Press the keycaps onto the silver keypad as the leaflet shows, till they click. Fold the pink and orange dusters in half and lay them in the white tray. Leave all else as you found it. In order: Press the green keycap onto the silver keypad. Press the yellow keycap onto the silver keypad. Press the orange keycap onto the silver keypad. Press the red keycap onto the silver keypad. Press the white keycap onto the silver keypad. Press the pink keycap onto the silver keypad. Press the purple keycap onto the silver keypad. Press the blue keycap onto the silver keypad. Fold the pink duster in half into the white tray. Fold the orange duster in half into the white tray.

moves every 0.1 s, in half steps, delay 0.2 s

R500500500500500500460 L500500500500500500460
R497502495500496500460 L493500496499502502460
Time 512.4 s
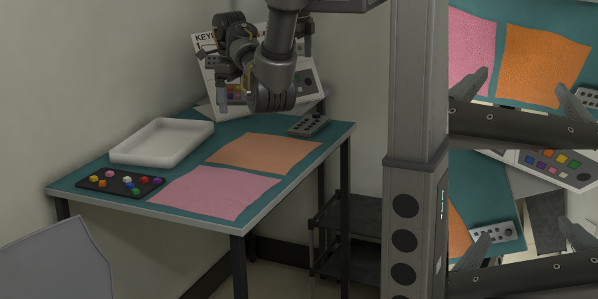C521 R556637774500600500550500586110e609546791 L502643686500600500550500586110e522612616

R496504486500490500460 L483502493501504503460
R492506474500482500460 L467502485504508506460
R486510464500474500467e472502502 L455504477505512510460
R483514455500468500500e460506500 L442506471506518513460
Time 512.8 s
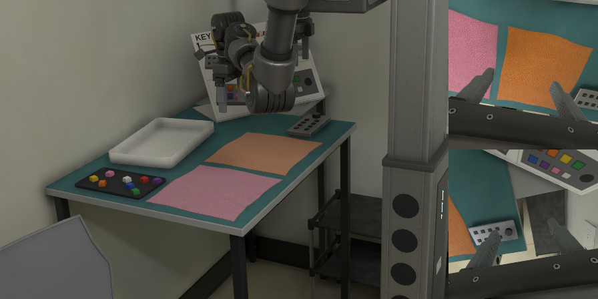C521 R556638772500600500546500589071e608547791 L500643685499600501552500585084e521612615

R481514450500464500500 L433508468508520513463
R480516445500460500500e454520493 L429508467508520513500
R480516445500460500500e447512494 L431506467506522514500
R481516448500460500500e447510494 L433506466504522514500
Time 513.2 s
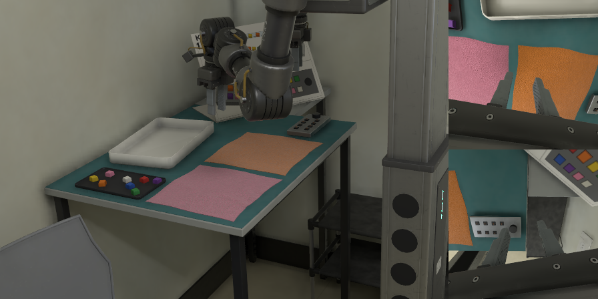C521 R552640763500600500525500597045e602549791 L487644680491599506562501579027e519614608

R481516448500460500500 L431506465505524512500
R479518447500460500500e445520487 L432504463503524511500
R480518445500460500500e439512487 L434504462503526511500
R479516447500462500500e440512485 L434504462501528511500
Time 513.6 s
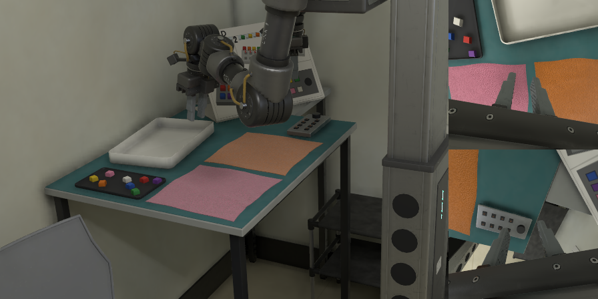C521 R548644752500600500497500600045e591552790 L473645673484598512574504567026e518615602

R482516446500462500500e445520480 L435506460499530510500
R482516446500460500500e449524477 L435504460496530511500
R482516446500460500500e445520476 L438504459494532511500
R481516448500462500500e438510476 L440502459494534511500
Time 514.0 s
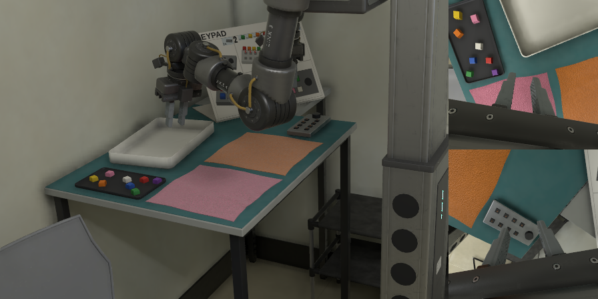C521 R544647741500600500470500595045e580555787 L460646665480597516585509551026e519615600

R481516450500462500500e439508474 L442502458492534512500
R481514454500464500500e448510473 L446502459492534512500
R483514455500466500500e455516471 L448502460491534514500
R484514457500470500500e459518472 L452500461491532514500
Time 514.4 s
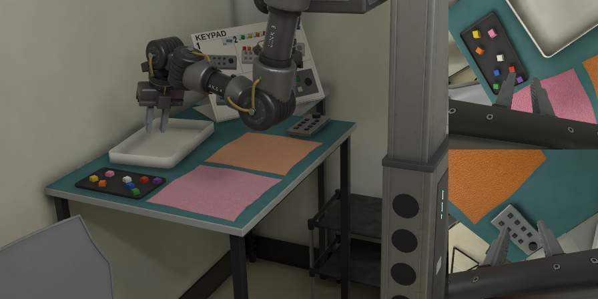C521 R540651731500600500445500583045e568558782 L448647657476596517594518529026e519615601

R486514458500470500500 L453500462489532513500
R486512460500470500500 L453500464489534513500
R486512460500470500500 L452500466491534516500
R485512462500472500500 L456502467493532515500
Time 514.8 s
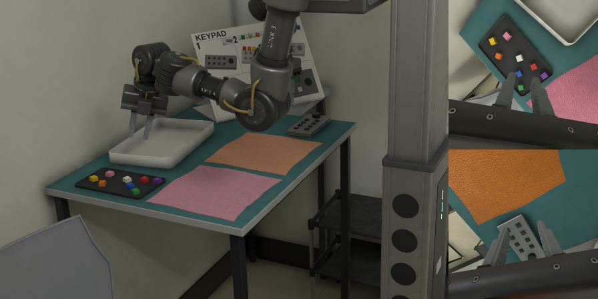C521 R537654722500600500428500569045e559562776 L438647650472594517596528505026e517615600

R488510465500474500500 L462502469496528513500
R492508472500480500500 L471500478496522511500
R493506481500486500500 L480498485498516508500
R497504491500492500500 L488498492499510504500
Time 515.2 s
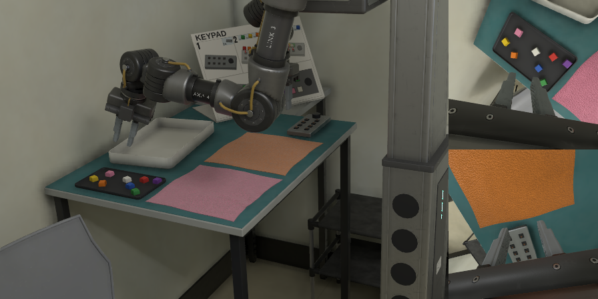C521 R534656715500600500416500554045e552565770 L429648643466592519592537484026e515615599

L495500496
R500500500
hold
hold
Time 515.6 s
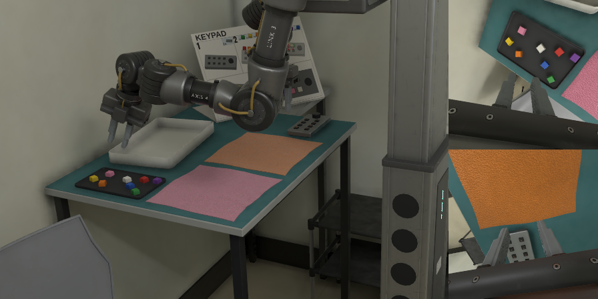C521 R534657713500600500413500550045e550566767 L427647642465591521589539478026e514614600

hold
Le490498491
Le481496488
Le472494483
Le469492484
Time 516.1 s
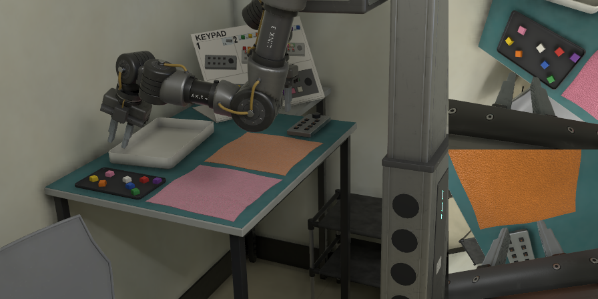C521 R533656713500600500413500550045e550566767 L427647642465591521589539478026e514614599

L500500500500500500500e467492485
Le462490481
Le462490481
Le457486478
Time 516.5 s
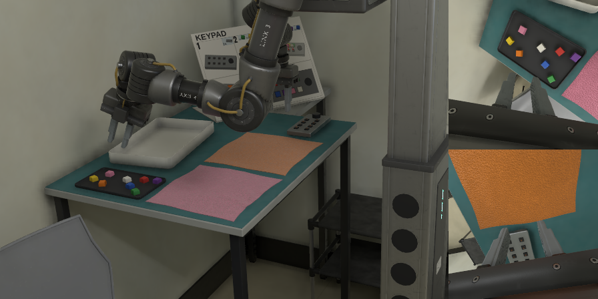C521 R533657713500600500413500550045e550566767 L427647642464591520589540478026e508613596

Le453484470
Le450480461
L498500499e444474452
Le439468447
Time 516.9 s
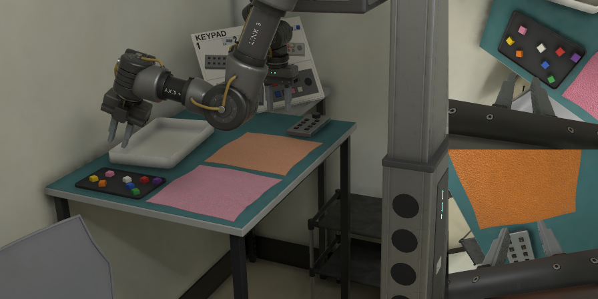C521 R533656713500600500413500550045e550566767 L427647642464591520589540478026e500610590

L500500500e440464445
L499498502e438458444
L499498502e437452448
Le438448453
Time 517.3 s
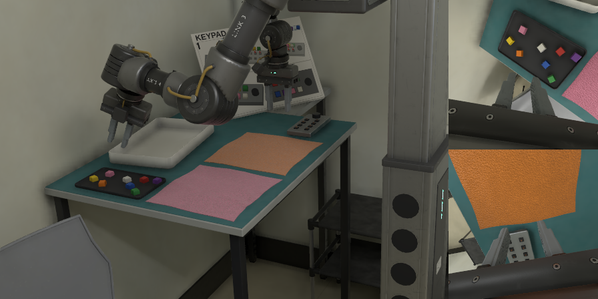C521 R533656713500600500413500550045e550566767 L427647642464591520589540478026e488604580

Le438444457
Le441440462
Le441436468
Le445436476
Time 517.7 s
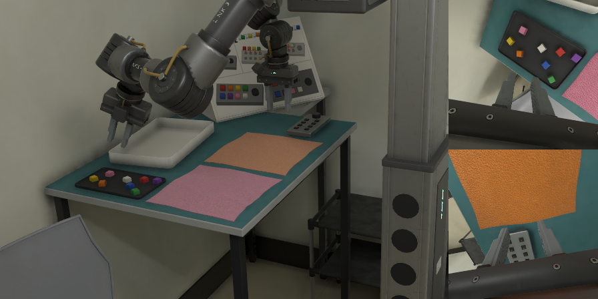C521 R533656713500600500413500550045e550566767 L427647642464591520589539478026e476594571

Le447436483
Le459448491
hold
hold
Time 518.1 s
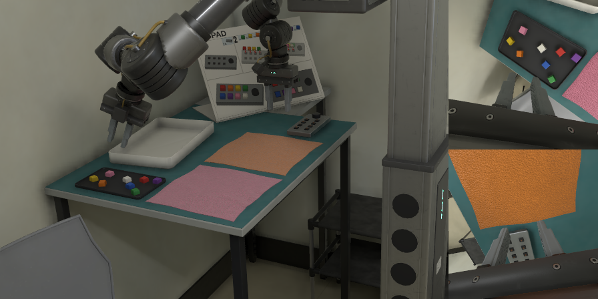C521 R533657713500600500413500550045e550566767 L427647642465591520589539478026e464582566

hold
hold
B497500500
B487500500
B471500500
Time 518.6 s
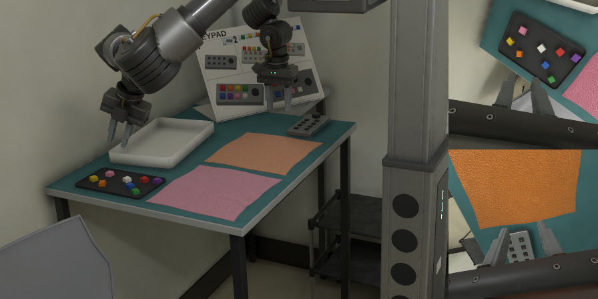C521 R533656713500600500413500550045e550566767 L427647642465591520589539478026e462578565

B457500501
B452500501
B454500501
B465500500
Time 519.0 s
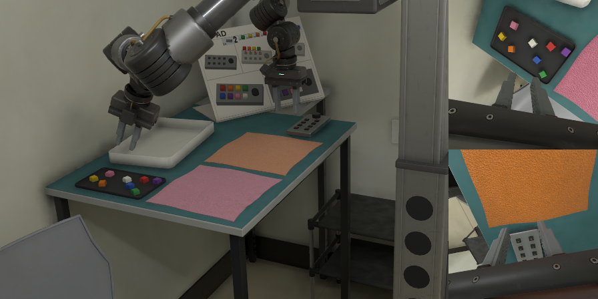C521 R541657709501600500413501550045e559566762 L435648637466592520590538478026e471578560

B480500500
B495500496
B501500486
B501500473
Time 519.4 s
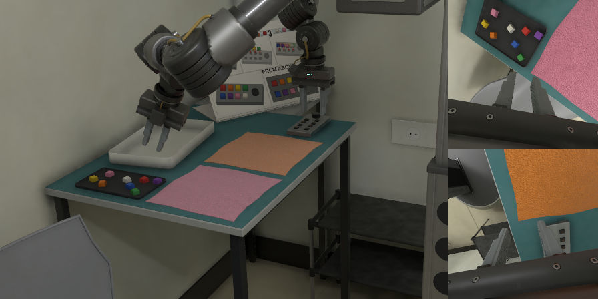C521 R557656699500600501413499550045e572566754 L451646628464591521589540478026e484578552

R506498500 L506496502 B500500460
B500500450
B500500440
L499502504 B500500432
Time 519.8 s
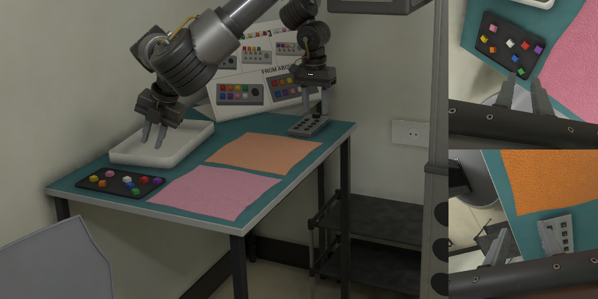C521 R560657704501600500417500556045e581566757 L449648639467592523588539472026e479578561

R497502503 B500500426
B500500423
B500500422
L504496499 B500500422
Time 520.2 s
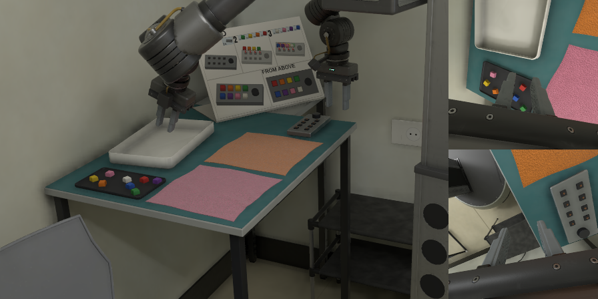C521 R575656710500600500427500569045e608566759 L455647665471591528582539458026e470578587

L502498501 B500500425
B500500430
B500500437
L499500497 B500500446
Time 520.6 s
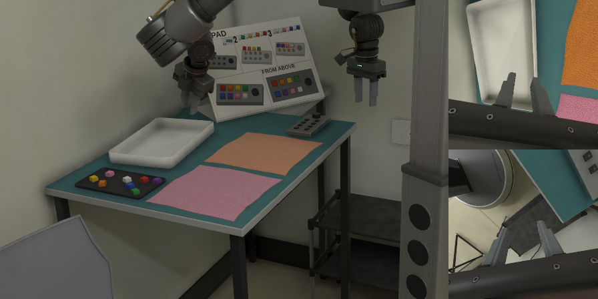C521 R599656715500600500447500585045e639566755 L471647702479591534568539438026e466578619

B500500456
B500500469
L499500497 B500500481
R496500499 L497500497
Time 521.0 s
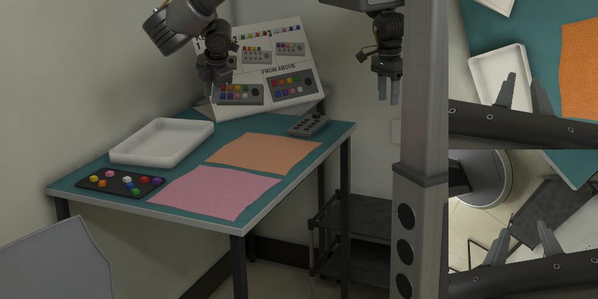C521 R614656715500600500462500592045e660566748 L486647723484591537557539428026e467578642

L495500496
hold
R500498500
L502500501
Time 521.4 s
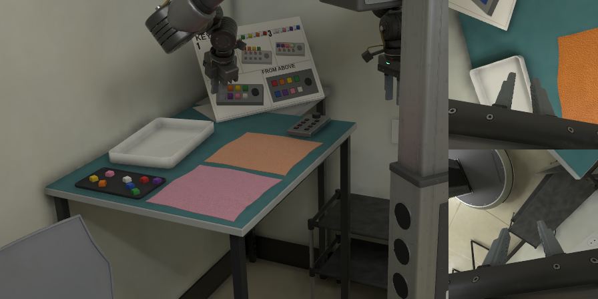C521 R617657714500600500465500594045e664566746 L489647727486591538555539426026e468578646

hold
hold
hold
L490502484498500499500
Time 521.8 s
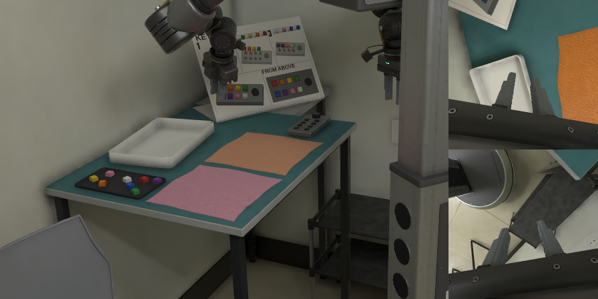C521 R617656714500600500465500594045e664566746 L489647727486591538555539426026e468578646

L481504467496500499500
L468508441492502498500
L459510424490502497500
L448512408489502496500
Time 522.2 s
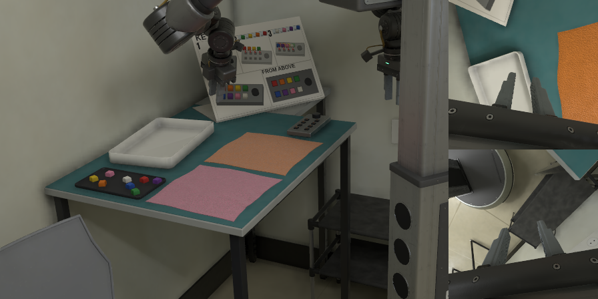C521 R617656714500600500465500594045e664566746 L487648724486592537555538426026e466578644

L444514400489502494500
L441514397489502494500
L441514397487504496500
L441514397487502496500
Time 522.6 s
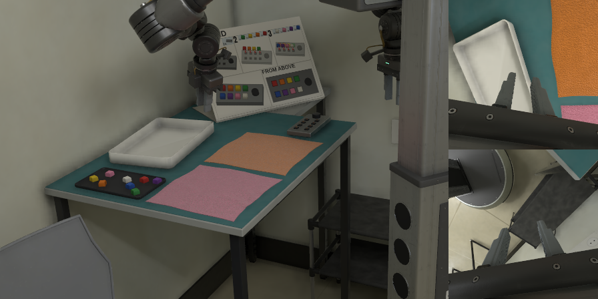C521 R617656714500600500465500594045e664566746 L478650707489595530555531422026e459573630

L443512397487502496500
L443512396487502496500
L441514395487502496500
L441514395489502496500
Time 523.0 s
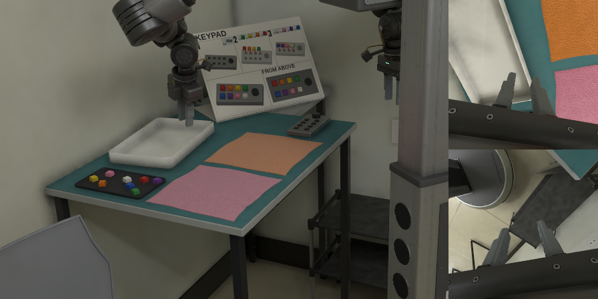C521 R617656714500600500465500594045e664566746 L467653688492597523555524420026e454565615

L441514395489502496500
L441512397487502496500
L443514397487502494500
L443518397487500496500
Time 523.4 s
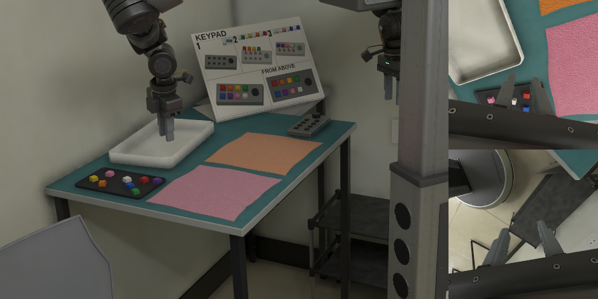C521 R617656714500600500465500594045e664566746 L455655667495599515554515417026e450556602

L445524398489500496500
L451534411490502497500
L459544426490502497500
L473546453
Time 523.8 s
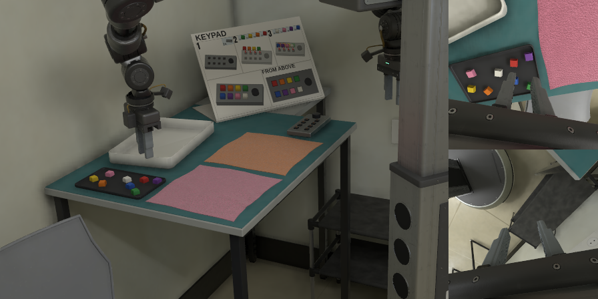C521 R617656714500600500465500594045e664566746 L442660644498600505554505416026e449549595

L486540477
L498524493
hold
hold
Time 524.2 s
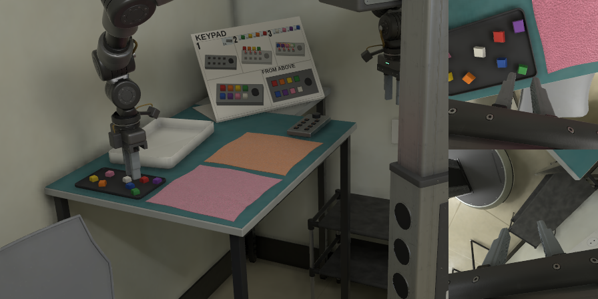C521 R617656714500600500465500594045e664566746 L436668634500600501553500415026e451552595

hold
hold
L499510502
L499522504498498499500
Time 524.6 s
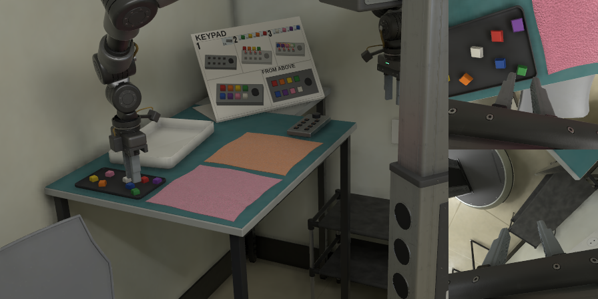C521 R617656714500600500465500594045e664566746 L436669633500600501553501415026e451553595

L499532504
L499534504
L499530502
L500520500
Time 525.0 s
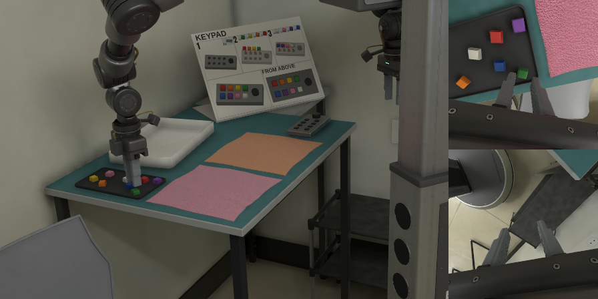C521 R617656714500600500465500594045e664566746 L436673634500600500553500416026e452557597

L501510498
hold
hold
hold
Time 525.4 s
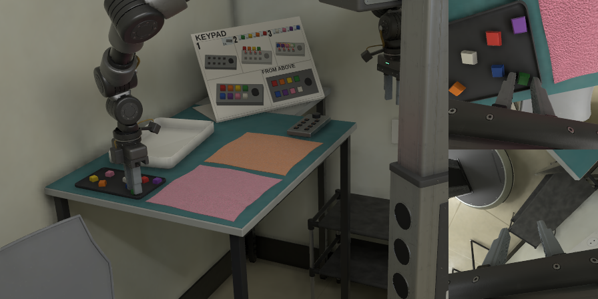C521 R617656714500600500465500594045e664566746 L436677634500600500554500416026e453561598

L500500500500500500474
hold
hold
hold
hold
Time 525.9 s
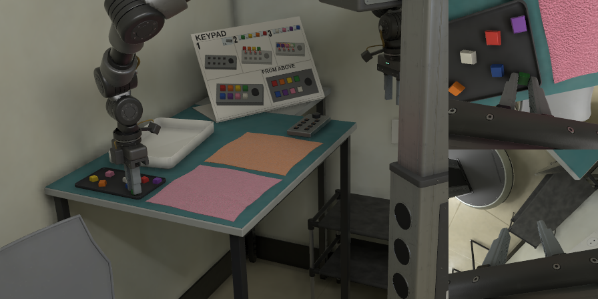C521 R617656714500600500465500594045e664566746 L436678634500600500554500416017e453561598

hold
L500482500
L502462501
L505438504
L515426511500498500500
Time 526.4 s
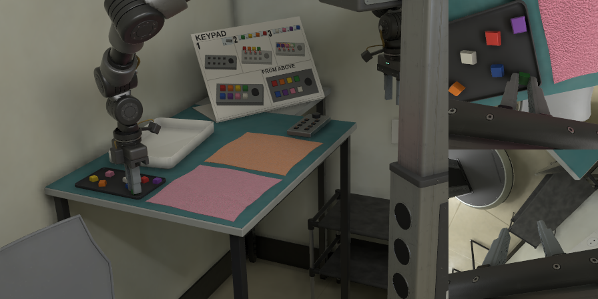C521 R617656714500600500465500594045e664566746 L436677634500600500553500415016e453560598

L531428529500496500500
L548446545501494498500
L566470561501492498500
L579488574500492500500
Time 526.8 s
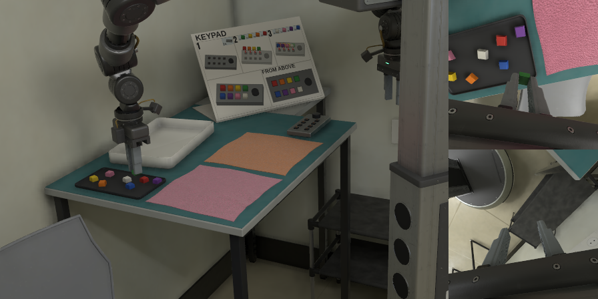C521 R617656714500600500465500594045e664566746 L438665635499600500554500416016e450550595

L586498578500492500500e506546546
L586500580500490500500
L586500580500490500500
L588500579500490500500
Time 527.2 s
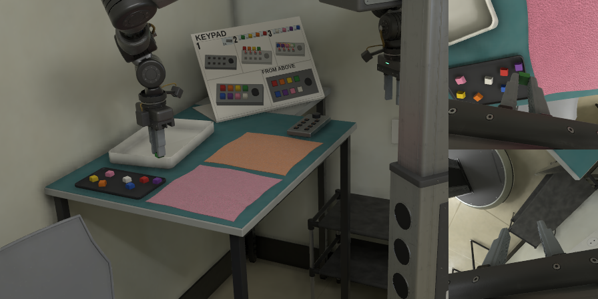C521 R617656714500600500465500594045e664566746 L454659650500600500559500419016e450554600

L588500579500490500500
L586500578500490500500
L586500578500490500500e522536593
L586500578498490499500e518516607
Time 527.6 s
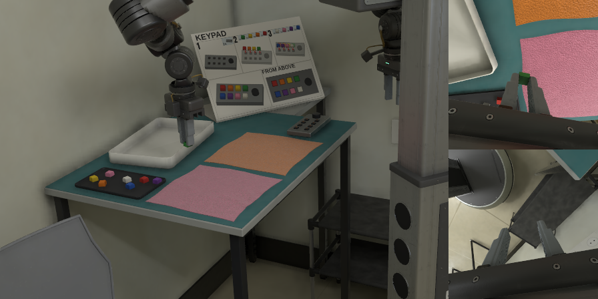C521 R617656714500600500465500594045e664566746 L471659666500600500565501424016e454566613

L586500580498490499500e520504614
L588500579500490500500e527500618
L586498578500490500500e531494617
L588498579501490498500e539488620
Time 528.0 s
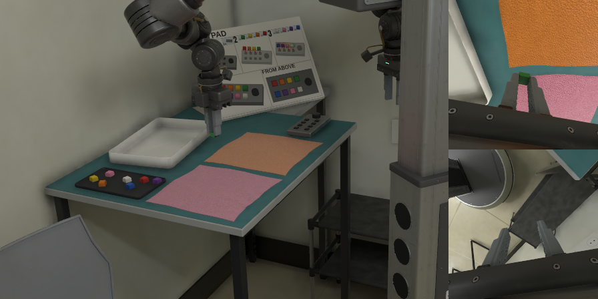C521 R617656714500600500465500594045e664566746 L489659682500600500570500429016e459571633

L586498578501492498500e545480620
L586500578500492500500e556478619
L584500578500490500500e567490606
L586498578500490500500e574500591
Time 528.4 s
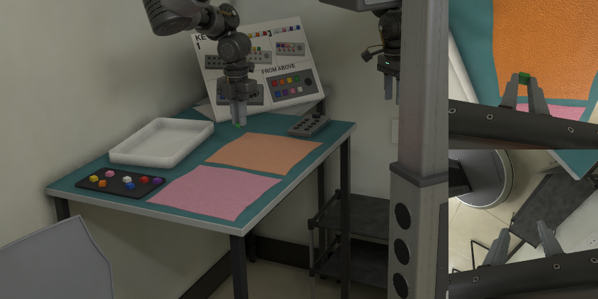C521 R617656714500600500465500594045e664566746 L504659696500600500574500433016e466569657

L587498576500490500500e579494588
L587498576500490500500e584492584
L586498578500490500500e591494576
L587500576500490500500
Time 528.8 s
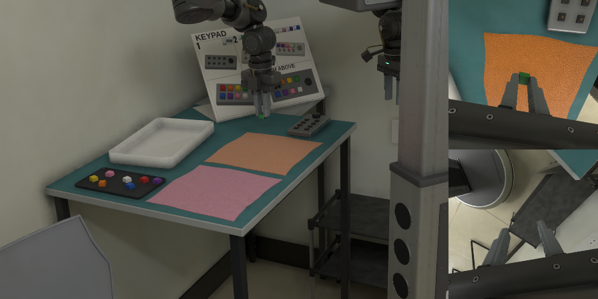C521 R617656714500600500465500594045e664566746 L521659711500600500579500438016e481567677

L588500579502490501500
L585502576502490501500
L580506572502492501500
L570514563501492498500
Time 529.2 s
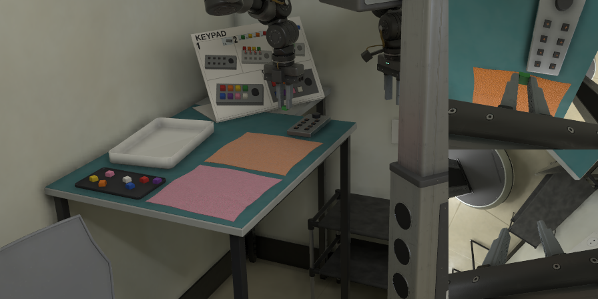C521 R617656714500600500465500594045e664566746 L541660729500600499583500445016e501567691

L548520545
L527522526502496501500
L511514512
hold
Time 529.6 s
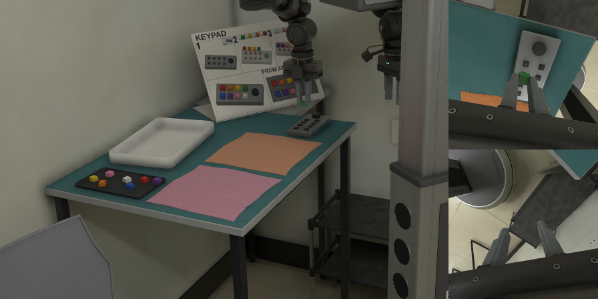C521 R617656714500600500465500594045e664566746 L555662742500600499586499449016e522567698

hold
hold
hold
L507502511
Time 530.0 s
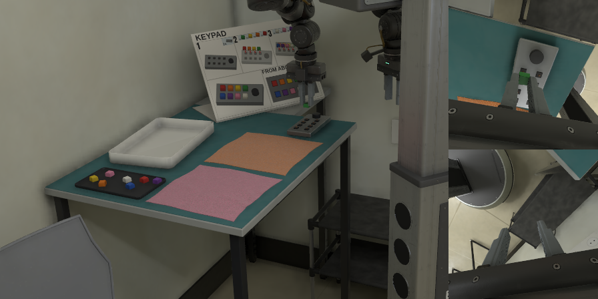C521 R617656714500600500465500594045e664566746 L557664743500600500587500450016e526567699

L512502521
L517502526500502500500
L514502523
L508500513
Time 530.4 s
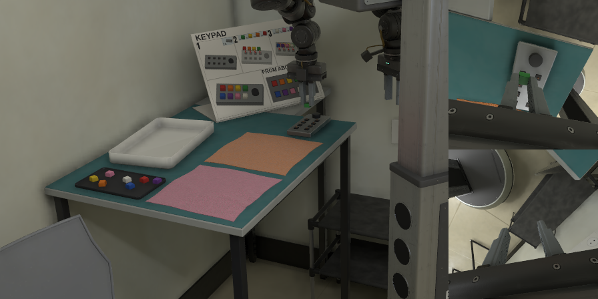C521 R617656714500600500465500594045e664566746 L558664745500600500587500450016e529567699

L503500505
hold
hold
hold
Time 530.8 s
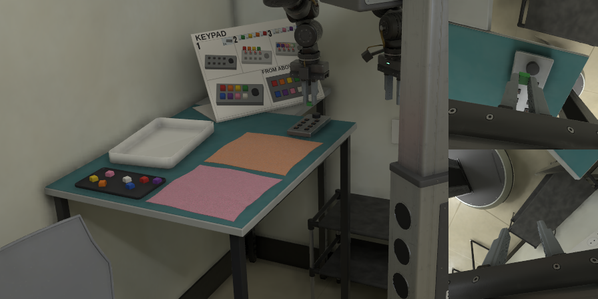C521 R617656714500600500465500594045e664566746 L560664748500600500586500450016e536566700

hold
Le501508496
Le502516492
Le499520489
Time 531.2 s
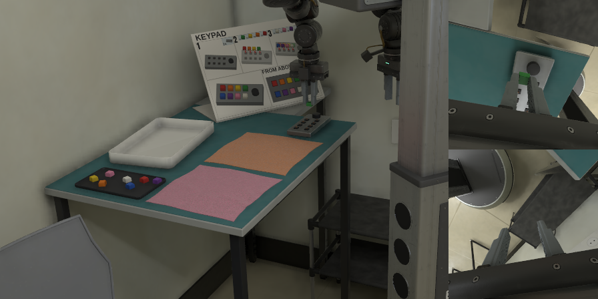C521 R617656714500600500465500594045e664566746 L560665748500600500586500450016e536566700

Le495522488
Le494524487
L500500500e494524487
Le492526485
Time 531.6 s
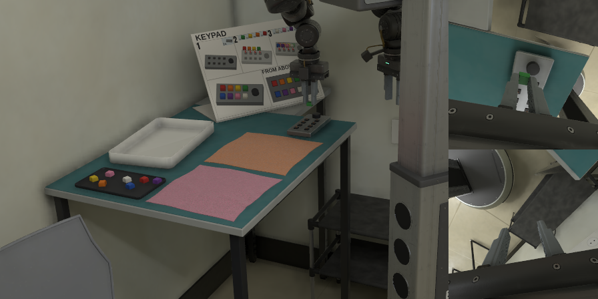C521 R617656714500600500465500594045e664566746 L560664748500600500586500449016e536569698

Le493528483
Le495530482
Le496530480
Le499534477
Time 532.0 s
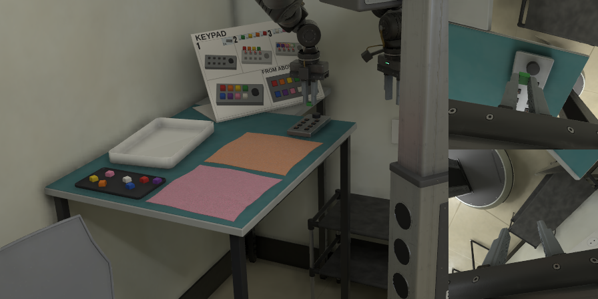C521 R617656714500600500465500594045e664566746 L560664748500600500586500450016e534574695

Le502534475
L500502500e504534474
L499510497500500500500e504526480
L499522496e506516487
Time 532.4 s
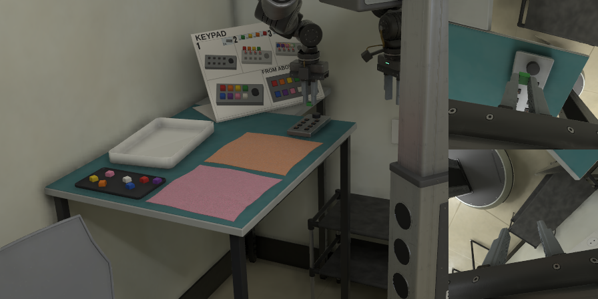C521 R617656714500600500465500594045e664566746 L560664748500600500586500450016e534581691

L499532497
L499536497
L499532497
L501524498
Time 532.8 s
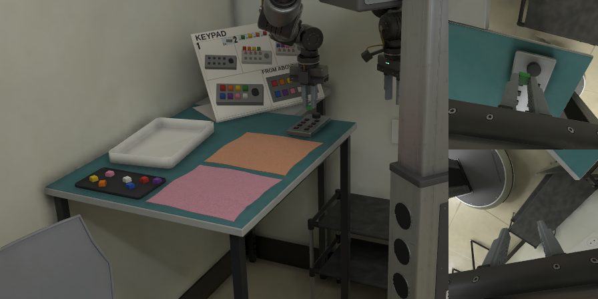C521 R617656714500600500465500594045e664566746 L559667748500600500586500450016e535584688

L500522500
L500526500
L501530498
L501534498
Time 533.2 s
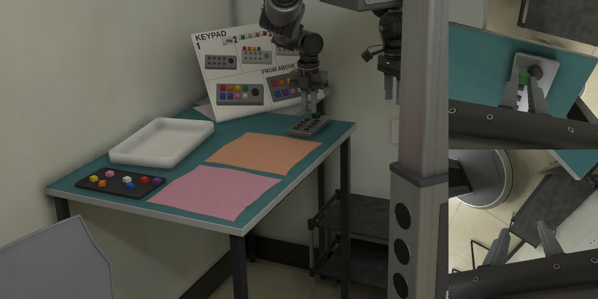C521 R617656714500600500465500594045e664566746 L559671748500600501586500449016e536583689

hold
hold
L499530497
L499526496
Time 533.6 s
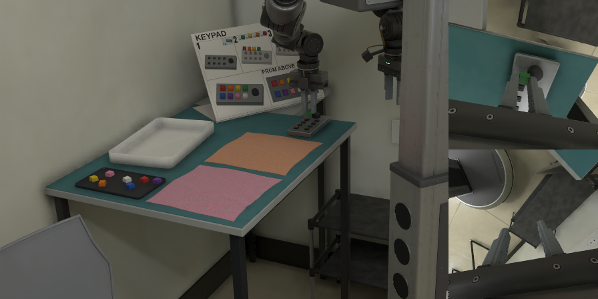C521 R617656713500600501465500594045e664566746 L559672748501600501586500449016e537583689

hold
hold
L499526496
hold
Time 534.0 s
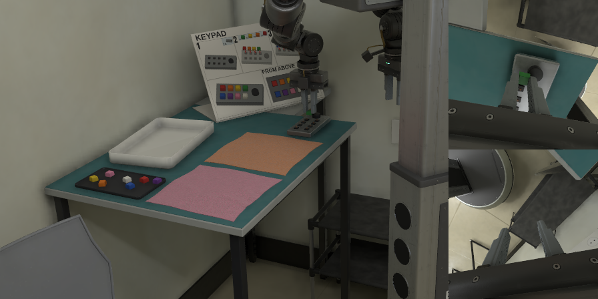C521 R617656714500600500465500594045e664566746 L559671748501600501586500449016e536583689

hold
L499514496
L499502496
L499484496
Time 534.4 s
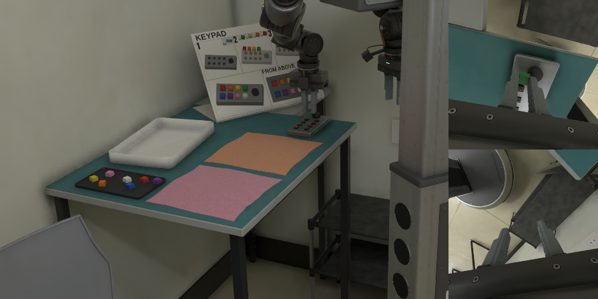C521 R617656714500600500465500594045e664566746 L559671748501600501586500449016e536583689

L499466496
L501460498
L499468497
L501484498
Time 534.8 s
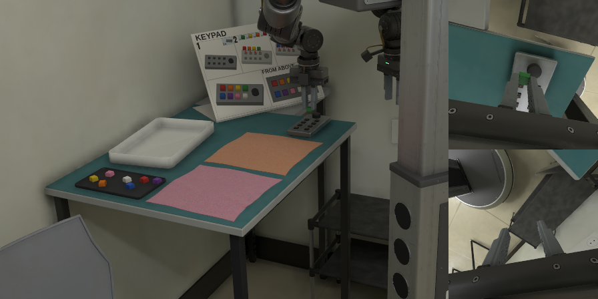C521 R617656715500600500465500594045e664566746 L559667748500600500586500449016e535585688

hold
hold
hold
hold
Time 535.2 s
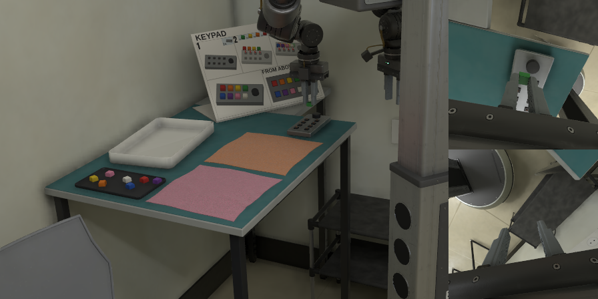C521 R617656714500600500465500594045e664566746 L560664748500600500586500450016e534585688

Le497490510
Le493476521
Le495464528
Le497462528
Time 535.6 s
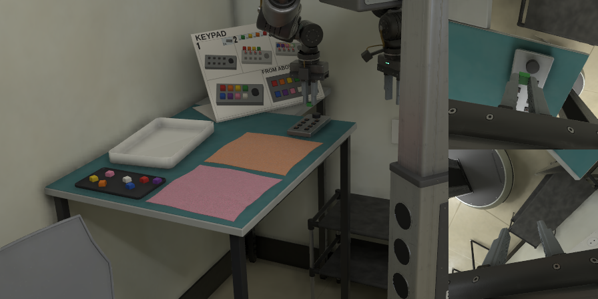C521 R617656714500600500465500594045e664566746 L560664748500600501586500450016e534584688

Le500464525
Le503466524
L500498500e505466523
Le506470521
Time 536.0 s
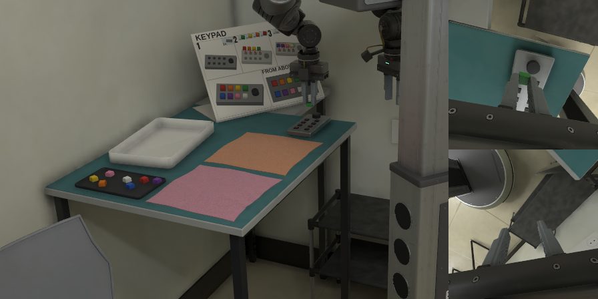C521 R617656714500600500465500594045e664566746 L559665748500600500586500450016e533577694

Le505472516
Le506474514
Le506474514
Le504474514
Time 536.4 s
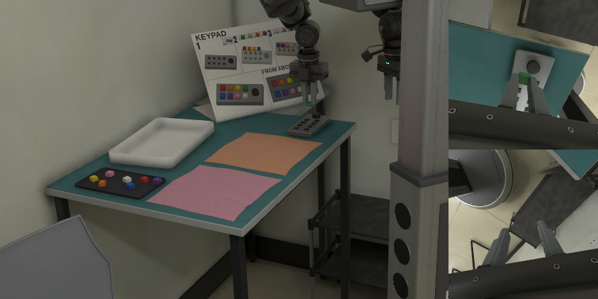C521 R617656714500600500465500594045e664566746 L559665748500600500586500450016e534571698

Le504474514
Le502474513
Le502474513
L500500500e503472511
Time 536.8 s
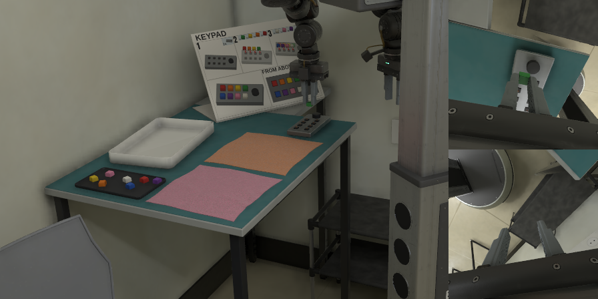C521 R617656714500600500465500594045e664566746 L559664748500600500586500450016e535566700

Le503472511
Le503470511
Le505468512
Le507468511
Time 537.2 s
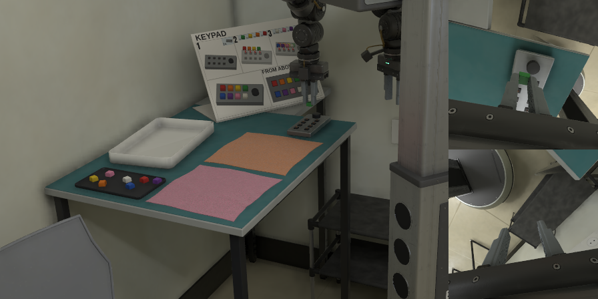C521 R617656714500600500465500594045e664566746 L559665748500600500586500450016e536560703

Le511468512
Le513468511
Le514472509
hold
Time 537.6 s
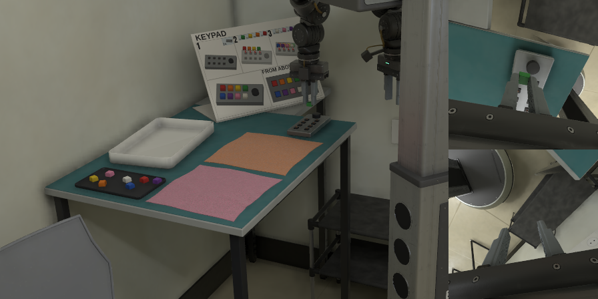C521 R617656714500600500465500594045e664566746 L559665748500600500586500450016e537554705

hold
hold
L493502489
L488506479e468500496
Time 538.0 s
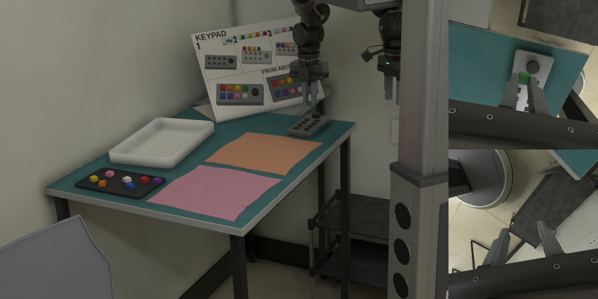C521 R617656714500600500465500594045e664566746 L559664748500600500586500450016e539551707

L485506474e465504499
L486506477e470502496
L492502487e482500498
hold
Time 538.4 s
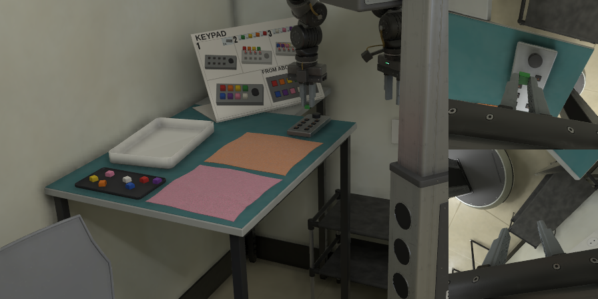C521 R617656714500600500465500594045e664566746 L557665744500600500586500450016e535551706

hold
hold
hold
L499510497
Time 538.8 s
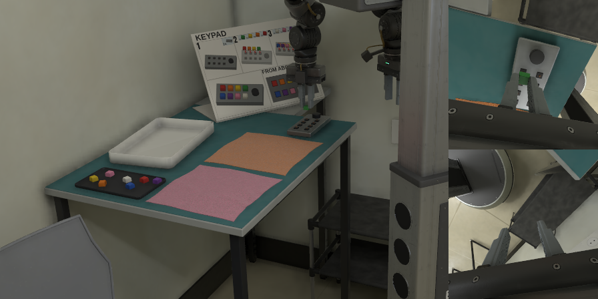C521 R617656714500600500465500594045e664566746 L557666743500600500586500450016e532551706

L497520495
L497530495e502536488
L499530497e501540484
L499528497e505538485
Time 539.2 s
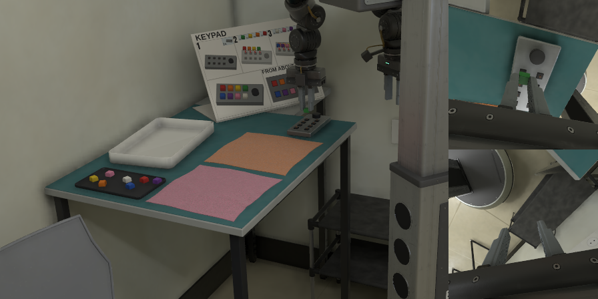C521 R617656714500600500465500594045e664566746 L556668742500600500586500449016e533553706

L500522500e508526488
L500518500e509522490
L500514500e507518492
L502512501e505516491
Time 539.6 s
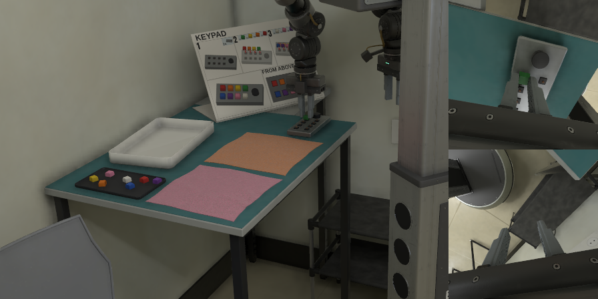C521 R617656714500600500465500594045e664566746 L556674742500600500586500450016e534560703

L502516501e507518492
Le505516491
hold
L502510501
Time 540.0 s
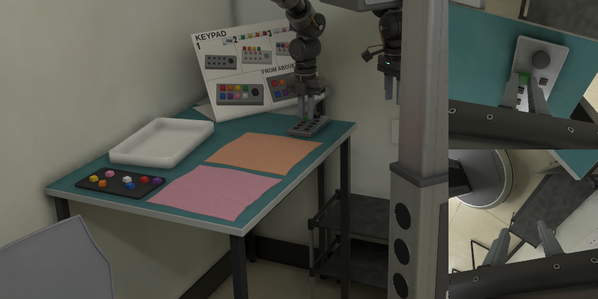C521 R617656714500600500465500594045e664566746 L556674742499600500586500450016e535562702

L502506501
hold
hold
L502506501503500499500
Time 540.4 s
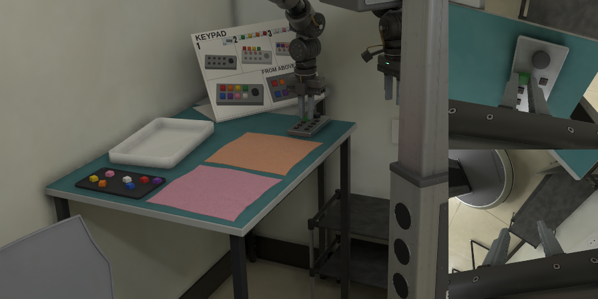C521 R617656714500600500465500594045e664566746 L556674742500600500586500449016e534563702

hold
hold
hold
L499500502500500500500
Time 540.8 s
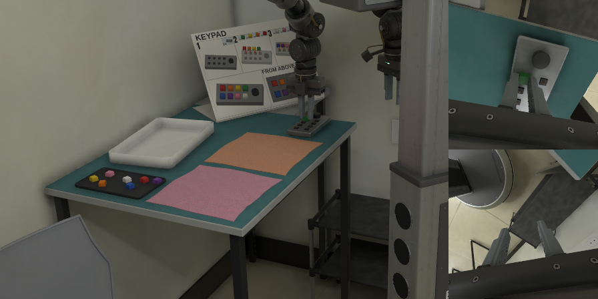C521 R617656714500600500465500594045e664566746 L556674742500600500586500449016e534563702

hold
hold
hold
L500500500500500500500
hold
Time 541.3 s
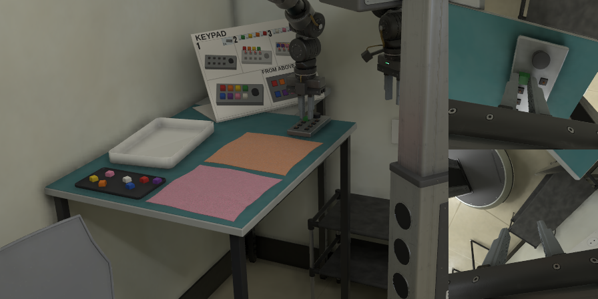C521 R617656714500600500465500594045e664566746 L556674742500600500586500449016e534562702

hold
hold
L500500500500500500510
hold
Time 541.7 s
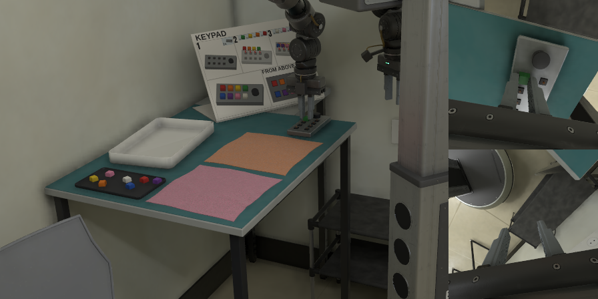C521 R617656714500600500465500594045e664566746 L556674742500600499586500449016e534562702

hold
hold
L500496500
L500484500503500499500
L500468500e465482505
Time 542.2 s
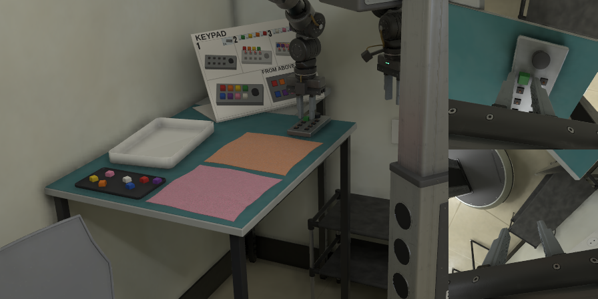C521 R617656714500600500465500594045e664566746 L556674742500600499586500449026e534563702

L492446498
L482434490
L459442478500502500500
L436462463498506499500
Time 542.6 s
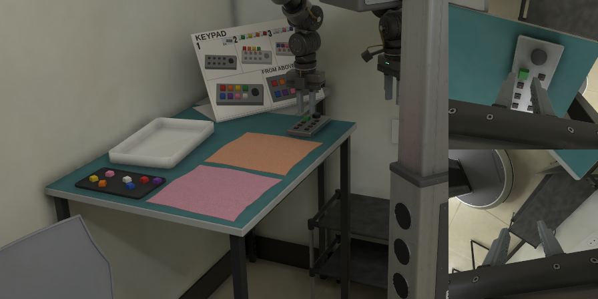C521 R617656714500600500465500594045e664566746 L556668741500600500586500449026e528559703

L415482451498506499500e401472481
L402494445500506500500e398478471
L399502442500506500500e396492458
L399502442498508499500e397502448
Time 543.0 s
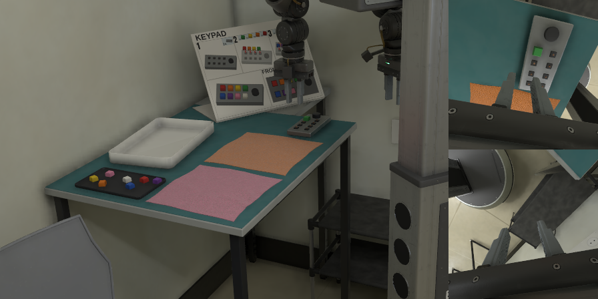C521 R617656714500600500465500594045e664566746 L544659735500600500585500447026e510550702

L397500442498508499500e402496445
L399500442500508500500e410484446
L399500442500506500500e416488441
L399500442500506500500e416498429
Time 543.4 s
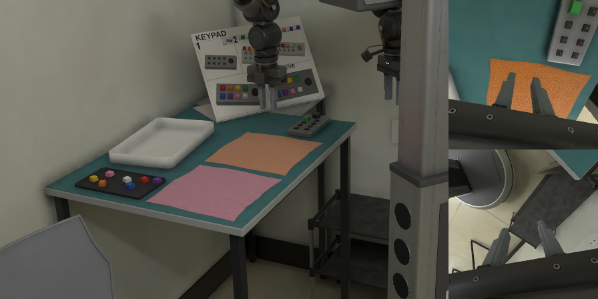C521 R617656714500600500465500594045e664566746 L526660725500600500582500443026e490549693

L398500444500506500500
L397502442500508500500
L399502442500508500500
L399500442500506500500e438496419
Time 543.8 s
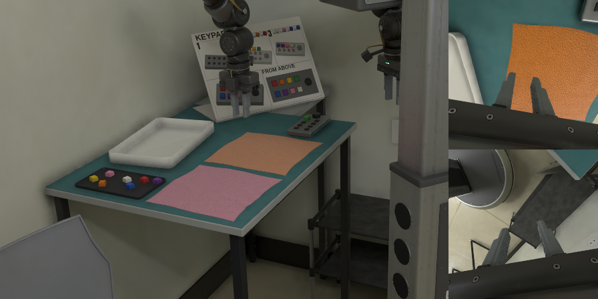C521 R617656714500600500465500594045e664566746 L503659713500600501579500439026e472547679

L398500444500506500500e444496419
L397500442499506502500
L399500442499508502500
L398500444500506500500
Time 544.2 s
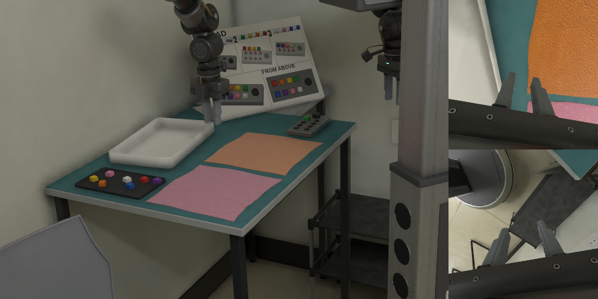C521 R617656714500600500465500594045e664566746 L483660701500600501576500435026e460546664

L400500445500506500500e469496427
L397500442500506500500
L397500442500508500500
L399500442500508500500
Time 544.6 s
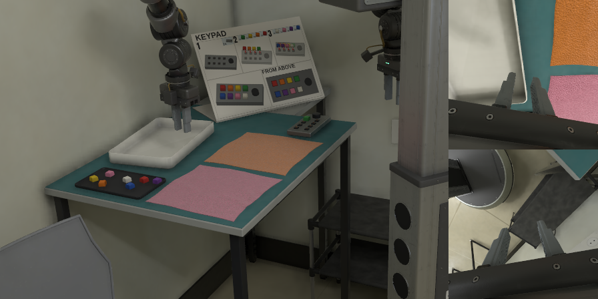C521 R617656714500600500465500594045e664566746 L462660690500600500573500431026e452544650

L401500443500506500500
L400500445500506500500
L398500444499506502500
L399500442499508502500
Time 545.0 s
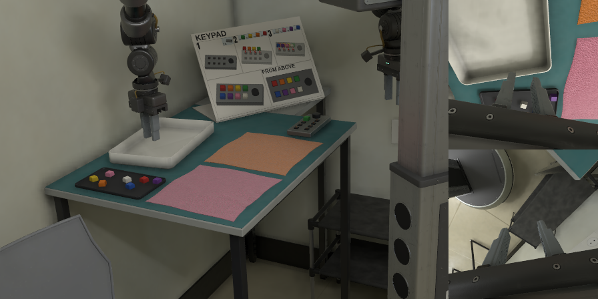C521 R617656714500600500465500594045e664566746 L441660678501600500569500428026e448543639

L401504443
L402512445500506500500
L413526451500506500500
L429536460
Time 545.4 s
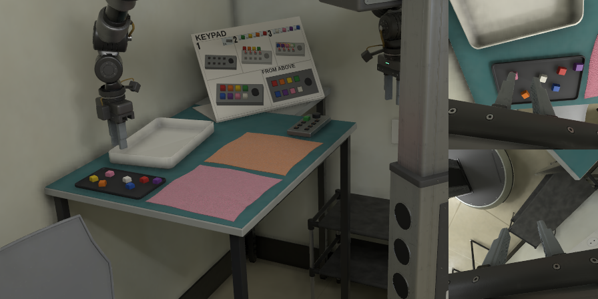C521 R617656714500600500465500594045e664566746 L421660667500600500566500425026e448544634

L455540475501504503500
L480536489
L495522496
hold
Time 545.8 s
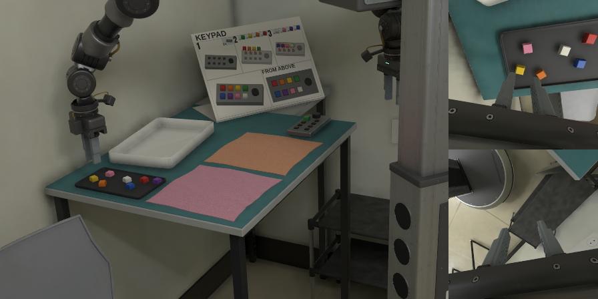C521 R617656714500600500465500594045e664566746 L406666659501600500563500422026e452556638

hold
L499502502
L497512503
L498522506498502499500
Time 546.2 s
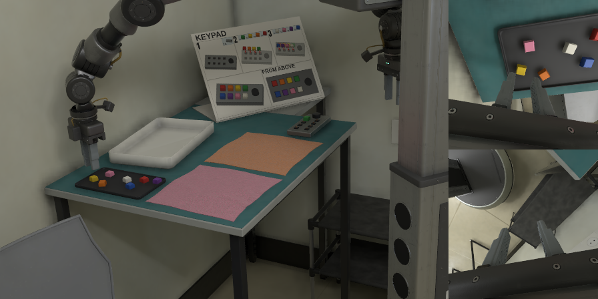C521 R617656714500600500465500594045e664566746 L405669658500600501563500422026e454559639

L499530504
L498534506e547572517
L497530501501500503500e539564502
L499522502502502501500
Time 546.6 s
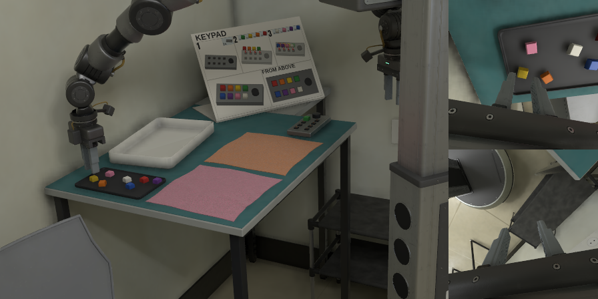C521 R617656714500600500465500594045e664566746 L405673659500600500562500422026e459567643

L500512500
hold
L500500500
hold
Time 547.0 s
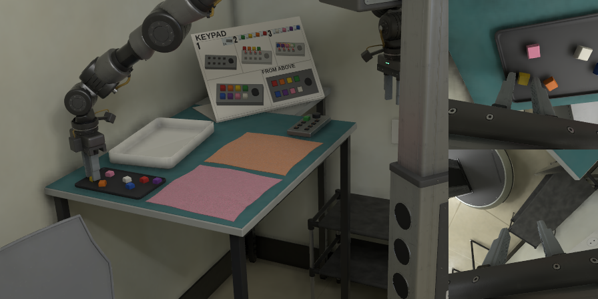C521 R617656714500600500465500594045e664566746 L405678659500600500561500421026e465577642

hold
hold
L500500500500500500474
hold
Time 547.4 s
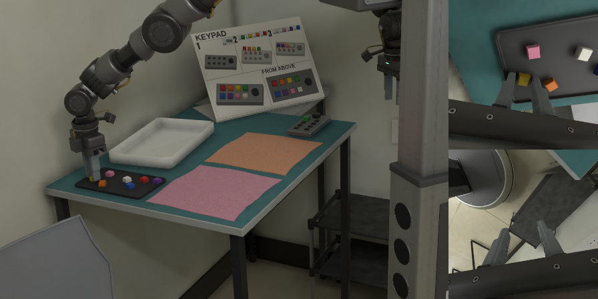C521 R617656714500600500465500594045e664566746 L405678660500600500561500421026e465577642

hold
hold
hold
hold
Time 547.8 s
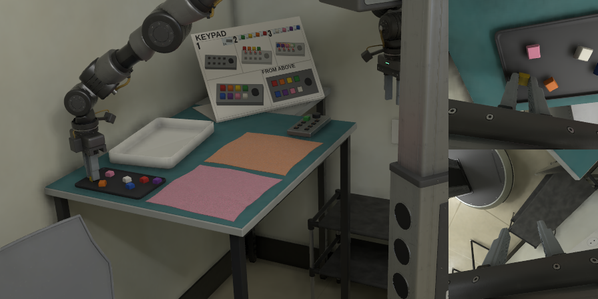C521 R617656714500600500465500594045e664566746 L405678660500600500561500421016e465577642

L498484499499498502500e496486520
L498468499e487468527
L507452498e464438514
L513444500497500497500e442414479
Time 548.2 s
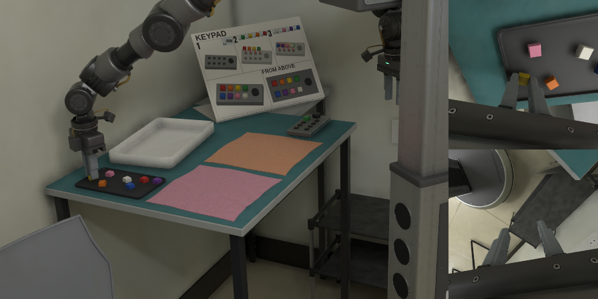C521 R617656714500600500465500594045e664566746 L404676660499600501562502422016e465577643

L527438509e432408442
L542438520499498497500e442420420
L559446534
L580466545500496500500
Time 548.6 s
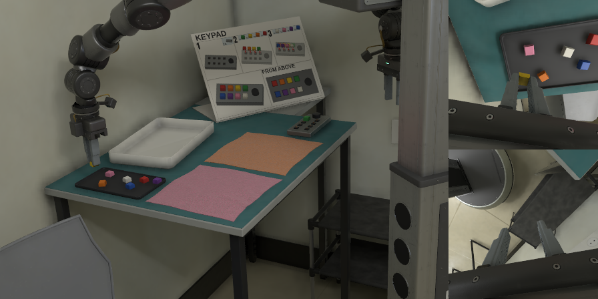C521 R617656714500600500465500594045e664566746 L407666661500600500562500422016e455562640

L595486552501494498500
L602496556501492498500
L600500555501492498500
L599500553500492500500
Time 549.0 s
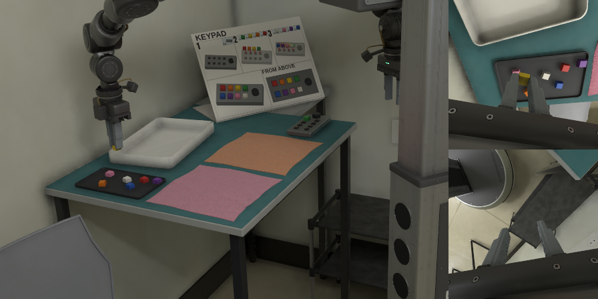C521 R617656714500600500465500594045e664566746 L424660669500600500565500424016e449553628

L599500551500492500500
L599500551500494500500
L600500553501494498500
L602500556501494498500e515516545
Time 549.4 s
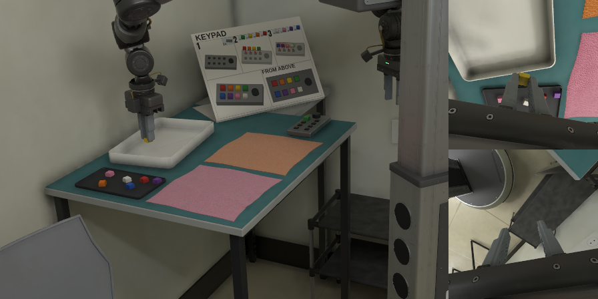C521 R617656714500600500465500594045e664566746 L444660680500600500569500428016e450555629

L600500555500492500500
L600500553500492500500
L599500551500492500500e527520559
L599498551500494500500e532518565
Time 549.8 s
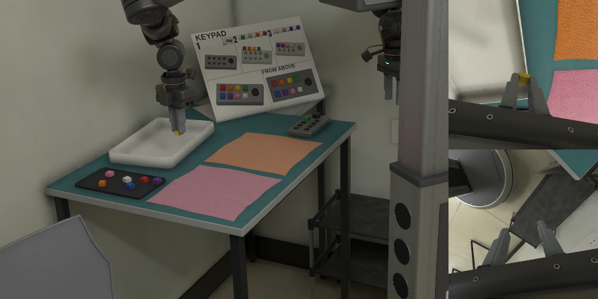C521 R617656714500600500465500594045e664566746 L464660691500600500573501431016e453559638

L599498553500494500500e537520569
L600500553499494497500
L600500553498492499500
L600500553500492500500
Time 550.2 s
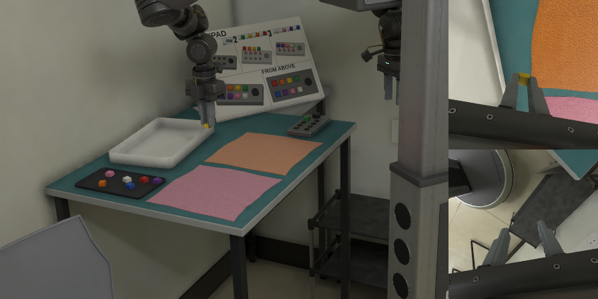C521 R617656714500600500465500594045e664566746 L484660701500600500576500435016e460563650

L599500553500492500500
L600498553500494500500e559504578
L600498553500494500500e564498582
L599500553500492500500e568496577
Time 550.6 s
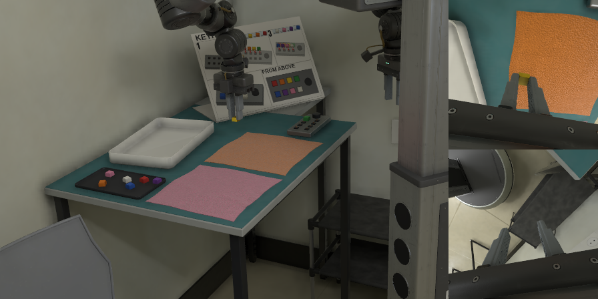C521 R617656714500600500465500594045e664566746 L504660712500600500579500439016e470568664

L601500552500492500500e575494575
L600498553500494500500e580494570
L600500553500494500500e587502562
L599502553500492500500e592506553
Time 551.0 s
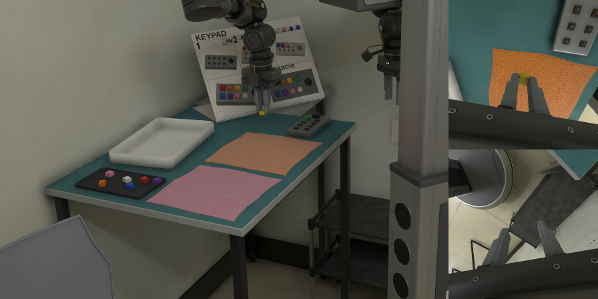C521 R617656714500600500465500594045e664566746 L525660722500600500582500443016e484568680

L595504550502492501500e594504547
L588508545502494501500
L572514536500496500500
L549520524
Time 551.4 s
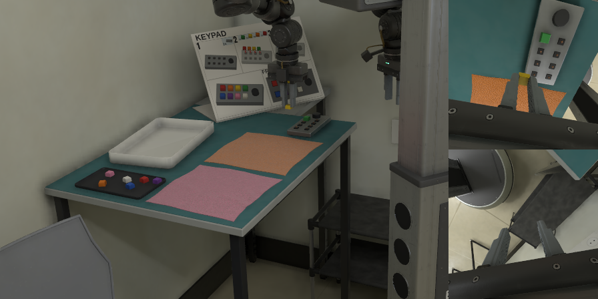C521 R617656714500600500465500594045e664566746 L544660733500600500585500448016e503568691

L527520515502498501500
L509512505
L502504501
hold
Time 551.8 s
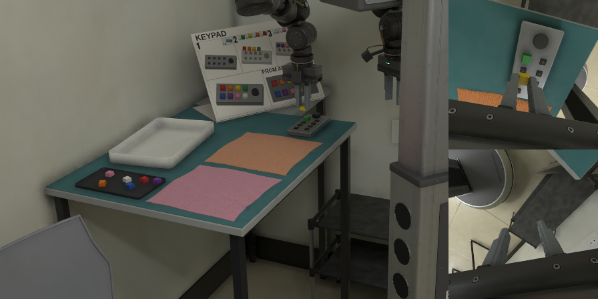C521 R617656714500600500465500594045e664566746 L554664737500600500586500449016e517569696

hold
L498510499
L497522497
L497534495
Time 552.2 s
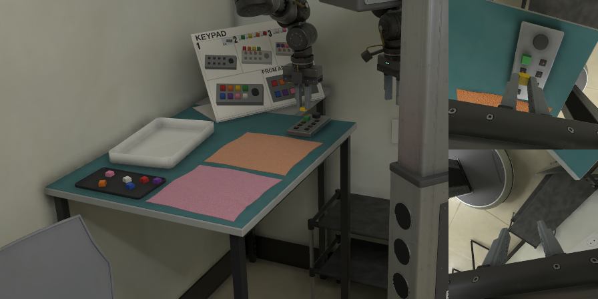C521 R617656714500600500465500594045e664566746 L554664737500600501586501449016e518570696

L497536495
L499532497
L500524500
L502518501
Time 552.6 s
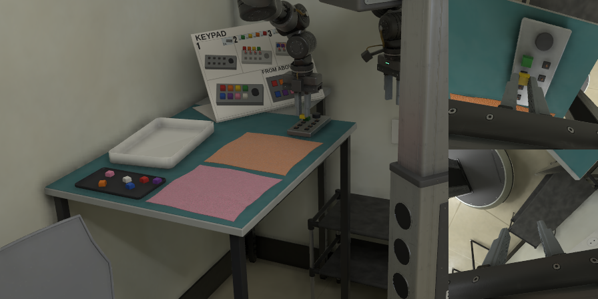C521 R617656714500600500465500594045e664566746 L553671737500600500586500449016e520573694

L500514500
L500512500
L500514500
hold
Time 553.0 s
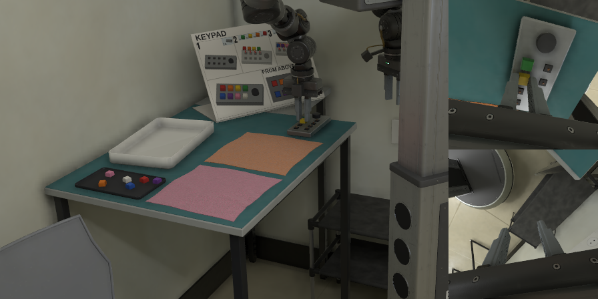C521 R617656714500600500465500594045e664566746 L553674737500600500586501449016e522574694

hold
L499508502
L499504502
hold
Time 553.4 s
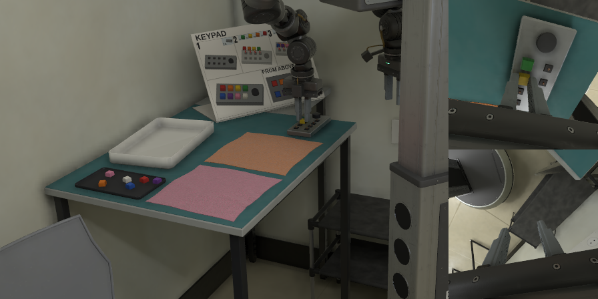C521 R617656714500600500465500594045e664566746 L553674737499600501586501449016e522574694

hold
hold
L500500500
hold
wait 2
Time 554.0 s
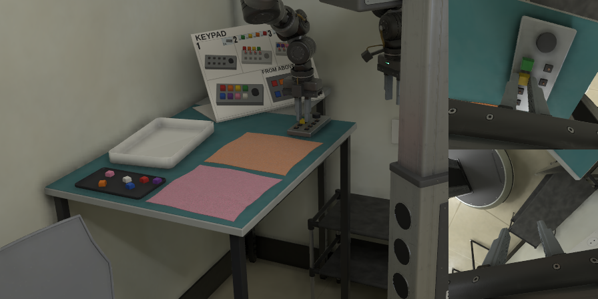C521 R617656714500600500465500594045e664566746 L553674736500600501586501449016e522574694

hold
hold
hold
hold
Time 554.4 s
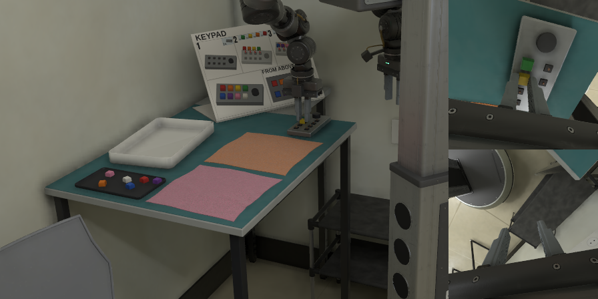C521 R617656714500600500465500594045e664566746 L553674737500600501586501449016e522574694

L500500500500500500510
hold
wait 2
L500496500
L500484500
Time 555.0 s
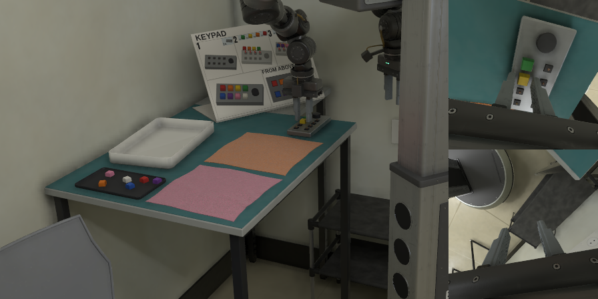C521 R617656714500600500465500594045e664566746 L553674737500600501586501449026e522574694

L498468499
L494448498
L484436491498498499500
L463444478498496499500
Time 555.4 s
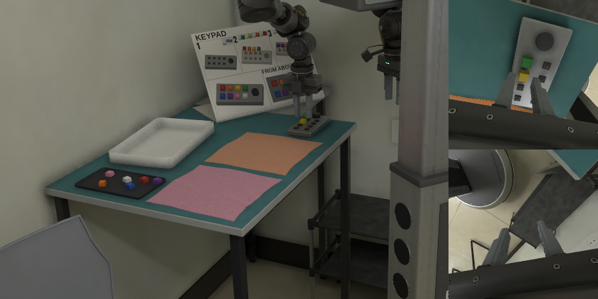C521 R617656714500600500465500594045e664566746 L553670737500600501586501449026e520573694

L444462465500494500500e418484480
L423484452500492500500e407482470
L411494444498492499500e402484458
L404500440498492499500e404492446
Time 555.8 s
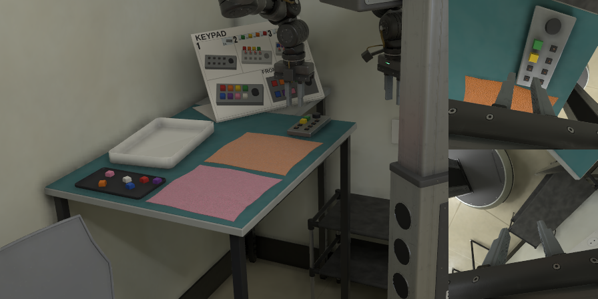C521 R617656714500600500465500594045e664566746 L545660732500600501588501452026e507569692

L404502440500490500500e406496438
L404502440500490500500
L404500440498490499500
L406500440498492499500
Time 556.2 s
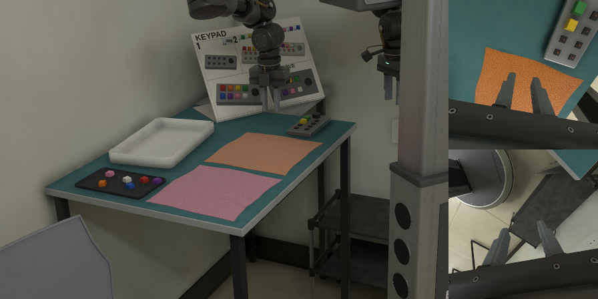C521 R617656714500600500465500594045e664566746 L526660720500600501591501458026e488567683

L403500441500492500500
L405500442500492500500
L406500440500490500500
L406500440500490500500
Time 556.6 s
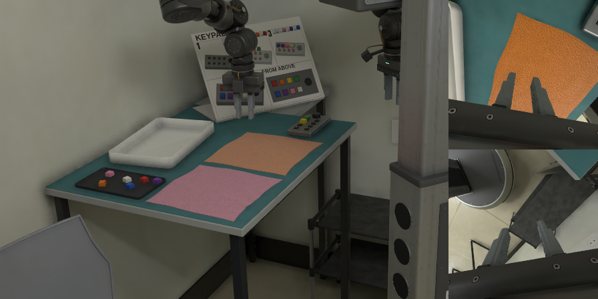C521 R617656714500600500465500594045e664566746 L509660710500600500593500462026e472565668

L404500440500490500500
L403500441500492500500
L404502440500492500500
L404500440500490500500
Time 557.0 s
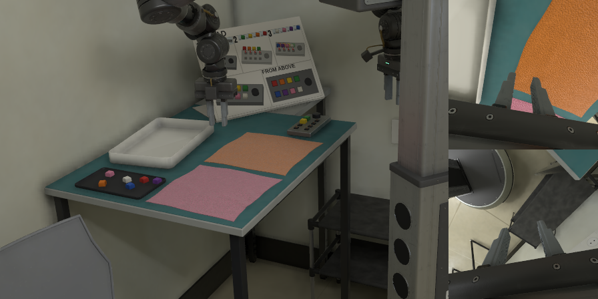C521 R617656714500600500465500594045e664566746 L487660696500600500595500470026e460562652

L406500440500490500500
L405500442500490500500
L405500442500492500500
L404500440500492500500
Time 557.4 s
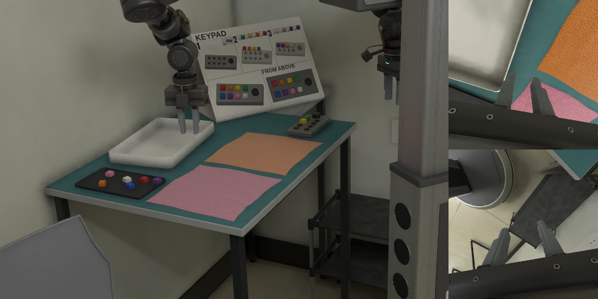C521 R617656714500600500465500594045e664566746 L467660684500600500597500476026e453557637

L404500440500490500500e484472451
L406500440500490500500
L405500442500490500500
L405500442500492500500
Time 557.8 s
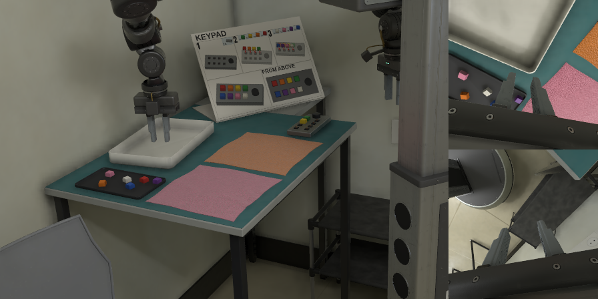C521 R617656714500600500465500594045e664566746 L448660672500600500598500482026e449553626

L405500442500492500500
L405504438499490502500
L410512441499490502500
L419526451499492502500
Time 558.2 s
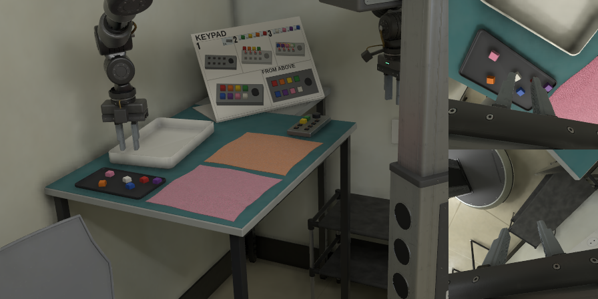C521 R617656714500600500465500594045e664566746 L429660661501600500599499488026e448550619

L437536461500494500500
L461540477
L480534489
L495520496
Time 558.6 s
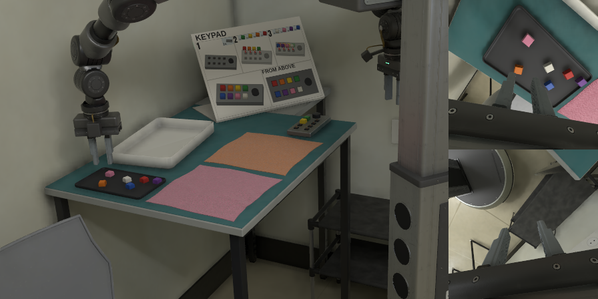C521 R617656714500600500465500594045e664566746 L415665652501600500600499493026e449554621

hold
hold
L500500500
hold
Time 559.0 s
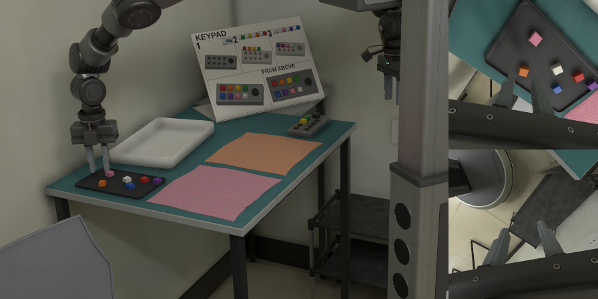C521 R617656714500600500465500594045e664566746 L412669651500600500600500493026e451558624

hold
L500508500
L502518501
L503528499
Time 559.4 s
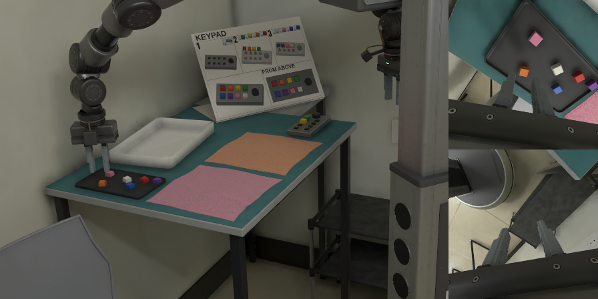C521 R617656714500600500465500594045e664566746 L412669651500600500600500493026e451558624

L502534501
L500534500
L500526500
L500516500
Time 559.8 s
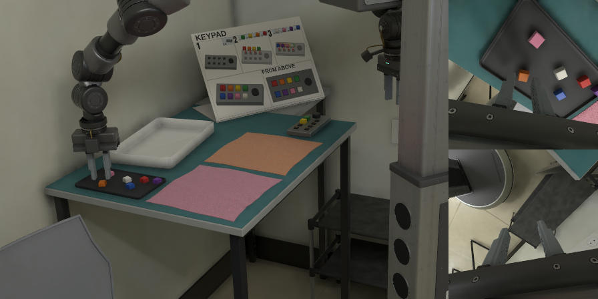C521 R617656714500600500465500594045e664566746 L412675651500600500600500493026e453563628

hold
hold
hold
L500500500500500500474
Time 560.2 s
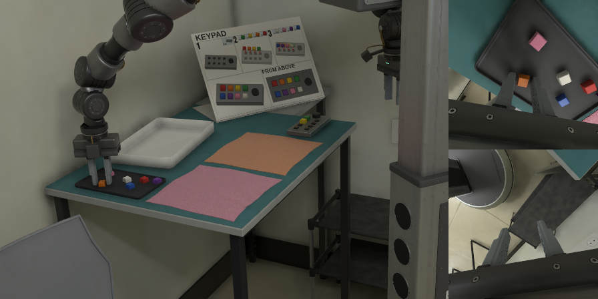C521 R617656714500600500465500594045e664566746 L412678651500600500600500493026e456567632

hold
hold
hold
hold
hold
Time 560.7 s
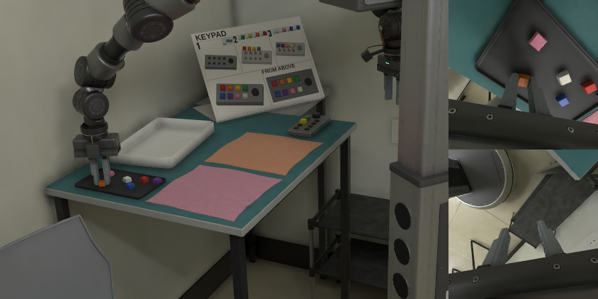C521 R617656714500600500465500594045e664566746 L412678651500600500600500493017e456567632

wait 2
L500482500
L500464500
L504438501
L515426505e465424445
L534426519500502500500
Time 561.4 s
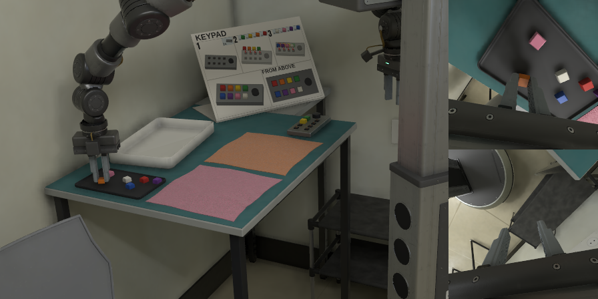C521 R617656714500600500465500594045e664566746 L412676651500600500600500493017e454564628

L557444533500506500500
L577468548501508498500
L592486555501510498500
L599498559501510498500
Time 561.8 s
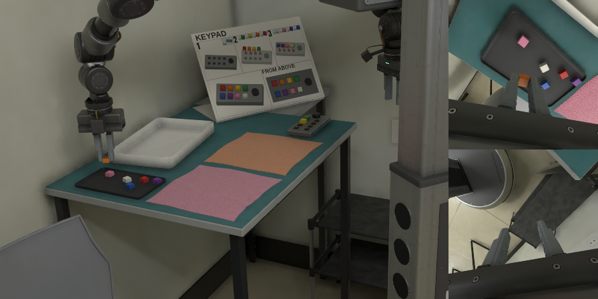C521 R617656714500600500465500594045e664566746 L417663653500600500600500492017e448551619

L599500559500510500500
L599500559500510500500
L601500560500510500500e507514542
L601500560500508500500
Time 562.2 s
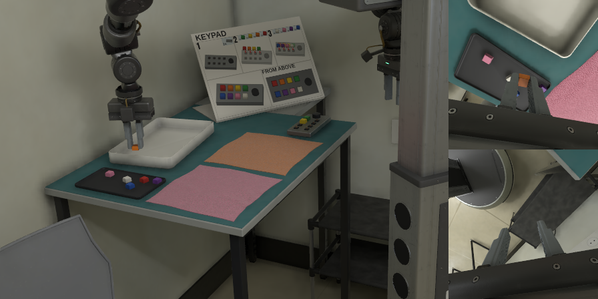C521 R617656714500600500465500594045e664566746 L437660665500600500599500485017e448550620

L601500560500510500500
L601500560501510498500
L599498559499510497500
L599500559498510499500
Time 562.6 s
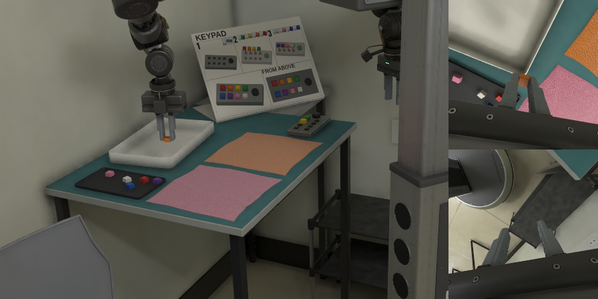C521 R617656714500600500465500594045e664566746 L458660677499600500598501478017e450554628

L599500559500510500500e529524574
L599500559500510500500
L599498559500510500500
L599498559500510500500
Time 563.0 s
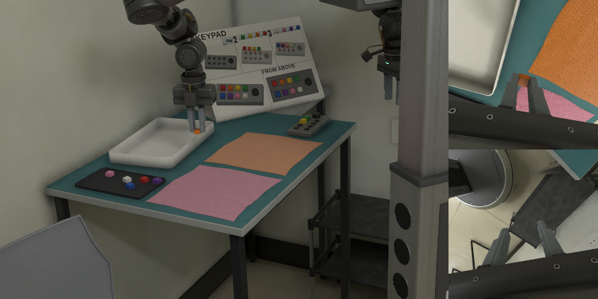C521 R617656714500600500465500594045e664566746 L478660689500600500596500472017e455560642

L601500558500510500500
L599500559500508500500
L601500560500508500500
L599498559500510500500e568512581
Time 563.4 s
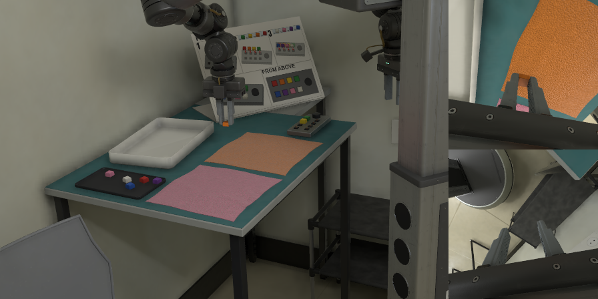C521 R617656714500600500465500594045e664566746 L497660701500600500594500465017e464565657

L601498560500510500500e573508580
L599498559500510500500e578504578
L599500557500510500500e584494580
L599500557500510500500e587490574
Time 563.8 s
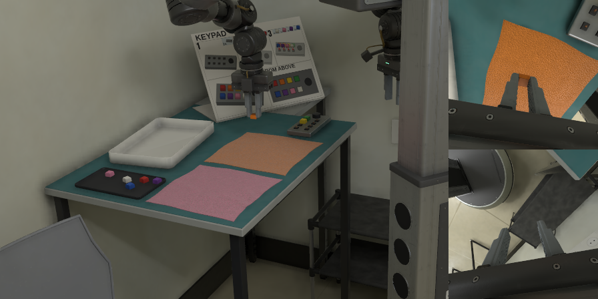C521 R617656714500600500465500594045e664566746 L515660711500600500592500460017e478568673

L599504557500510500500e594496566
L590510554502508501500e592504553
L578514546502508501500
L553520532
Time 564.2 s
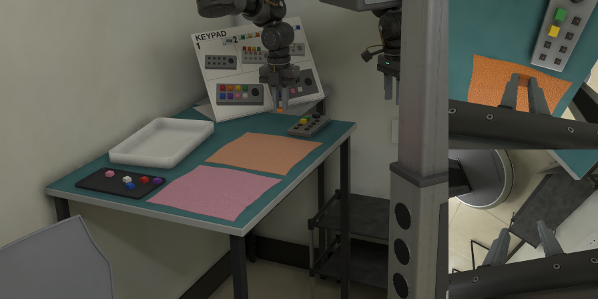C521 R617656714500600500465500594045e664566746 L538660724500600500588500453017e496567688

L532522519
L514516509
L504508501500502500500
hold
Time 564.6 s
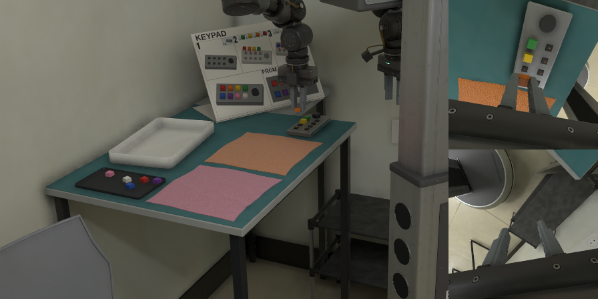C521 R617656714500600500465500594045e664566746 L549663731500600500586500450017e510569694

hold
hold
L499510497
L497522497
L497532495
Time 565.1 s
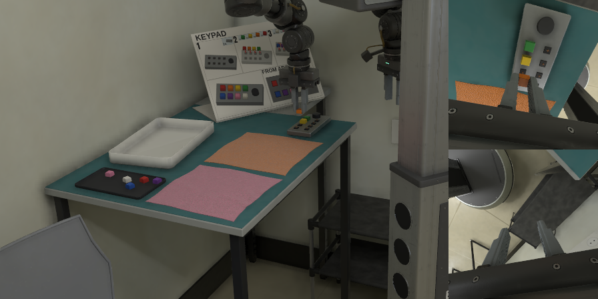C521 R617656714500600500465500594045e664566746 L550665732500600500586500449017e511569694

L499534496
L499530496
L498524499
L500518500
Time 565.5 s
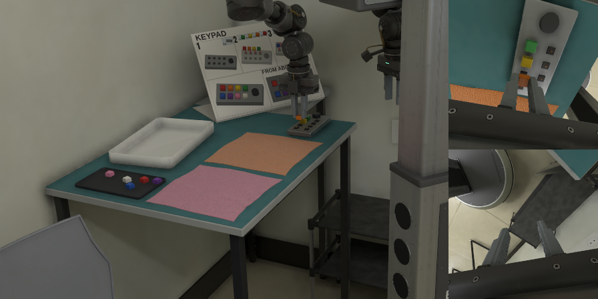C521 R617656714500600500465500594045e664566746 L550670731500600500586500449017e513572693

L500516500
L500512500
L500512500
hold
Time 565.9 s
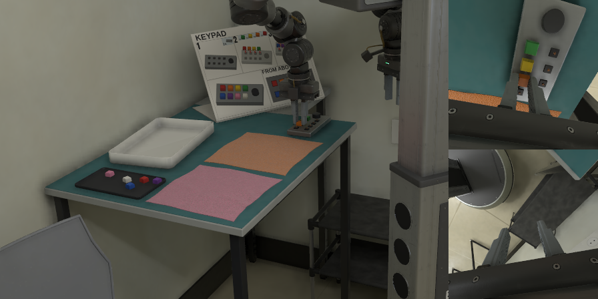C521 R617656714500600500465500594045e664566746 L550674731500600500586500449017e515574692

hold
L500506500
L500502500
hold
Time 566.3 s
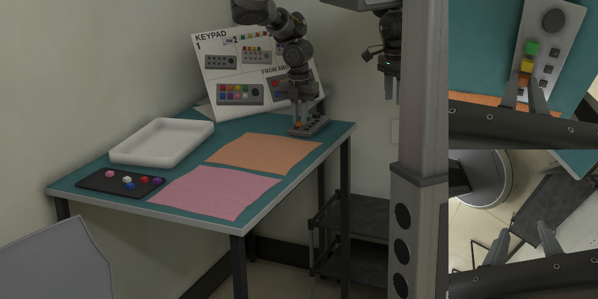C521 R617656714500600500465500594045e664566746 L550675731500600500586500449017e515574692

hold
hold
L500502500500498500510
hold
L500502500500500500500
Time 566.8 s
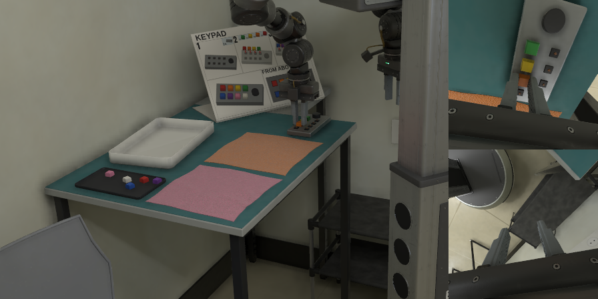C521 R617656714500600500465500594045e664566746 L550675731500600500586500449017e515574692

hold
L502490501
L500474500
L497452497
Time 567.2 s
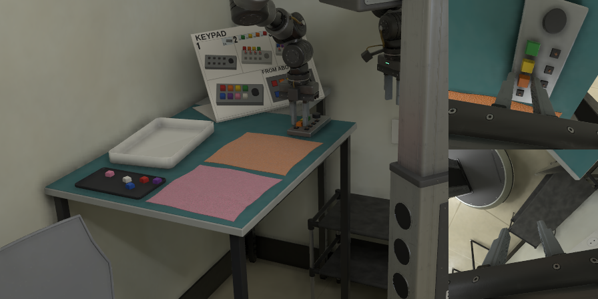C521 R617656714500600500465500594045e664566746 L550675731500600500586500449027e515574692

L490436493
L474436483500502500500e444466499
L454450466500504500500
L434472451500506500500
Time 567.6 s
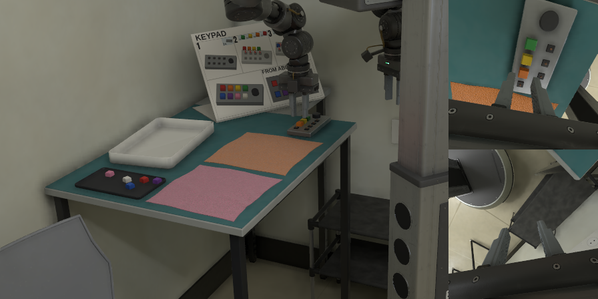C521 R617656714500600500465500594045e664566746 L549667731500600500586500449027e510571692

L417488439498506499500
L408498434498506499500
L406502432498508499500
L407502430500508500500e413486432
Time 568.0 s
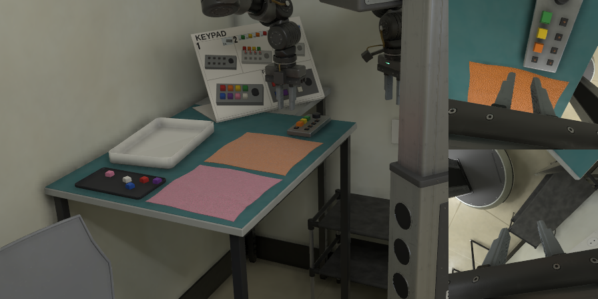C521 R617656714500600500465500594045e664566746 L537660722500600501584501446027e493567687

L407500430500508500500
L408500433500506500500
L406502432498506499500
L406500432500508500500
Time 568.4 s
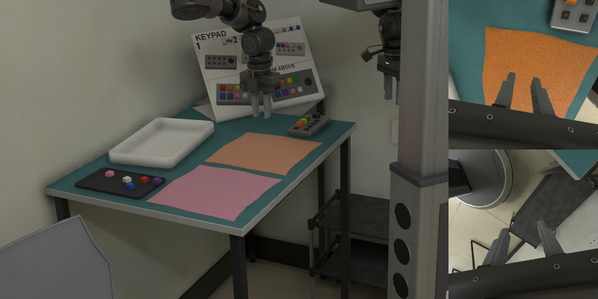C521 R617656714500600500465500594045e664566746 L518660708500600501581500442027e476565673

L404500431500508500500
L406500432500508500500e443470416
L406500432500508500500
L406500432500508500500
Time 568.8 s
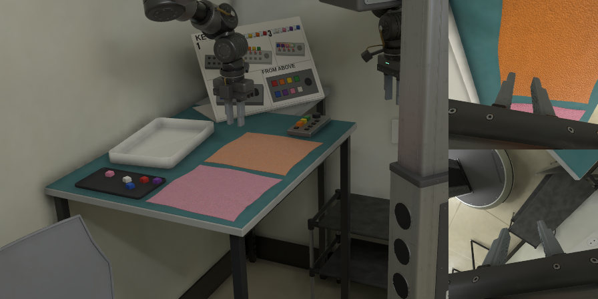C521 R617656714500600500465500594045e664566746 L499660695500600500578500438027e462561656

L406500432500506500500
L406500432500506500500
L406500432500508500500
L406500432500508500500
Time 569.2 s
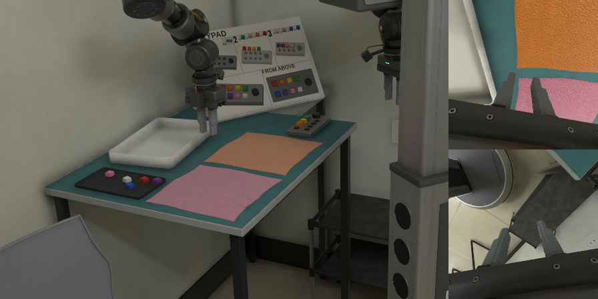C521 R617656714500600500465500594045e664566746 L480660681500600500575500434027e452555639

L406500432500506500500e483466436
L408502433500506500500
L406506432500508500500
L413518436499508502500
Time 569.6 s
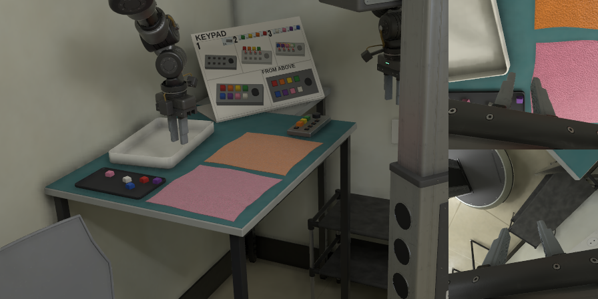C521 R617656714500600500465500594045e664566746 L461660668501600500572500430027e448549624

L423530446499506502500
L446538459
L468540477500502500500
L488530492
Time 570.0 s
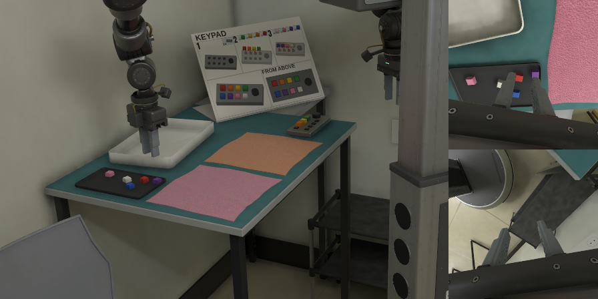C521 R617656714500600500465500594045e664566746 L444663655500600500568500427027e447546615

L496514499
hold
hold
L503510499500498500500
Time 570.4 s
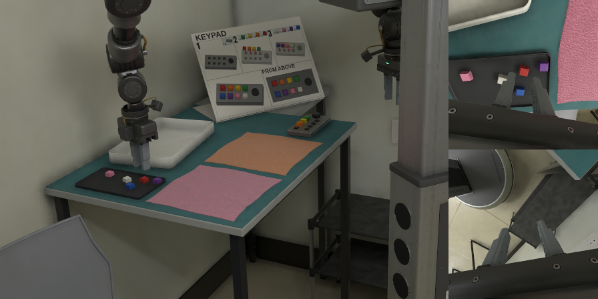C521 R617656714500600500465500594045e664566746 L439669652500600500567500426027e447550616

L503524499500496500500
L502534501500496500500
L500534500500496500500
L502528501
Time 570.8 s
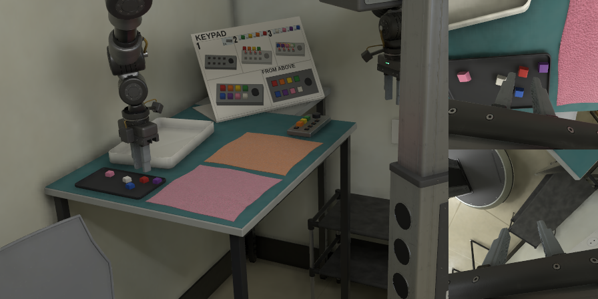C521 R617656714500600500465500594045e664566746 L440671652500600500568500427027e448551617

L503520499
L503512499
L500504500
hold
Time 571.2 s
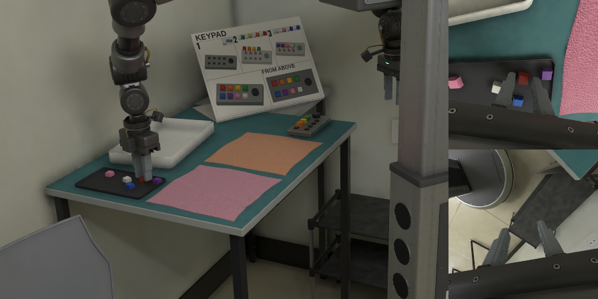C521 R617656714500600500465500594045e664566746 L440677652500600500569500428027e450556619

hold
L500500500500500500473
hold
hold
hold
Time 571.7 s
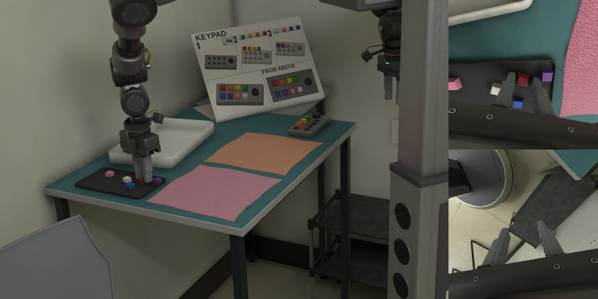C521 R617656714500600500465500594045e664566746 L440678652500600500569500428027e450556619

hold
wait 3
L500482500
L500462500
L505436504
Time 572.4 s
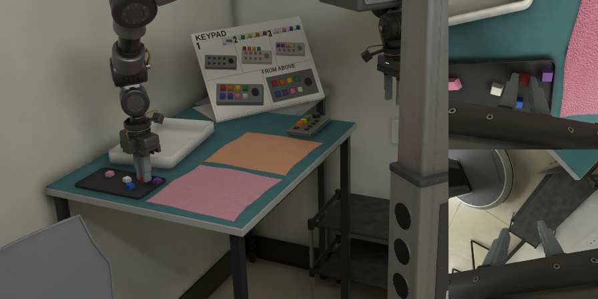C521 R617656714500600500465500594045e664566746 L440678652500600500569500428017e450556619

L516424509500498500500
L538428525e487456487
L559448540500496500500
L578472557500494500500
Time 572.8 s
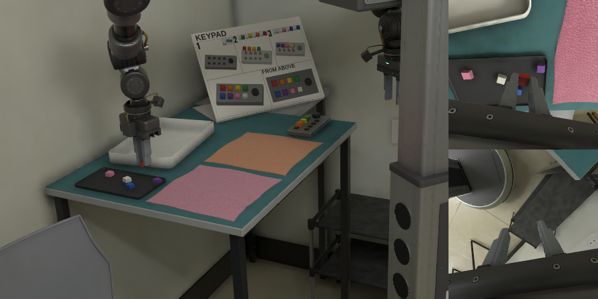C521 R617656714500600500465500594045e664566746 L442665653500600500570500429017e447549615

L590490565500494500500
L597500569500494500500
L597500569498494499500
L599500570501492498500e517528577
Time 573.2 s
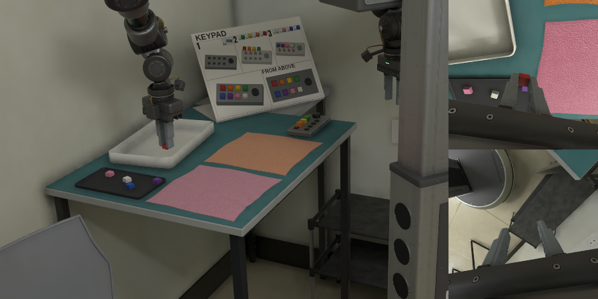C521 R617656714500600500465500594045e664566746 L458660664500600501573501431017e447547619

L598500567501492498500
L598500567500494500500
L597498569500494500500
L596498569500492500500
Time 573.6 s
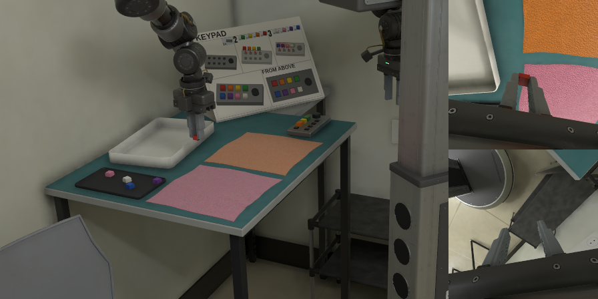C521 R617656714500600500465500594045e664566746 L477660678500600501576500435017e450553633

L598500567500492500500
L598500567498494499500e553524595
L598500567500494500500
L597498569500494500500
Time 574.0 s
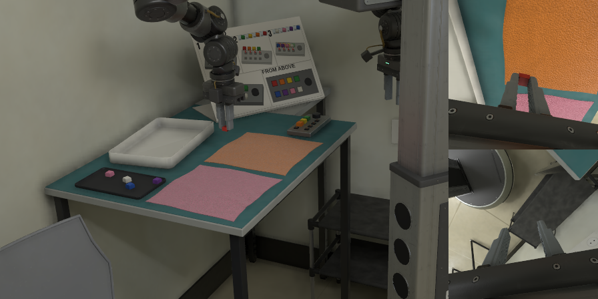C521 R617656714500600500465500594045e664566746 L497660692500600500579500439017e458560651

L598498567500494500500
L598498567500494500500
L598500567500492500500
L596500569500492500500e587510574
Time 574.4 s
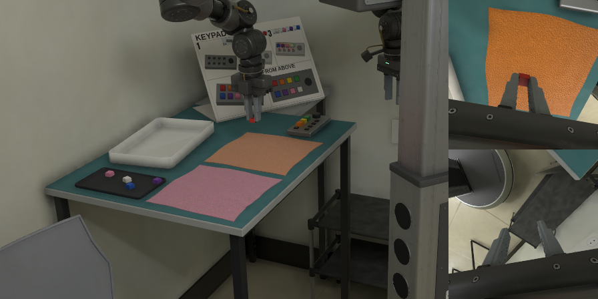C521 R617656714500600500465500594045e664566746 L517660705500600500582500442017e472565669

L596502567500494500500e593506570
L589508562502494501500e592508561
L580514553502494501500
L557520537
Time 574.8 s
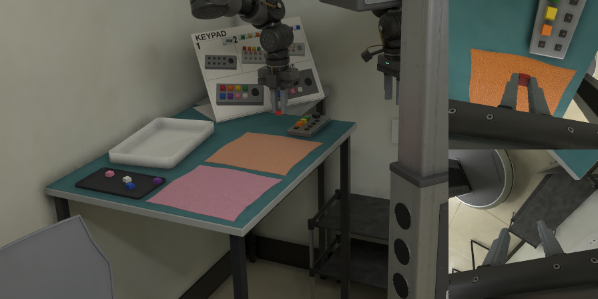C521 R617656714500600500465500594045e664566746 L536660719500600500585500447017e490567684

L532524523500498500500
L511518510
hold
hold
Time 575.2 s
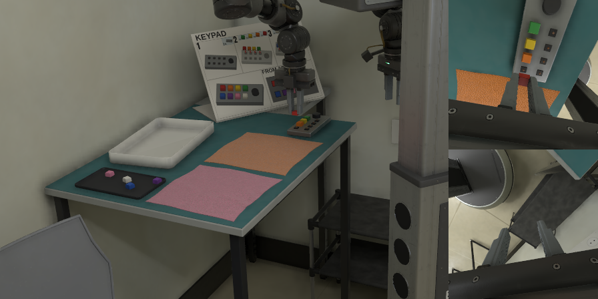C521 R617656714500600500465500594045e664566746 L547664726500600500586500449017e504570691

hold
hold
L501510498
L499522496
L497534495
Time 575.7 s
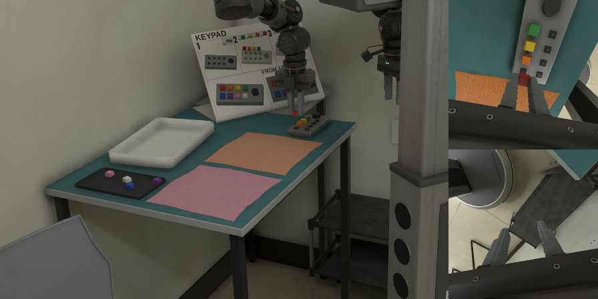C521 R617656714500600500465500594045e664566746 L547665726500600500586500449017e505570691

L497536495500498500500
L499532497
L500524500
L501518498
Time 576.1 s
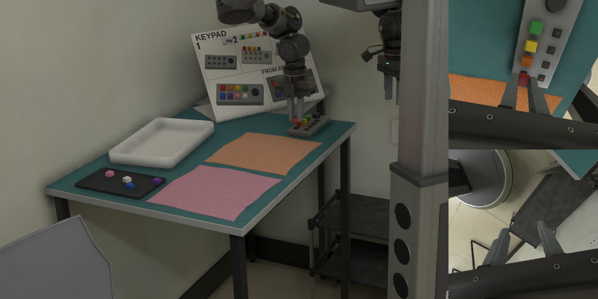C521 R617656714500600500465500594045e664566746 L546671725500600500586500449017e506573690

L501514498
L500510500
L500512500
L500512500
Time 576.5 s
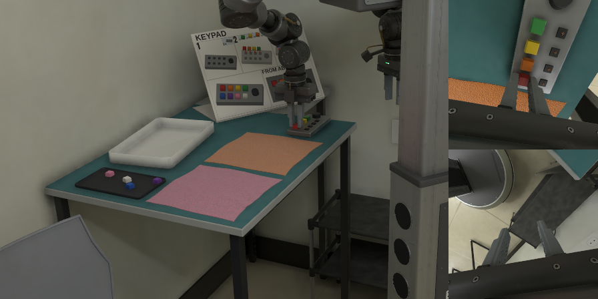C521 R617656714500600500465500594045e664566746 L546674725500600500586500450017e508575689

hold
L500508500
L500504500
L500502500
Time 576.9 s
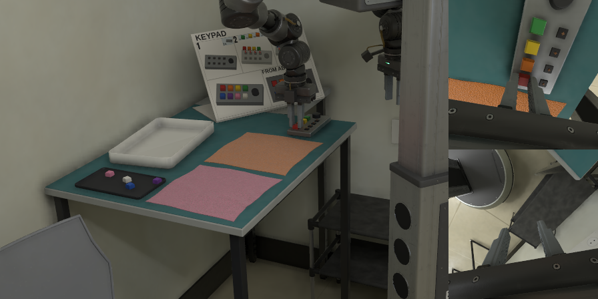C521 R617656714500600500465500594045e664566746 L546675725500600500586500450017e508575689

hold
hold
L500500500
hold
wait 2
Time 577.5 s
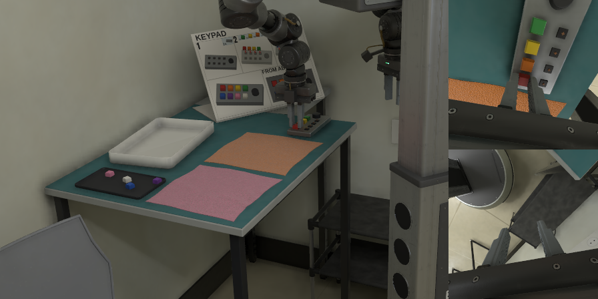C521 R617656714500600500465500594045e664566746 L546675725500600500586500450017e508575689

L500500500500500500510
hold
hold
hold
L500498500
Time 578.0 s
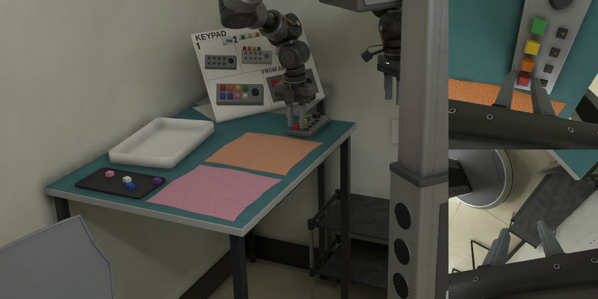C521 R617656714500600500465500594045e664566746 L547675725500600500586500450027e508575689

L500486500
L500470500
L495450496
L486436491500502500500
L465440478500504500500
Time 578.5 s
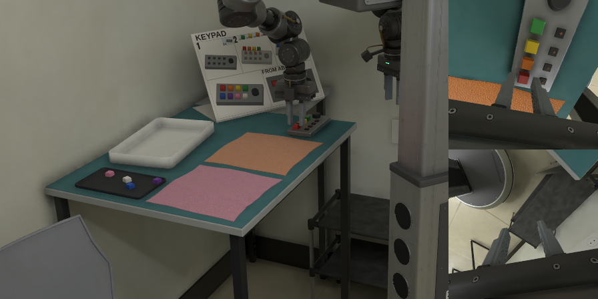C521 R617656714500600500465500594045e664566746 L547672725500600500586500450027e506574689

L444456465500506500500
L421480451500506500500
L406492445500508500500
L400500438498510499500e411484438
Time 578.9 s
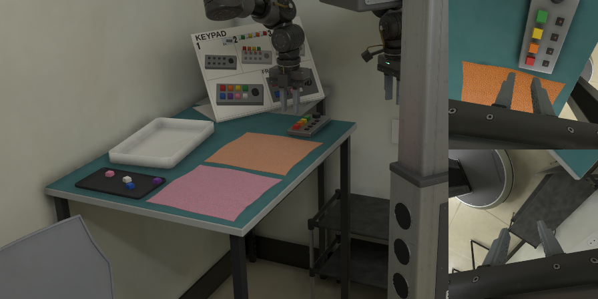C521 R617656714500600500465500594045e664566746 L540661721500600501585501448027e496569687

L398500438498510499500e412478434
L399500440500508500500
L402502439500508500500
L400502438500510500500
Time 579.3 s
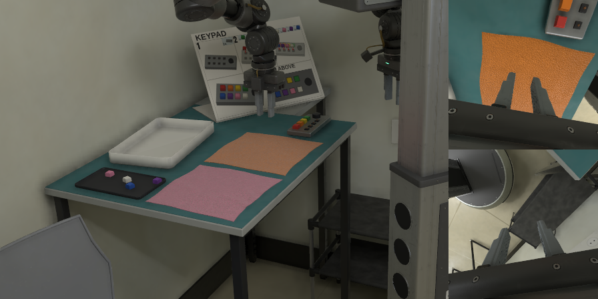C521 R617656714500600500465500594045e664566746 L521660710500600500582500442027e478566675

L400500438500510500500
L400500438500508500500
L402500439498508499500e448468420
L400500438498510499500e454466422
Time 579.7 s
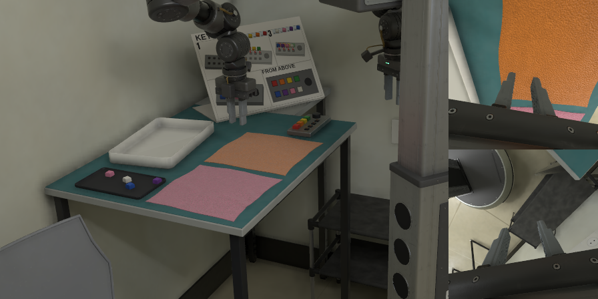C521 R617656714500600500465500594045e664566746 L500660698500600501578501437027e463562658

L399500440500510500500e460466422
L400500438500508500500
L400500438500508500500
L400500438500508500500
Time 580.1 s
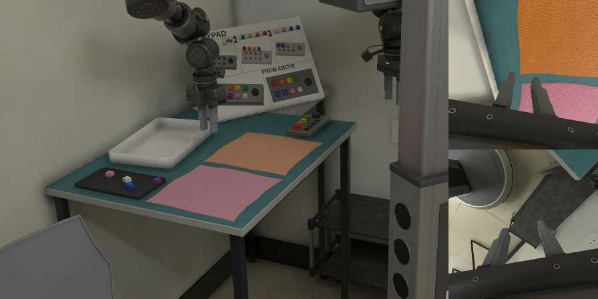C521 R617656714500600500465500594045e664566746 L480660686500600500574500432027e454556642

L399500440502508501500
L399500440500510500500
L400500438499510502500
L401504441499508502500
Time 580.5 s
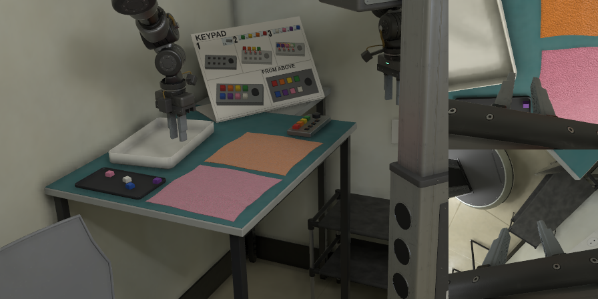C521 R617656714500600500465500594045e664566746 L460660673501600500570500428027e448550628

L401508441500508500500
L410520446500508500500e499496485
L423532452500506500500
L449540469502504501500
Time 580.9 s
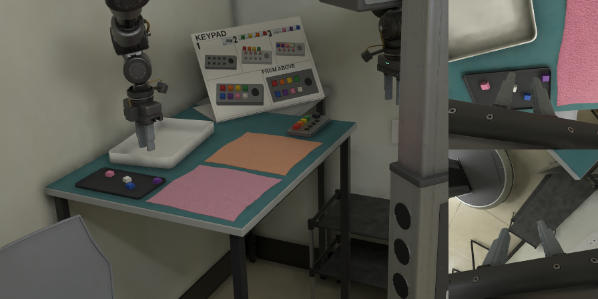C521 R617656714500600500465500594045e664566746 L440661662500600500565500424027e447547619

L472538483
L491526495499502502500
hold
hold
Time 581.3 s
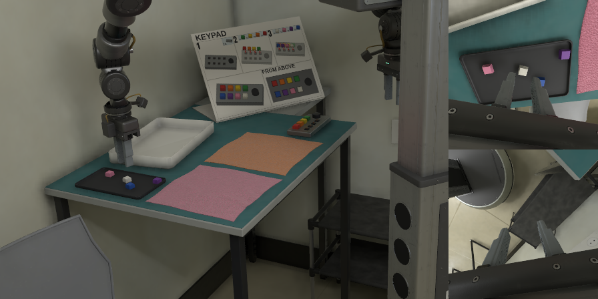C521 R617656714500600500465500594045e664566746 L428668654501600501562500422027e448550620

hold
hold
L500510500
L501522498
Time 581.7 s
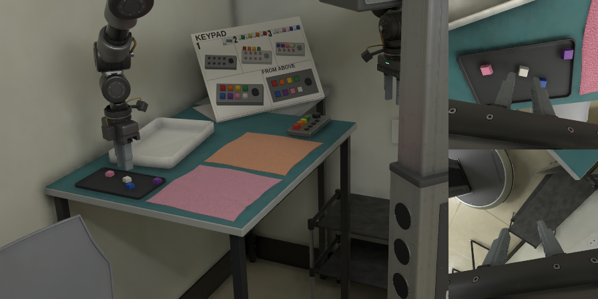C521 R617656714500600500465500594045e664566746 L428669654500600500562500421027e448552621

L503534499
L501536498
L500530500
L500520500
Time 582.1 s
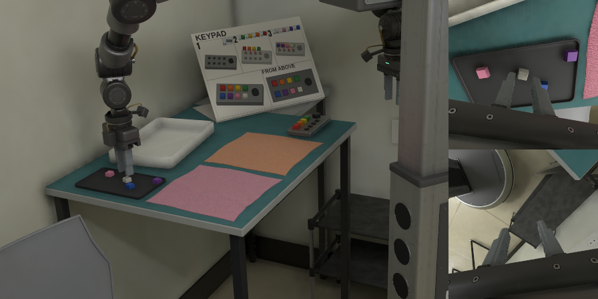C521 R617656714500600500465500594045e664566746 L428674654500600500562500421027e449554622

L500510500
hold
hold
hold
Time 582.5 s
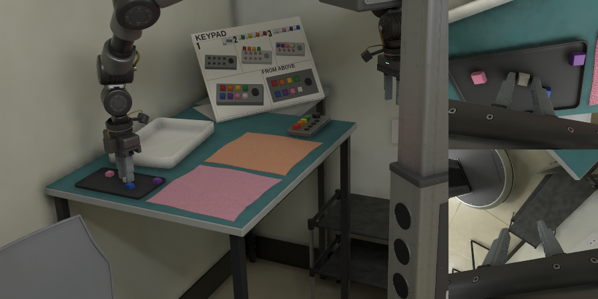C521 R617656714500600500465500594045e664566746 L428678654500600500562500421027e451558624

L500500500500498500473
hold
L502500501500500500500
hold
hold
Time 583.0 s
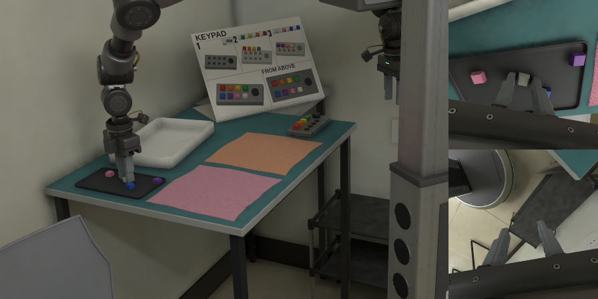C521 R617656714500600500465500594045e664566746 L428678654500600500563500422020e451558624

hold
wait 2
L500482500
L500464500
L503440503
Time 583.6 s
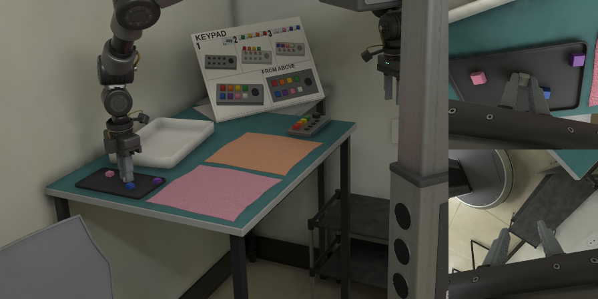C521 R617656714500600500465500594045e664566746 L428678654500600500562500422017e451558624

L515426507
L534428519500498500500
L555446532500496500500
L575470547501494498500e496486513
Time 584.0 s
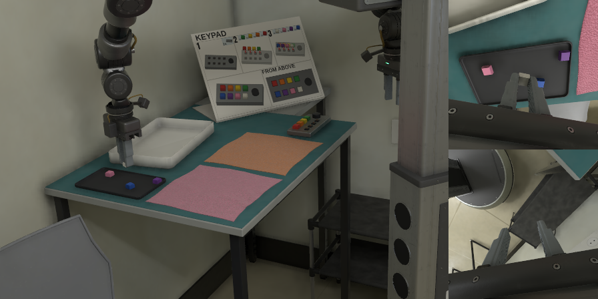C521 R617656714500600500465500594045e664566746 L430665655500600500562500422017e448550619

L588488558501492498500
L597498563498492499500
L598500561498492499500
L598500561500492500500
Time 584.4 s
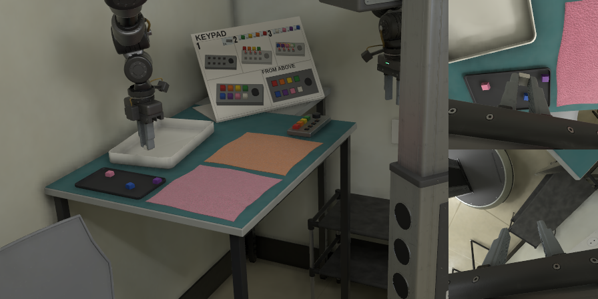C521 R617656714500600500465500594045e664566746 L445660665500600501566501425017e447546620

L598500561501492498500
L598500561500494500500
L600500562500494500500e523524573
L598500561500494500500e526522576
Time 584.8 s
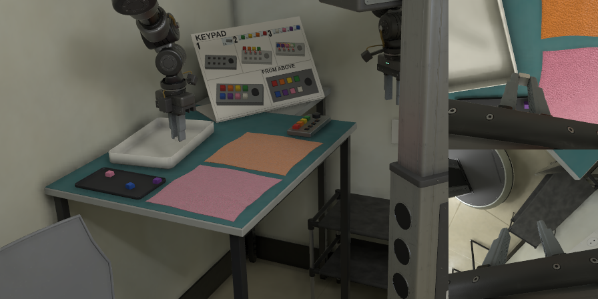C521 R617656714500600500465500594045e664566746 L465660677500600500570500429017e449551630

L598498561501492498500
L598498561500492500500
L598500561500492500500
L596500560500492500500
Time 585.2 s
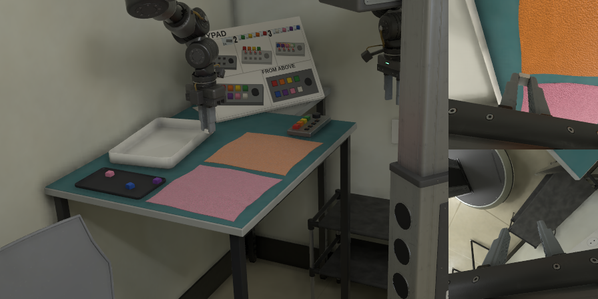C521 R617656714500600500465500594045e664566746 L485660689500600501574500432017e454557645

L596500560498492499500
L596500560500494500500e562518583
L598500561500494500500
L599498559500492500500
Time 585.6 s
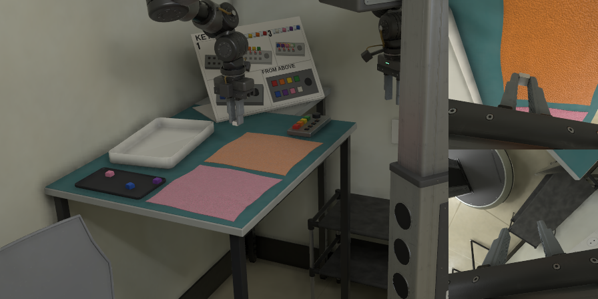C521 R617656714500600500465500594045e664566746 L505660702500600500577500436017e465563661

L600498562500492500500
L598498561500492500500
L596500560500494500500
L599500559500494500500
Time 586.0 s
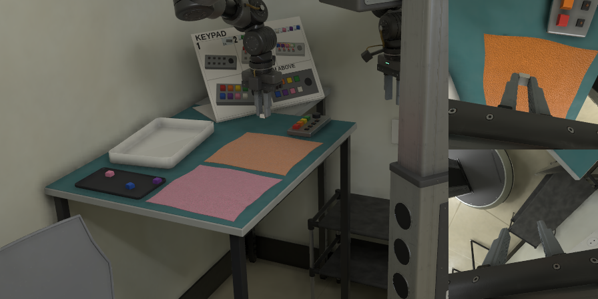C521 R617656714500600500465500594045e664566746 L522660712500600500580500440017e480566676

L598500561502492501500e596502560
L596500560502492501500
L594502560502492501500
L590508554500494500500
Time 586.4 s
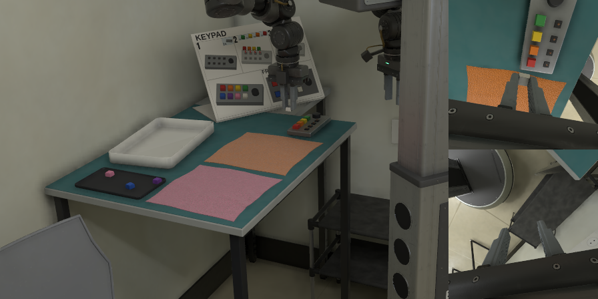C521 R617656714500600500465500594045e664566746 L544660726500600500583500445017e498568689

L578514546500494500500
L555520532
L533522521
L512514508
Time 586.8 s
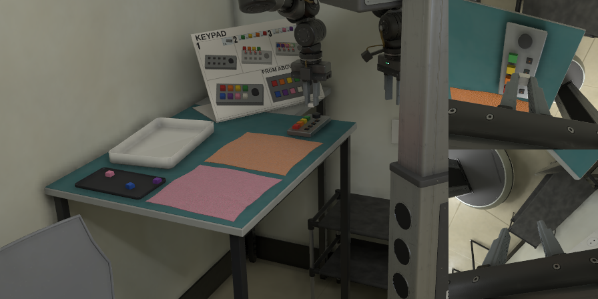C521 R617656714500600500465500594045e664566746 L561662737500600500586500449017e520568697

L503506503
hold
hold
L500498500500498500500
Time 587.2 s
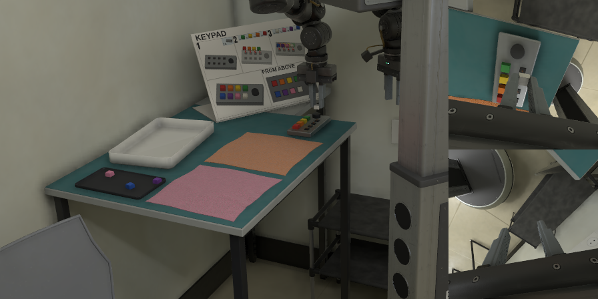C521 R617656714500600500465500594045e664566746 L564665738500600500586500449017e527569698

hold
hold
L496512499
L497524497
L497534495
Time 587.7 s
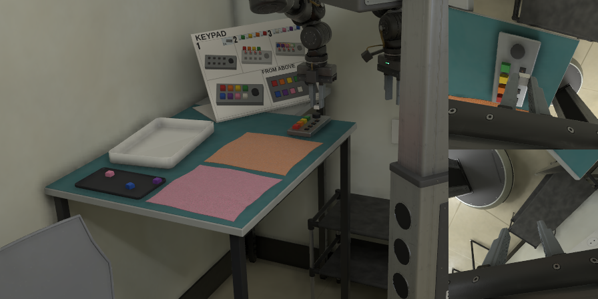C521 R617656714500600500465500594045e664566746 L564664738500600500586500449017e527569698

L499536497
L501532498
L500524500
L500516500
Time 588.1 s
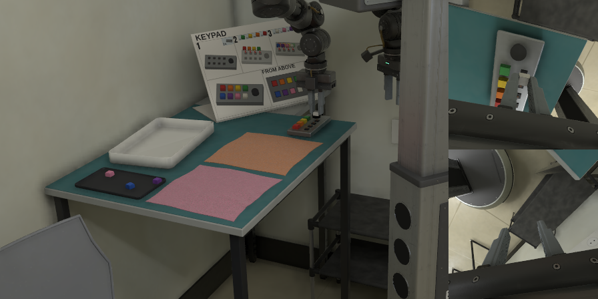C521 R617656714500600500465500594045e664566746 L563669738500600500586500449017e529572697

L500514500500498500500
L500512500
L500512500
hold
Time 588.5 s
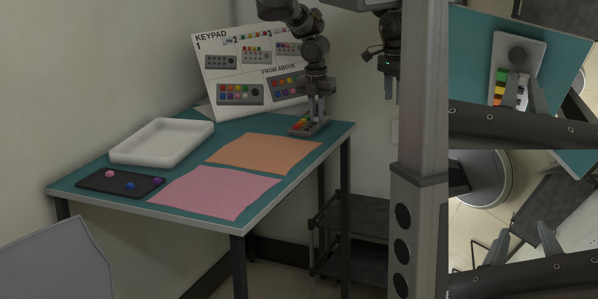C521 R617656714500600500465500594045e664566746 L563674738500600500586500450017e532574696

hold
L500506500
L500502500
hold
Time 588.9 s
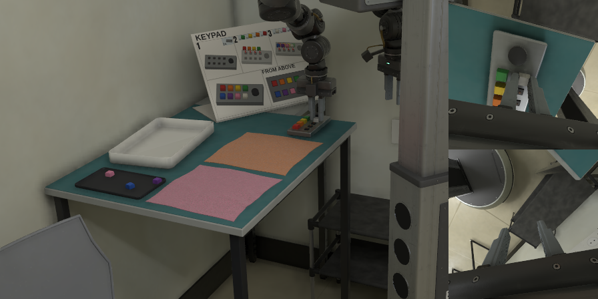C521 R617656714500600500465500594045e664566746 L564675738500600500587500450017e533574696

hold
hold
L500500500
hold
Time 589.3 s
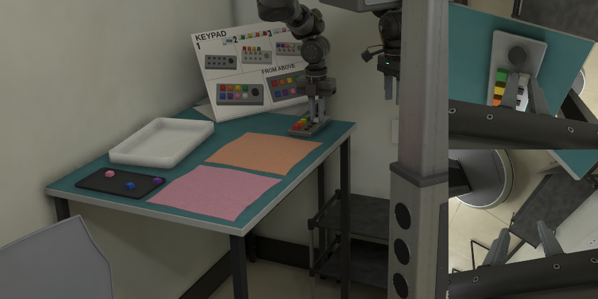C521 R617656714500600500465500594045e664566746 L564675738500600500587500450017e532574696

hold
hold
hold
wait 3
L500500500500500500510
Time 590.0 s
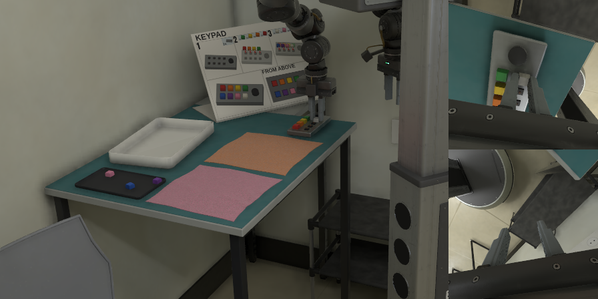C521 R617656714500600500465500594045e664566746 L564675738500600500587500450017e532574696

hold
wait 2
L500496500
L500482500
L498466499
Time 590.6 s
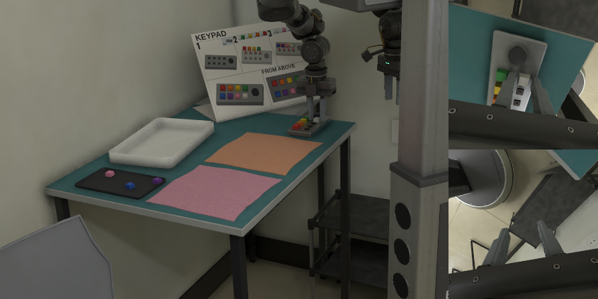C521 R617656714500600500465500594045e664566746 L564675738500600500587500450027e532574696

L491446495
L480436489
L462442481
L442462471
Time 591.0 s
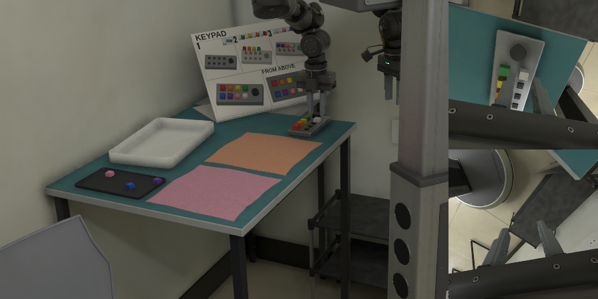C521 R617656714500600500465500594045e664566746 L563668737500600500587500450027e527572697

L418482461
L405494455
L399502448e395498454
L397502448e399494448
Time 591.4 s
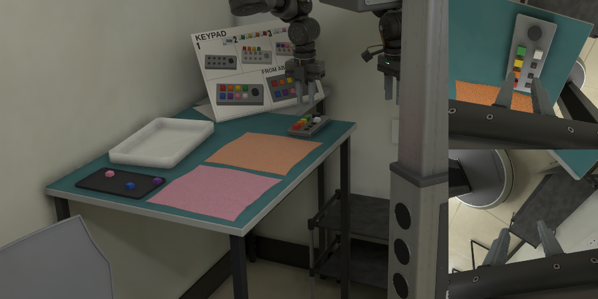C521 R617656714500600500465500594045e664566746 L552659733500600500587501450027e511569694

L398500450e406490447
L400500451
L401500449
L401500449
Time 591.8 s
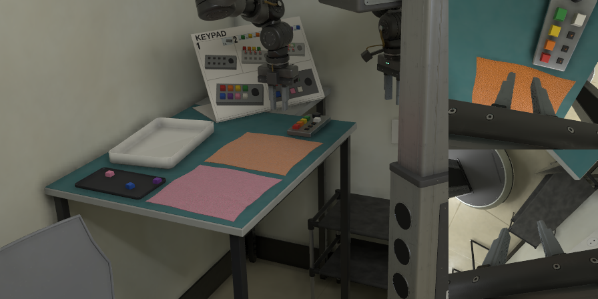C521 R617656714500600500465500594045e664566746 L532660723500600500587500450027e491568684

L398500450
L398502450
L398502450
L400500451e441476430
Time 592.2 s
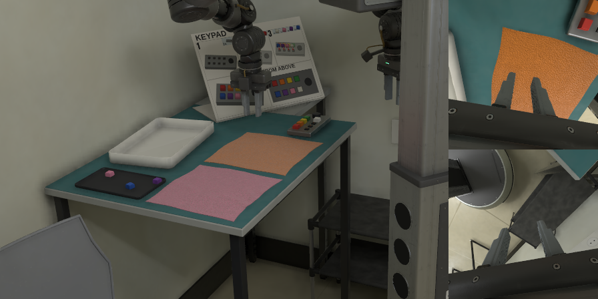C521 R617656714500600500465500594045e664566746 L511660713500600500587500450027e475566671

L400500451e444470432
L398500450
L399500448500498500500
L399500448
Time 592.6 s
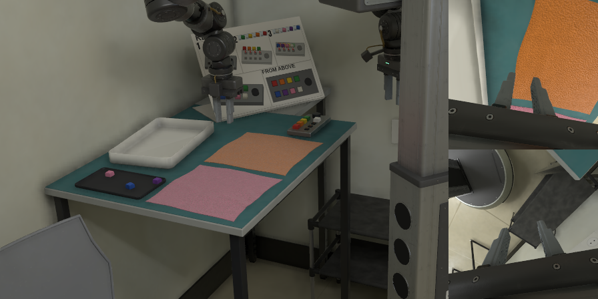C521 R617656714500600500465500594045e664566746 L491660703500600500587500450027e462562658

L398500450
L400500453
L400498451
L401500449
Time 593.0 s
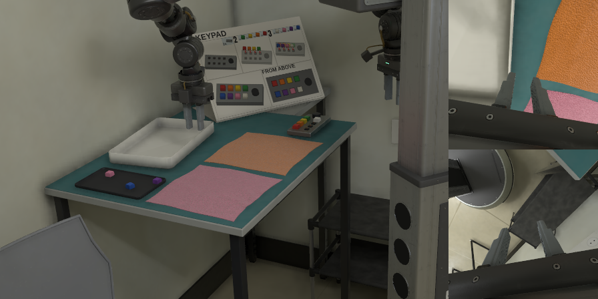C521 R617656714500600500465500594045e664566746 L471660693500600500587500451027e455557644

L399500448
L399500448e486478464
L398500450
L400500451
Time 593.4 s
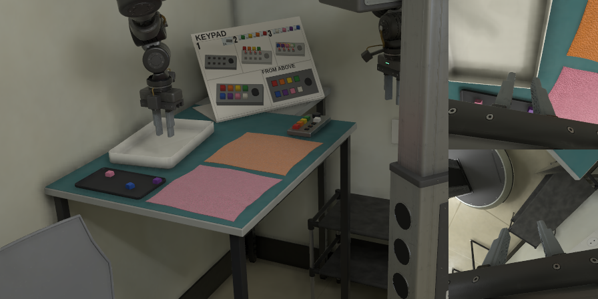C521 R617656714500600500465500594045e664566746 L450660683500600500587500451027e450554634

L402506452
L404512452
L415526458
L433536468
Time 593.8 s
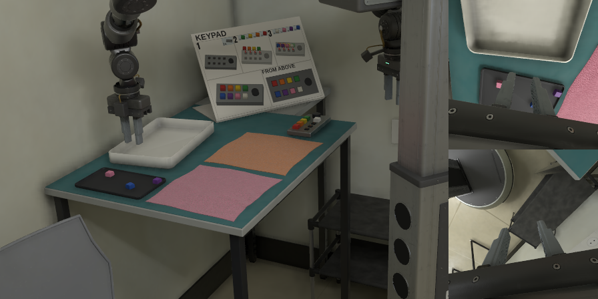C521 R617656714500600500465500594045e664566746 L432660674500600500587500451027e449551630

L456540480
L480534491
L494520498
hold
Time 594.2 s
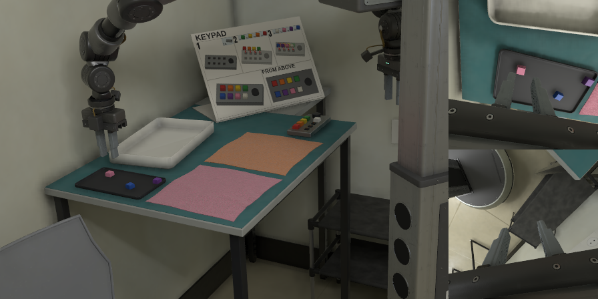C521 R617656714500600500465500594045e664566746 L415667666501600500587499451027e452558635

hold
hold
L500502500
L500512500
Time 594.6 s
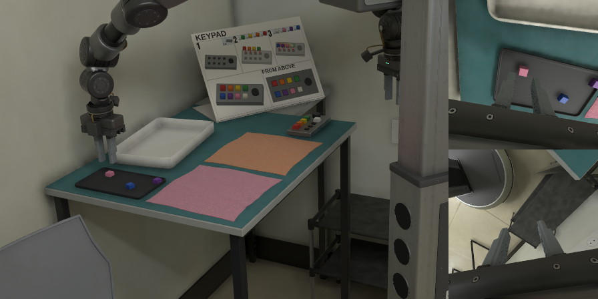C521 R617656714500600500465500594045e664566746 L415669666500600500587500451027e454560637

L502522501
L502532501
L500534500
L501532498
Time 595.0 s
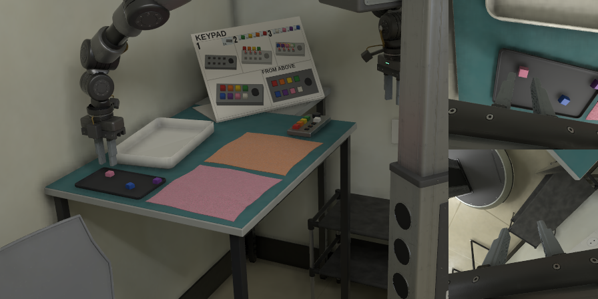C521 R617656714500600500465500594045e664566746 L415671666500600500587500451027e455562639

L500522500
L500512500
hold
hold
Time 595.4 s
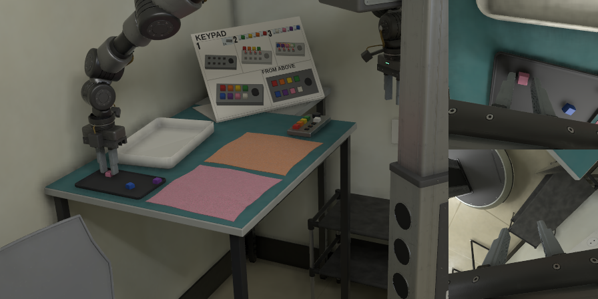C521 R617656714500600500465500594045e664566746 L415678666500600500587500451027e461569645

hold
L500500500500500500473
hold
hold
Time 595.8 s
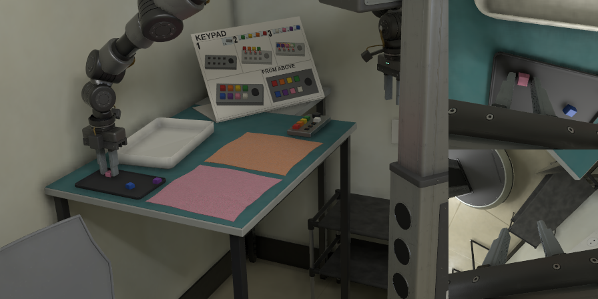C521 R617656714500600500465500594045e664566746 L415678666500600500587500451027e462570645

hold
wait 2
L500484500
L502464501
L506438502
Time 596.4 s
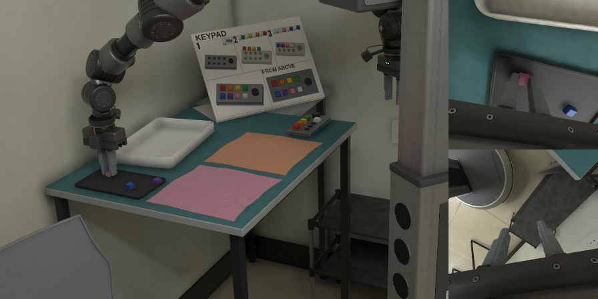C521 R617656714500600500465500594045e664566746 L415678666500600500587500451017e462570645

L517424506
L535426515e460428443
L558442527e473446460
L582468539e488470479
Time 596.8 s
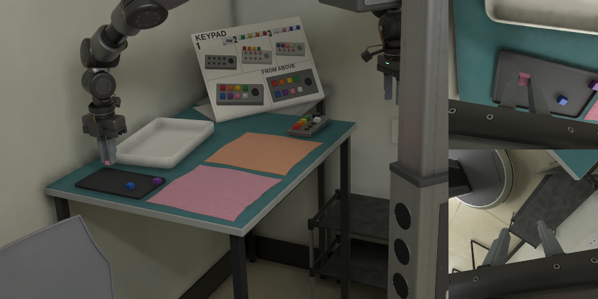C521 R616656714500600500465500594045e664566746 L416668666500600500587500451017e452559635

L598486546
L606498549
L606500549
L604500548
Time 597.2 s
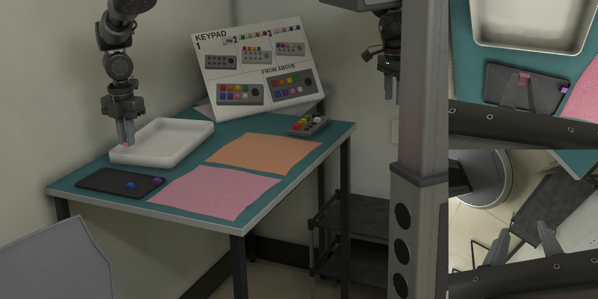C521 R617656714500600500465500594045e664566746 L431660673500600500587500451017e449551629

L606500549
L604500548e514516542
L606500549e518516550
L604500550
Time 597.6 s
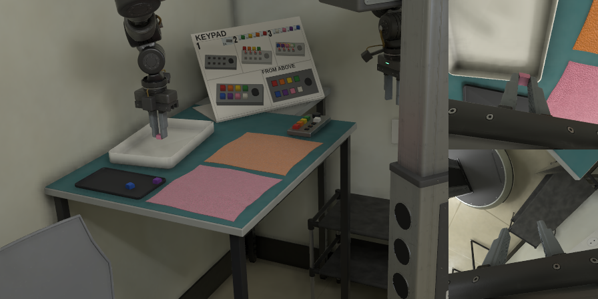C521 R617656714500600500465500594045e664566746 L452660683500600500587500451017e451554633

L604500550
L604500548
L606500549
L606500549500502500500
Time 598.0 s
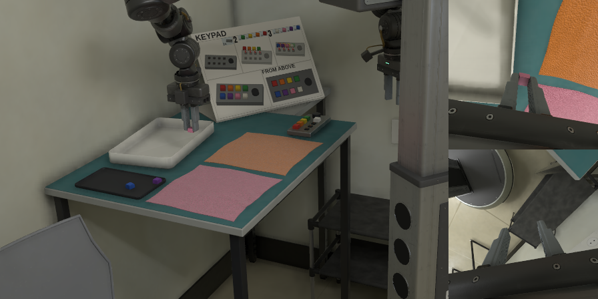C521 R617656714500600500465500594045e664566746 L473660693500600500587500451017e455558644

L606498549e546520574
L604498548
L604500548
L605500551
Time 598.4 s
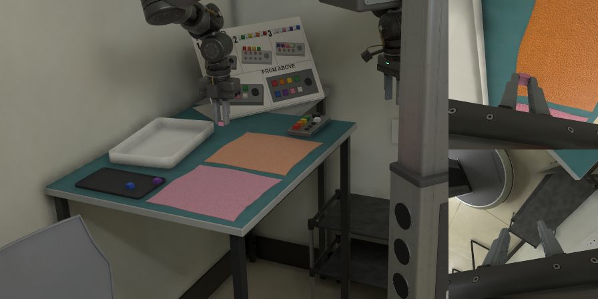C521 R617656714500600500465500594045e664566746 L495660702500600500587500450017e464564658

L604500548
L604498548e574504576
L604500548e578494578
L604498550e584494573
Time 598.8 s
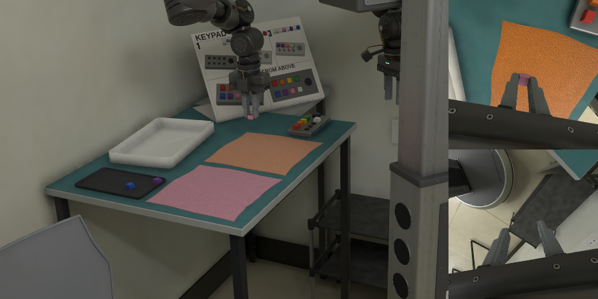C521 R617656714500600500465500594045e664566746 L516660712500600500587500450017e477568672

L604500548
L604500548
L603502546
L598508542
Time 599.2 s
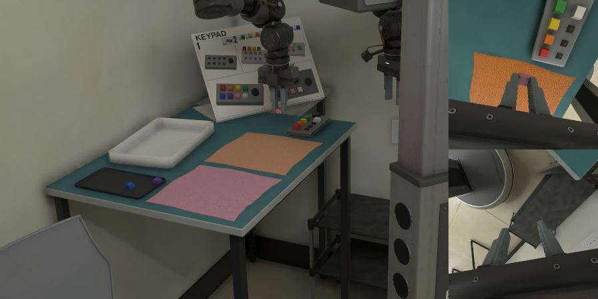C521 R617656714500600500465500594045e664566746 L537660722500600500587500450017e494568687

L584514538
L558522527
L534522517
L515516507
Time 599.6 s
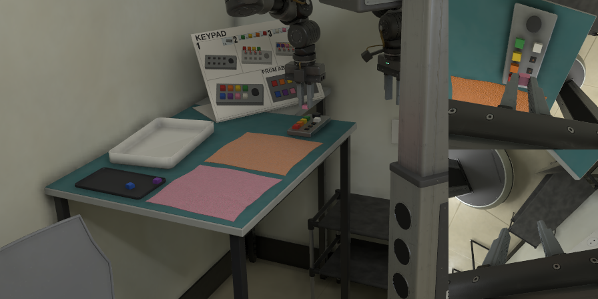C521 R617656714500600500465500594045e664566746 L554661730500600500587500450017e514569695

hold
hold
hold
L500500500
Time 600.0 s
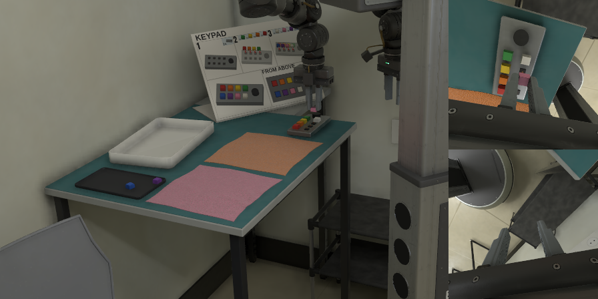C521 R617656714500600500465500594045e664566746 L561665733500600500587500450017e520571696

L498506499500502500500
L497518497
L497528495
L497534495
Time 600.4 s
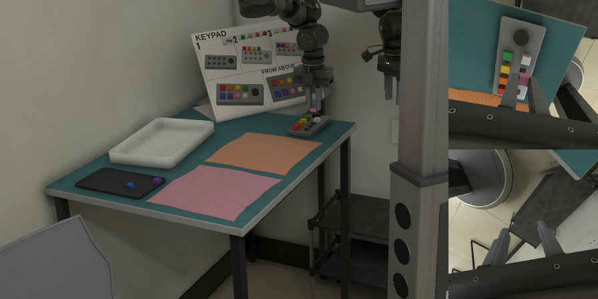C521 R617656714500600500465500594045e664566746 L561665733500600500586500450017e520571696

L497534497
L498528499
L500520500
L500516500
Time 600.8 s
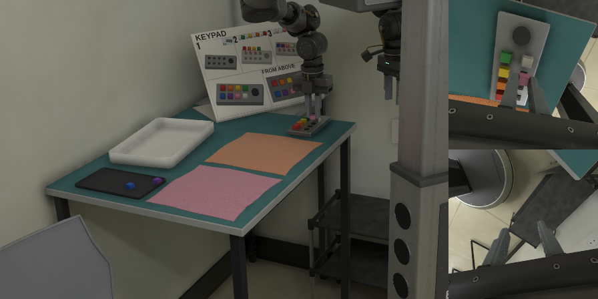C521 R617656714500600500465500594045e664566746 L560671732500600500586500449017e522574694

L500514500
L500512500
L500512500
hold
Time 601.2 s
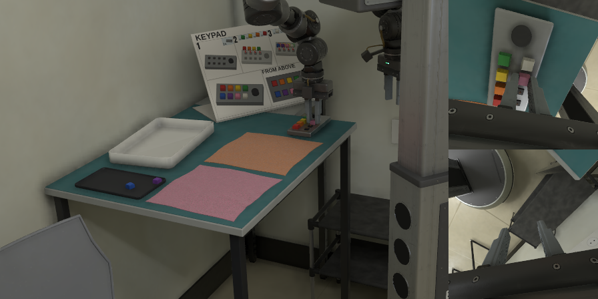C521 R617656714500600500465500594045e664566746 L560675732500600500586500449017e524575694

L500510500
L500506500
L500504500
hold
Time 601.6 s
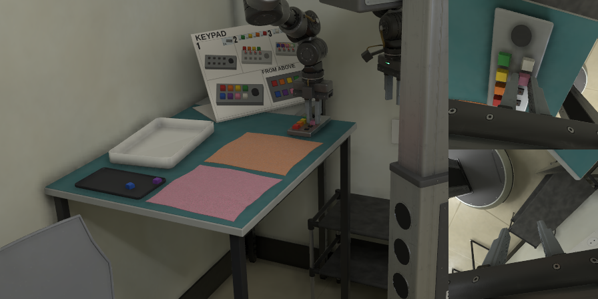C521 R617656714500600500465500594045e664566746 L560675732500600500586500449017e524575694

hold
L500500500
hold
hold
hold
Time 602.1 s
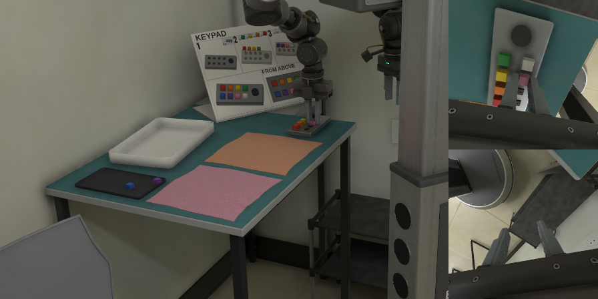C521 R617656714500600500465500594045e664566746 L560675732500600500586500449017e523576694

L500500500500500500510
hold
hold
hold
hold
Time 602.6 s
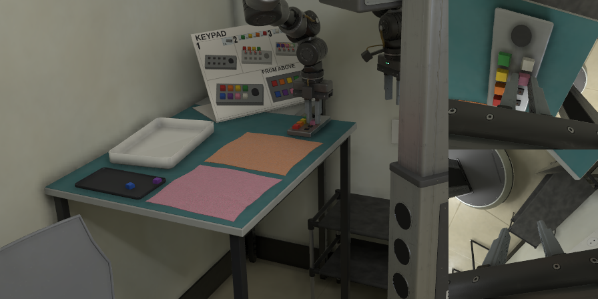C521 R617656714500600500465500594045e664566746 L560675732500600500586500449024e523576694

L500486500
L500470500
L494448498
L487434489
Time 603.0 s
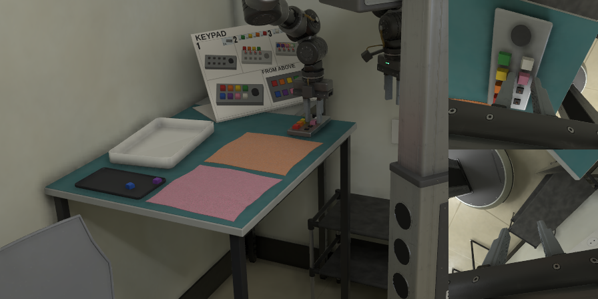C521 R617656714500600500465500594045e664566746 L560674732500600500586500449027e523575694

L466440474500502500500
L446458459e417470490
L424480444e406474478
L412492434
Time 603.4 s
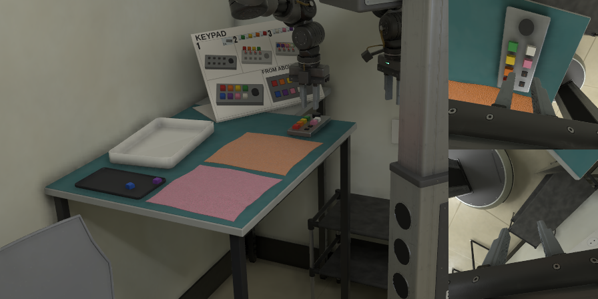C521 R617656714500600500465500594045e664566746 L558662730500600501586500449027e514571694

L404500427498502499500
L404500427
L406502428
L406502428
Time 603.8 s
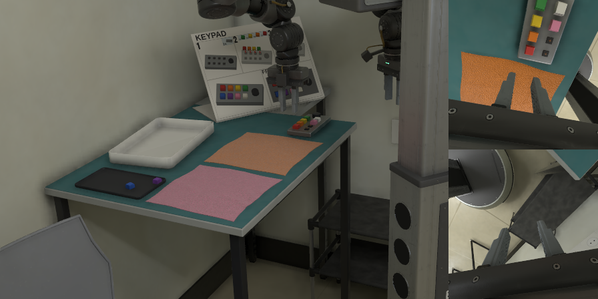C521 R617656714500600500465500594045e664566746 L541660718500600501586500448027e494568687

L408502428500502500500e415482426
L405500429e418478421
L405500429500502500500
L405500429
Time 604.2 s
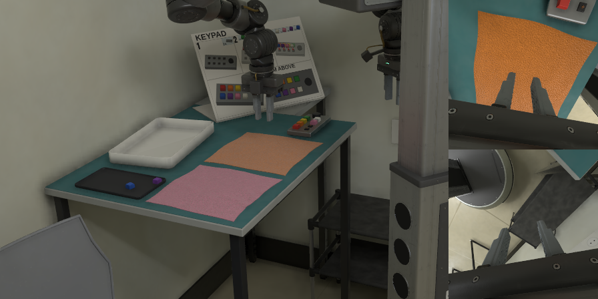C521 R617656714500600500465500594045e664566746 L522660703500600501585500447027e475566672

L406500428498502499500
L408500428
L406500428500502500500
L405500429
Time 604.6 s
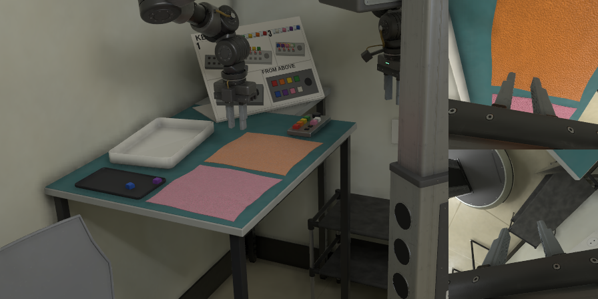C521 R617656714500600500465500594045e664566746 L500660687500600500584500446027e461562654

L406500428
L407500430500502500500
L407500430
L406500428
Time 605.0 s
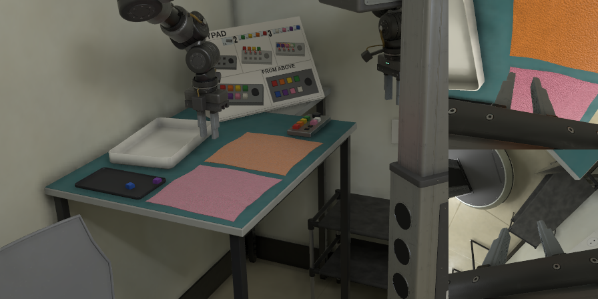C521 R617656714500600500465500594045e664566746 L483660675500600500584500446027e451556634

L406504428
L408510428500502500500
L415520437
L425532444
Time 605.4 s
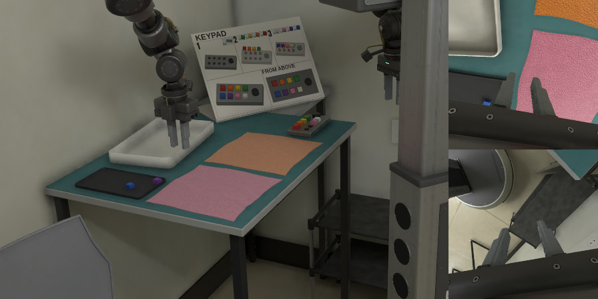C521 R617656714500600500465500594045e664566746 L462660659500600500583500445027e447549618

L451540463
L475538479
L494526494
L496510499
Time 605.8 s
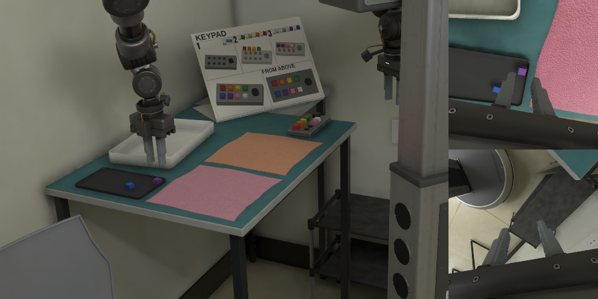C521 R617656714500600500465500594045e664566746 L449667649501600500583499444027e447548610

hold
hold
hold
L500512500
L502524501500502500500
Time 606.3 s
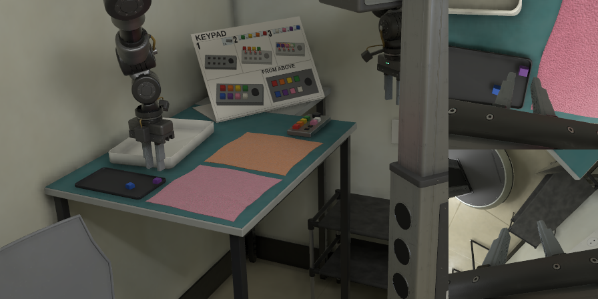C521 R617656714500600500465500594045e664566746 L448669649500600500583500444027e448550611

L502532501
L502532501e505518518
L501528498
L500520500
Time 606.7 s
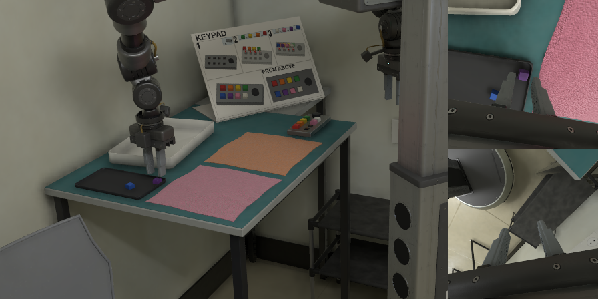C521 R617656714500600500465500594045e664566746 L448674649500600500582500443027e448553613

L500510500
hold
hold
hold
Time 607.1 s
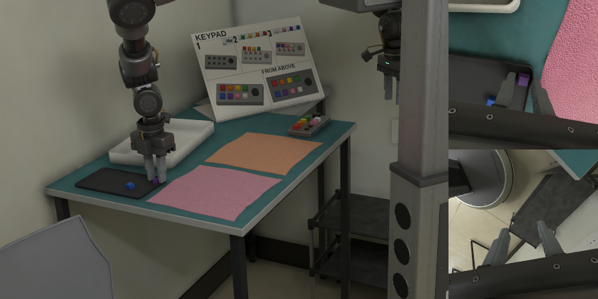C521 R617656714500600500465500594045e664566746 L448678649501600500582500443027e449555615

L501500498500500500473
hold
hold
hold
hold
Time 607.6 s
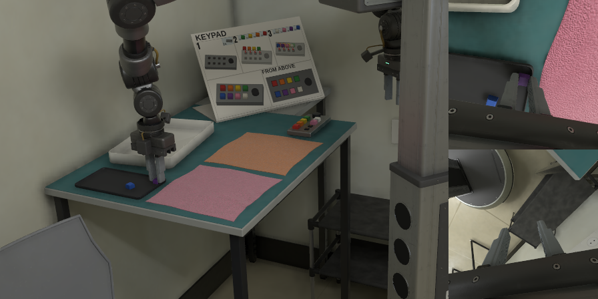C521 R617656714500600500465500594045e664566746 L449678649501600500582500443017e449555615

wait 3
L500484500
L500464500
L505440504
L511428510
L531432522
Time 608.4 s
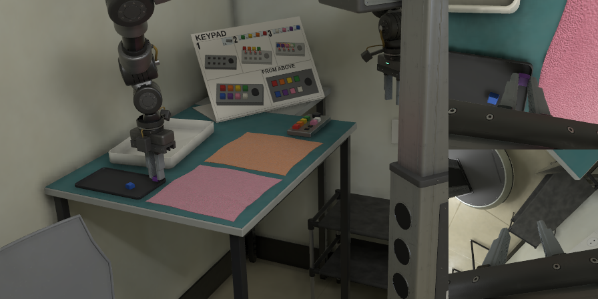C521 R617656714500600500465500594045e664566746 L448675649500600500582500443017e448553614

L549446537500498500500
L571468552
L583486562
L592498567e509528570
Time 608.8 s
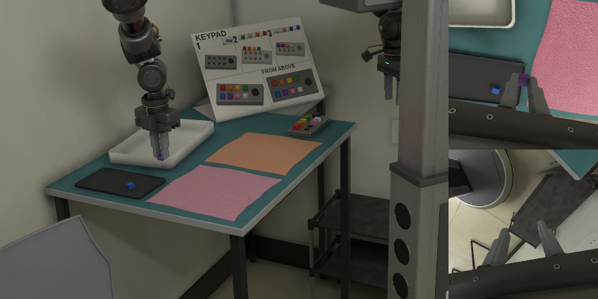C521 R617656714500600500465500594045e664566746 L454662653500600501583500444017e447547611

L594500568500498500500
L592500567
L592500566500498500500
L592500567
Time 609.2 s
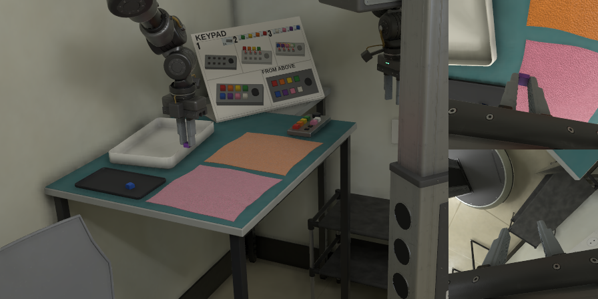C521 R617656714500600500465500594045e664566746 L472660666500600501583500444016e448551623

L592500567498498499500
L594500568e540530597
L594500568500498500500e546526597
L592498567
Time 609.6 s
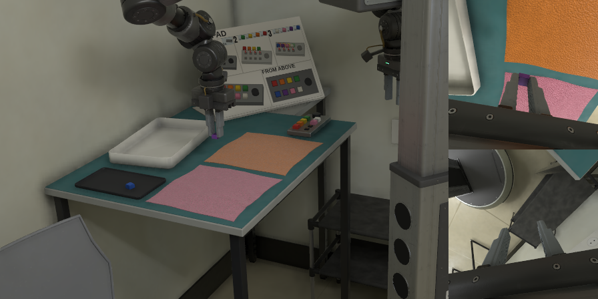C521 R617656714500600500465500594045e664566746 L490660679500600500584500446016e454559640

L590498565500498500500
L590500565
L592500566500498500500
L594498568
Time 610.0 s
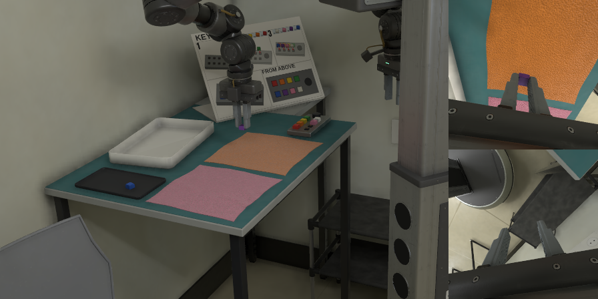C521 R617656714500600500465500594045e664566746 L509660692500600500585500447016e465565658

L592498566e579500588
L592500566500498500500e582488590
L592500567e588492579
L590500567500498500500e592502566
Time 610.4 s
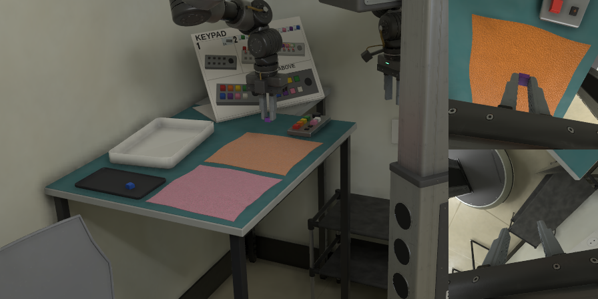C521 R617656714500600500465500594045e664566746 L527660706500600500585500447016e480568675

L590502565e595504556
L584506559e592504547
L573512553502498501500e585506536
L551518537
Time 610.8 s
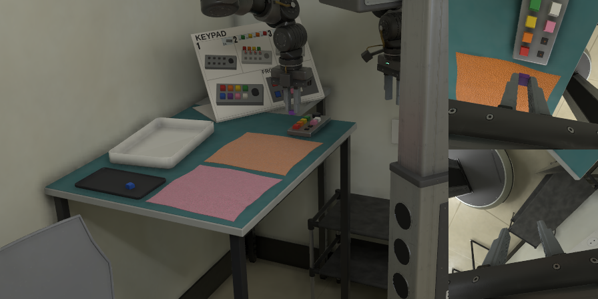C521 R617656714500600500465500594045e664566746 L546660719500600500586500449016e498567690

L531522522
L511514510
hold
hold
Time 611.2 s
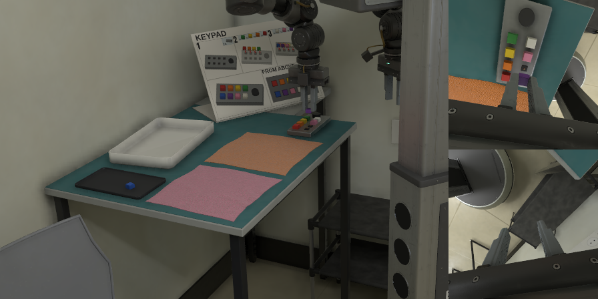C521 R617656714500600500465500594045e664566746 L557663727500600500586500449016e513569695

L501500498
hold
hold
L499512497
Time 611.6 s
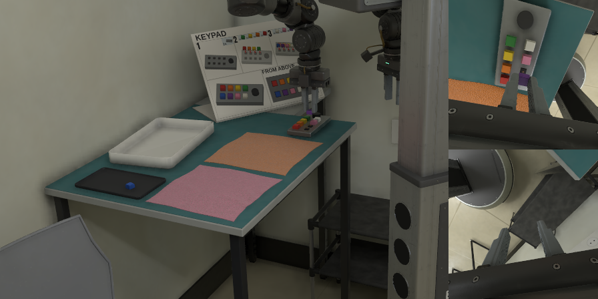C521 R617656714500600500465500594045e664566746 L557664728500600500586500449016e513569695

L499524497
L497534495
L499534497
L499532497
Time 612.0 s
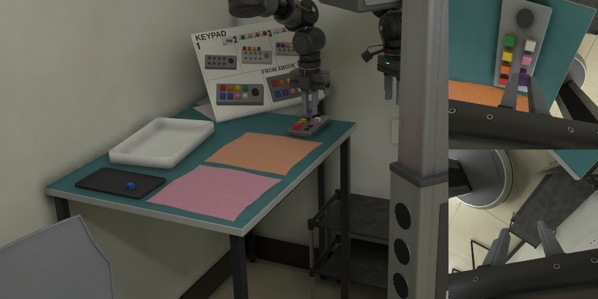C521 R617656714500600500465500594045e664566746 L557667727500600500586500449016e514571694

L501524498
L498518499
L500514500
L500512500
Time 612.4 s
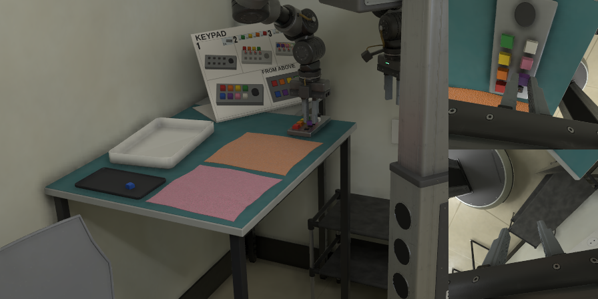C521 R617656714500600500465500594045e664566746 L557673727500600500586500449016e516574693

L500512500
L500512500
hold
L500508500
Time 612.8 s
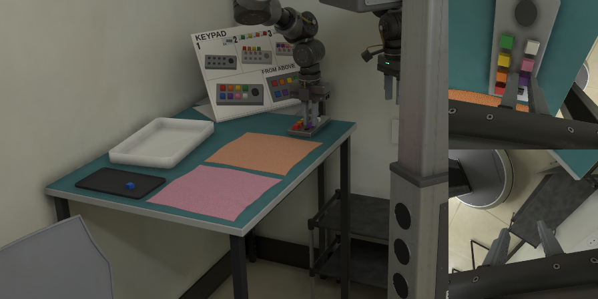C521 R617656714500600500465500594045e664566746 L557674727500600501586501449016e517574693

L500504500
hold
hold
hold
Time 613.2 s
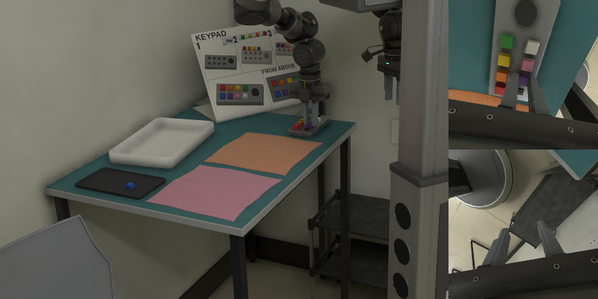C521 R617656714500600500465500594045e664566746 L557674727500600501586501449016e517575693

L500500500
hold
hold
hold
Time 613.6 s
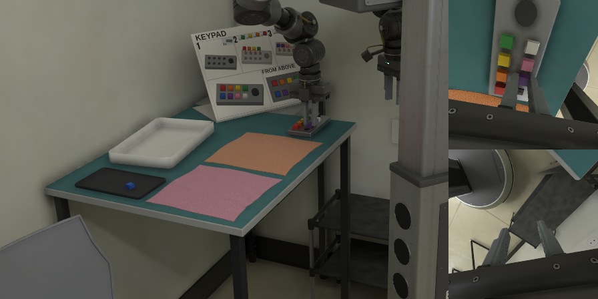C521 R617656714500600500465500594045e664566746 L557674727500600501586501449016e517575693

hold
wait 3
L500500500500500500510
hold
hold
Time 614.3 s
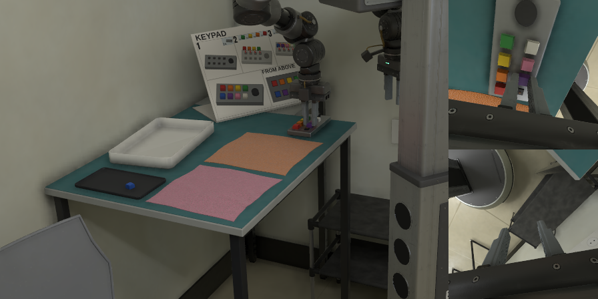C521 R617656714500600500465500594045e664566746 L557674727500600500586500449016e517575693

hold
L500496500
L501482498
L499464497
L493444496
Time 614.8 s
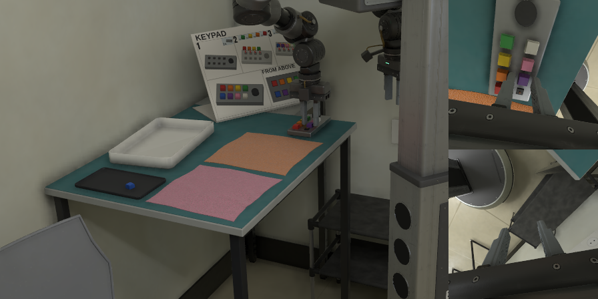C521 R617656714500600500465500594045e664566746 L557674727500600500586501449026e517575693

L481434488
L460446474
L438466459498504499500
L417486444
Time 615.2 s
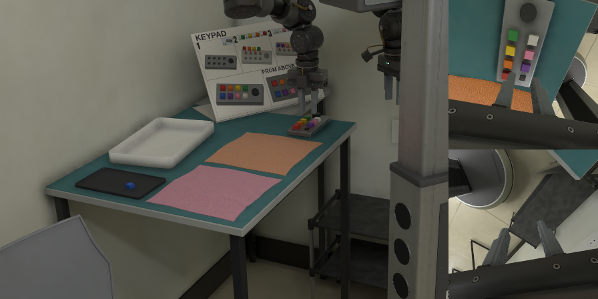C521 R617656714500600500465500594045e664566746 L555663725500600501586501449026e510570693

L405496436500506500500e401490449
L400502432500506500500e399488440
L401500435500506500500
L403500435498504499500
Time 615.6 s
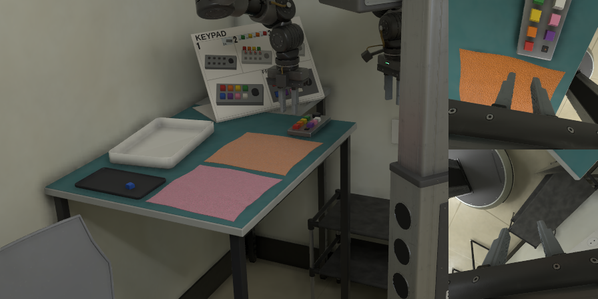C521 R617656714500600500465500594045e664566746 L541660716500600501585501447026e493568686

L404500433498506499500
L402502433
L403502435500506500500
L403500435500506500500e433472415
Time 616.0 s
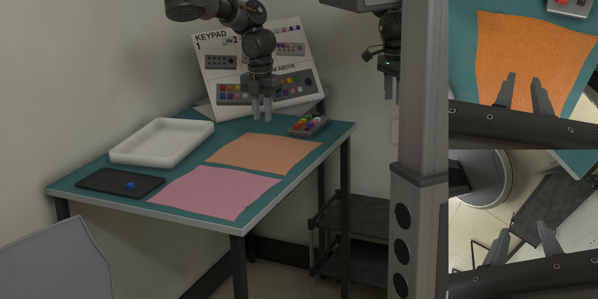C521 R617656714500600500465500594045e664566746 L518660701500600500582500443026e474565672

L403500435500506500500e437468415
L401500435500504500500
L401500435500504500500
L403500435500504500500
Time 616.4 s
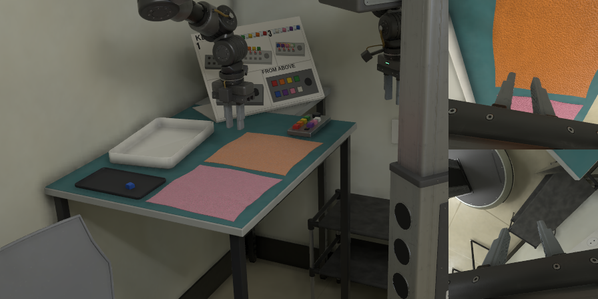C521 R617656714500600500465500594045e664566746 L498660688500600500580500440026e460560655

L401500435500506500500
L404500433500506500500
L403500435500506500500e476464423
L401500435500504500500e481464429
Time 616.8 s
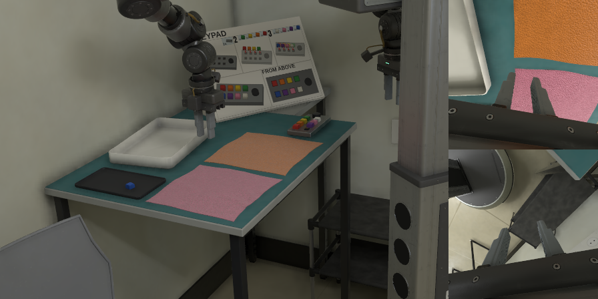C521 R617656714500600500465500594045e664566746 L478660675500600500578500437026e451555636

L401500435500504500500e486466432
L401500435499506502500
L401500435499506502500
L404504433500504500500
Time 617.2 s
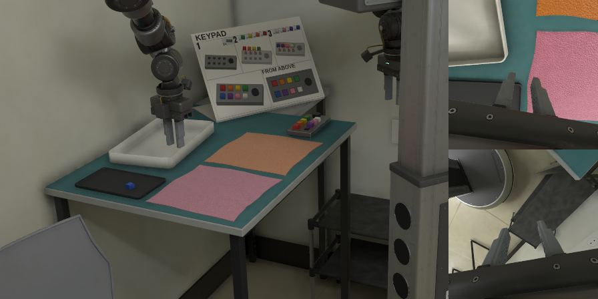C521 R617656714500600500465500594045e664566746 L461660663501600500576500435026e447548621

L407510436500504500500
L415524443500504500500
L431536454500504500500
L457540471
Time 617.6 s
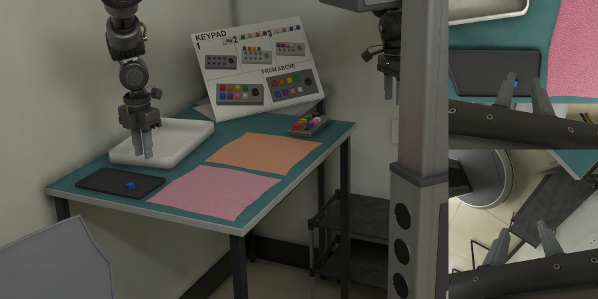C521 R617656714500600500465500594045e664566746 L439662649500600500573500432026e446544611

L479536487501502503500
L495522496
hold
hold
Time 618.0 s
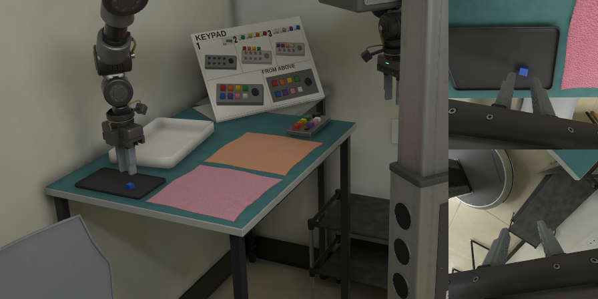C521 R617656714500600500465500594045e664566746 L431669644500600500572500431026e447548611

hold
L498502499
L498512499
L500522500
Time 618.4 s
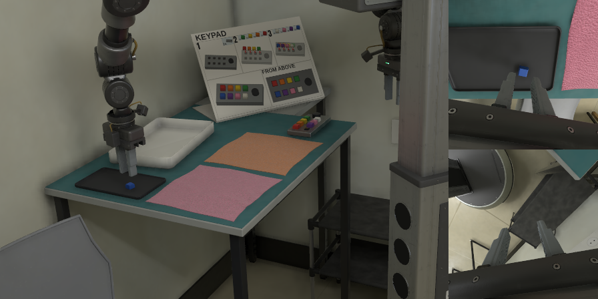C521 R617656714500600500465500594045e664566746 L431669644500600501572500431026e447548611

L502530501500498500500
L502534501
L501530498
L500522500
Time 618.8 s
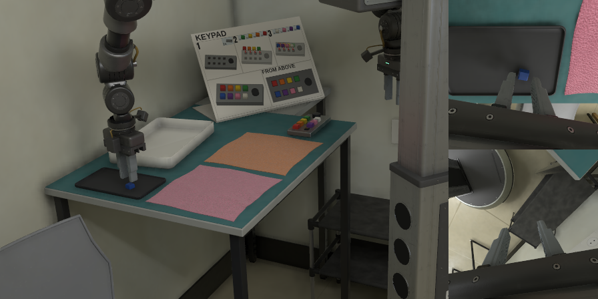C521 R617656714500600500465500594045e664566746 L431674644500600500573500431026e448551613

hold
hold
hold
hold
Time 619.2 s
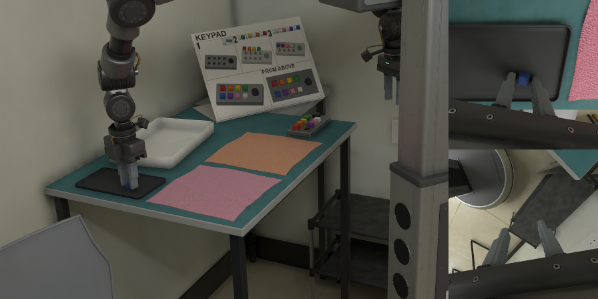C521 R617656714500600500465500594045e664566746 L431678643500600500573500431026e449555615

hold
L500500500500500500474
hold
hold
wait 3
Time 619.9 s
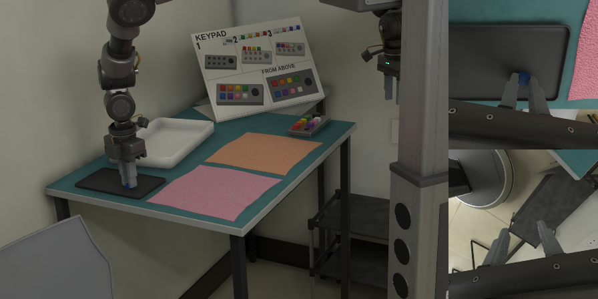C521 R617656714500600500465500594045e664566746 L431678643500600500573501431016e449555615

hold
hold
L500486500
L502468501
L503442503e485452481
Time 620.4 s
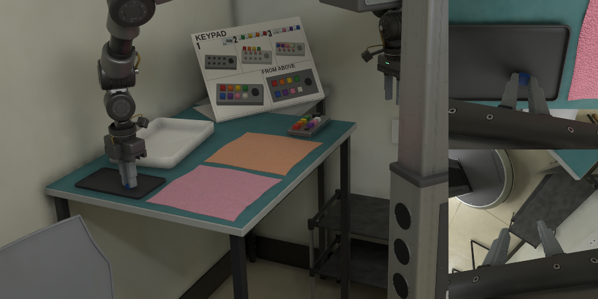C521 R617656714500600500465500594045e664566746 L431678643500600500573500431016e449555615

L512428508
L532430519
L553444532498498499500
L573468547498496499500
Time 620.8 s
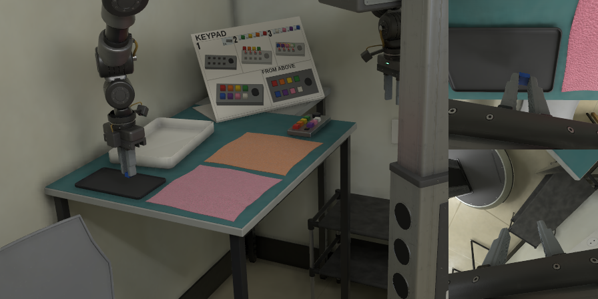C521 R616656714500600500465500594045e664566746 L432668644500600501573501431016e447547611

L587486557501494498500
L594498562501494498500
L595500562
L597500563500496500500
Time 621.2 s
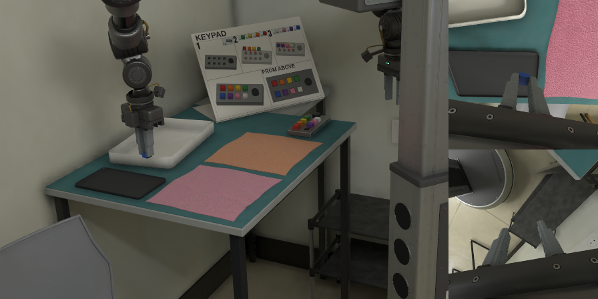C521 R617656714500600500465500594045e664566746 L446660653500600500574500433016e446544612

L598500561500494500500e509526564
L596500560500494500500e512526573
L594500562500496500500
L595500562498496499500
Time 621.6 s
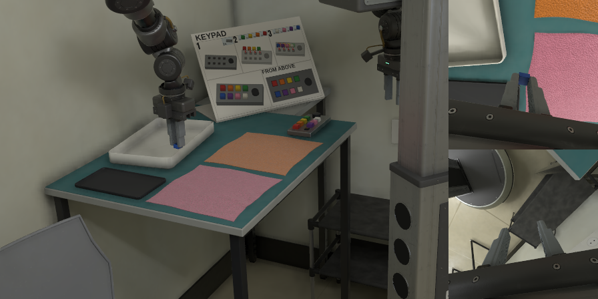C521 R617656714500600500465500594045e664566746 L465660665500600501577500436016e447549622

L595500562498494499500
L596498560500494500500
L596498560500496500500
L596500560500496500500e546526591
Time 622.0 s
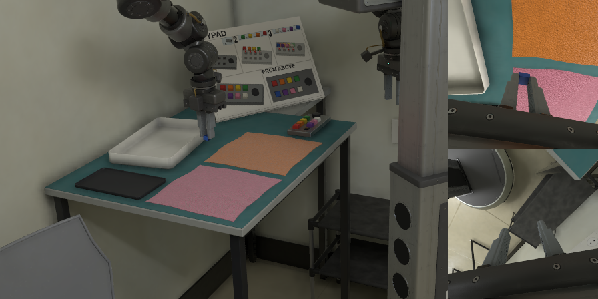C521 R617656714500600500465500594045e664566746 L484660677500600500579500439016e452555638

L597500563500494500500e554524593
L595500562500494500500e559524591
L596500560500496500500e565524586
L594498560500496500500e568520581
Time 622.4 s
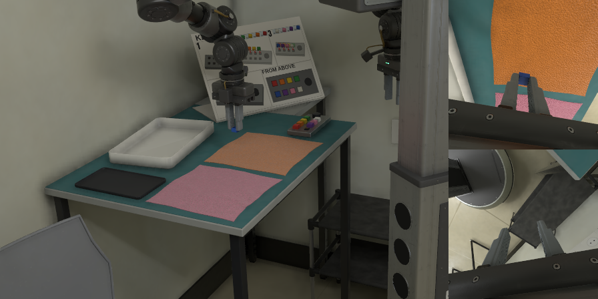C521 R617656714500600500465500594045e664566746 L503660689500600500581500442016e461561656

L595498562500494500500e575518579
L596500560500494500500e580516576
L596500560500496500500
L594500560500496500500
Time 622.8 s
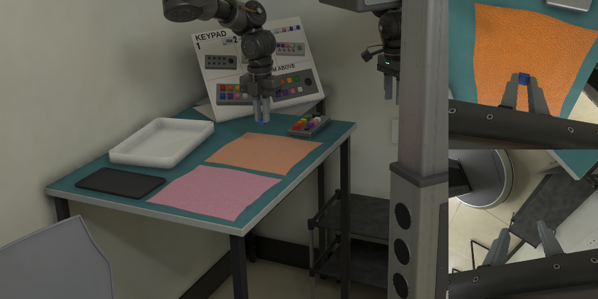C521 R617656714500600500465500594045e664566746 L523660702500600500583500445016e475566673

L594502560500496500500
L588508554502494501500
L575514547
L552520534
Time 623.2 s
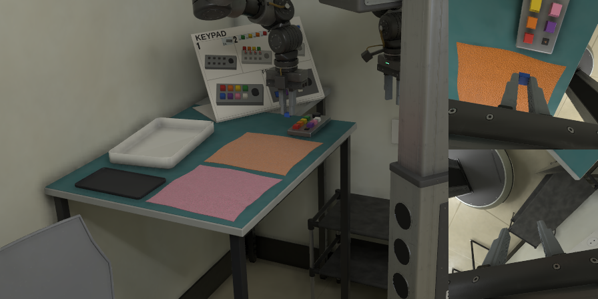C521 R617656714500600500465500594045e664566746 L542660714500600500585500447016e493568686

L531522521501498498500
L514514509
hold
hold
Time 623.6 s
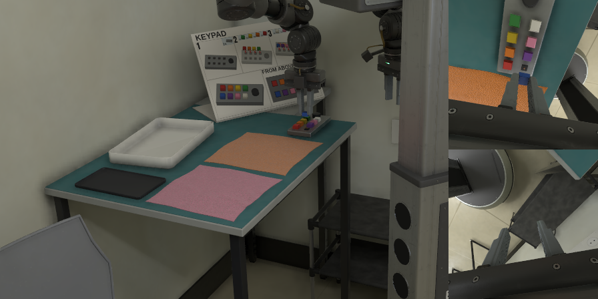C521 R617656714500600500465500594045e664566746 L554664721500600500586500449016e506571691

hold
hold
L499512497
L497524497
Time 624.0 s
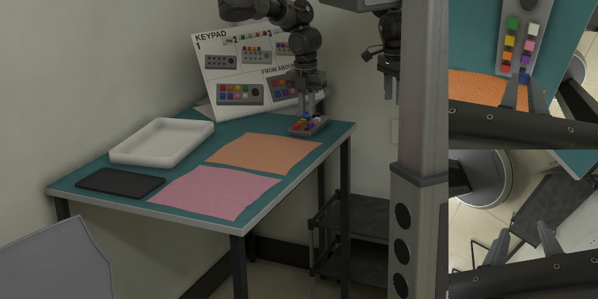C521 R617656714500600500465500594045e664566746 L554664722500600500586500450016e507571691

L495534496
L495536496
L499532497
L501524498
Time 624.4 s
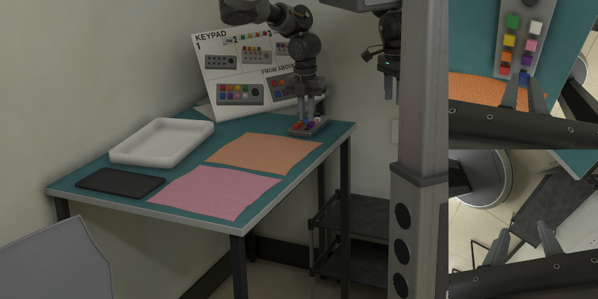C521 R617656714500600500465500594045e664566746 L554669721500600500586500450016e508573690

L500518500
L500514500
L500512500
L500514500500498500500e508500502
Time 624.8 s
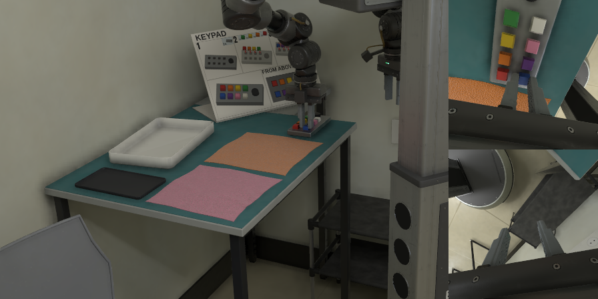C521 R617656714500600500465500594045e664566746 L554674721500600500586500450016e509576689

hold
hold
L500510500
L500506500
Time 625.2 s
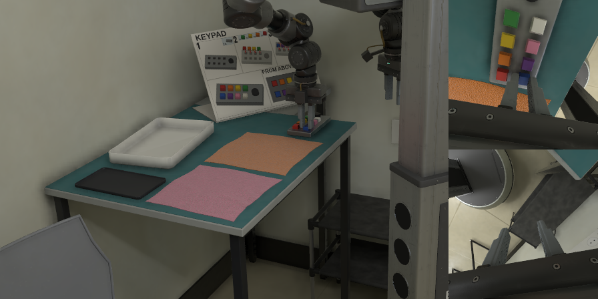C521 R617656714500600500465500594045e664566746 L554674721500600501587500450016e510576690

L498506499500500500500
hold
hold
L500500500
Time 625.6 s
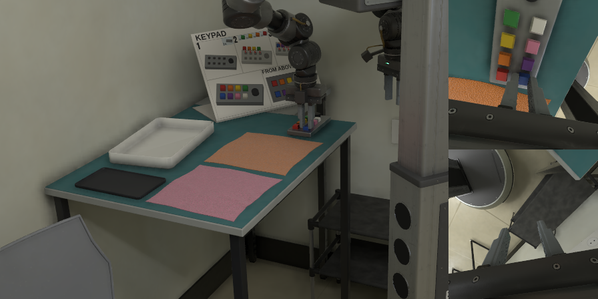C521 R617656714500600500465500594045e664566746 L554674721500600500587500450016e510576690

hold
hold
hold
hold
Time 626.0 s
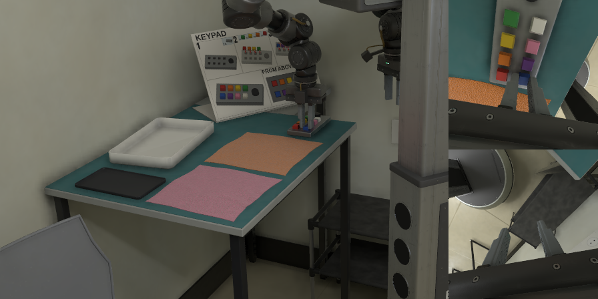C521 R617656714500600500465500594045e664566746 L554674721500600500587500450016e510576690

hold
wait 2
L500500500500500500510
hold
hold
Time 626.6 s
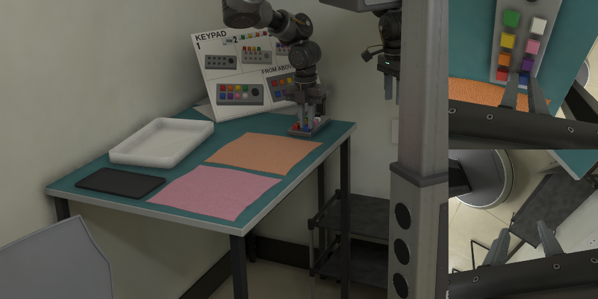C521 R617656714500600500465500594045e664566746 L554674721500600500587500450016e510576690

hold
L500496500
L500484500
L498470499
R496500499 L497452497500502500500
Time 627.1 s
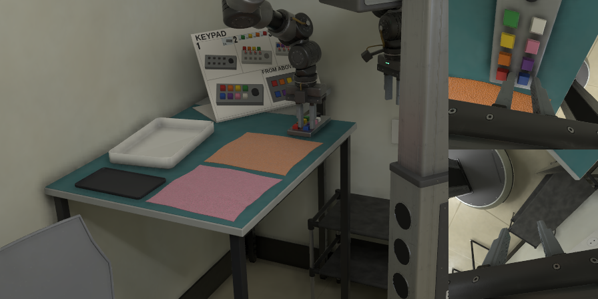C521 R617656714500600500465500594045e664566746 L554674721500600500587500450026e510575690

R492500498500502500500e484490505 L494446494500506500500
R483500493500504500500e468484509 L488456492500512500500
R471500491500508500500e459490504 L482476486500520500500
R458502486500510500500e453502497 L473490481500528500500
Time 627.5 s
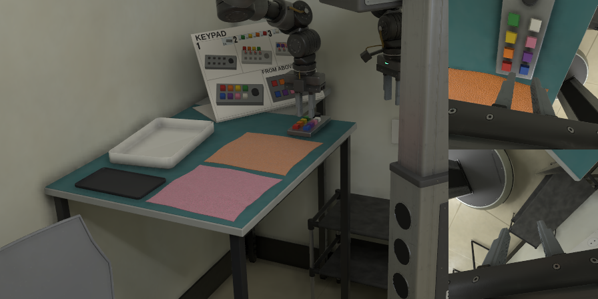C521 R616656714500600500466500594045e663565746 L553664720500600501585500448026e506572691

R453502483500512500500e447508494 L468494477499534502500
R449502482500514500500e437500494 L464496474497538501500
R447502481500514500500e430490494 L464494474498540499500
R445502482500514500500e434494491 L464494476500540500500
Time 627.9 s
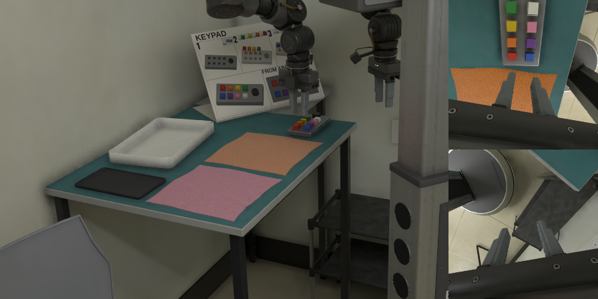C521 R607657711500600500473500596045e653565746 L548662716500600501573501432026e500569690

R445502480500514500500e442504485 L464494474500540500500
R447502481500514500500e447508483 L465496472500540500500
R447502481500514500500 L464494474500540500500
R445502480500514500500 L464494474500540500500
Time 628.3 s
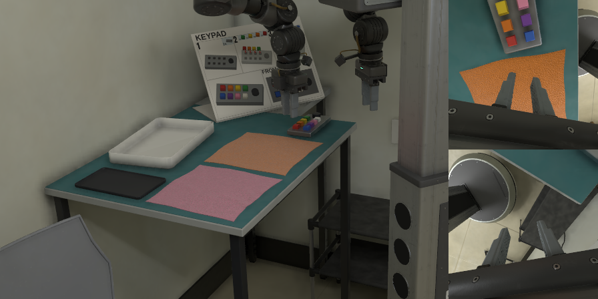C521 R597657708501600500483500598045e640564744 L540661711500600500551500414026e492566687

R445502480500514500500e443496482 L462494475500540500500
R447504481500514500500e440486483 L462498473500540500500
R449508483502512501500e445492480 L464500474500538500500
R454514485499512502500e459506476 L469506478500534500500
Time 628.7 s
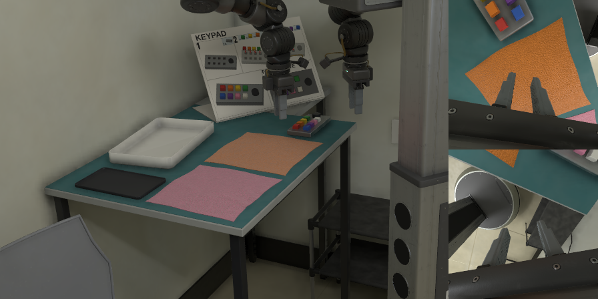C521 R586658704501600500493500600045e629565740 L533660706500600501525501403026e484563683

R461522485499510502500 L475516481500530500500
R473528491 L483524488499520502500
R485530495500504500500 L492528493499512502500
R496520501 L497518497
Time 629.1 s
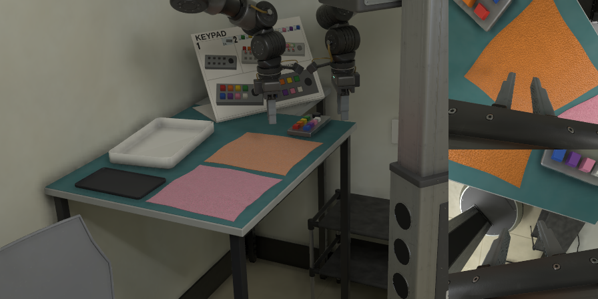C521 R577661701500600500500500600045e620565736 L527662702500600501502501400026e479561679

hold
R500500500
L500500500
hold
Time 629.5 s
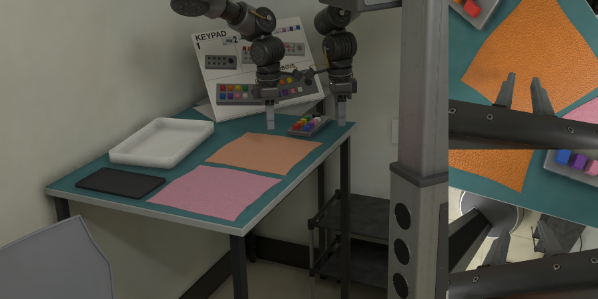C521 R576665701500600500501500600045e619568734 L526665701500600500498500400026e479563678

B501500503
B502500509
B504500519
B506500530
L496500499 B508500539
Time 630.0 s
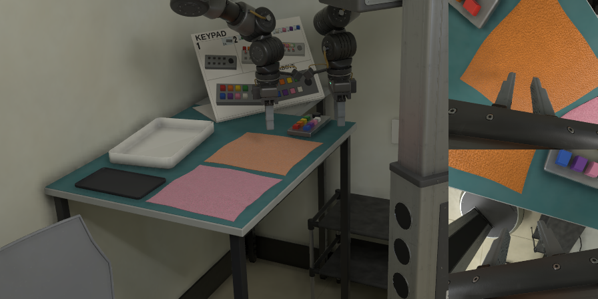C521 R575665701500600500500500600045e618568734 L525665701500600500500500400026e478563677

B510500547
R499500497 B512501555
B514501564
B515501569
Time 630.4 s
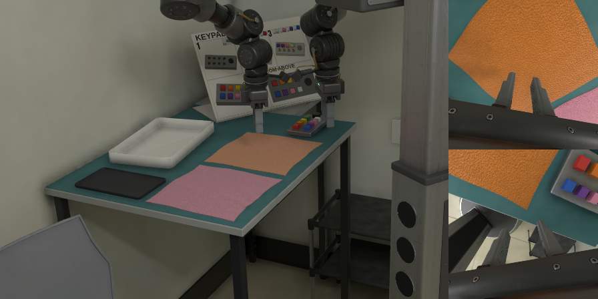C521 R565665700500600500490500599045e604568738 L515665694500600500510500401026e472563666

R498500499 L499500497 B516501573
B517501578
B517501580
B517501582
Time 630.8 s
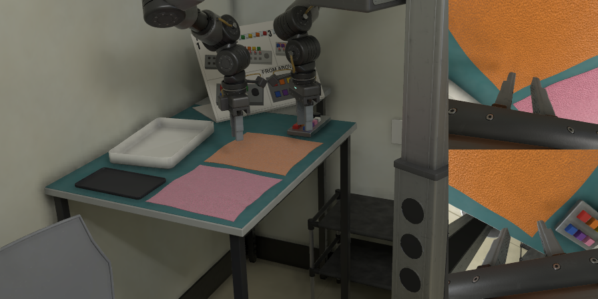C521 R550665696500600500473500596045e578568741 L502665683500600500527500404026e463563644

B518502584
L501500498500498500500 B518502584
B517501579
L500500500 B516501575
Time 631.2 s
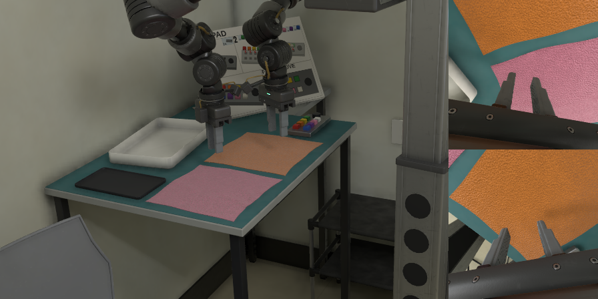C521 R530665688500600500451500587045e547568737 L487665663500600500549500413026e458563615

B515501572
B514501568
B513501560
B512501554
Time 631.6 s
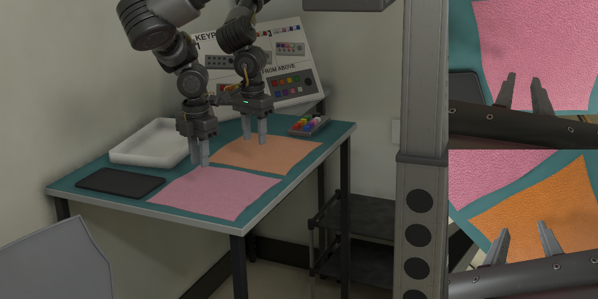C521 R512665673501600500430500571045e519568727 L477665638500600500571500429026e461563588

L501500503 B510501545
B507501535
L501498503500502500500 B505501527
L501498503 B503501517
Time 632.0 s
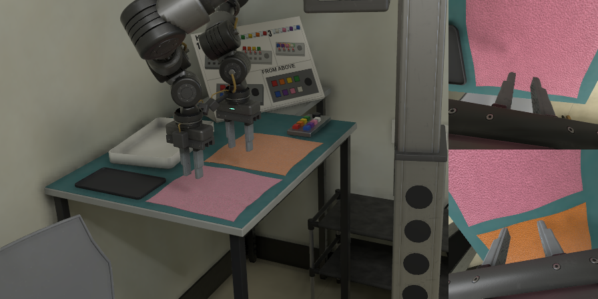C521 R503665662501600500419500559045e501568717 L474665621500600500581500442026e466563570

R501500503
R501500503
hold
hold
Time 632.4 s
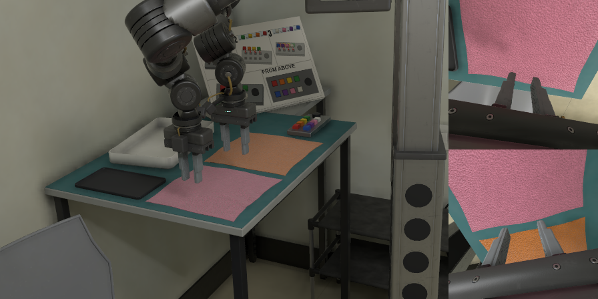C521 R501665658500600500416500554045e496568712 L474665616500600500584500445026e468563564

hold
L500500500
hold
hold
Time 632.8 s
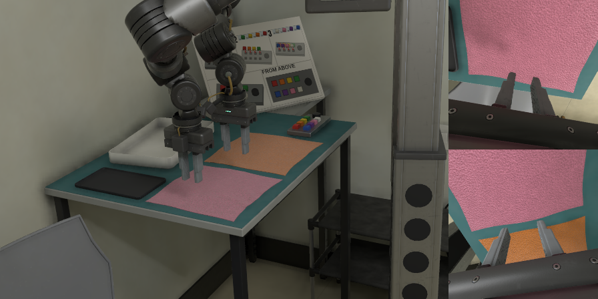C521 R501665658500600500416500555045e496568713 L474665616500600500584500445026e468563564

R499514497 L501512496500498500520 B500500500
R496528494500498500500 L501528492
R493546489500496500500 L499546485500496500500
R492554487499494502500 L497554482500496500500
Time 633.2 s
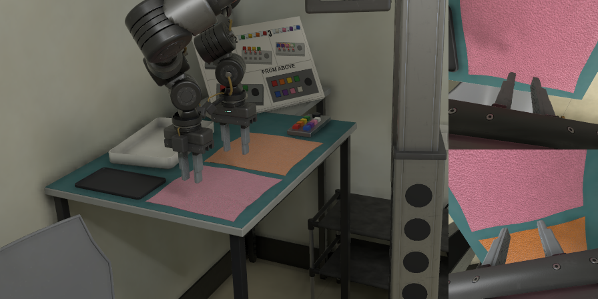C521 R501665658500600500416500555045e496569712 L474666616500600500584500446026e469564564

R495552490 L500552485500496500500
R496542494 L501544492
R498532499500498500500 L501532498
R500522500 L500522500
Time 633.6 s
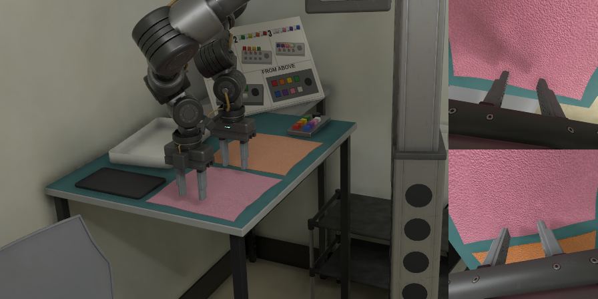C521 R499675656500600500415500552045e499574709 L474676613500600500585500448046e472569564

R500512500 L500510500
L500504500
hold
hold
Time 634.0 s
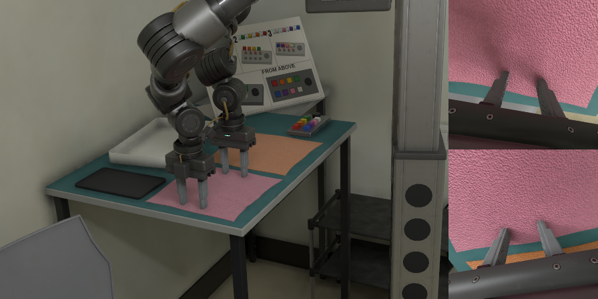C521 R499680656500600500414500551045e501577707 L474680613500600500585500448046e473572564

R500504500500502500490 L500504500500498500490
R500504500500502500490 L500504500500498500490
R500504500500500500490 L500504500500500500490
R500502500 L500504500500500500490
R500502500500500500490 L500504500500500500490
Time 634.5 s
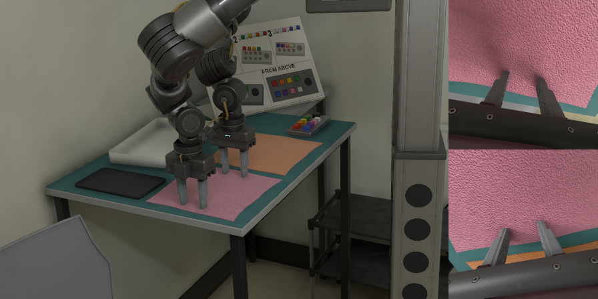C521 R499680656500600500414500552045e501577707 L474680613500600500586500449038e473572565

R500504500500500500490 L498504499500500500490
R499502502500500500490 L498504499500500500490
R499502502500500500490 L498504499500500500490
R499504502500500500491 L501504498500500500491
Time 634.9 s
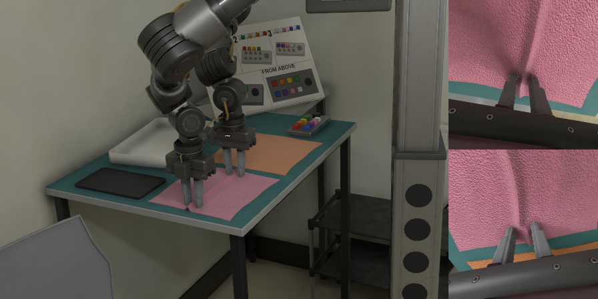C521 R499680655500600500414500551026e501577707 L474680613500600499586500448020e473572565

L501504498500500500496
R499504502500500500497
L501504498500500500504
R499502502500502500504
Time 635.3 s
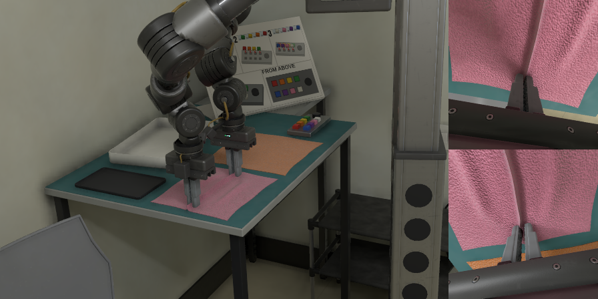C521 R499680655500600500414500551007e501577707 L473680613500600500586500448003e473572565

hold
hold
hold
hold
hold
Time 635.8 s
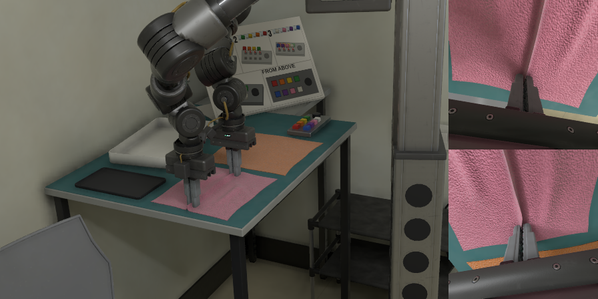C521 R499680655500600500414500552003e501577707 L473680613500600500586500448004e473572564

R499500502500500500495 L501502498500500500495
L501500498
R500498500 L501498498
R502496501 L501496498
R502490501 L500490500
R501484503 L500484500
R499474502 L500474500
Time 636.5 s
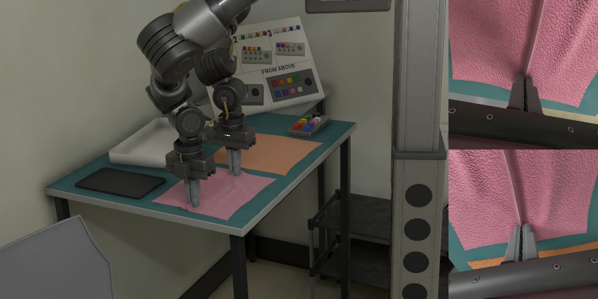C521 R499680655500600500414500552002e501577707 L474680613500600500586500448002e473572564

R499470502 L500470500
R500478500 L500476500
hold
hold
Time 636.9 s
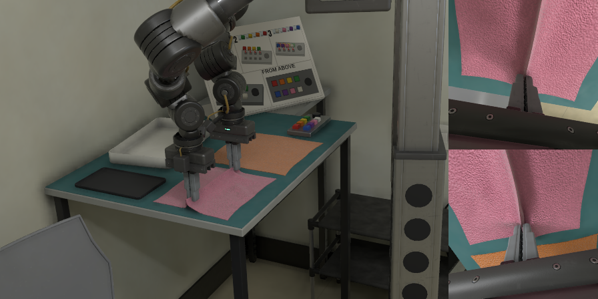C521 R499675656500600499414500552002e500574709 L474675613499600500586501448002e472569563

hold
hold
R502482501 L500484500
R502462501 L500462500
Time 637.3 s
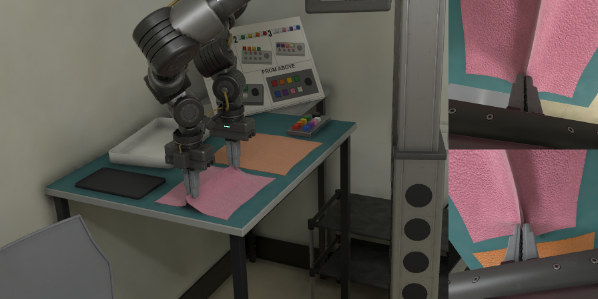C521 R499674655500600500414500552002e499574709 L474674613500600500586500448002e472569562

R500438500 L498436499
R500422500e473452506 L500420500
R500408500e465430499 L500408500
R499406502e461414492 L500406500
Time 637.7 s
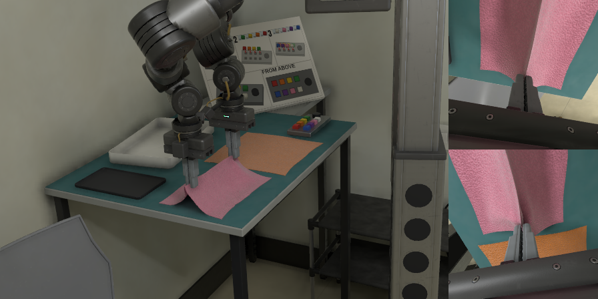C521 R499667655500600499414500552002e497571710 L474667613499600500586500448002e470565561

R502408501e462406488 L500408500
R502416501e470414490 L500416500e477432501
R502434501e481436494 L500432500e477430507
R501454503e487452494 L502454501e484446505
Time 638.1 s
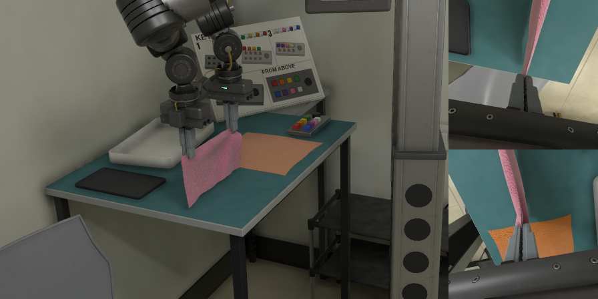C521 R499649655499600499414500552002e490555710 L473649613499600500586501448002e466554558

R501478503 L502478501
hold
hold
hold
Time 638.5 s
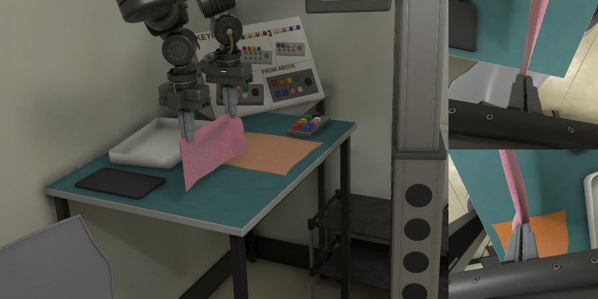C521 R499638656500600500414500552002e487544709 L474638613500600500586500448002e463544559

hold
hold
hold
hold
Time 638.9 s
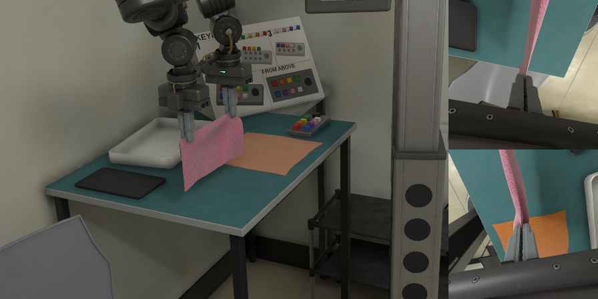C521 R499638655500600500414500552002e487544709 L474638613500600500586500448002e463544559

hold
B500500495
B500500481
B500500462
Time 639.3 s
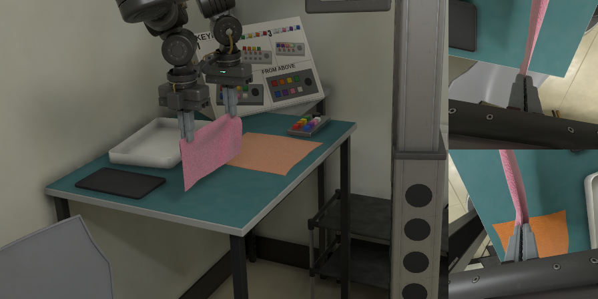C521 R499638656500600500414500552002e487544709 L474638613500600500586500448002e463544559

L501498504 B500500447
R501500509 L499498508 B500500438
B500500435
B500500439
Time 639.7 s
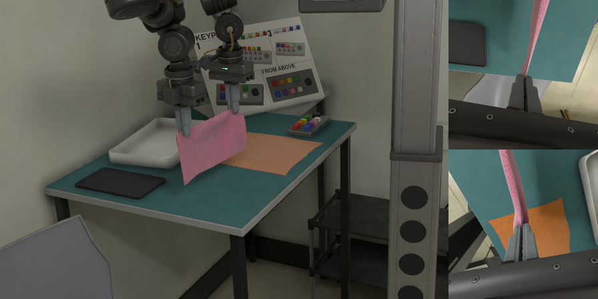C521 R501638665500600500421500561002e494544718 L471638626500600500579500439002e455544571

B500500450
B500500466
R499498496 L500500494 B500500485
hold
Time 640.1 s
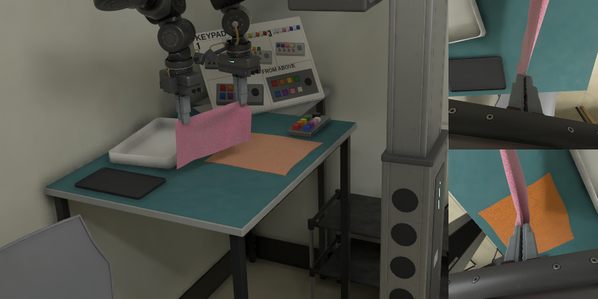C521 R507638679500600499432500574002e509544733 L470638646500600500568500426002e445544595

hold
R499500497
L500500500
hold
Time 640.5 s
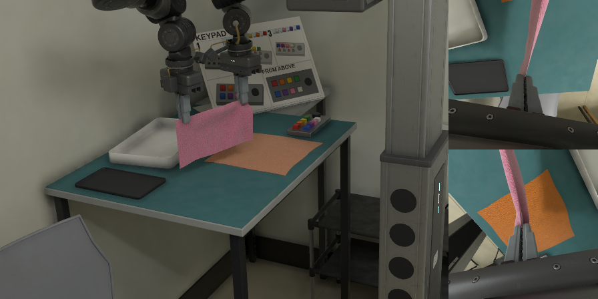C521 R507638680500600500433500575002e511544735 L470638646500600500567500425002e444544599

hold
hold
hold
hold
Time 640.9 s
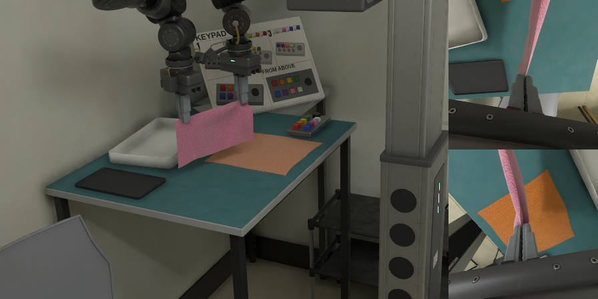C521 R507638680500600500433500574002e511544735 L470638647500600500567500425002e444544598

hold
hold
hold
R491500508502498501500 L494500506502498501500
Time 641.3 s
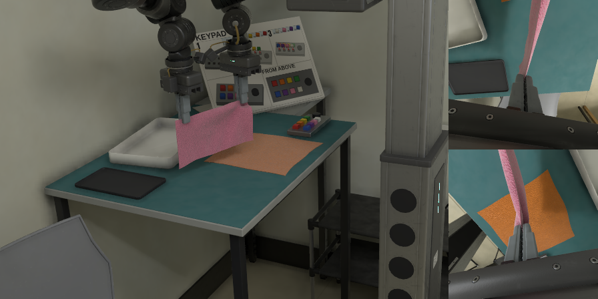C521 R507638680500600500433500574002e511544735 L470638646500600500567500425002e444544598

R481500519504496501500 L487500515502496501500
R471500533505494504500 L477500524503494503500
R462500540504494506500 L471498533505494504500
R452500552506492506500 L464498541506492506500
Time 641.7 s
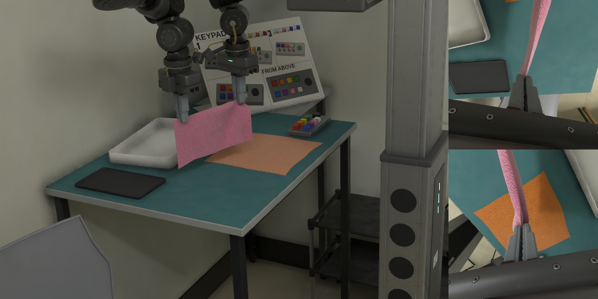C521 R505638681500600501432499573002e511543735 L469638648499600501568501426002e444544599

R445500560508490507500 L458498545508490509500
R436498568508488509500 L452500552510488509500
R430498572507486511500e506476527 L447500554510486509500
R428500573509486511500 L446500558509486511500
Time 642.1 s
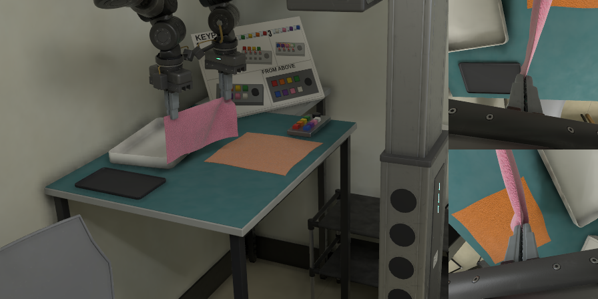C521 R494638693495600505427493568002e512541739 L461638657495600505572507431002e444544601

R427500575509486511500 L446498558508486513500
R430500574509486511500 L447498559509486511500
R428498573508486513500 L447498559509486511500e505498535
R429498572508488513500 L447500559509486511500e507498542
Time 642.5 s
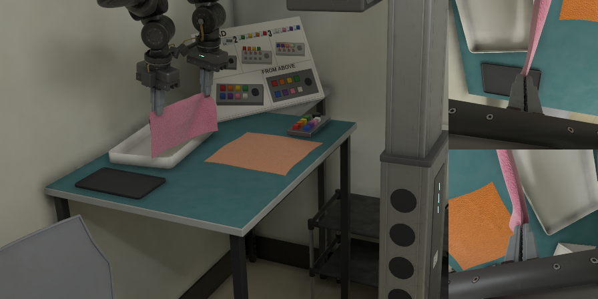C521 R480638707487599510422484560002e513537745 L450638668487599510578517439002e445544607

R428498573509488511500 L447498561508486513500
R429500572507486511500e503492509 L447498559506486513500
R426500573506486513500e502494507 L447498559506486513500
R427500571506486513500 L449500559506486513500
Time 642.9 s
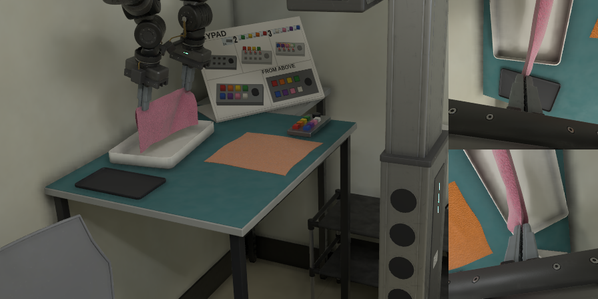C521 R465638722479597514418474552002e515535748 L439638681478597514582526448002e446544615

R430498568506486513500 L452500558506488513500
R438498562506488513500e509522511 L456500551507488511500
R445500554505490512500 L460498546505490510500
R454502544503492509500 L467498538503490509500
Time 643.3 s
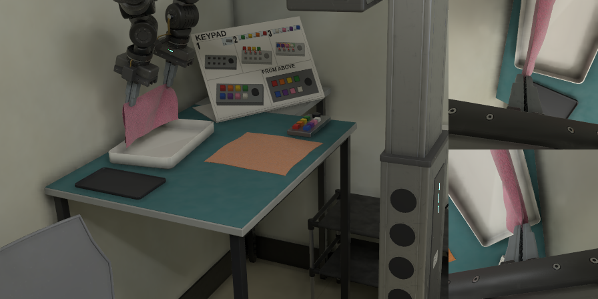C521 R451638737470594516416466542002e515535749 L429638692470594515584534457002e450545625

R462500534502492507500 L474498529504492508500
R474500523503494505500e501516498 L483500520
R485500514e502516501 L487500513501498503500
R493498508e503512503
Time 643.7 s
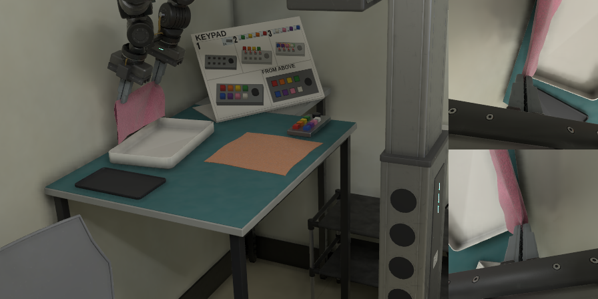C521 R442638745464592515416461537002e516539750 L422638700464592516584540463002e454547633

hold
L500498500
hold
hold
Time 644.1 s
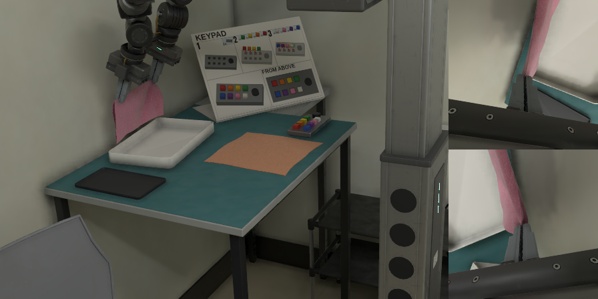C521 R441638747463591516416460536002e517541750 L422638701463592516584540464002e455547635

hold
hold
R500500500
hold
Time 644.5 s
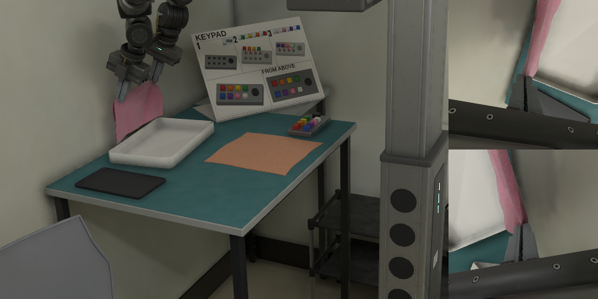C521 R441638747463591516416460536002e517541750 L421638701463592516584540464002e455547635

hold
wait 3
R502502501 L500502500
R503516499 L503514499500498500500
R505530497 L505530497
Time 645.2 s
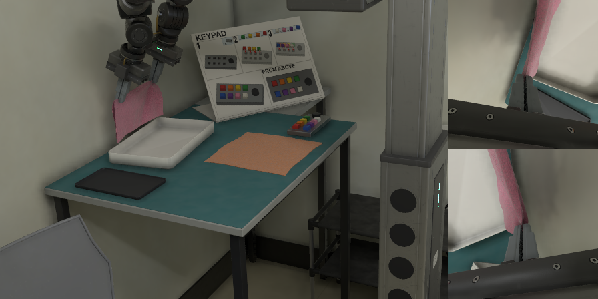C521 R441638747463591516416460536002e517541750 L421638701463592516584540464002e455547635

R506542496 L508544496
R508546496 L510550495
R515550492501498498500 L517550493500498500500
R525550489499498497500 L526548490499498497500
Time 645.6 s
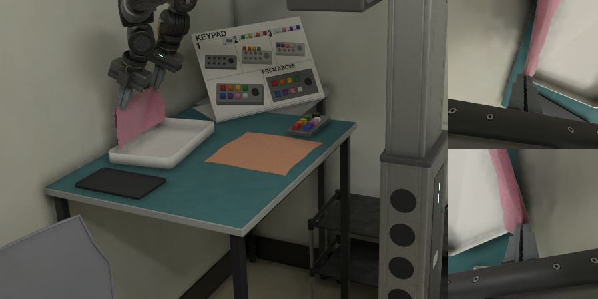C521 R442645746463592516416460536002e517545749 L422645701463592516584540464002e456551636

R534548486497498495500 L534546486497500495500
R540546486496500492500 L539544483496500492500
R541542484497500491500 L542544482497500491500e509522499
R542544482497500491500 L541544484497500491500e509520499
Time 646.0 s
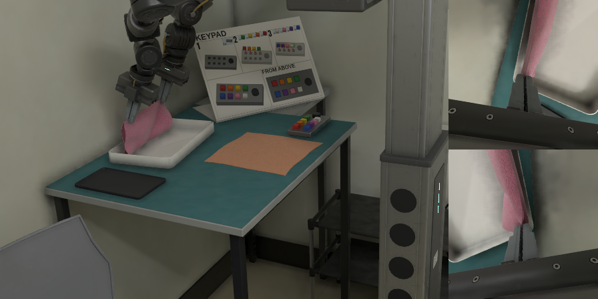C521 R446654744465592515415462535002e518552747 L427653699465592515585538465002e459557636

R542544482497500491500 L542546482497500491500e511524499
R543544483497500491500 L543546483497500491500
R543542484497500491500 L541542484497500491500
R543544484497500491500 L543544483497500491500
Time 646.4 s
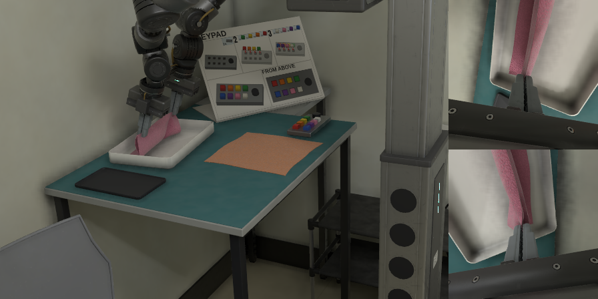C521 R455664740471595512412469537002e520557747 L436664695471595512588531463002e461562635

R541546484497500491500 L543542483497500491500
R539544483496500492500 L541544484496500492500
R537538484496500492500 L534538486496500492500
R529528488498500493500 L529530488
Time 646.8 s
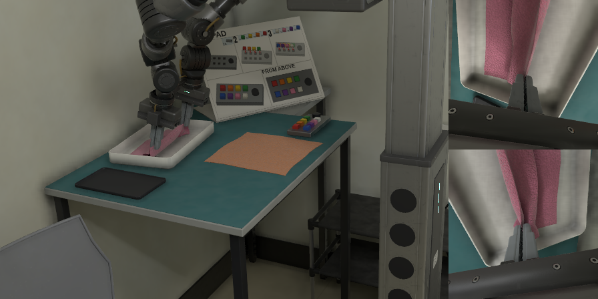C521 R464673737478597510410476537002e522562746 L445672691478597510589525463002e463567635

R517516493 L517514493499500496500
L508506496499500497500
hold
L500500500
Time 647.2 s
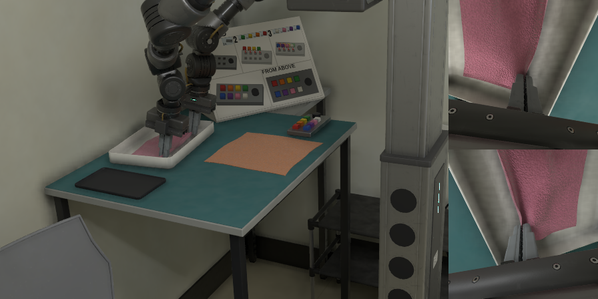C521 R468678735481598508410479538002e524567745 L450677689481598509590521462002e466572634

hold
R500500500500500500518 L500498500500500500518
hold
hold
hold
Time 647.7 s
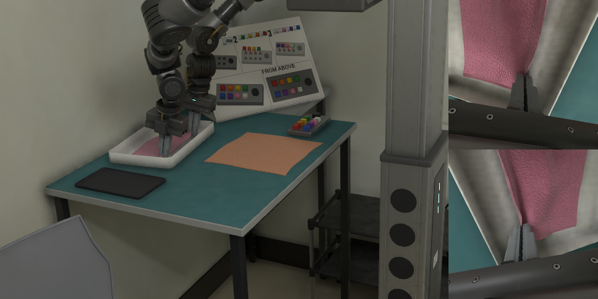C521 R468678735481598508410479538002e524567745 L449678689481598508590521462002e466571635

hold
hold
R502490501 L502492501
R504474499 L504476499
R512454495498500499500 L512454495
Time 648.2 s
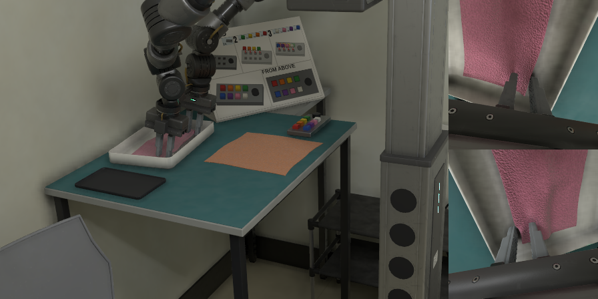C521 R468678735481598508410479538020e524567744 L449677689481598508590521462020e466571635

R524436491497500495500 L524434491497500495500
R541430484495500488500 L539430483495500488500e468458483
R560436477493502483500 L557436479493500481500
R580454473492504480500 L574454473492504480500
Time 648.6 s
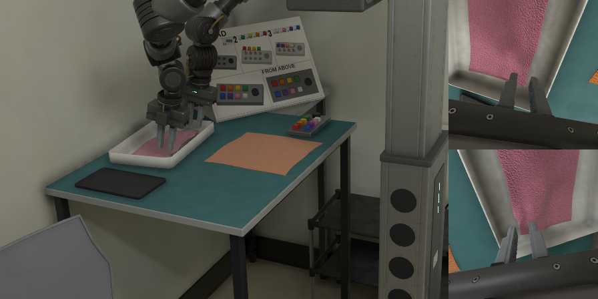C521 R471670734482598507409481538020e524561751 L452669688482598508590520462020e461567631

R598472471493506483500 L588472474492506485500
R609486468495508488500 L597488474495508490500
R614496467496508492500 L600496476496510492500
R614500467497510495500e533512534 L598498477497510495500
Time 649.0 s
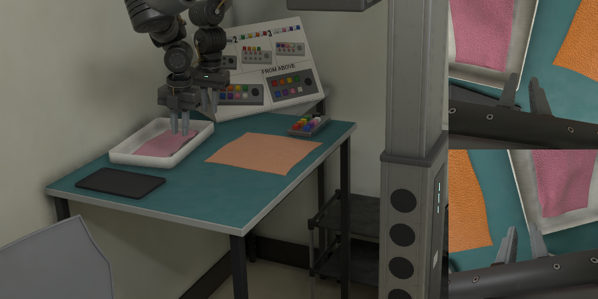C521 R485659729493600503409492541020e527554760 L465659684493600504591508460020e458562628

R613500469497510495500e529514526 L598500477497510495500e512514514
R611500469497510495500e529518522 L596500476497510497500e512500527
R611504469497508495500e529524516 L594502476497508497500e515500532
R604508471497508495500 L589508478497508497500
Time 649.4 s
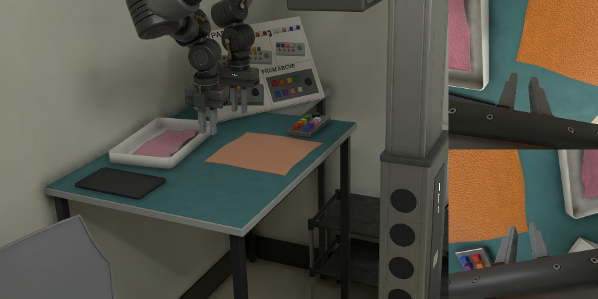C521 R505659723496600502411496546020e534556767 L483659679496600502589504454020e460566629

R595516474499508497500 L585516479497508495500
R572524479499506497500 L564522485e522514524
R545530485499504497500 L539530490499504497500e516504522
R521524492 L516524495
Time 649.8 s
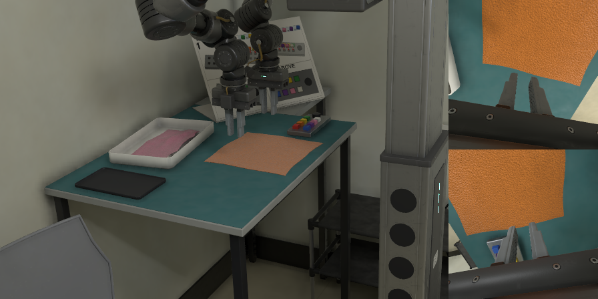C521 R526660717499600500414499551020e540562770 L501660675499600501586502449020e464569634

R509514499 L505514497
hold
hold
hold
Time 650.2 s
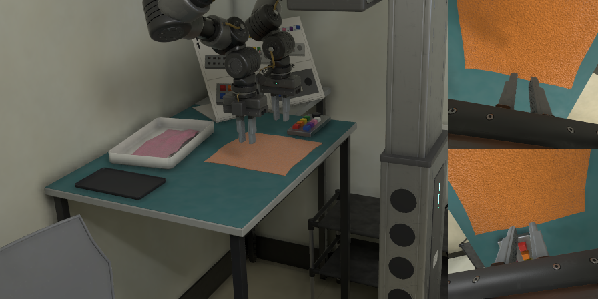C521 R535665714500600500415500553020e543567769 L508665673500600500585500447020e466570637

R498514499500500500526 L500512500500500500526
R496530501 L498530499
R495546503500498500500 L499548497500498500500
R495554503500496500500 L499556497
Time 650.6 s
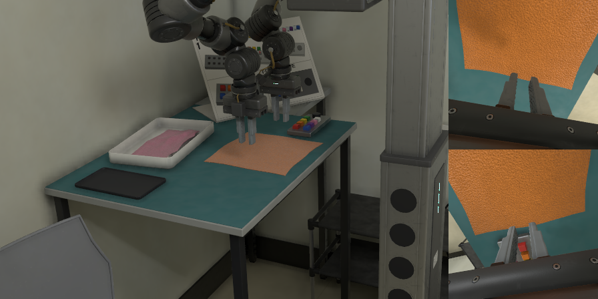C521 R535666714500600500415500553024e543567769 L508665673500600500585500447020e466570637

R497552501 L499552497500498500500
R497540501 L499542497
R498528499 L499530497
R498522499e500508494 L500520500
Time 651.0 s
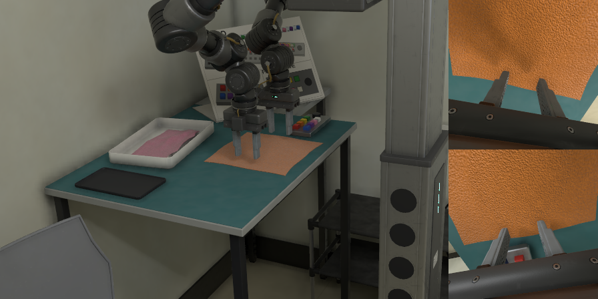C521 R534676715500600500415500552046e546573767 L508676672500600500585500448046e470576635

R501512498 L500510500
R500504500 L500504500
hold
hold
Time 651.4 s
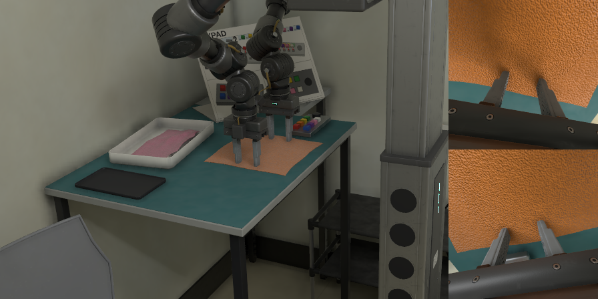C521 R534680715500600500414500552046e546575766 L508680672500600500585500448046e471578634

R500504500500500500490 L500504500500498500490
R500504500500500500490 L500504500500498500490
R500504500500500500490 L500502500500500500490
R500504500500500500490 L500502500502500501490
R500504500500500500490 L500504500502500501490
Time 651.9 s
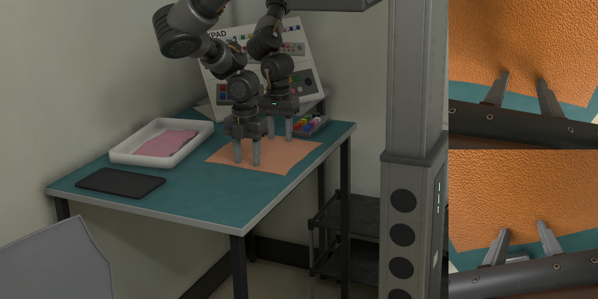C521 R534680715500600500414500552039e546575766 L508680672500600500586500448040e471579634

R499502502500500500490 L500504500500500500490
R499502502500500500490 L499504502500500500490
R499504502500500500490 L497504501500500500490
R499504502500500500491 L497502501500500500490
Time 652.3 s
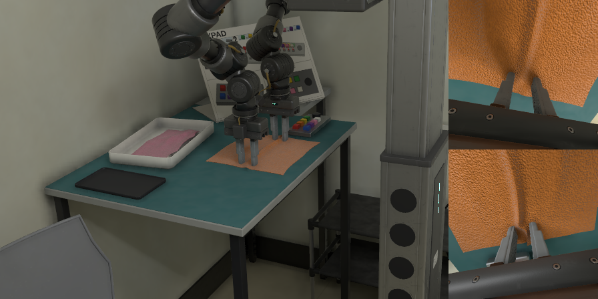C521 R534680715500600500414500552021e546575766 L508680672500600500586500448027e471579634

R500504500500500500494 L498504499500500500491
R502502501 L498504499500500500492
R502502501500500500504 L501504498500500500497
R502504501
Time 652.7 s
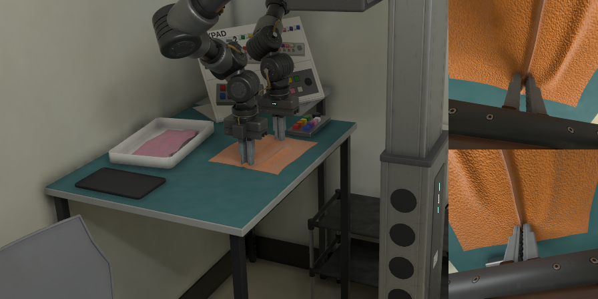C521 R533680715500600500414500552003e546575766 L508680672500600500585500448009e471579634

L498504499500500500504
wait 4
R502502501500500500495 L498502499500500500495
R502500501 L498500499
L498498499
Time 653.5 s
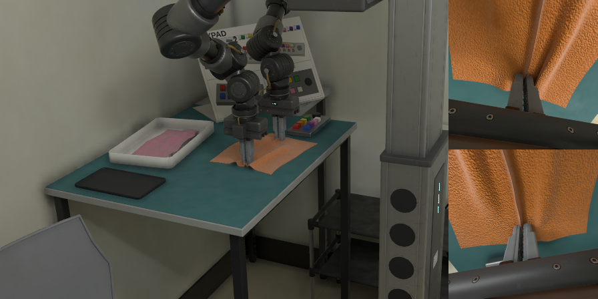C521 R533680715500600500414500552004e546575766 L508680672500600500585500448004e471579634

R501498503 L500496500
R502490501 L501490498
R502482501 L501484498
R502474501 L499474497
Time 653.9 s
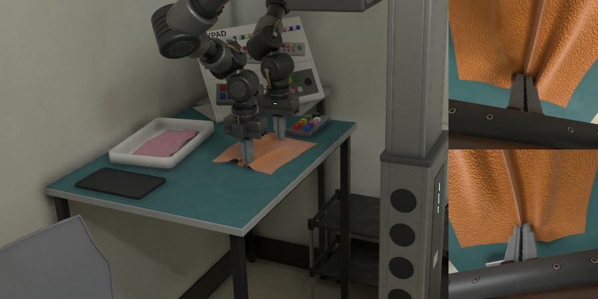C521 R533680715500600500414500552002e546575766 L508679672500600500586500448002e471579634

R499470502 L498470499
R499478502 L498478499
hold
hold
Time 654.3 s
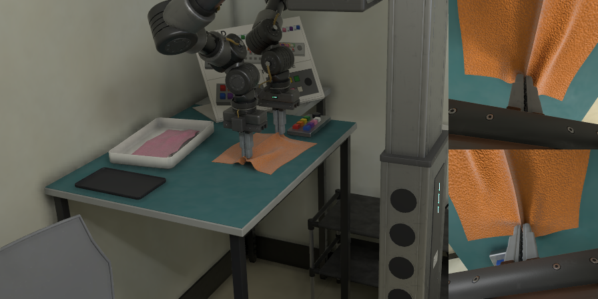C521 R534674715500600500414500552002e545573767 L508674672500600501586500448002e469576634

hold
hold
L501500498
R500494500 L501494498
R502482501 L501482498
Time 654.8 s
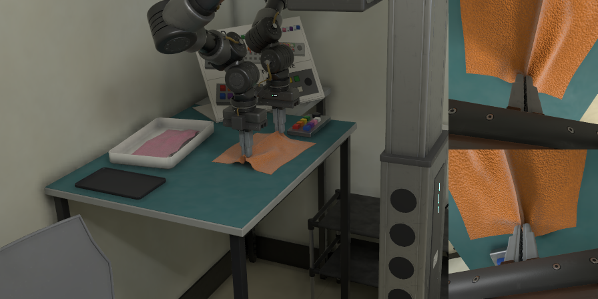C521 R534674715500600500414500552002e545572768 L508674672500600500586500448002e469576634

R500468500 L500468500
R500454500 L498454499
R499440502 L498440499
R502426501e474452510 L501426498e479450520
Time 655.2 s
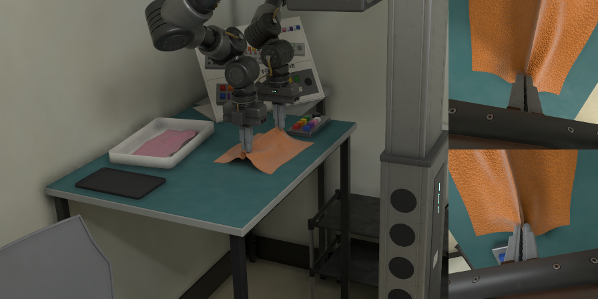C521 R534669715500600500414500552002e544570768 L508669672500600501586500448002e468574634

R500416500e468442509 L500416500e474424534
R500412500e467436506 L500410500e475402545
R495418503 L494418500e479406538
R486428506502500501500 L486428504499500502500e481428519
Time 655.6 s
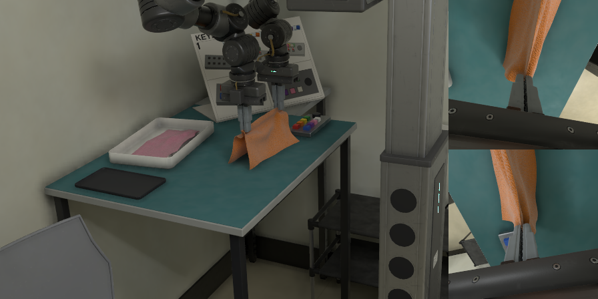C521 R533654715499600500414500552002e540561771 L508654672500600501586501448002e463564638

R471444512503498503500e466430495 L472444508501498503500e484458499
R455460515505498504500e468434494 L458460512503498505500
R437476520504498506500e482452498 L440476516504496508500
R422488525506496508500e493472502 L426490522503496509500
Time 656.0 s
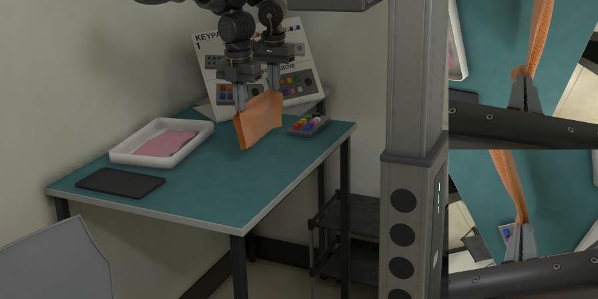C521 R530640716498600501414497551002e534549771 L504640674499600502586502449002e459549642

R412498532505496510500e496480501 L418496526505496510500
R405500534506496513500 L413500529506496513500
R401500533506496513500e497498497 L409500529506496513500
R401500533506494513500e497504495 L405500528506496513500
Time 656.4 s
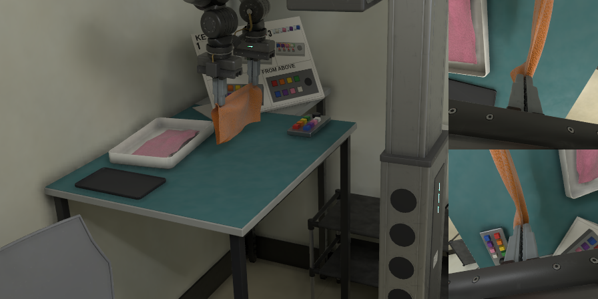C521 R514638722492600504413491549002e532541771 L490638678493600504587509451002e455544638

R401500533506496513500 L407500529506494513500
R403502534508496513500 L407502529506494513500
R400500535508496513500 L407500529506494513500
R403502534506494513500 L409500529506496513500
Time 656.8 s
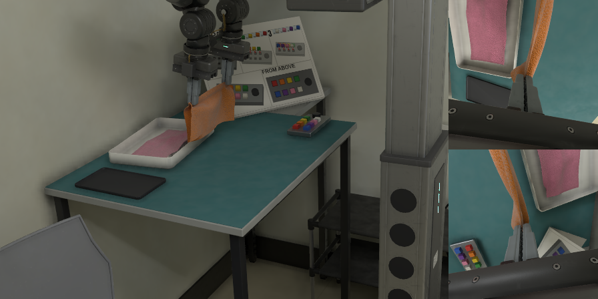C521 R494638728484598508413483546002e531540770 L471638684484598508587518455002e453542634

R401500533506494513500e481496479 L407500529506496513500
R401500533506496514500e479498474 L407500529506496514500
R400500535506496514500e478498472 L407500529506494514500
R403502534506496513500e480506470 L409500529506496514500
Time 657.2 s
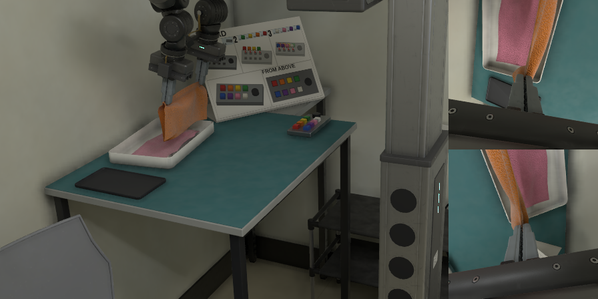C521 R474638735476596511413474542002e527540766 L453638690477597511587526458002e452541632

R407500533506496513500e479508468 L414500527506496513500
R417500530506496513500 L422500525506496513500
R431500524505496510500 L434500521505496510500
R445500520504498508500 L446500516503498509500
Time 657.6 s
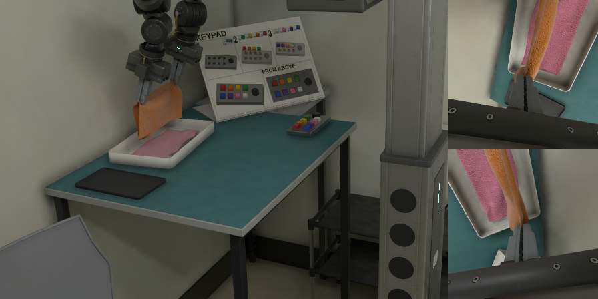C521 R455638742468594514414465538002e523540760 L435638696468594514586535462002e452541634

R459500516504498508500 L460500512502498507500e508500515
R471502512 L472500508
R485502508 L484500505501498503500
R492500504
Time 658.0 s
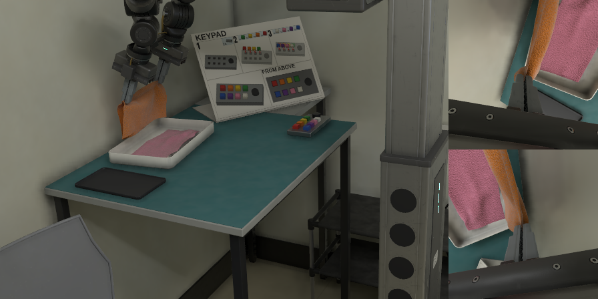C521 R445638745464592515415461536002e519542755 L426638699464592515585539464002e454542636

hold
hold
hold
hold
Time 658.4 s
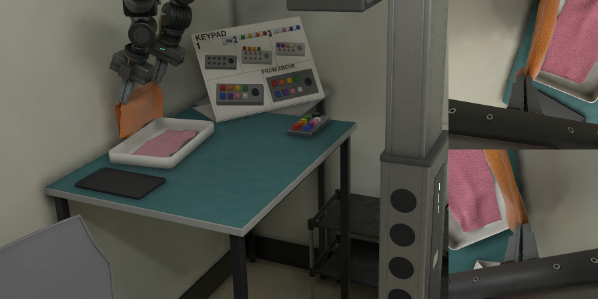C521 R443638746463592516416460536002e519542753 L424638700463592516585540465002e454542637

hold
hold
hold
hold
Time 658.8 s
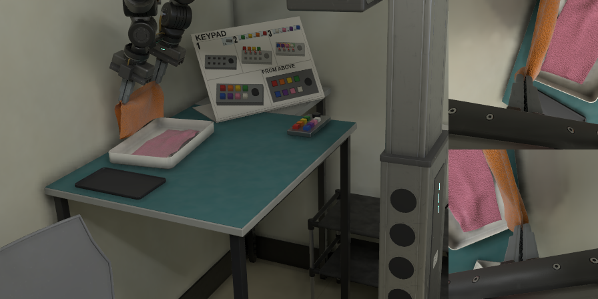C521 R443638746463592516416460536002e519542753 L424638700463592516585540465002e454542637

hold
hold
hold
R502514501 L503514499
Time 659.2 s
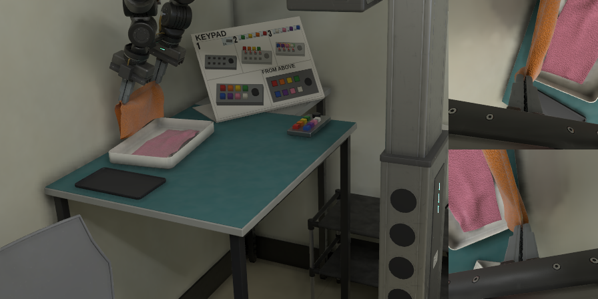C521 R443638746463592516416460536002e519543753 L424638700463592516585540465002e454542637

R504530499 L505528497
R509544497 L508542496
R512546495 L510546495
R520548492499500497500 L520550490499500497500
R529548488497500495500 L529548488497500495500
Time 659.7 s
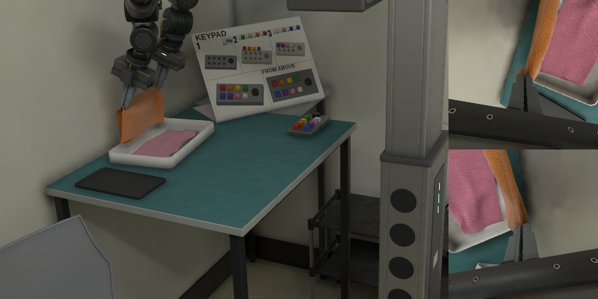C521 R444643745463592516416460536002e519546752 L425643700463592516585540465002e455545637

R536546486498500493500 L535546484498500493500
R538542485498500493500 L539544483496500492500
R541542484496500492500 L541542484496500492500
R543542484497500491500e507518498 L541542484496500492500e510522503
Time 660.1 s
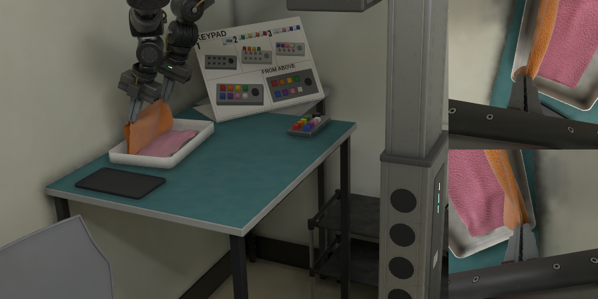C521 R448652744465593514415462536002e520552751 L429652698465593515585538464002e457552637

R543544484497500491500e502518492 L541544484497500491500
R541544484497500491500e506522494 L542544482497500491500
R541542484497500491500 L540542481496500492500
R540542486497500491500 L540542481496500492500
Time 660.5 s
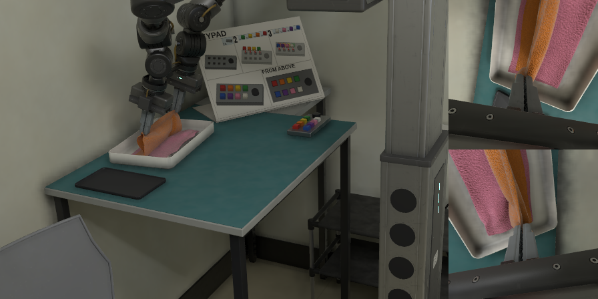C521 R457662740471595512412469537002e522557751 L438662694471595512588531463002e459557637

R540542486496500492500 L539542483496500492500
R538542485498500493500 L539542483497500491500
R536536486498500493500 L534536486496500492500
R526528490498500493500 L527528488497500495500
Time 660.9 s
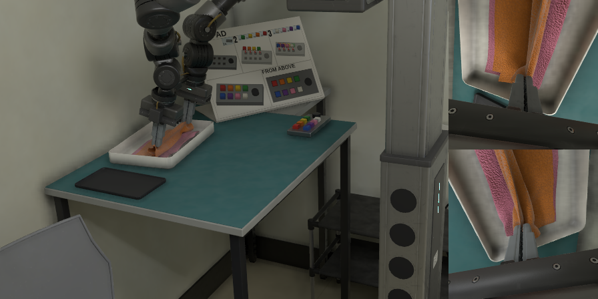C521 R465670737477597509411475538002e524562750 L446670691477597510589525463002e462563636

R516516495 L515516492
hold
hold
hold
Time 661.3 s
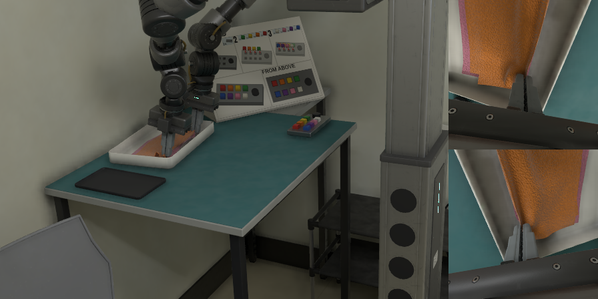C521 R471676734481598508410479538002e525566748 L452676688480598509590521462002e464567636

R500500500500500500518 L500500500498500499518
hold
hold
hold
hold
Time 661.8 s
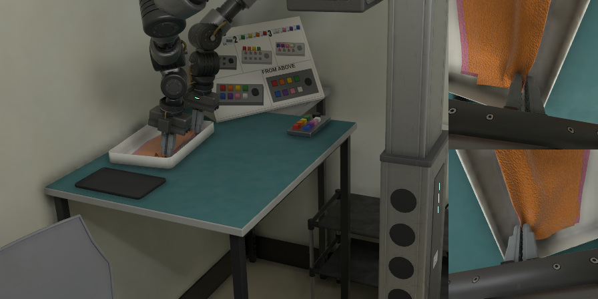C521 R471676734481598508410479538008e526566749 L452676688481598508590521462014e464567636

hold
R503490499 L503490499
R505474497 L505474497
R507456498 L508456496
R510446495 L509446497e474460489
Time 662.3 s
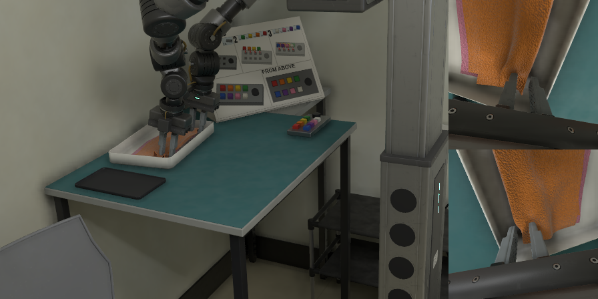C521 R471676734481598508410479538020e526566749 L452676688481598508590521462020e464567636

R509454497 L509454497
R505474497 L505474497
hold
hold
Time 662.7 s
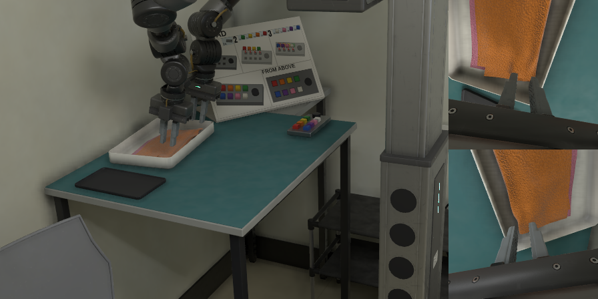C521 R473666733480598508410479538020e526559755 L453666688480598508590521462020e459560634

hold
R517484493499500497540e496484507 L514484494499500496540
R534466486498500493540 L532466487498500493540
R550444481497500491540 L551444479497500491540
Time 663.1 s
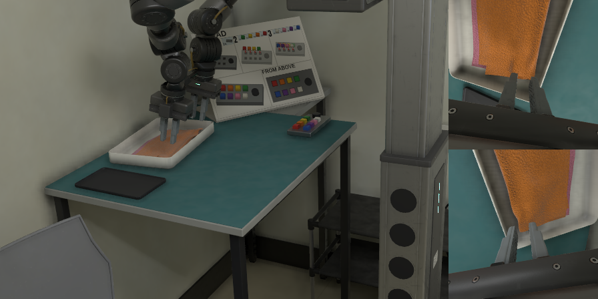C521 R473666734481598508410479538020e526559756 L454666687481598508590521462020e459559634

R560434475495500488540 L563434474495500488540
R565430475494500487533 L563430474494500487500
R558438477494500487500 L558438477494500487500
R543454483497500491500 L543454483495500490500
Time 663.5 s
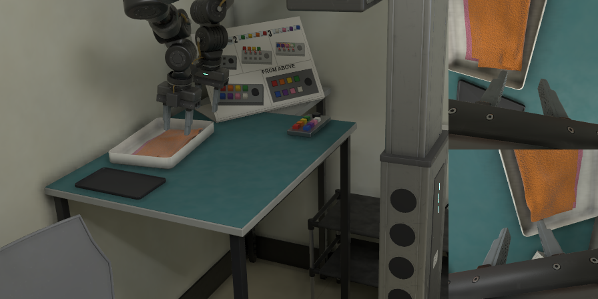C521 R480658731485599506409484538044e527552761 L461658684486599507591516462051e455554631

R531468489499500491500 L529470488e494480500
R515484492 L514484494e497486503
L505494497499500497500
L503500499
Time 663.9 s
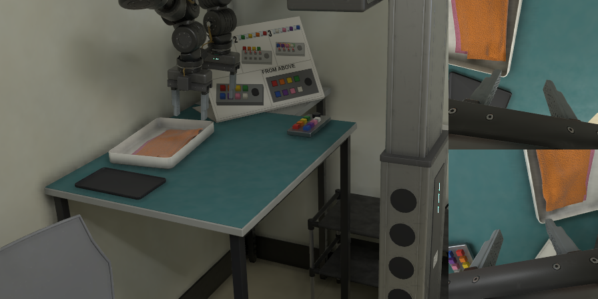C521 R491646726492600503408492539070e528546766 L472646680493600503592508461070e453549630

hold
hold
hold
hold
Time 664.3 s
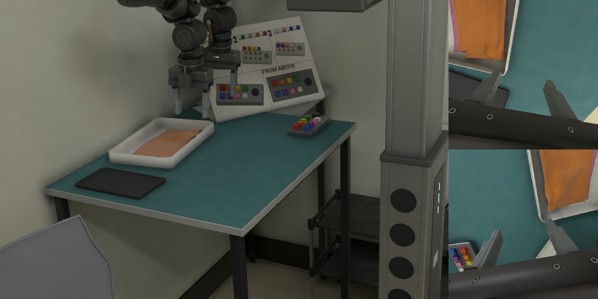C521 R492645726494600503408493539070e528546766 L472645680494600503592507461070e452548630

hold
hold
hold
hold
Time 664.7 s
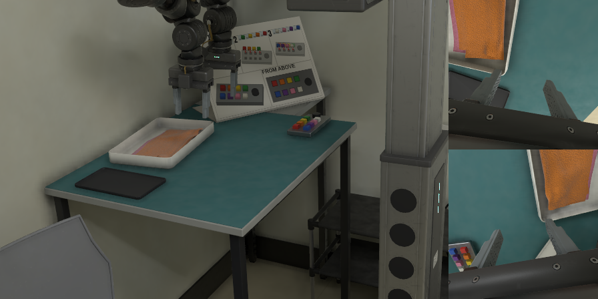C521 R492645726494600503408493539070e528546766 L472645680494600503592507461070e452548630

hold
hold
hold
hold
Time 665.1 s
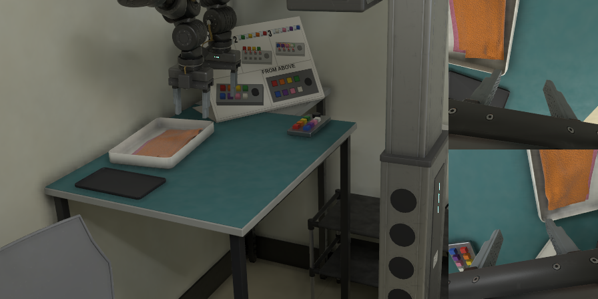C521 R492645726494600503408493539070e528546766 L472645680494600503592507461070e452548630

done
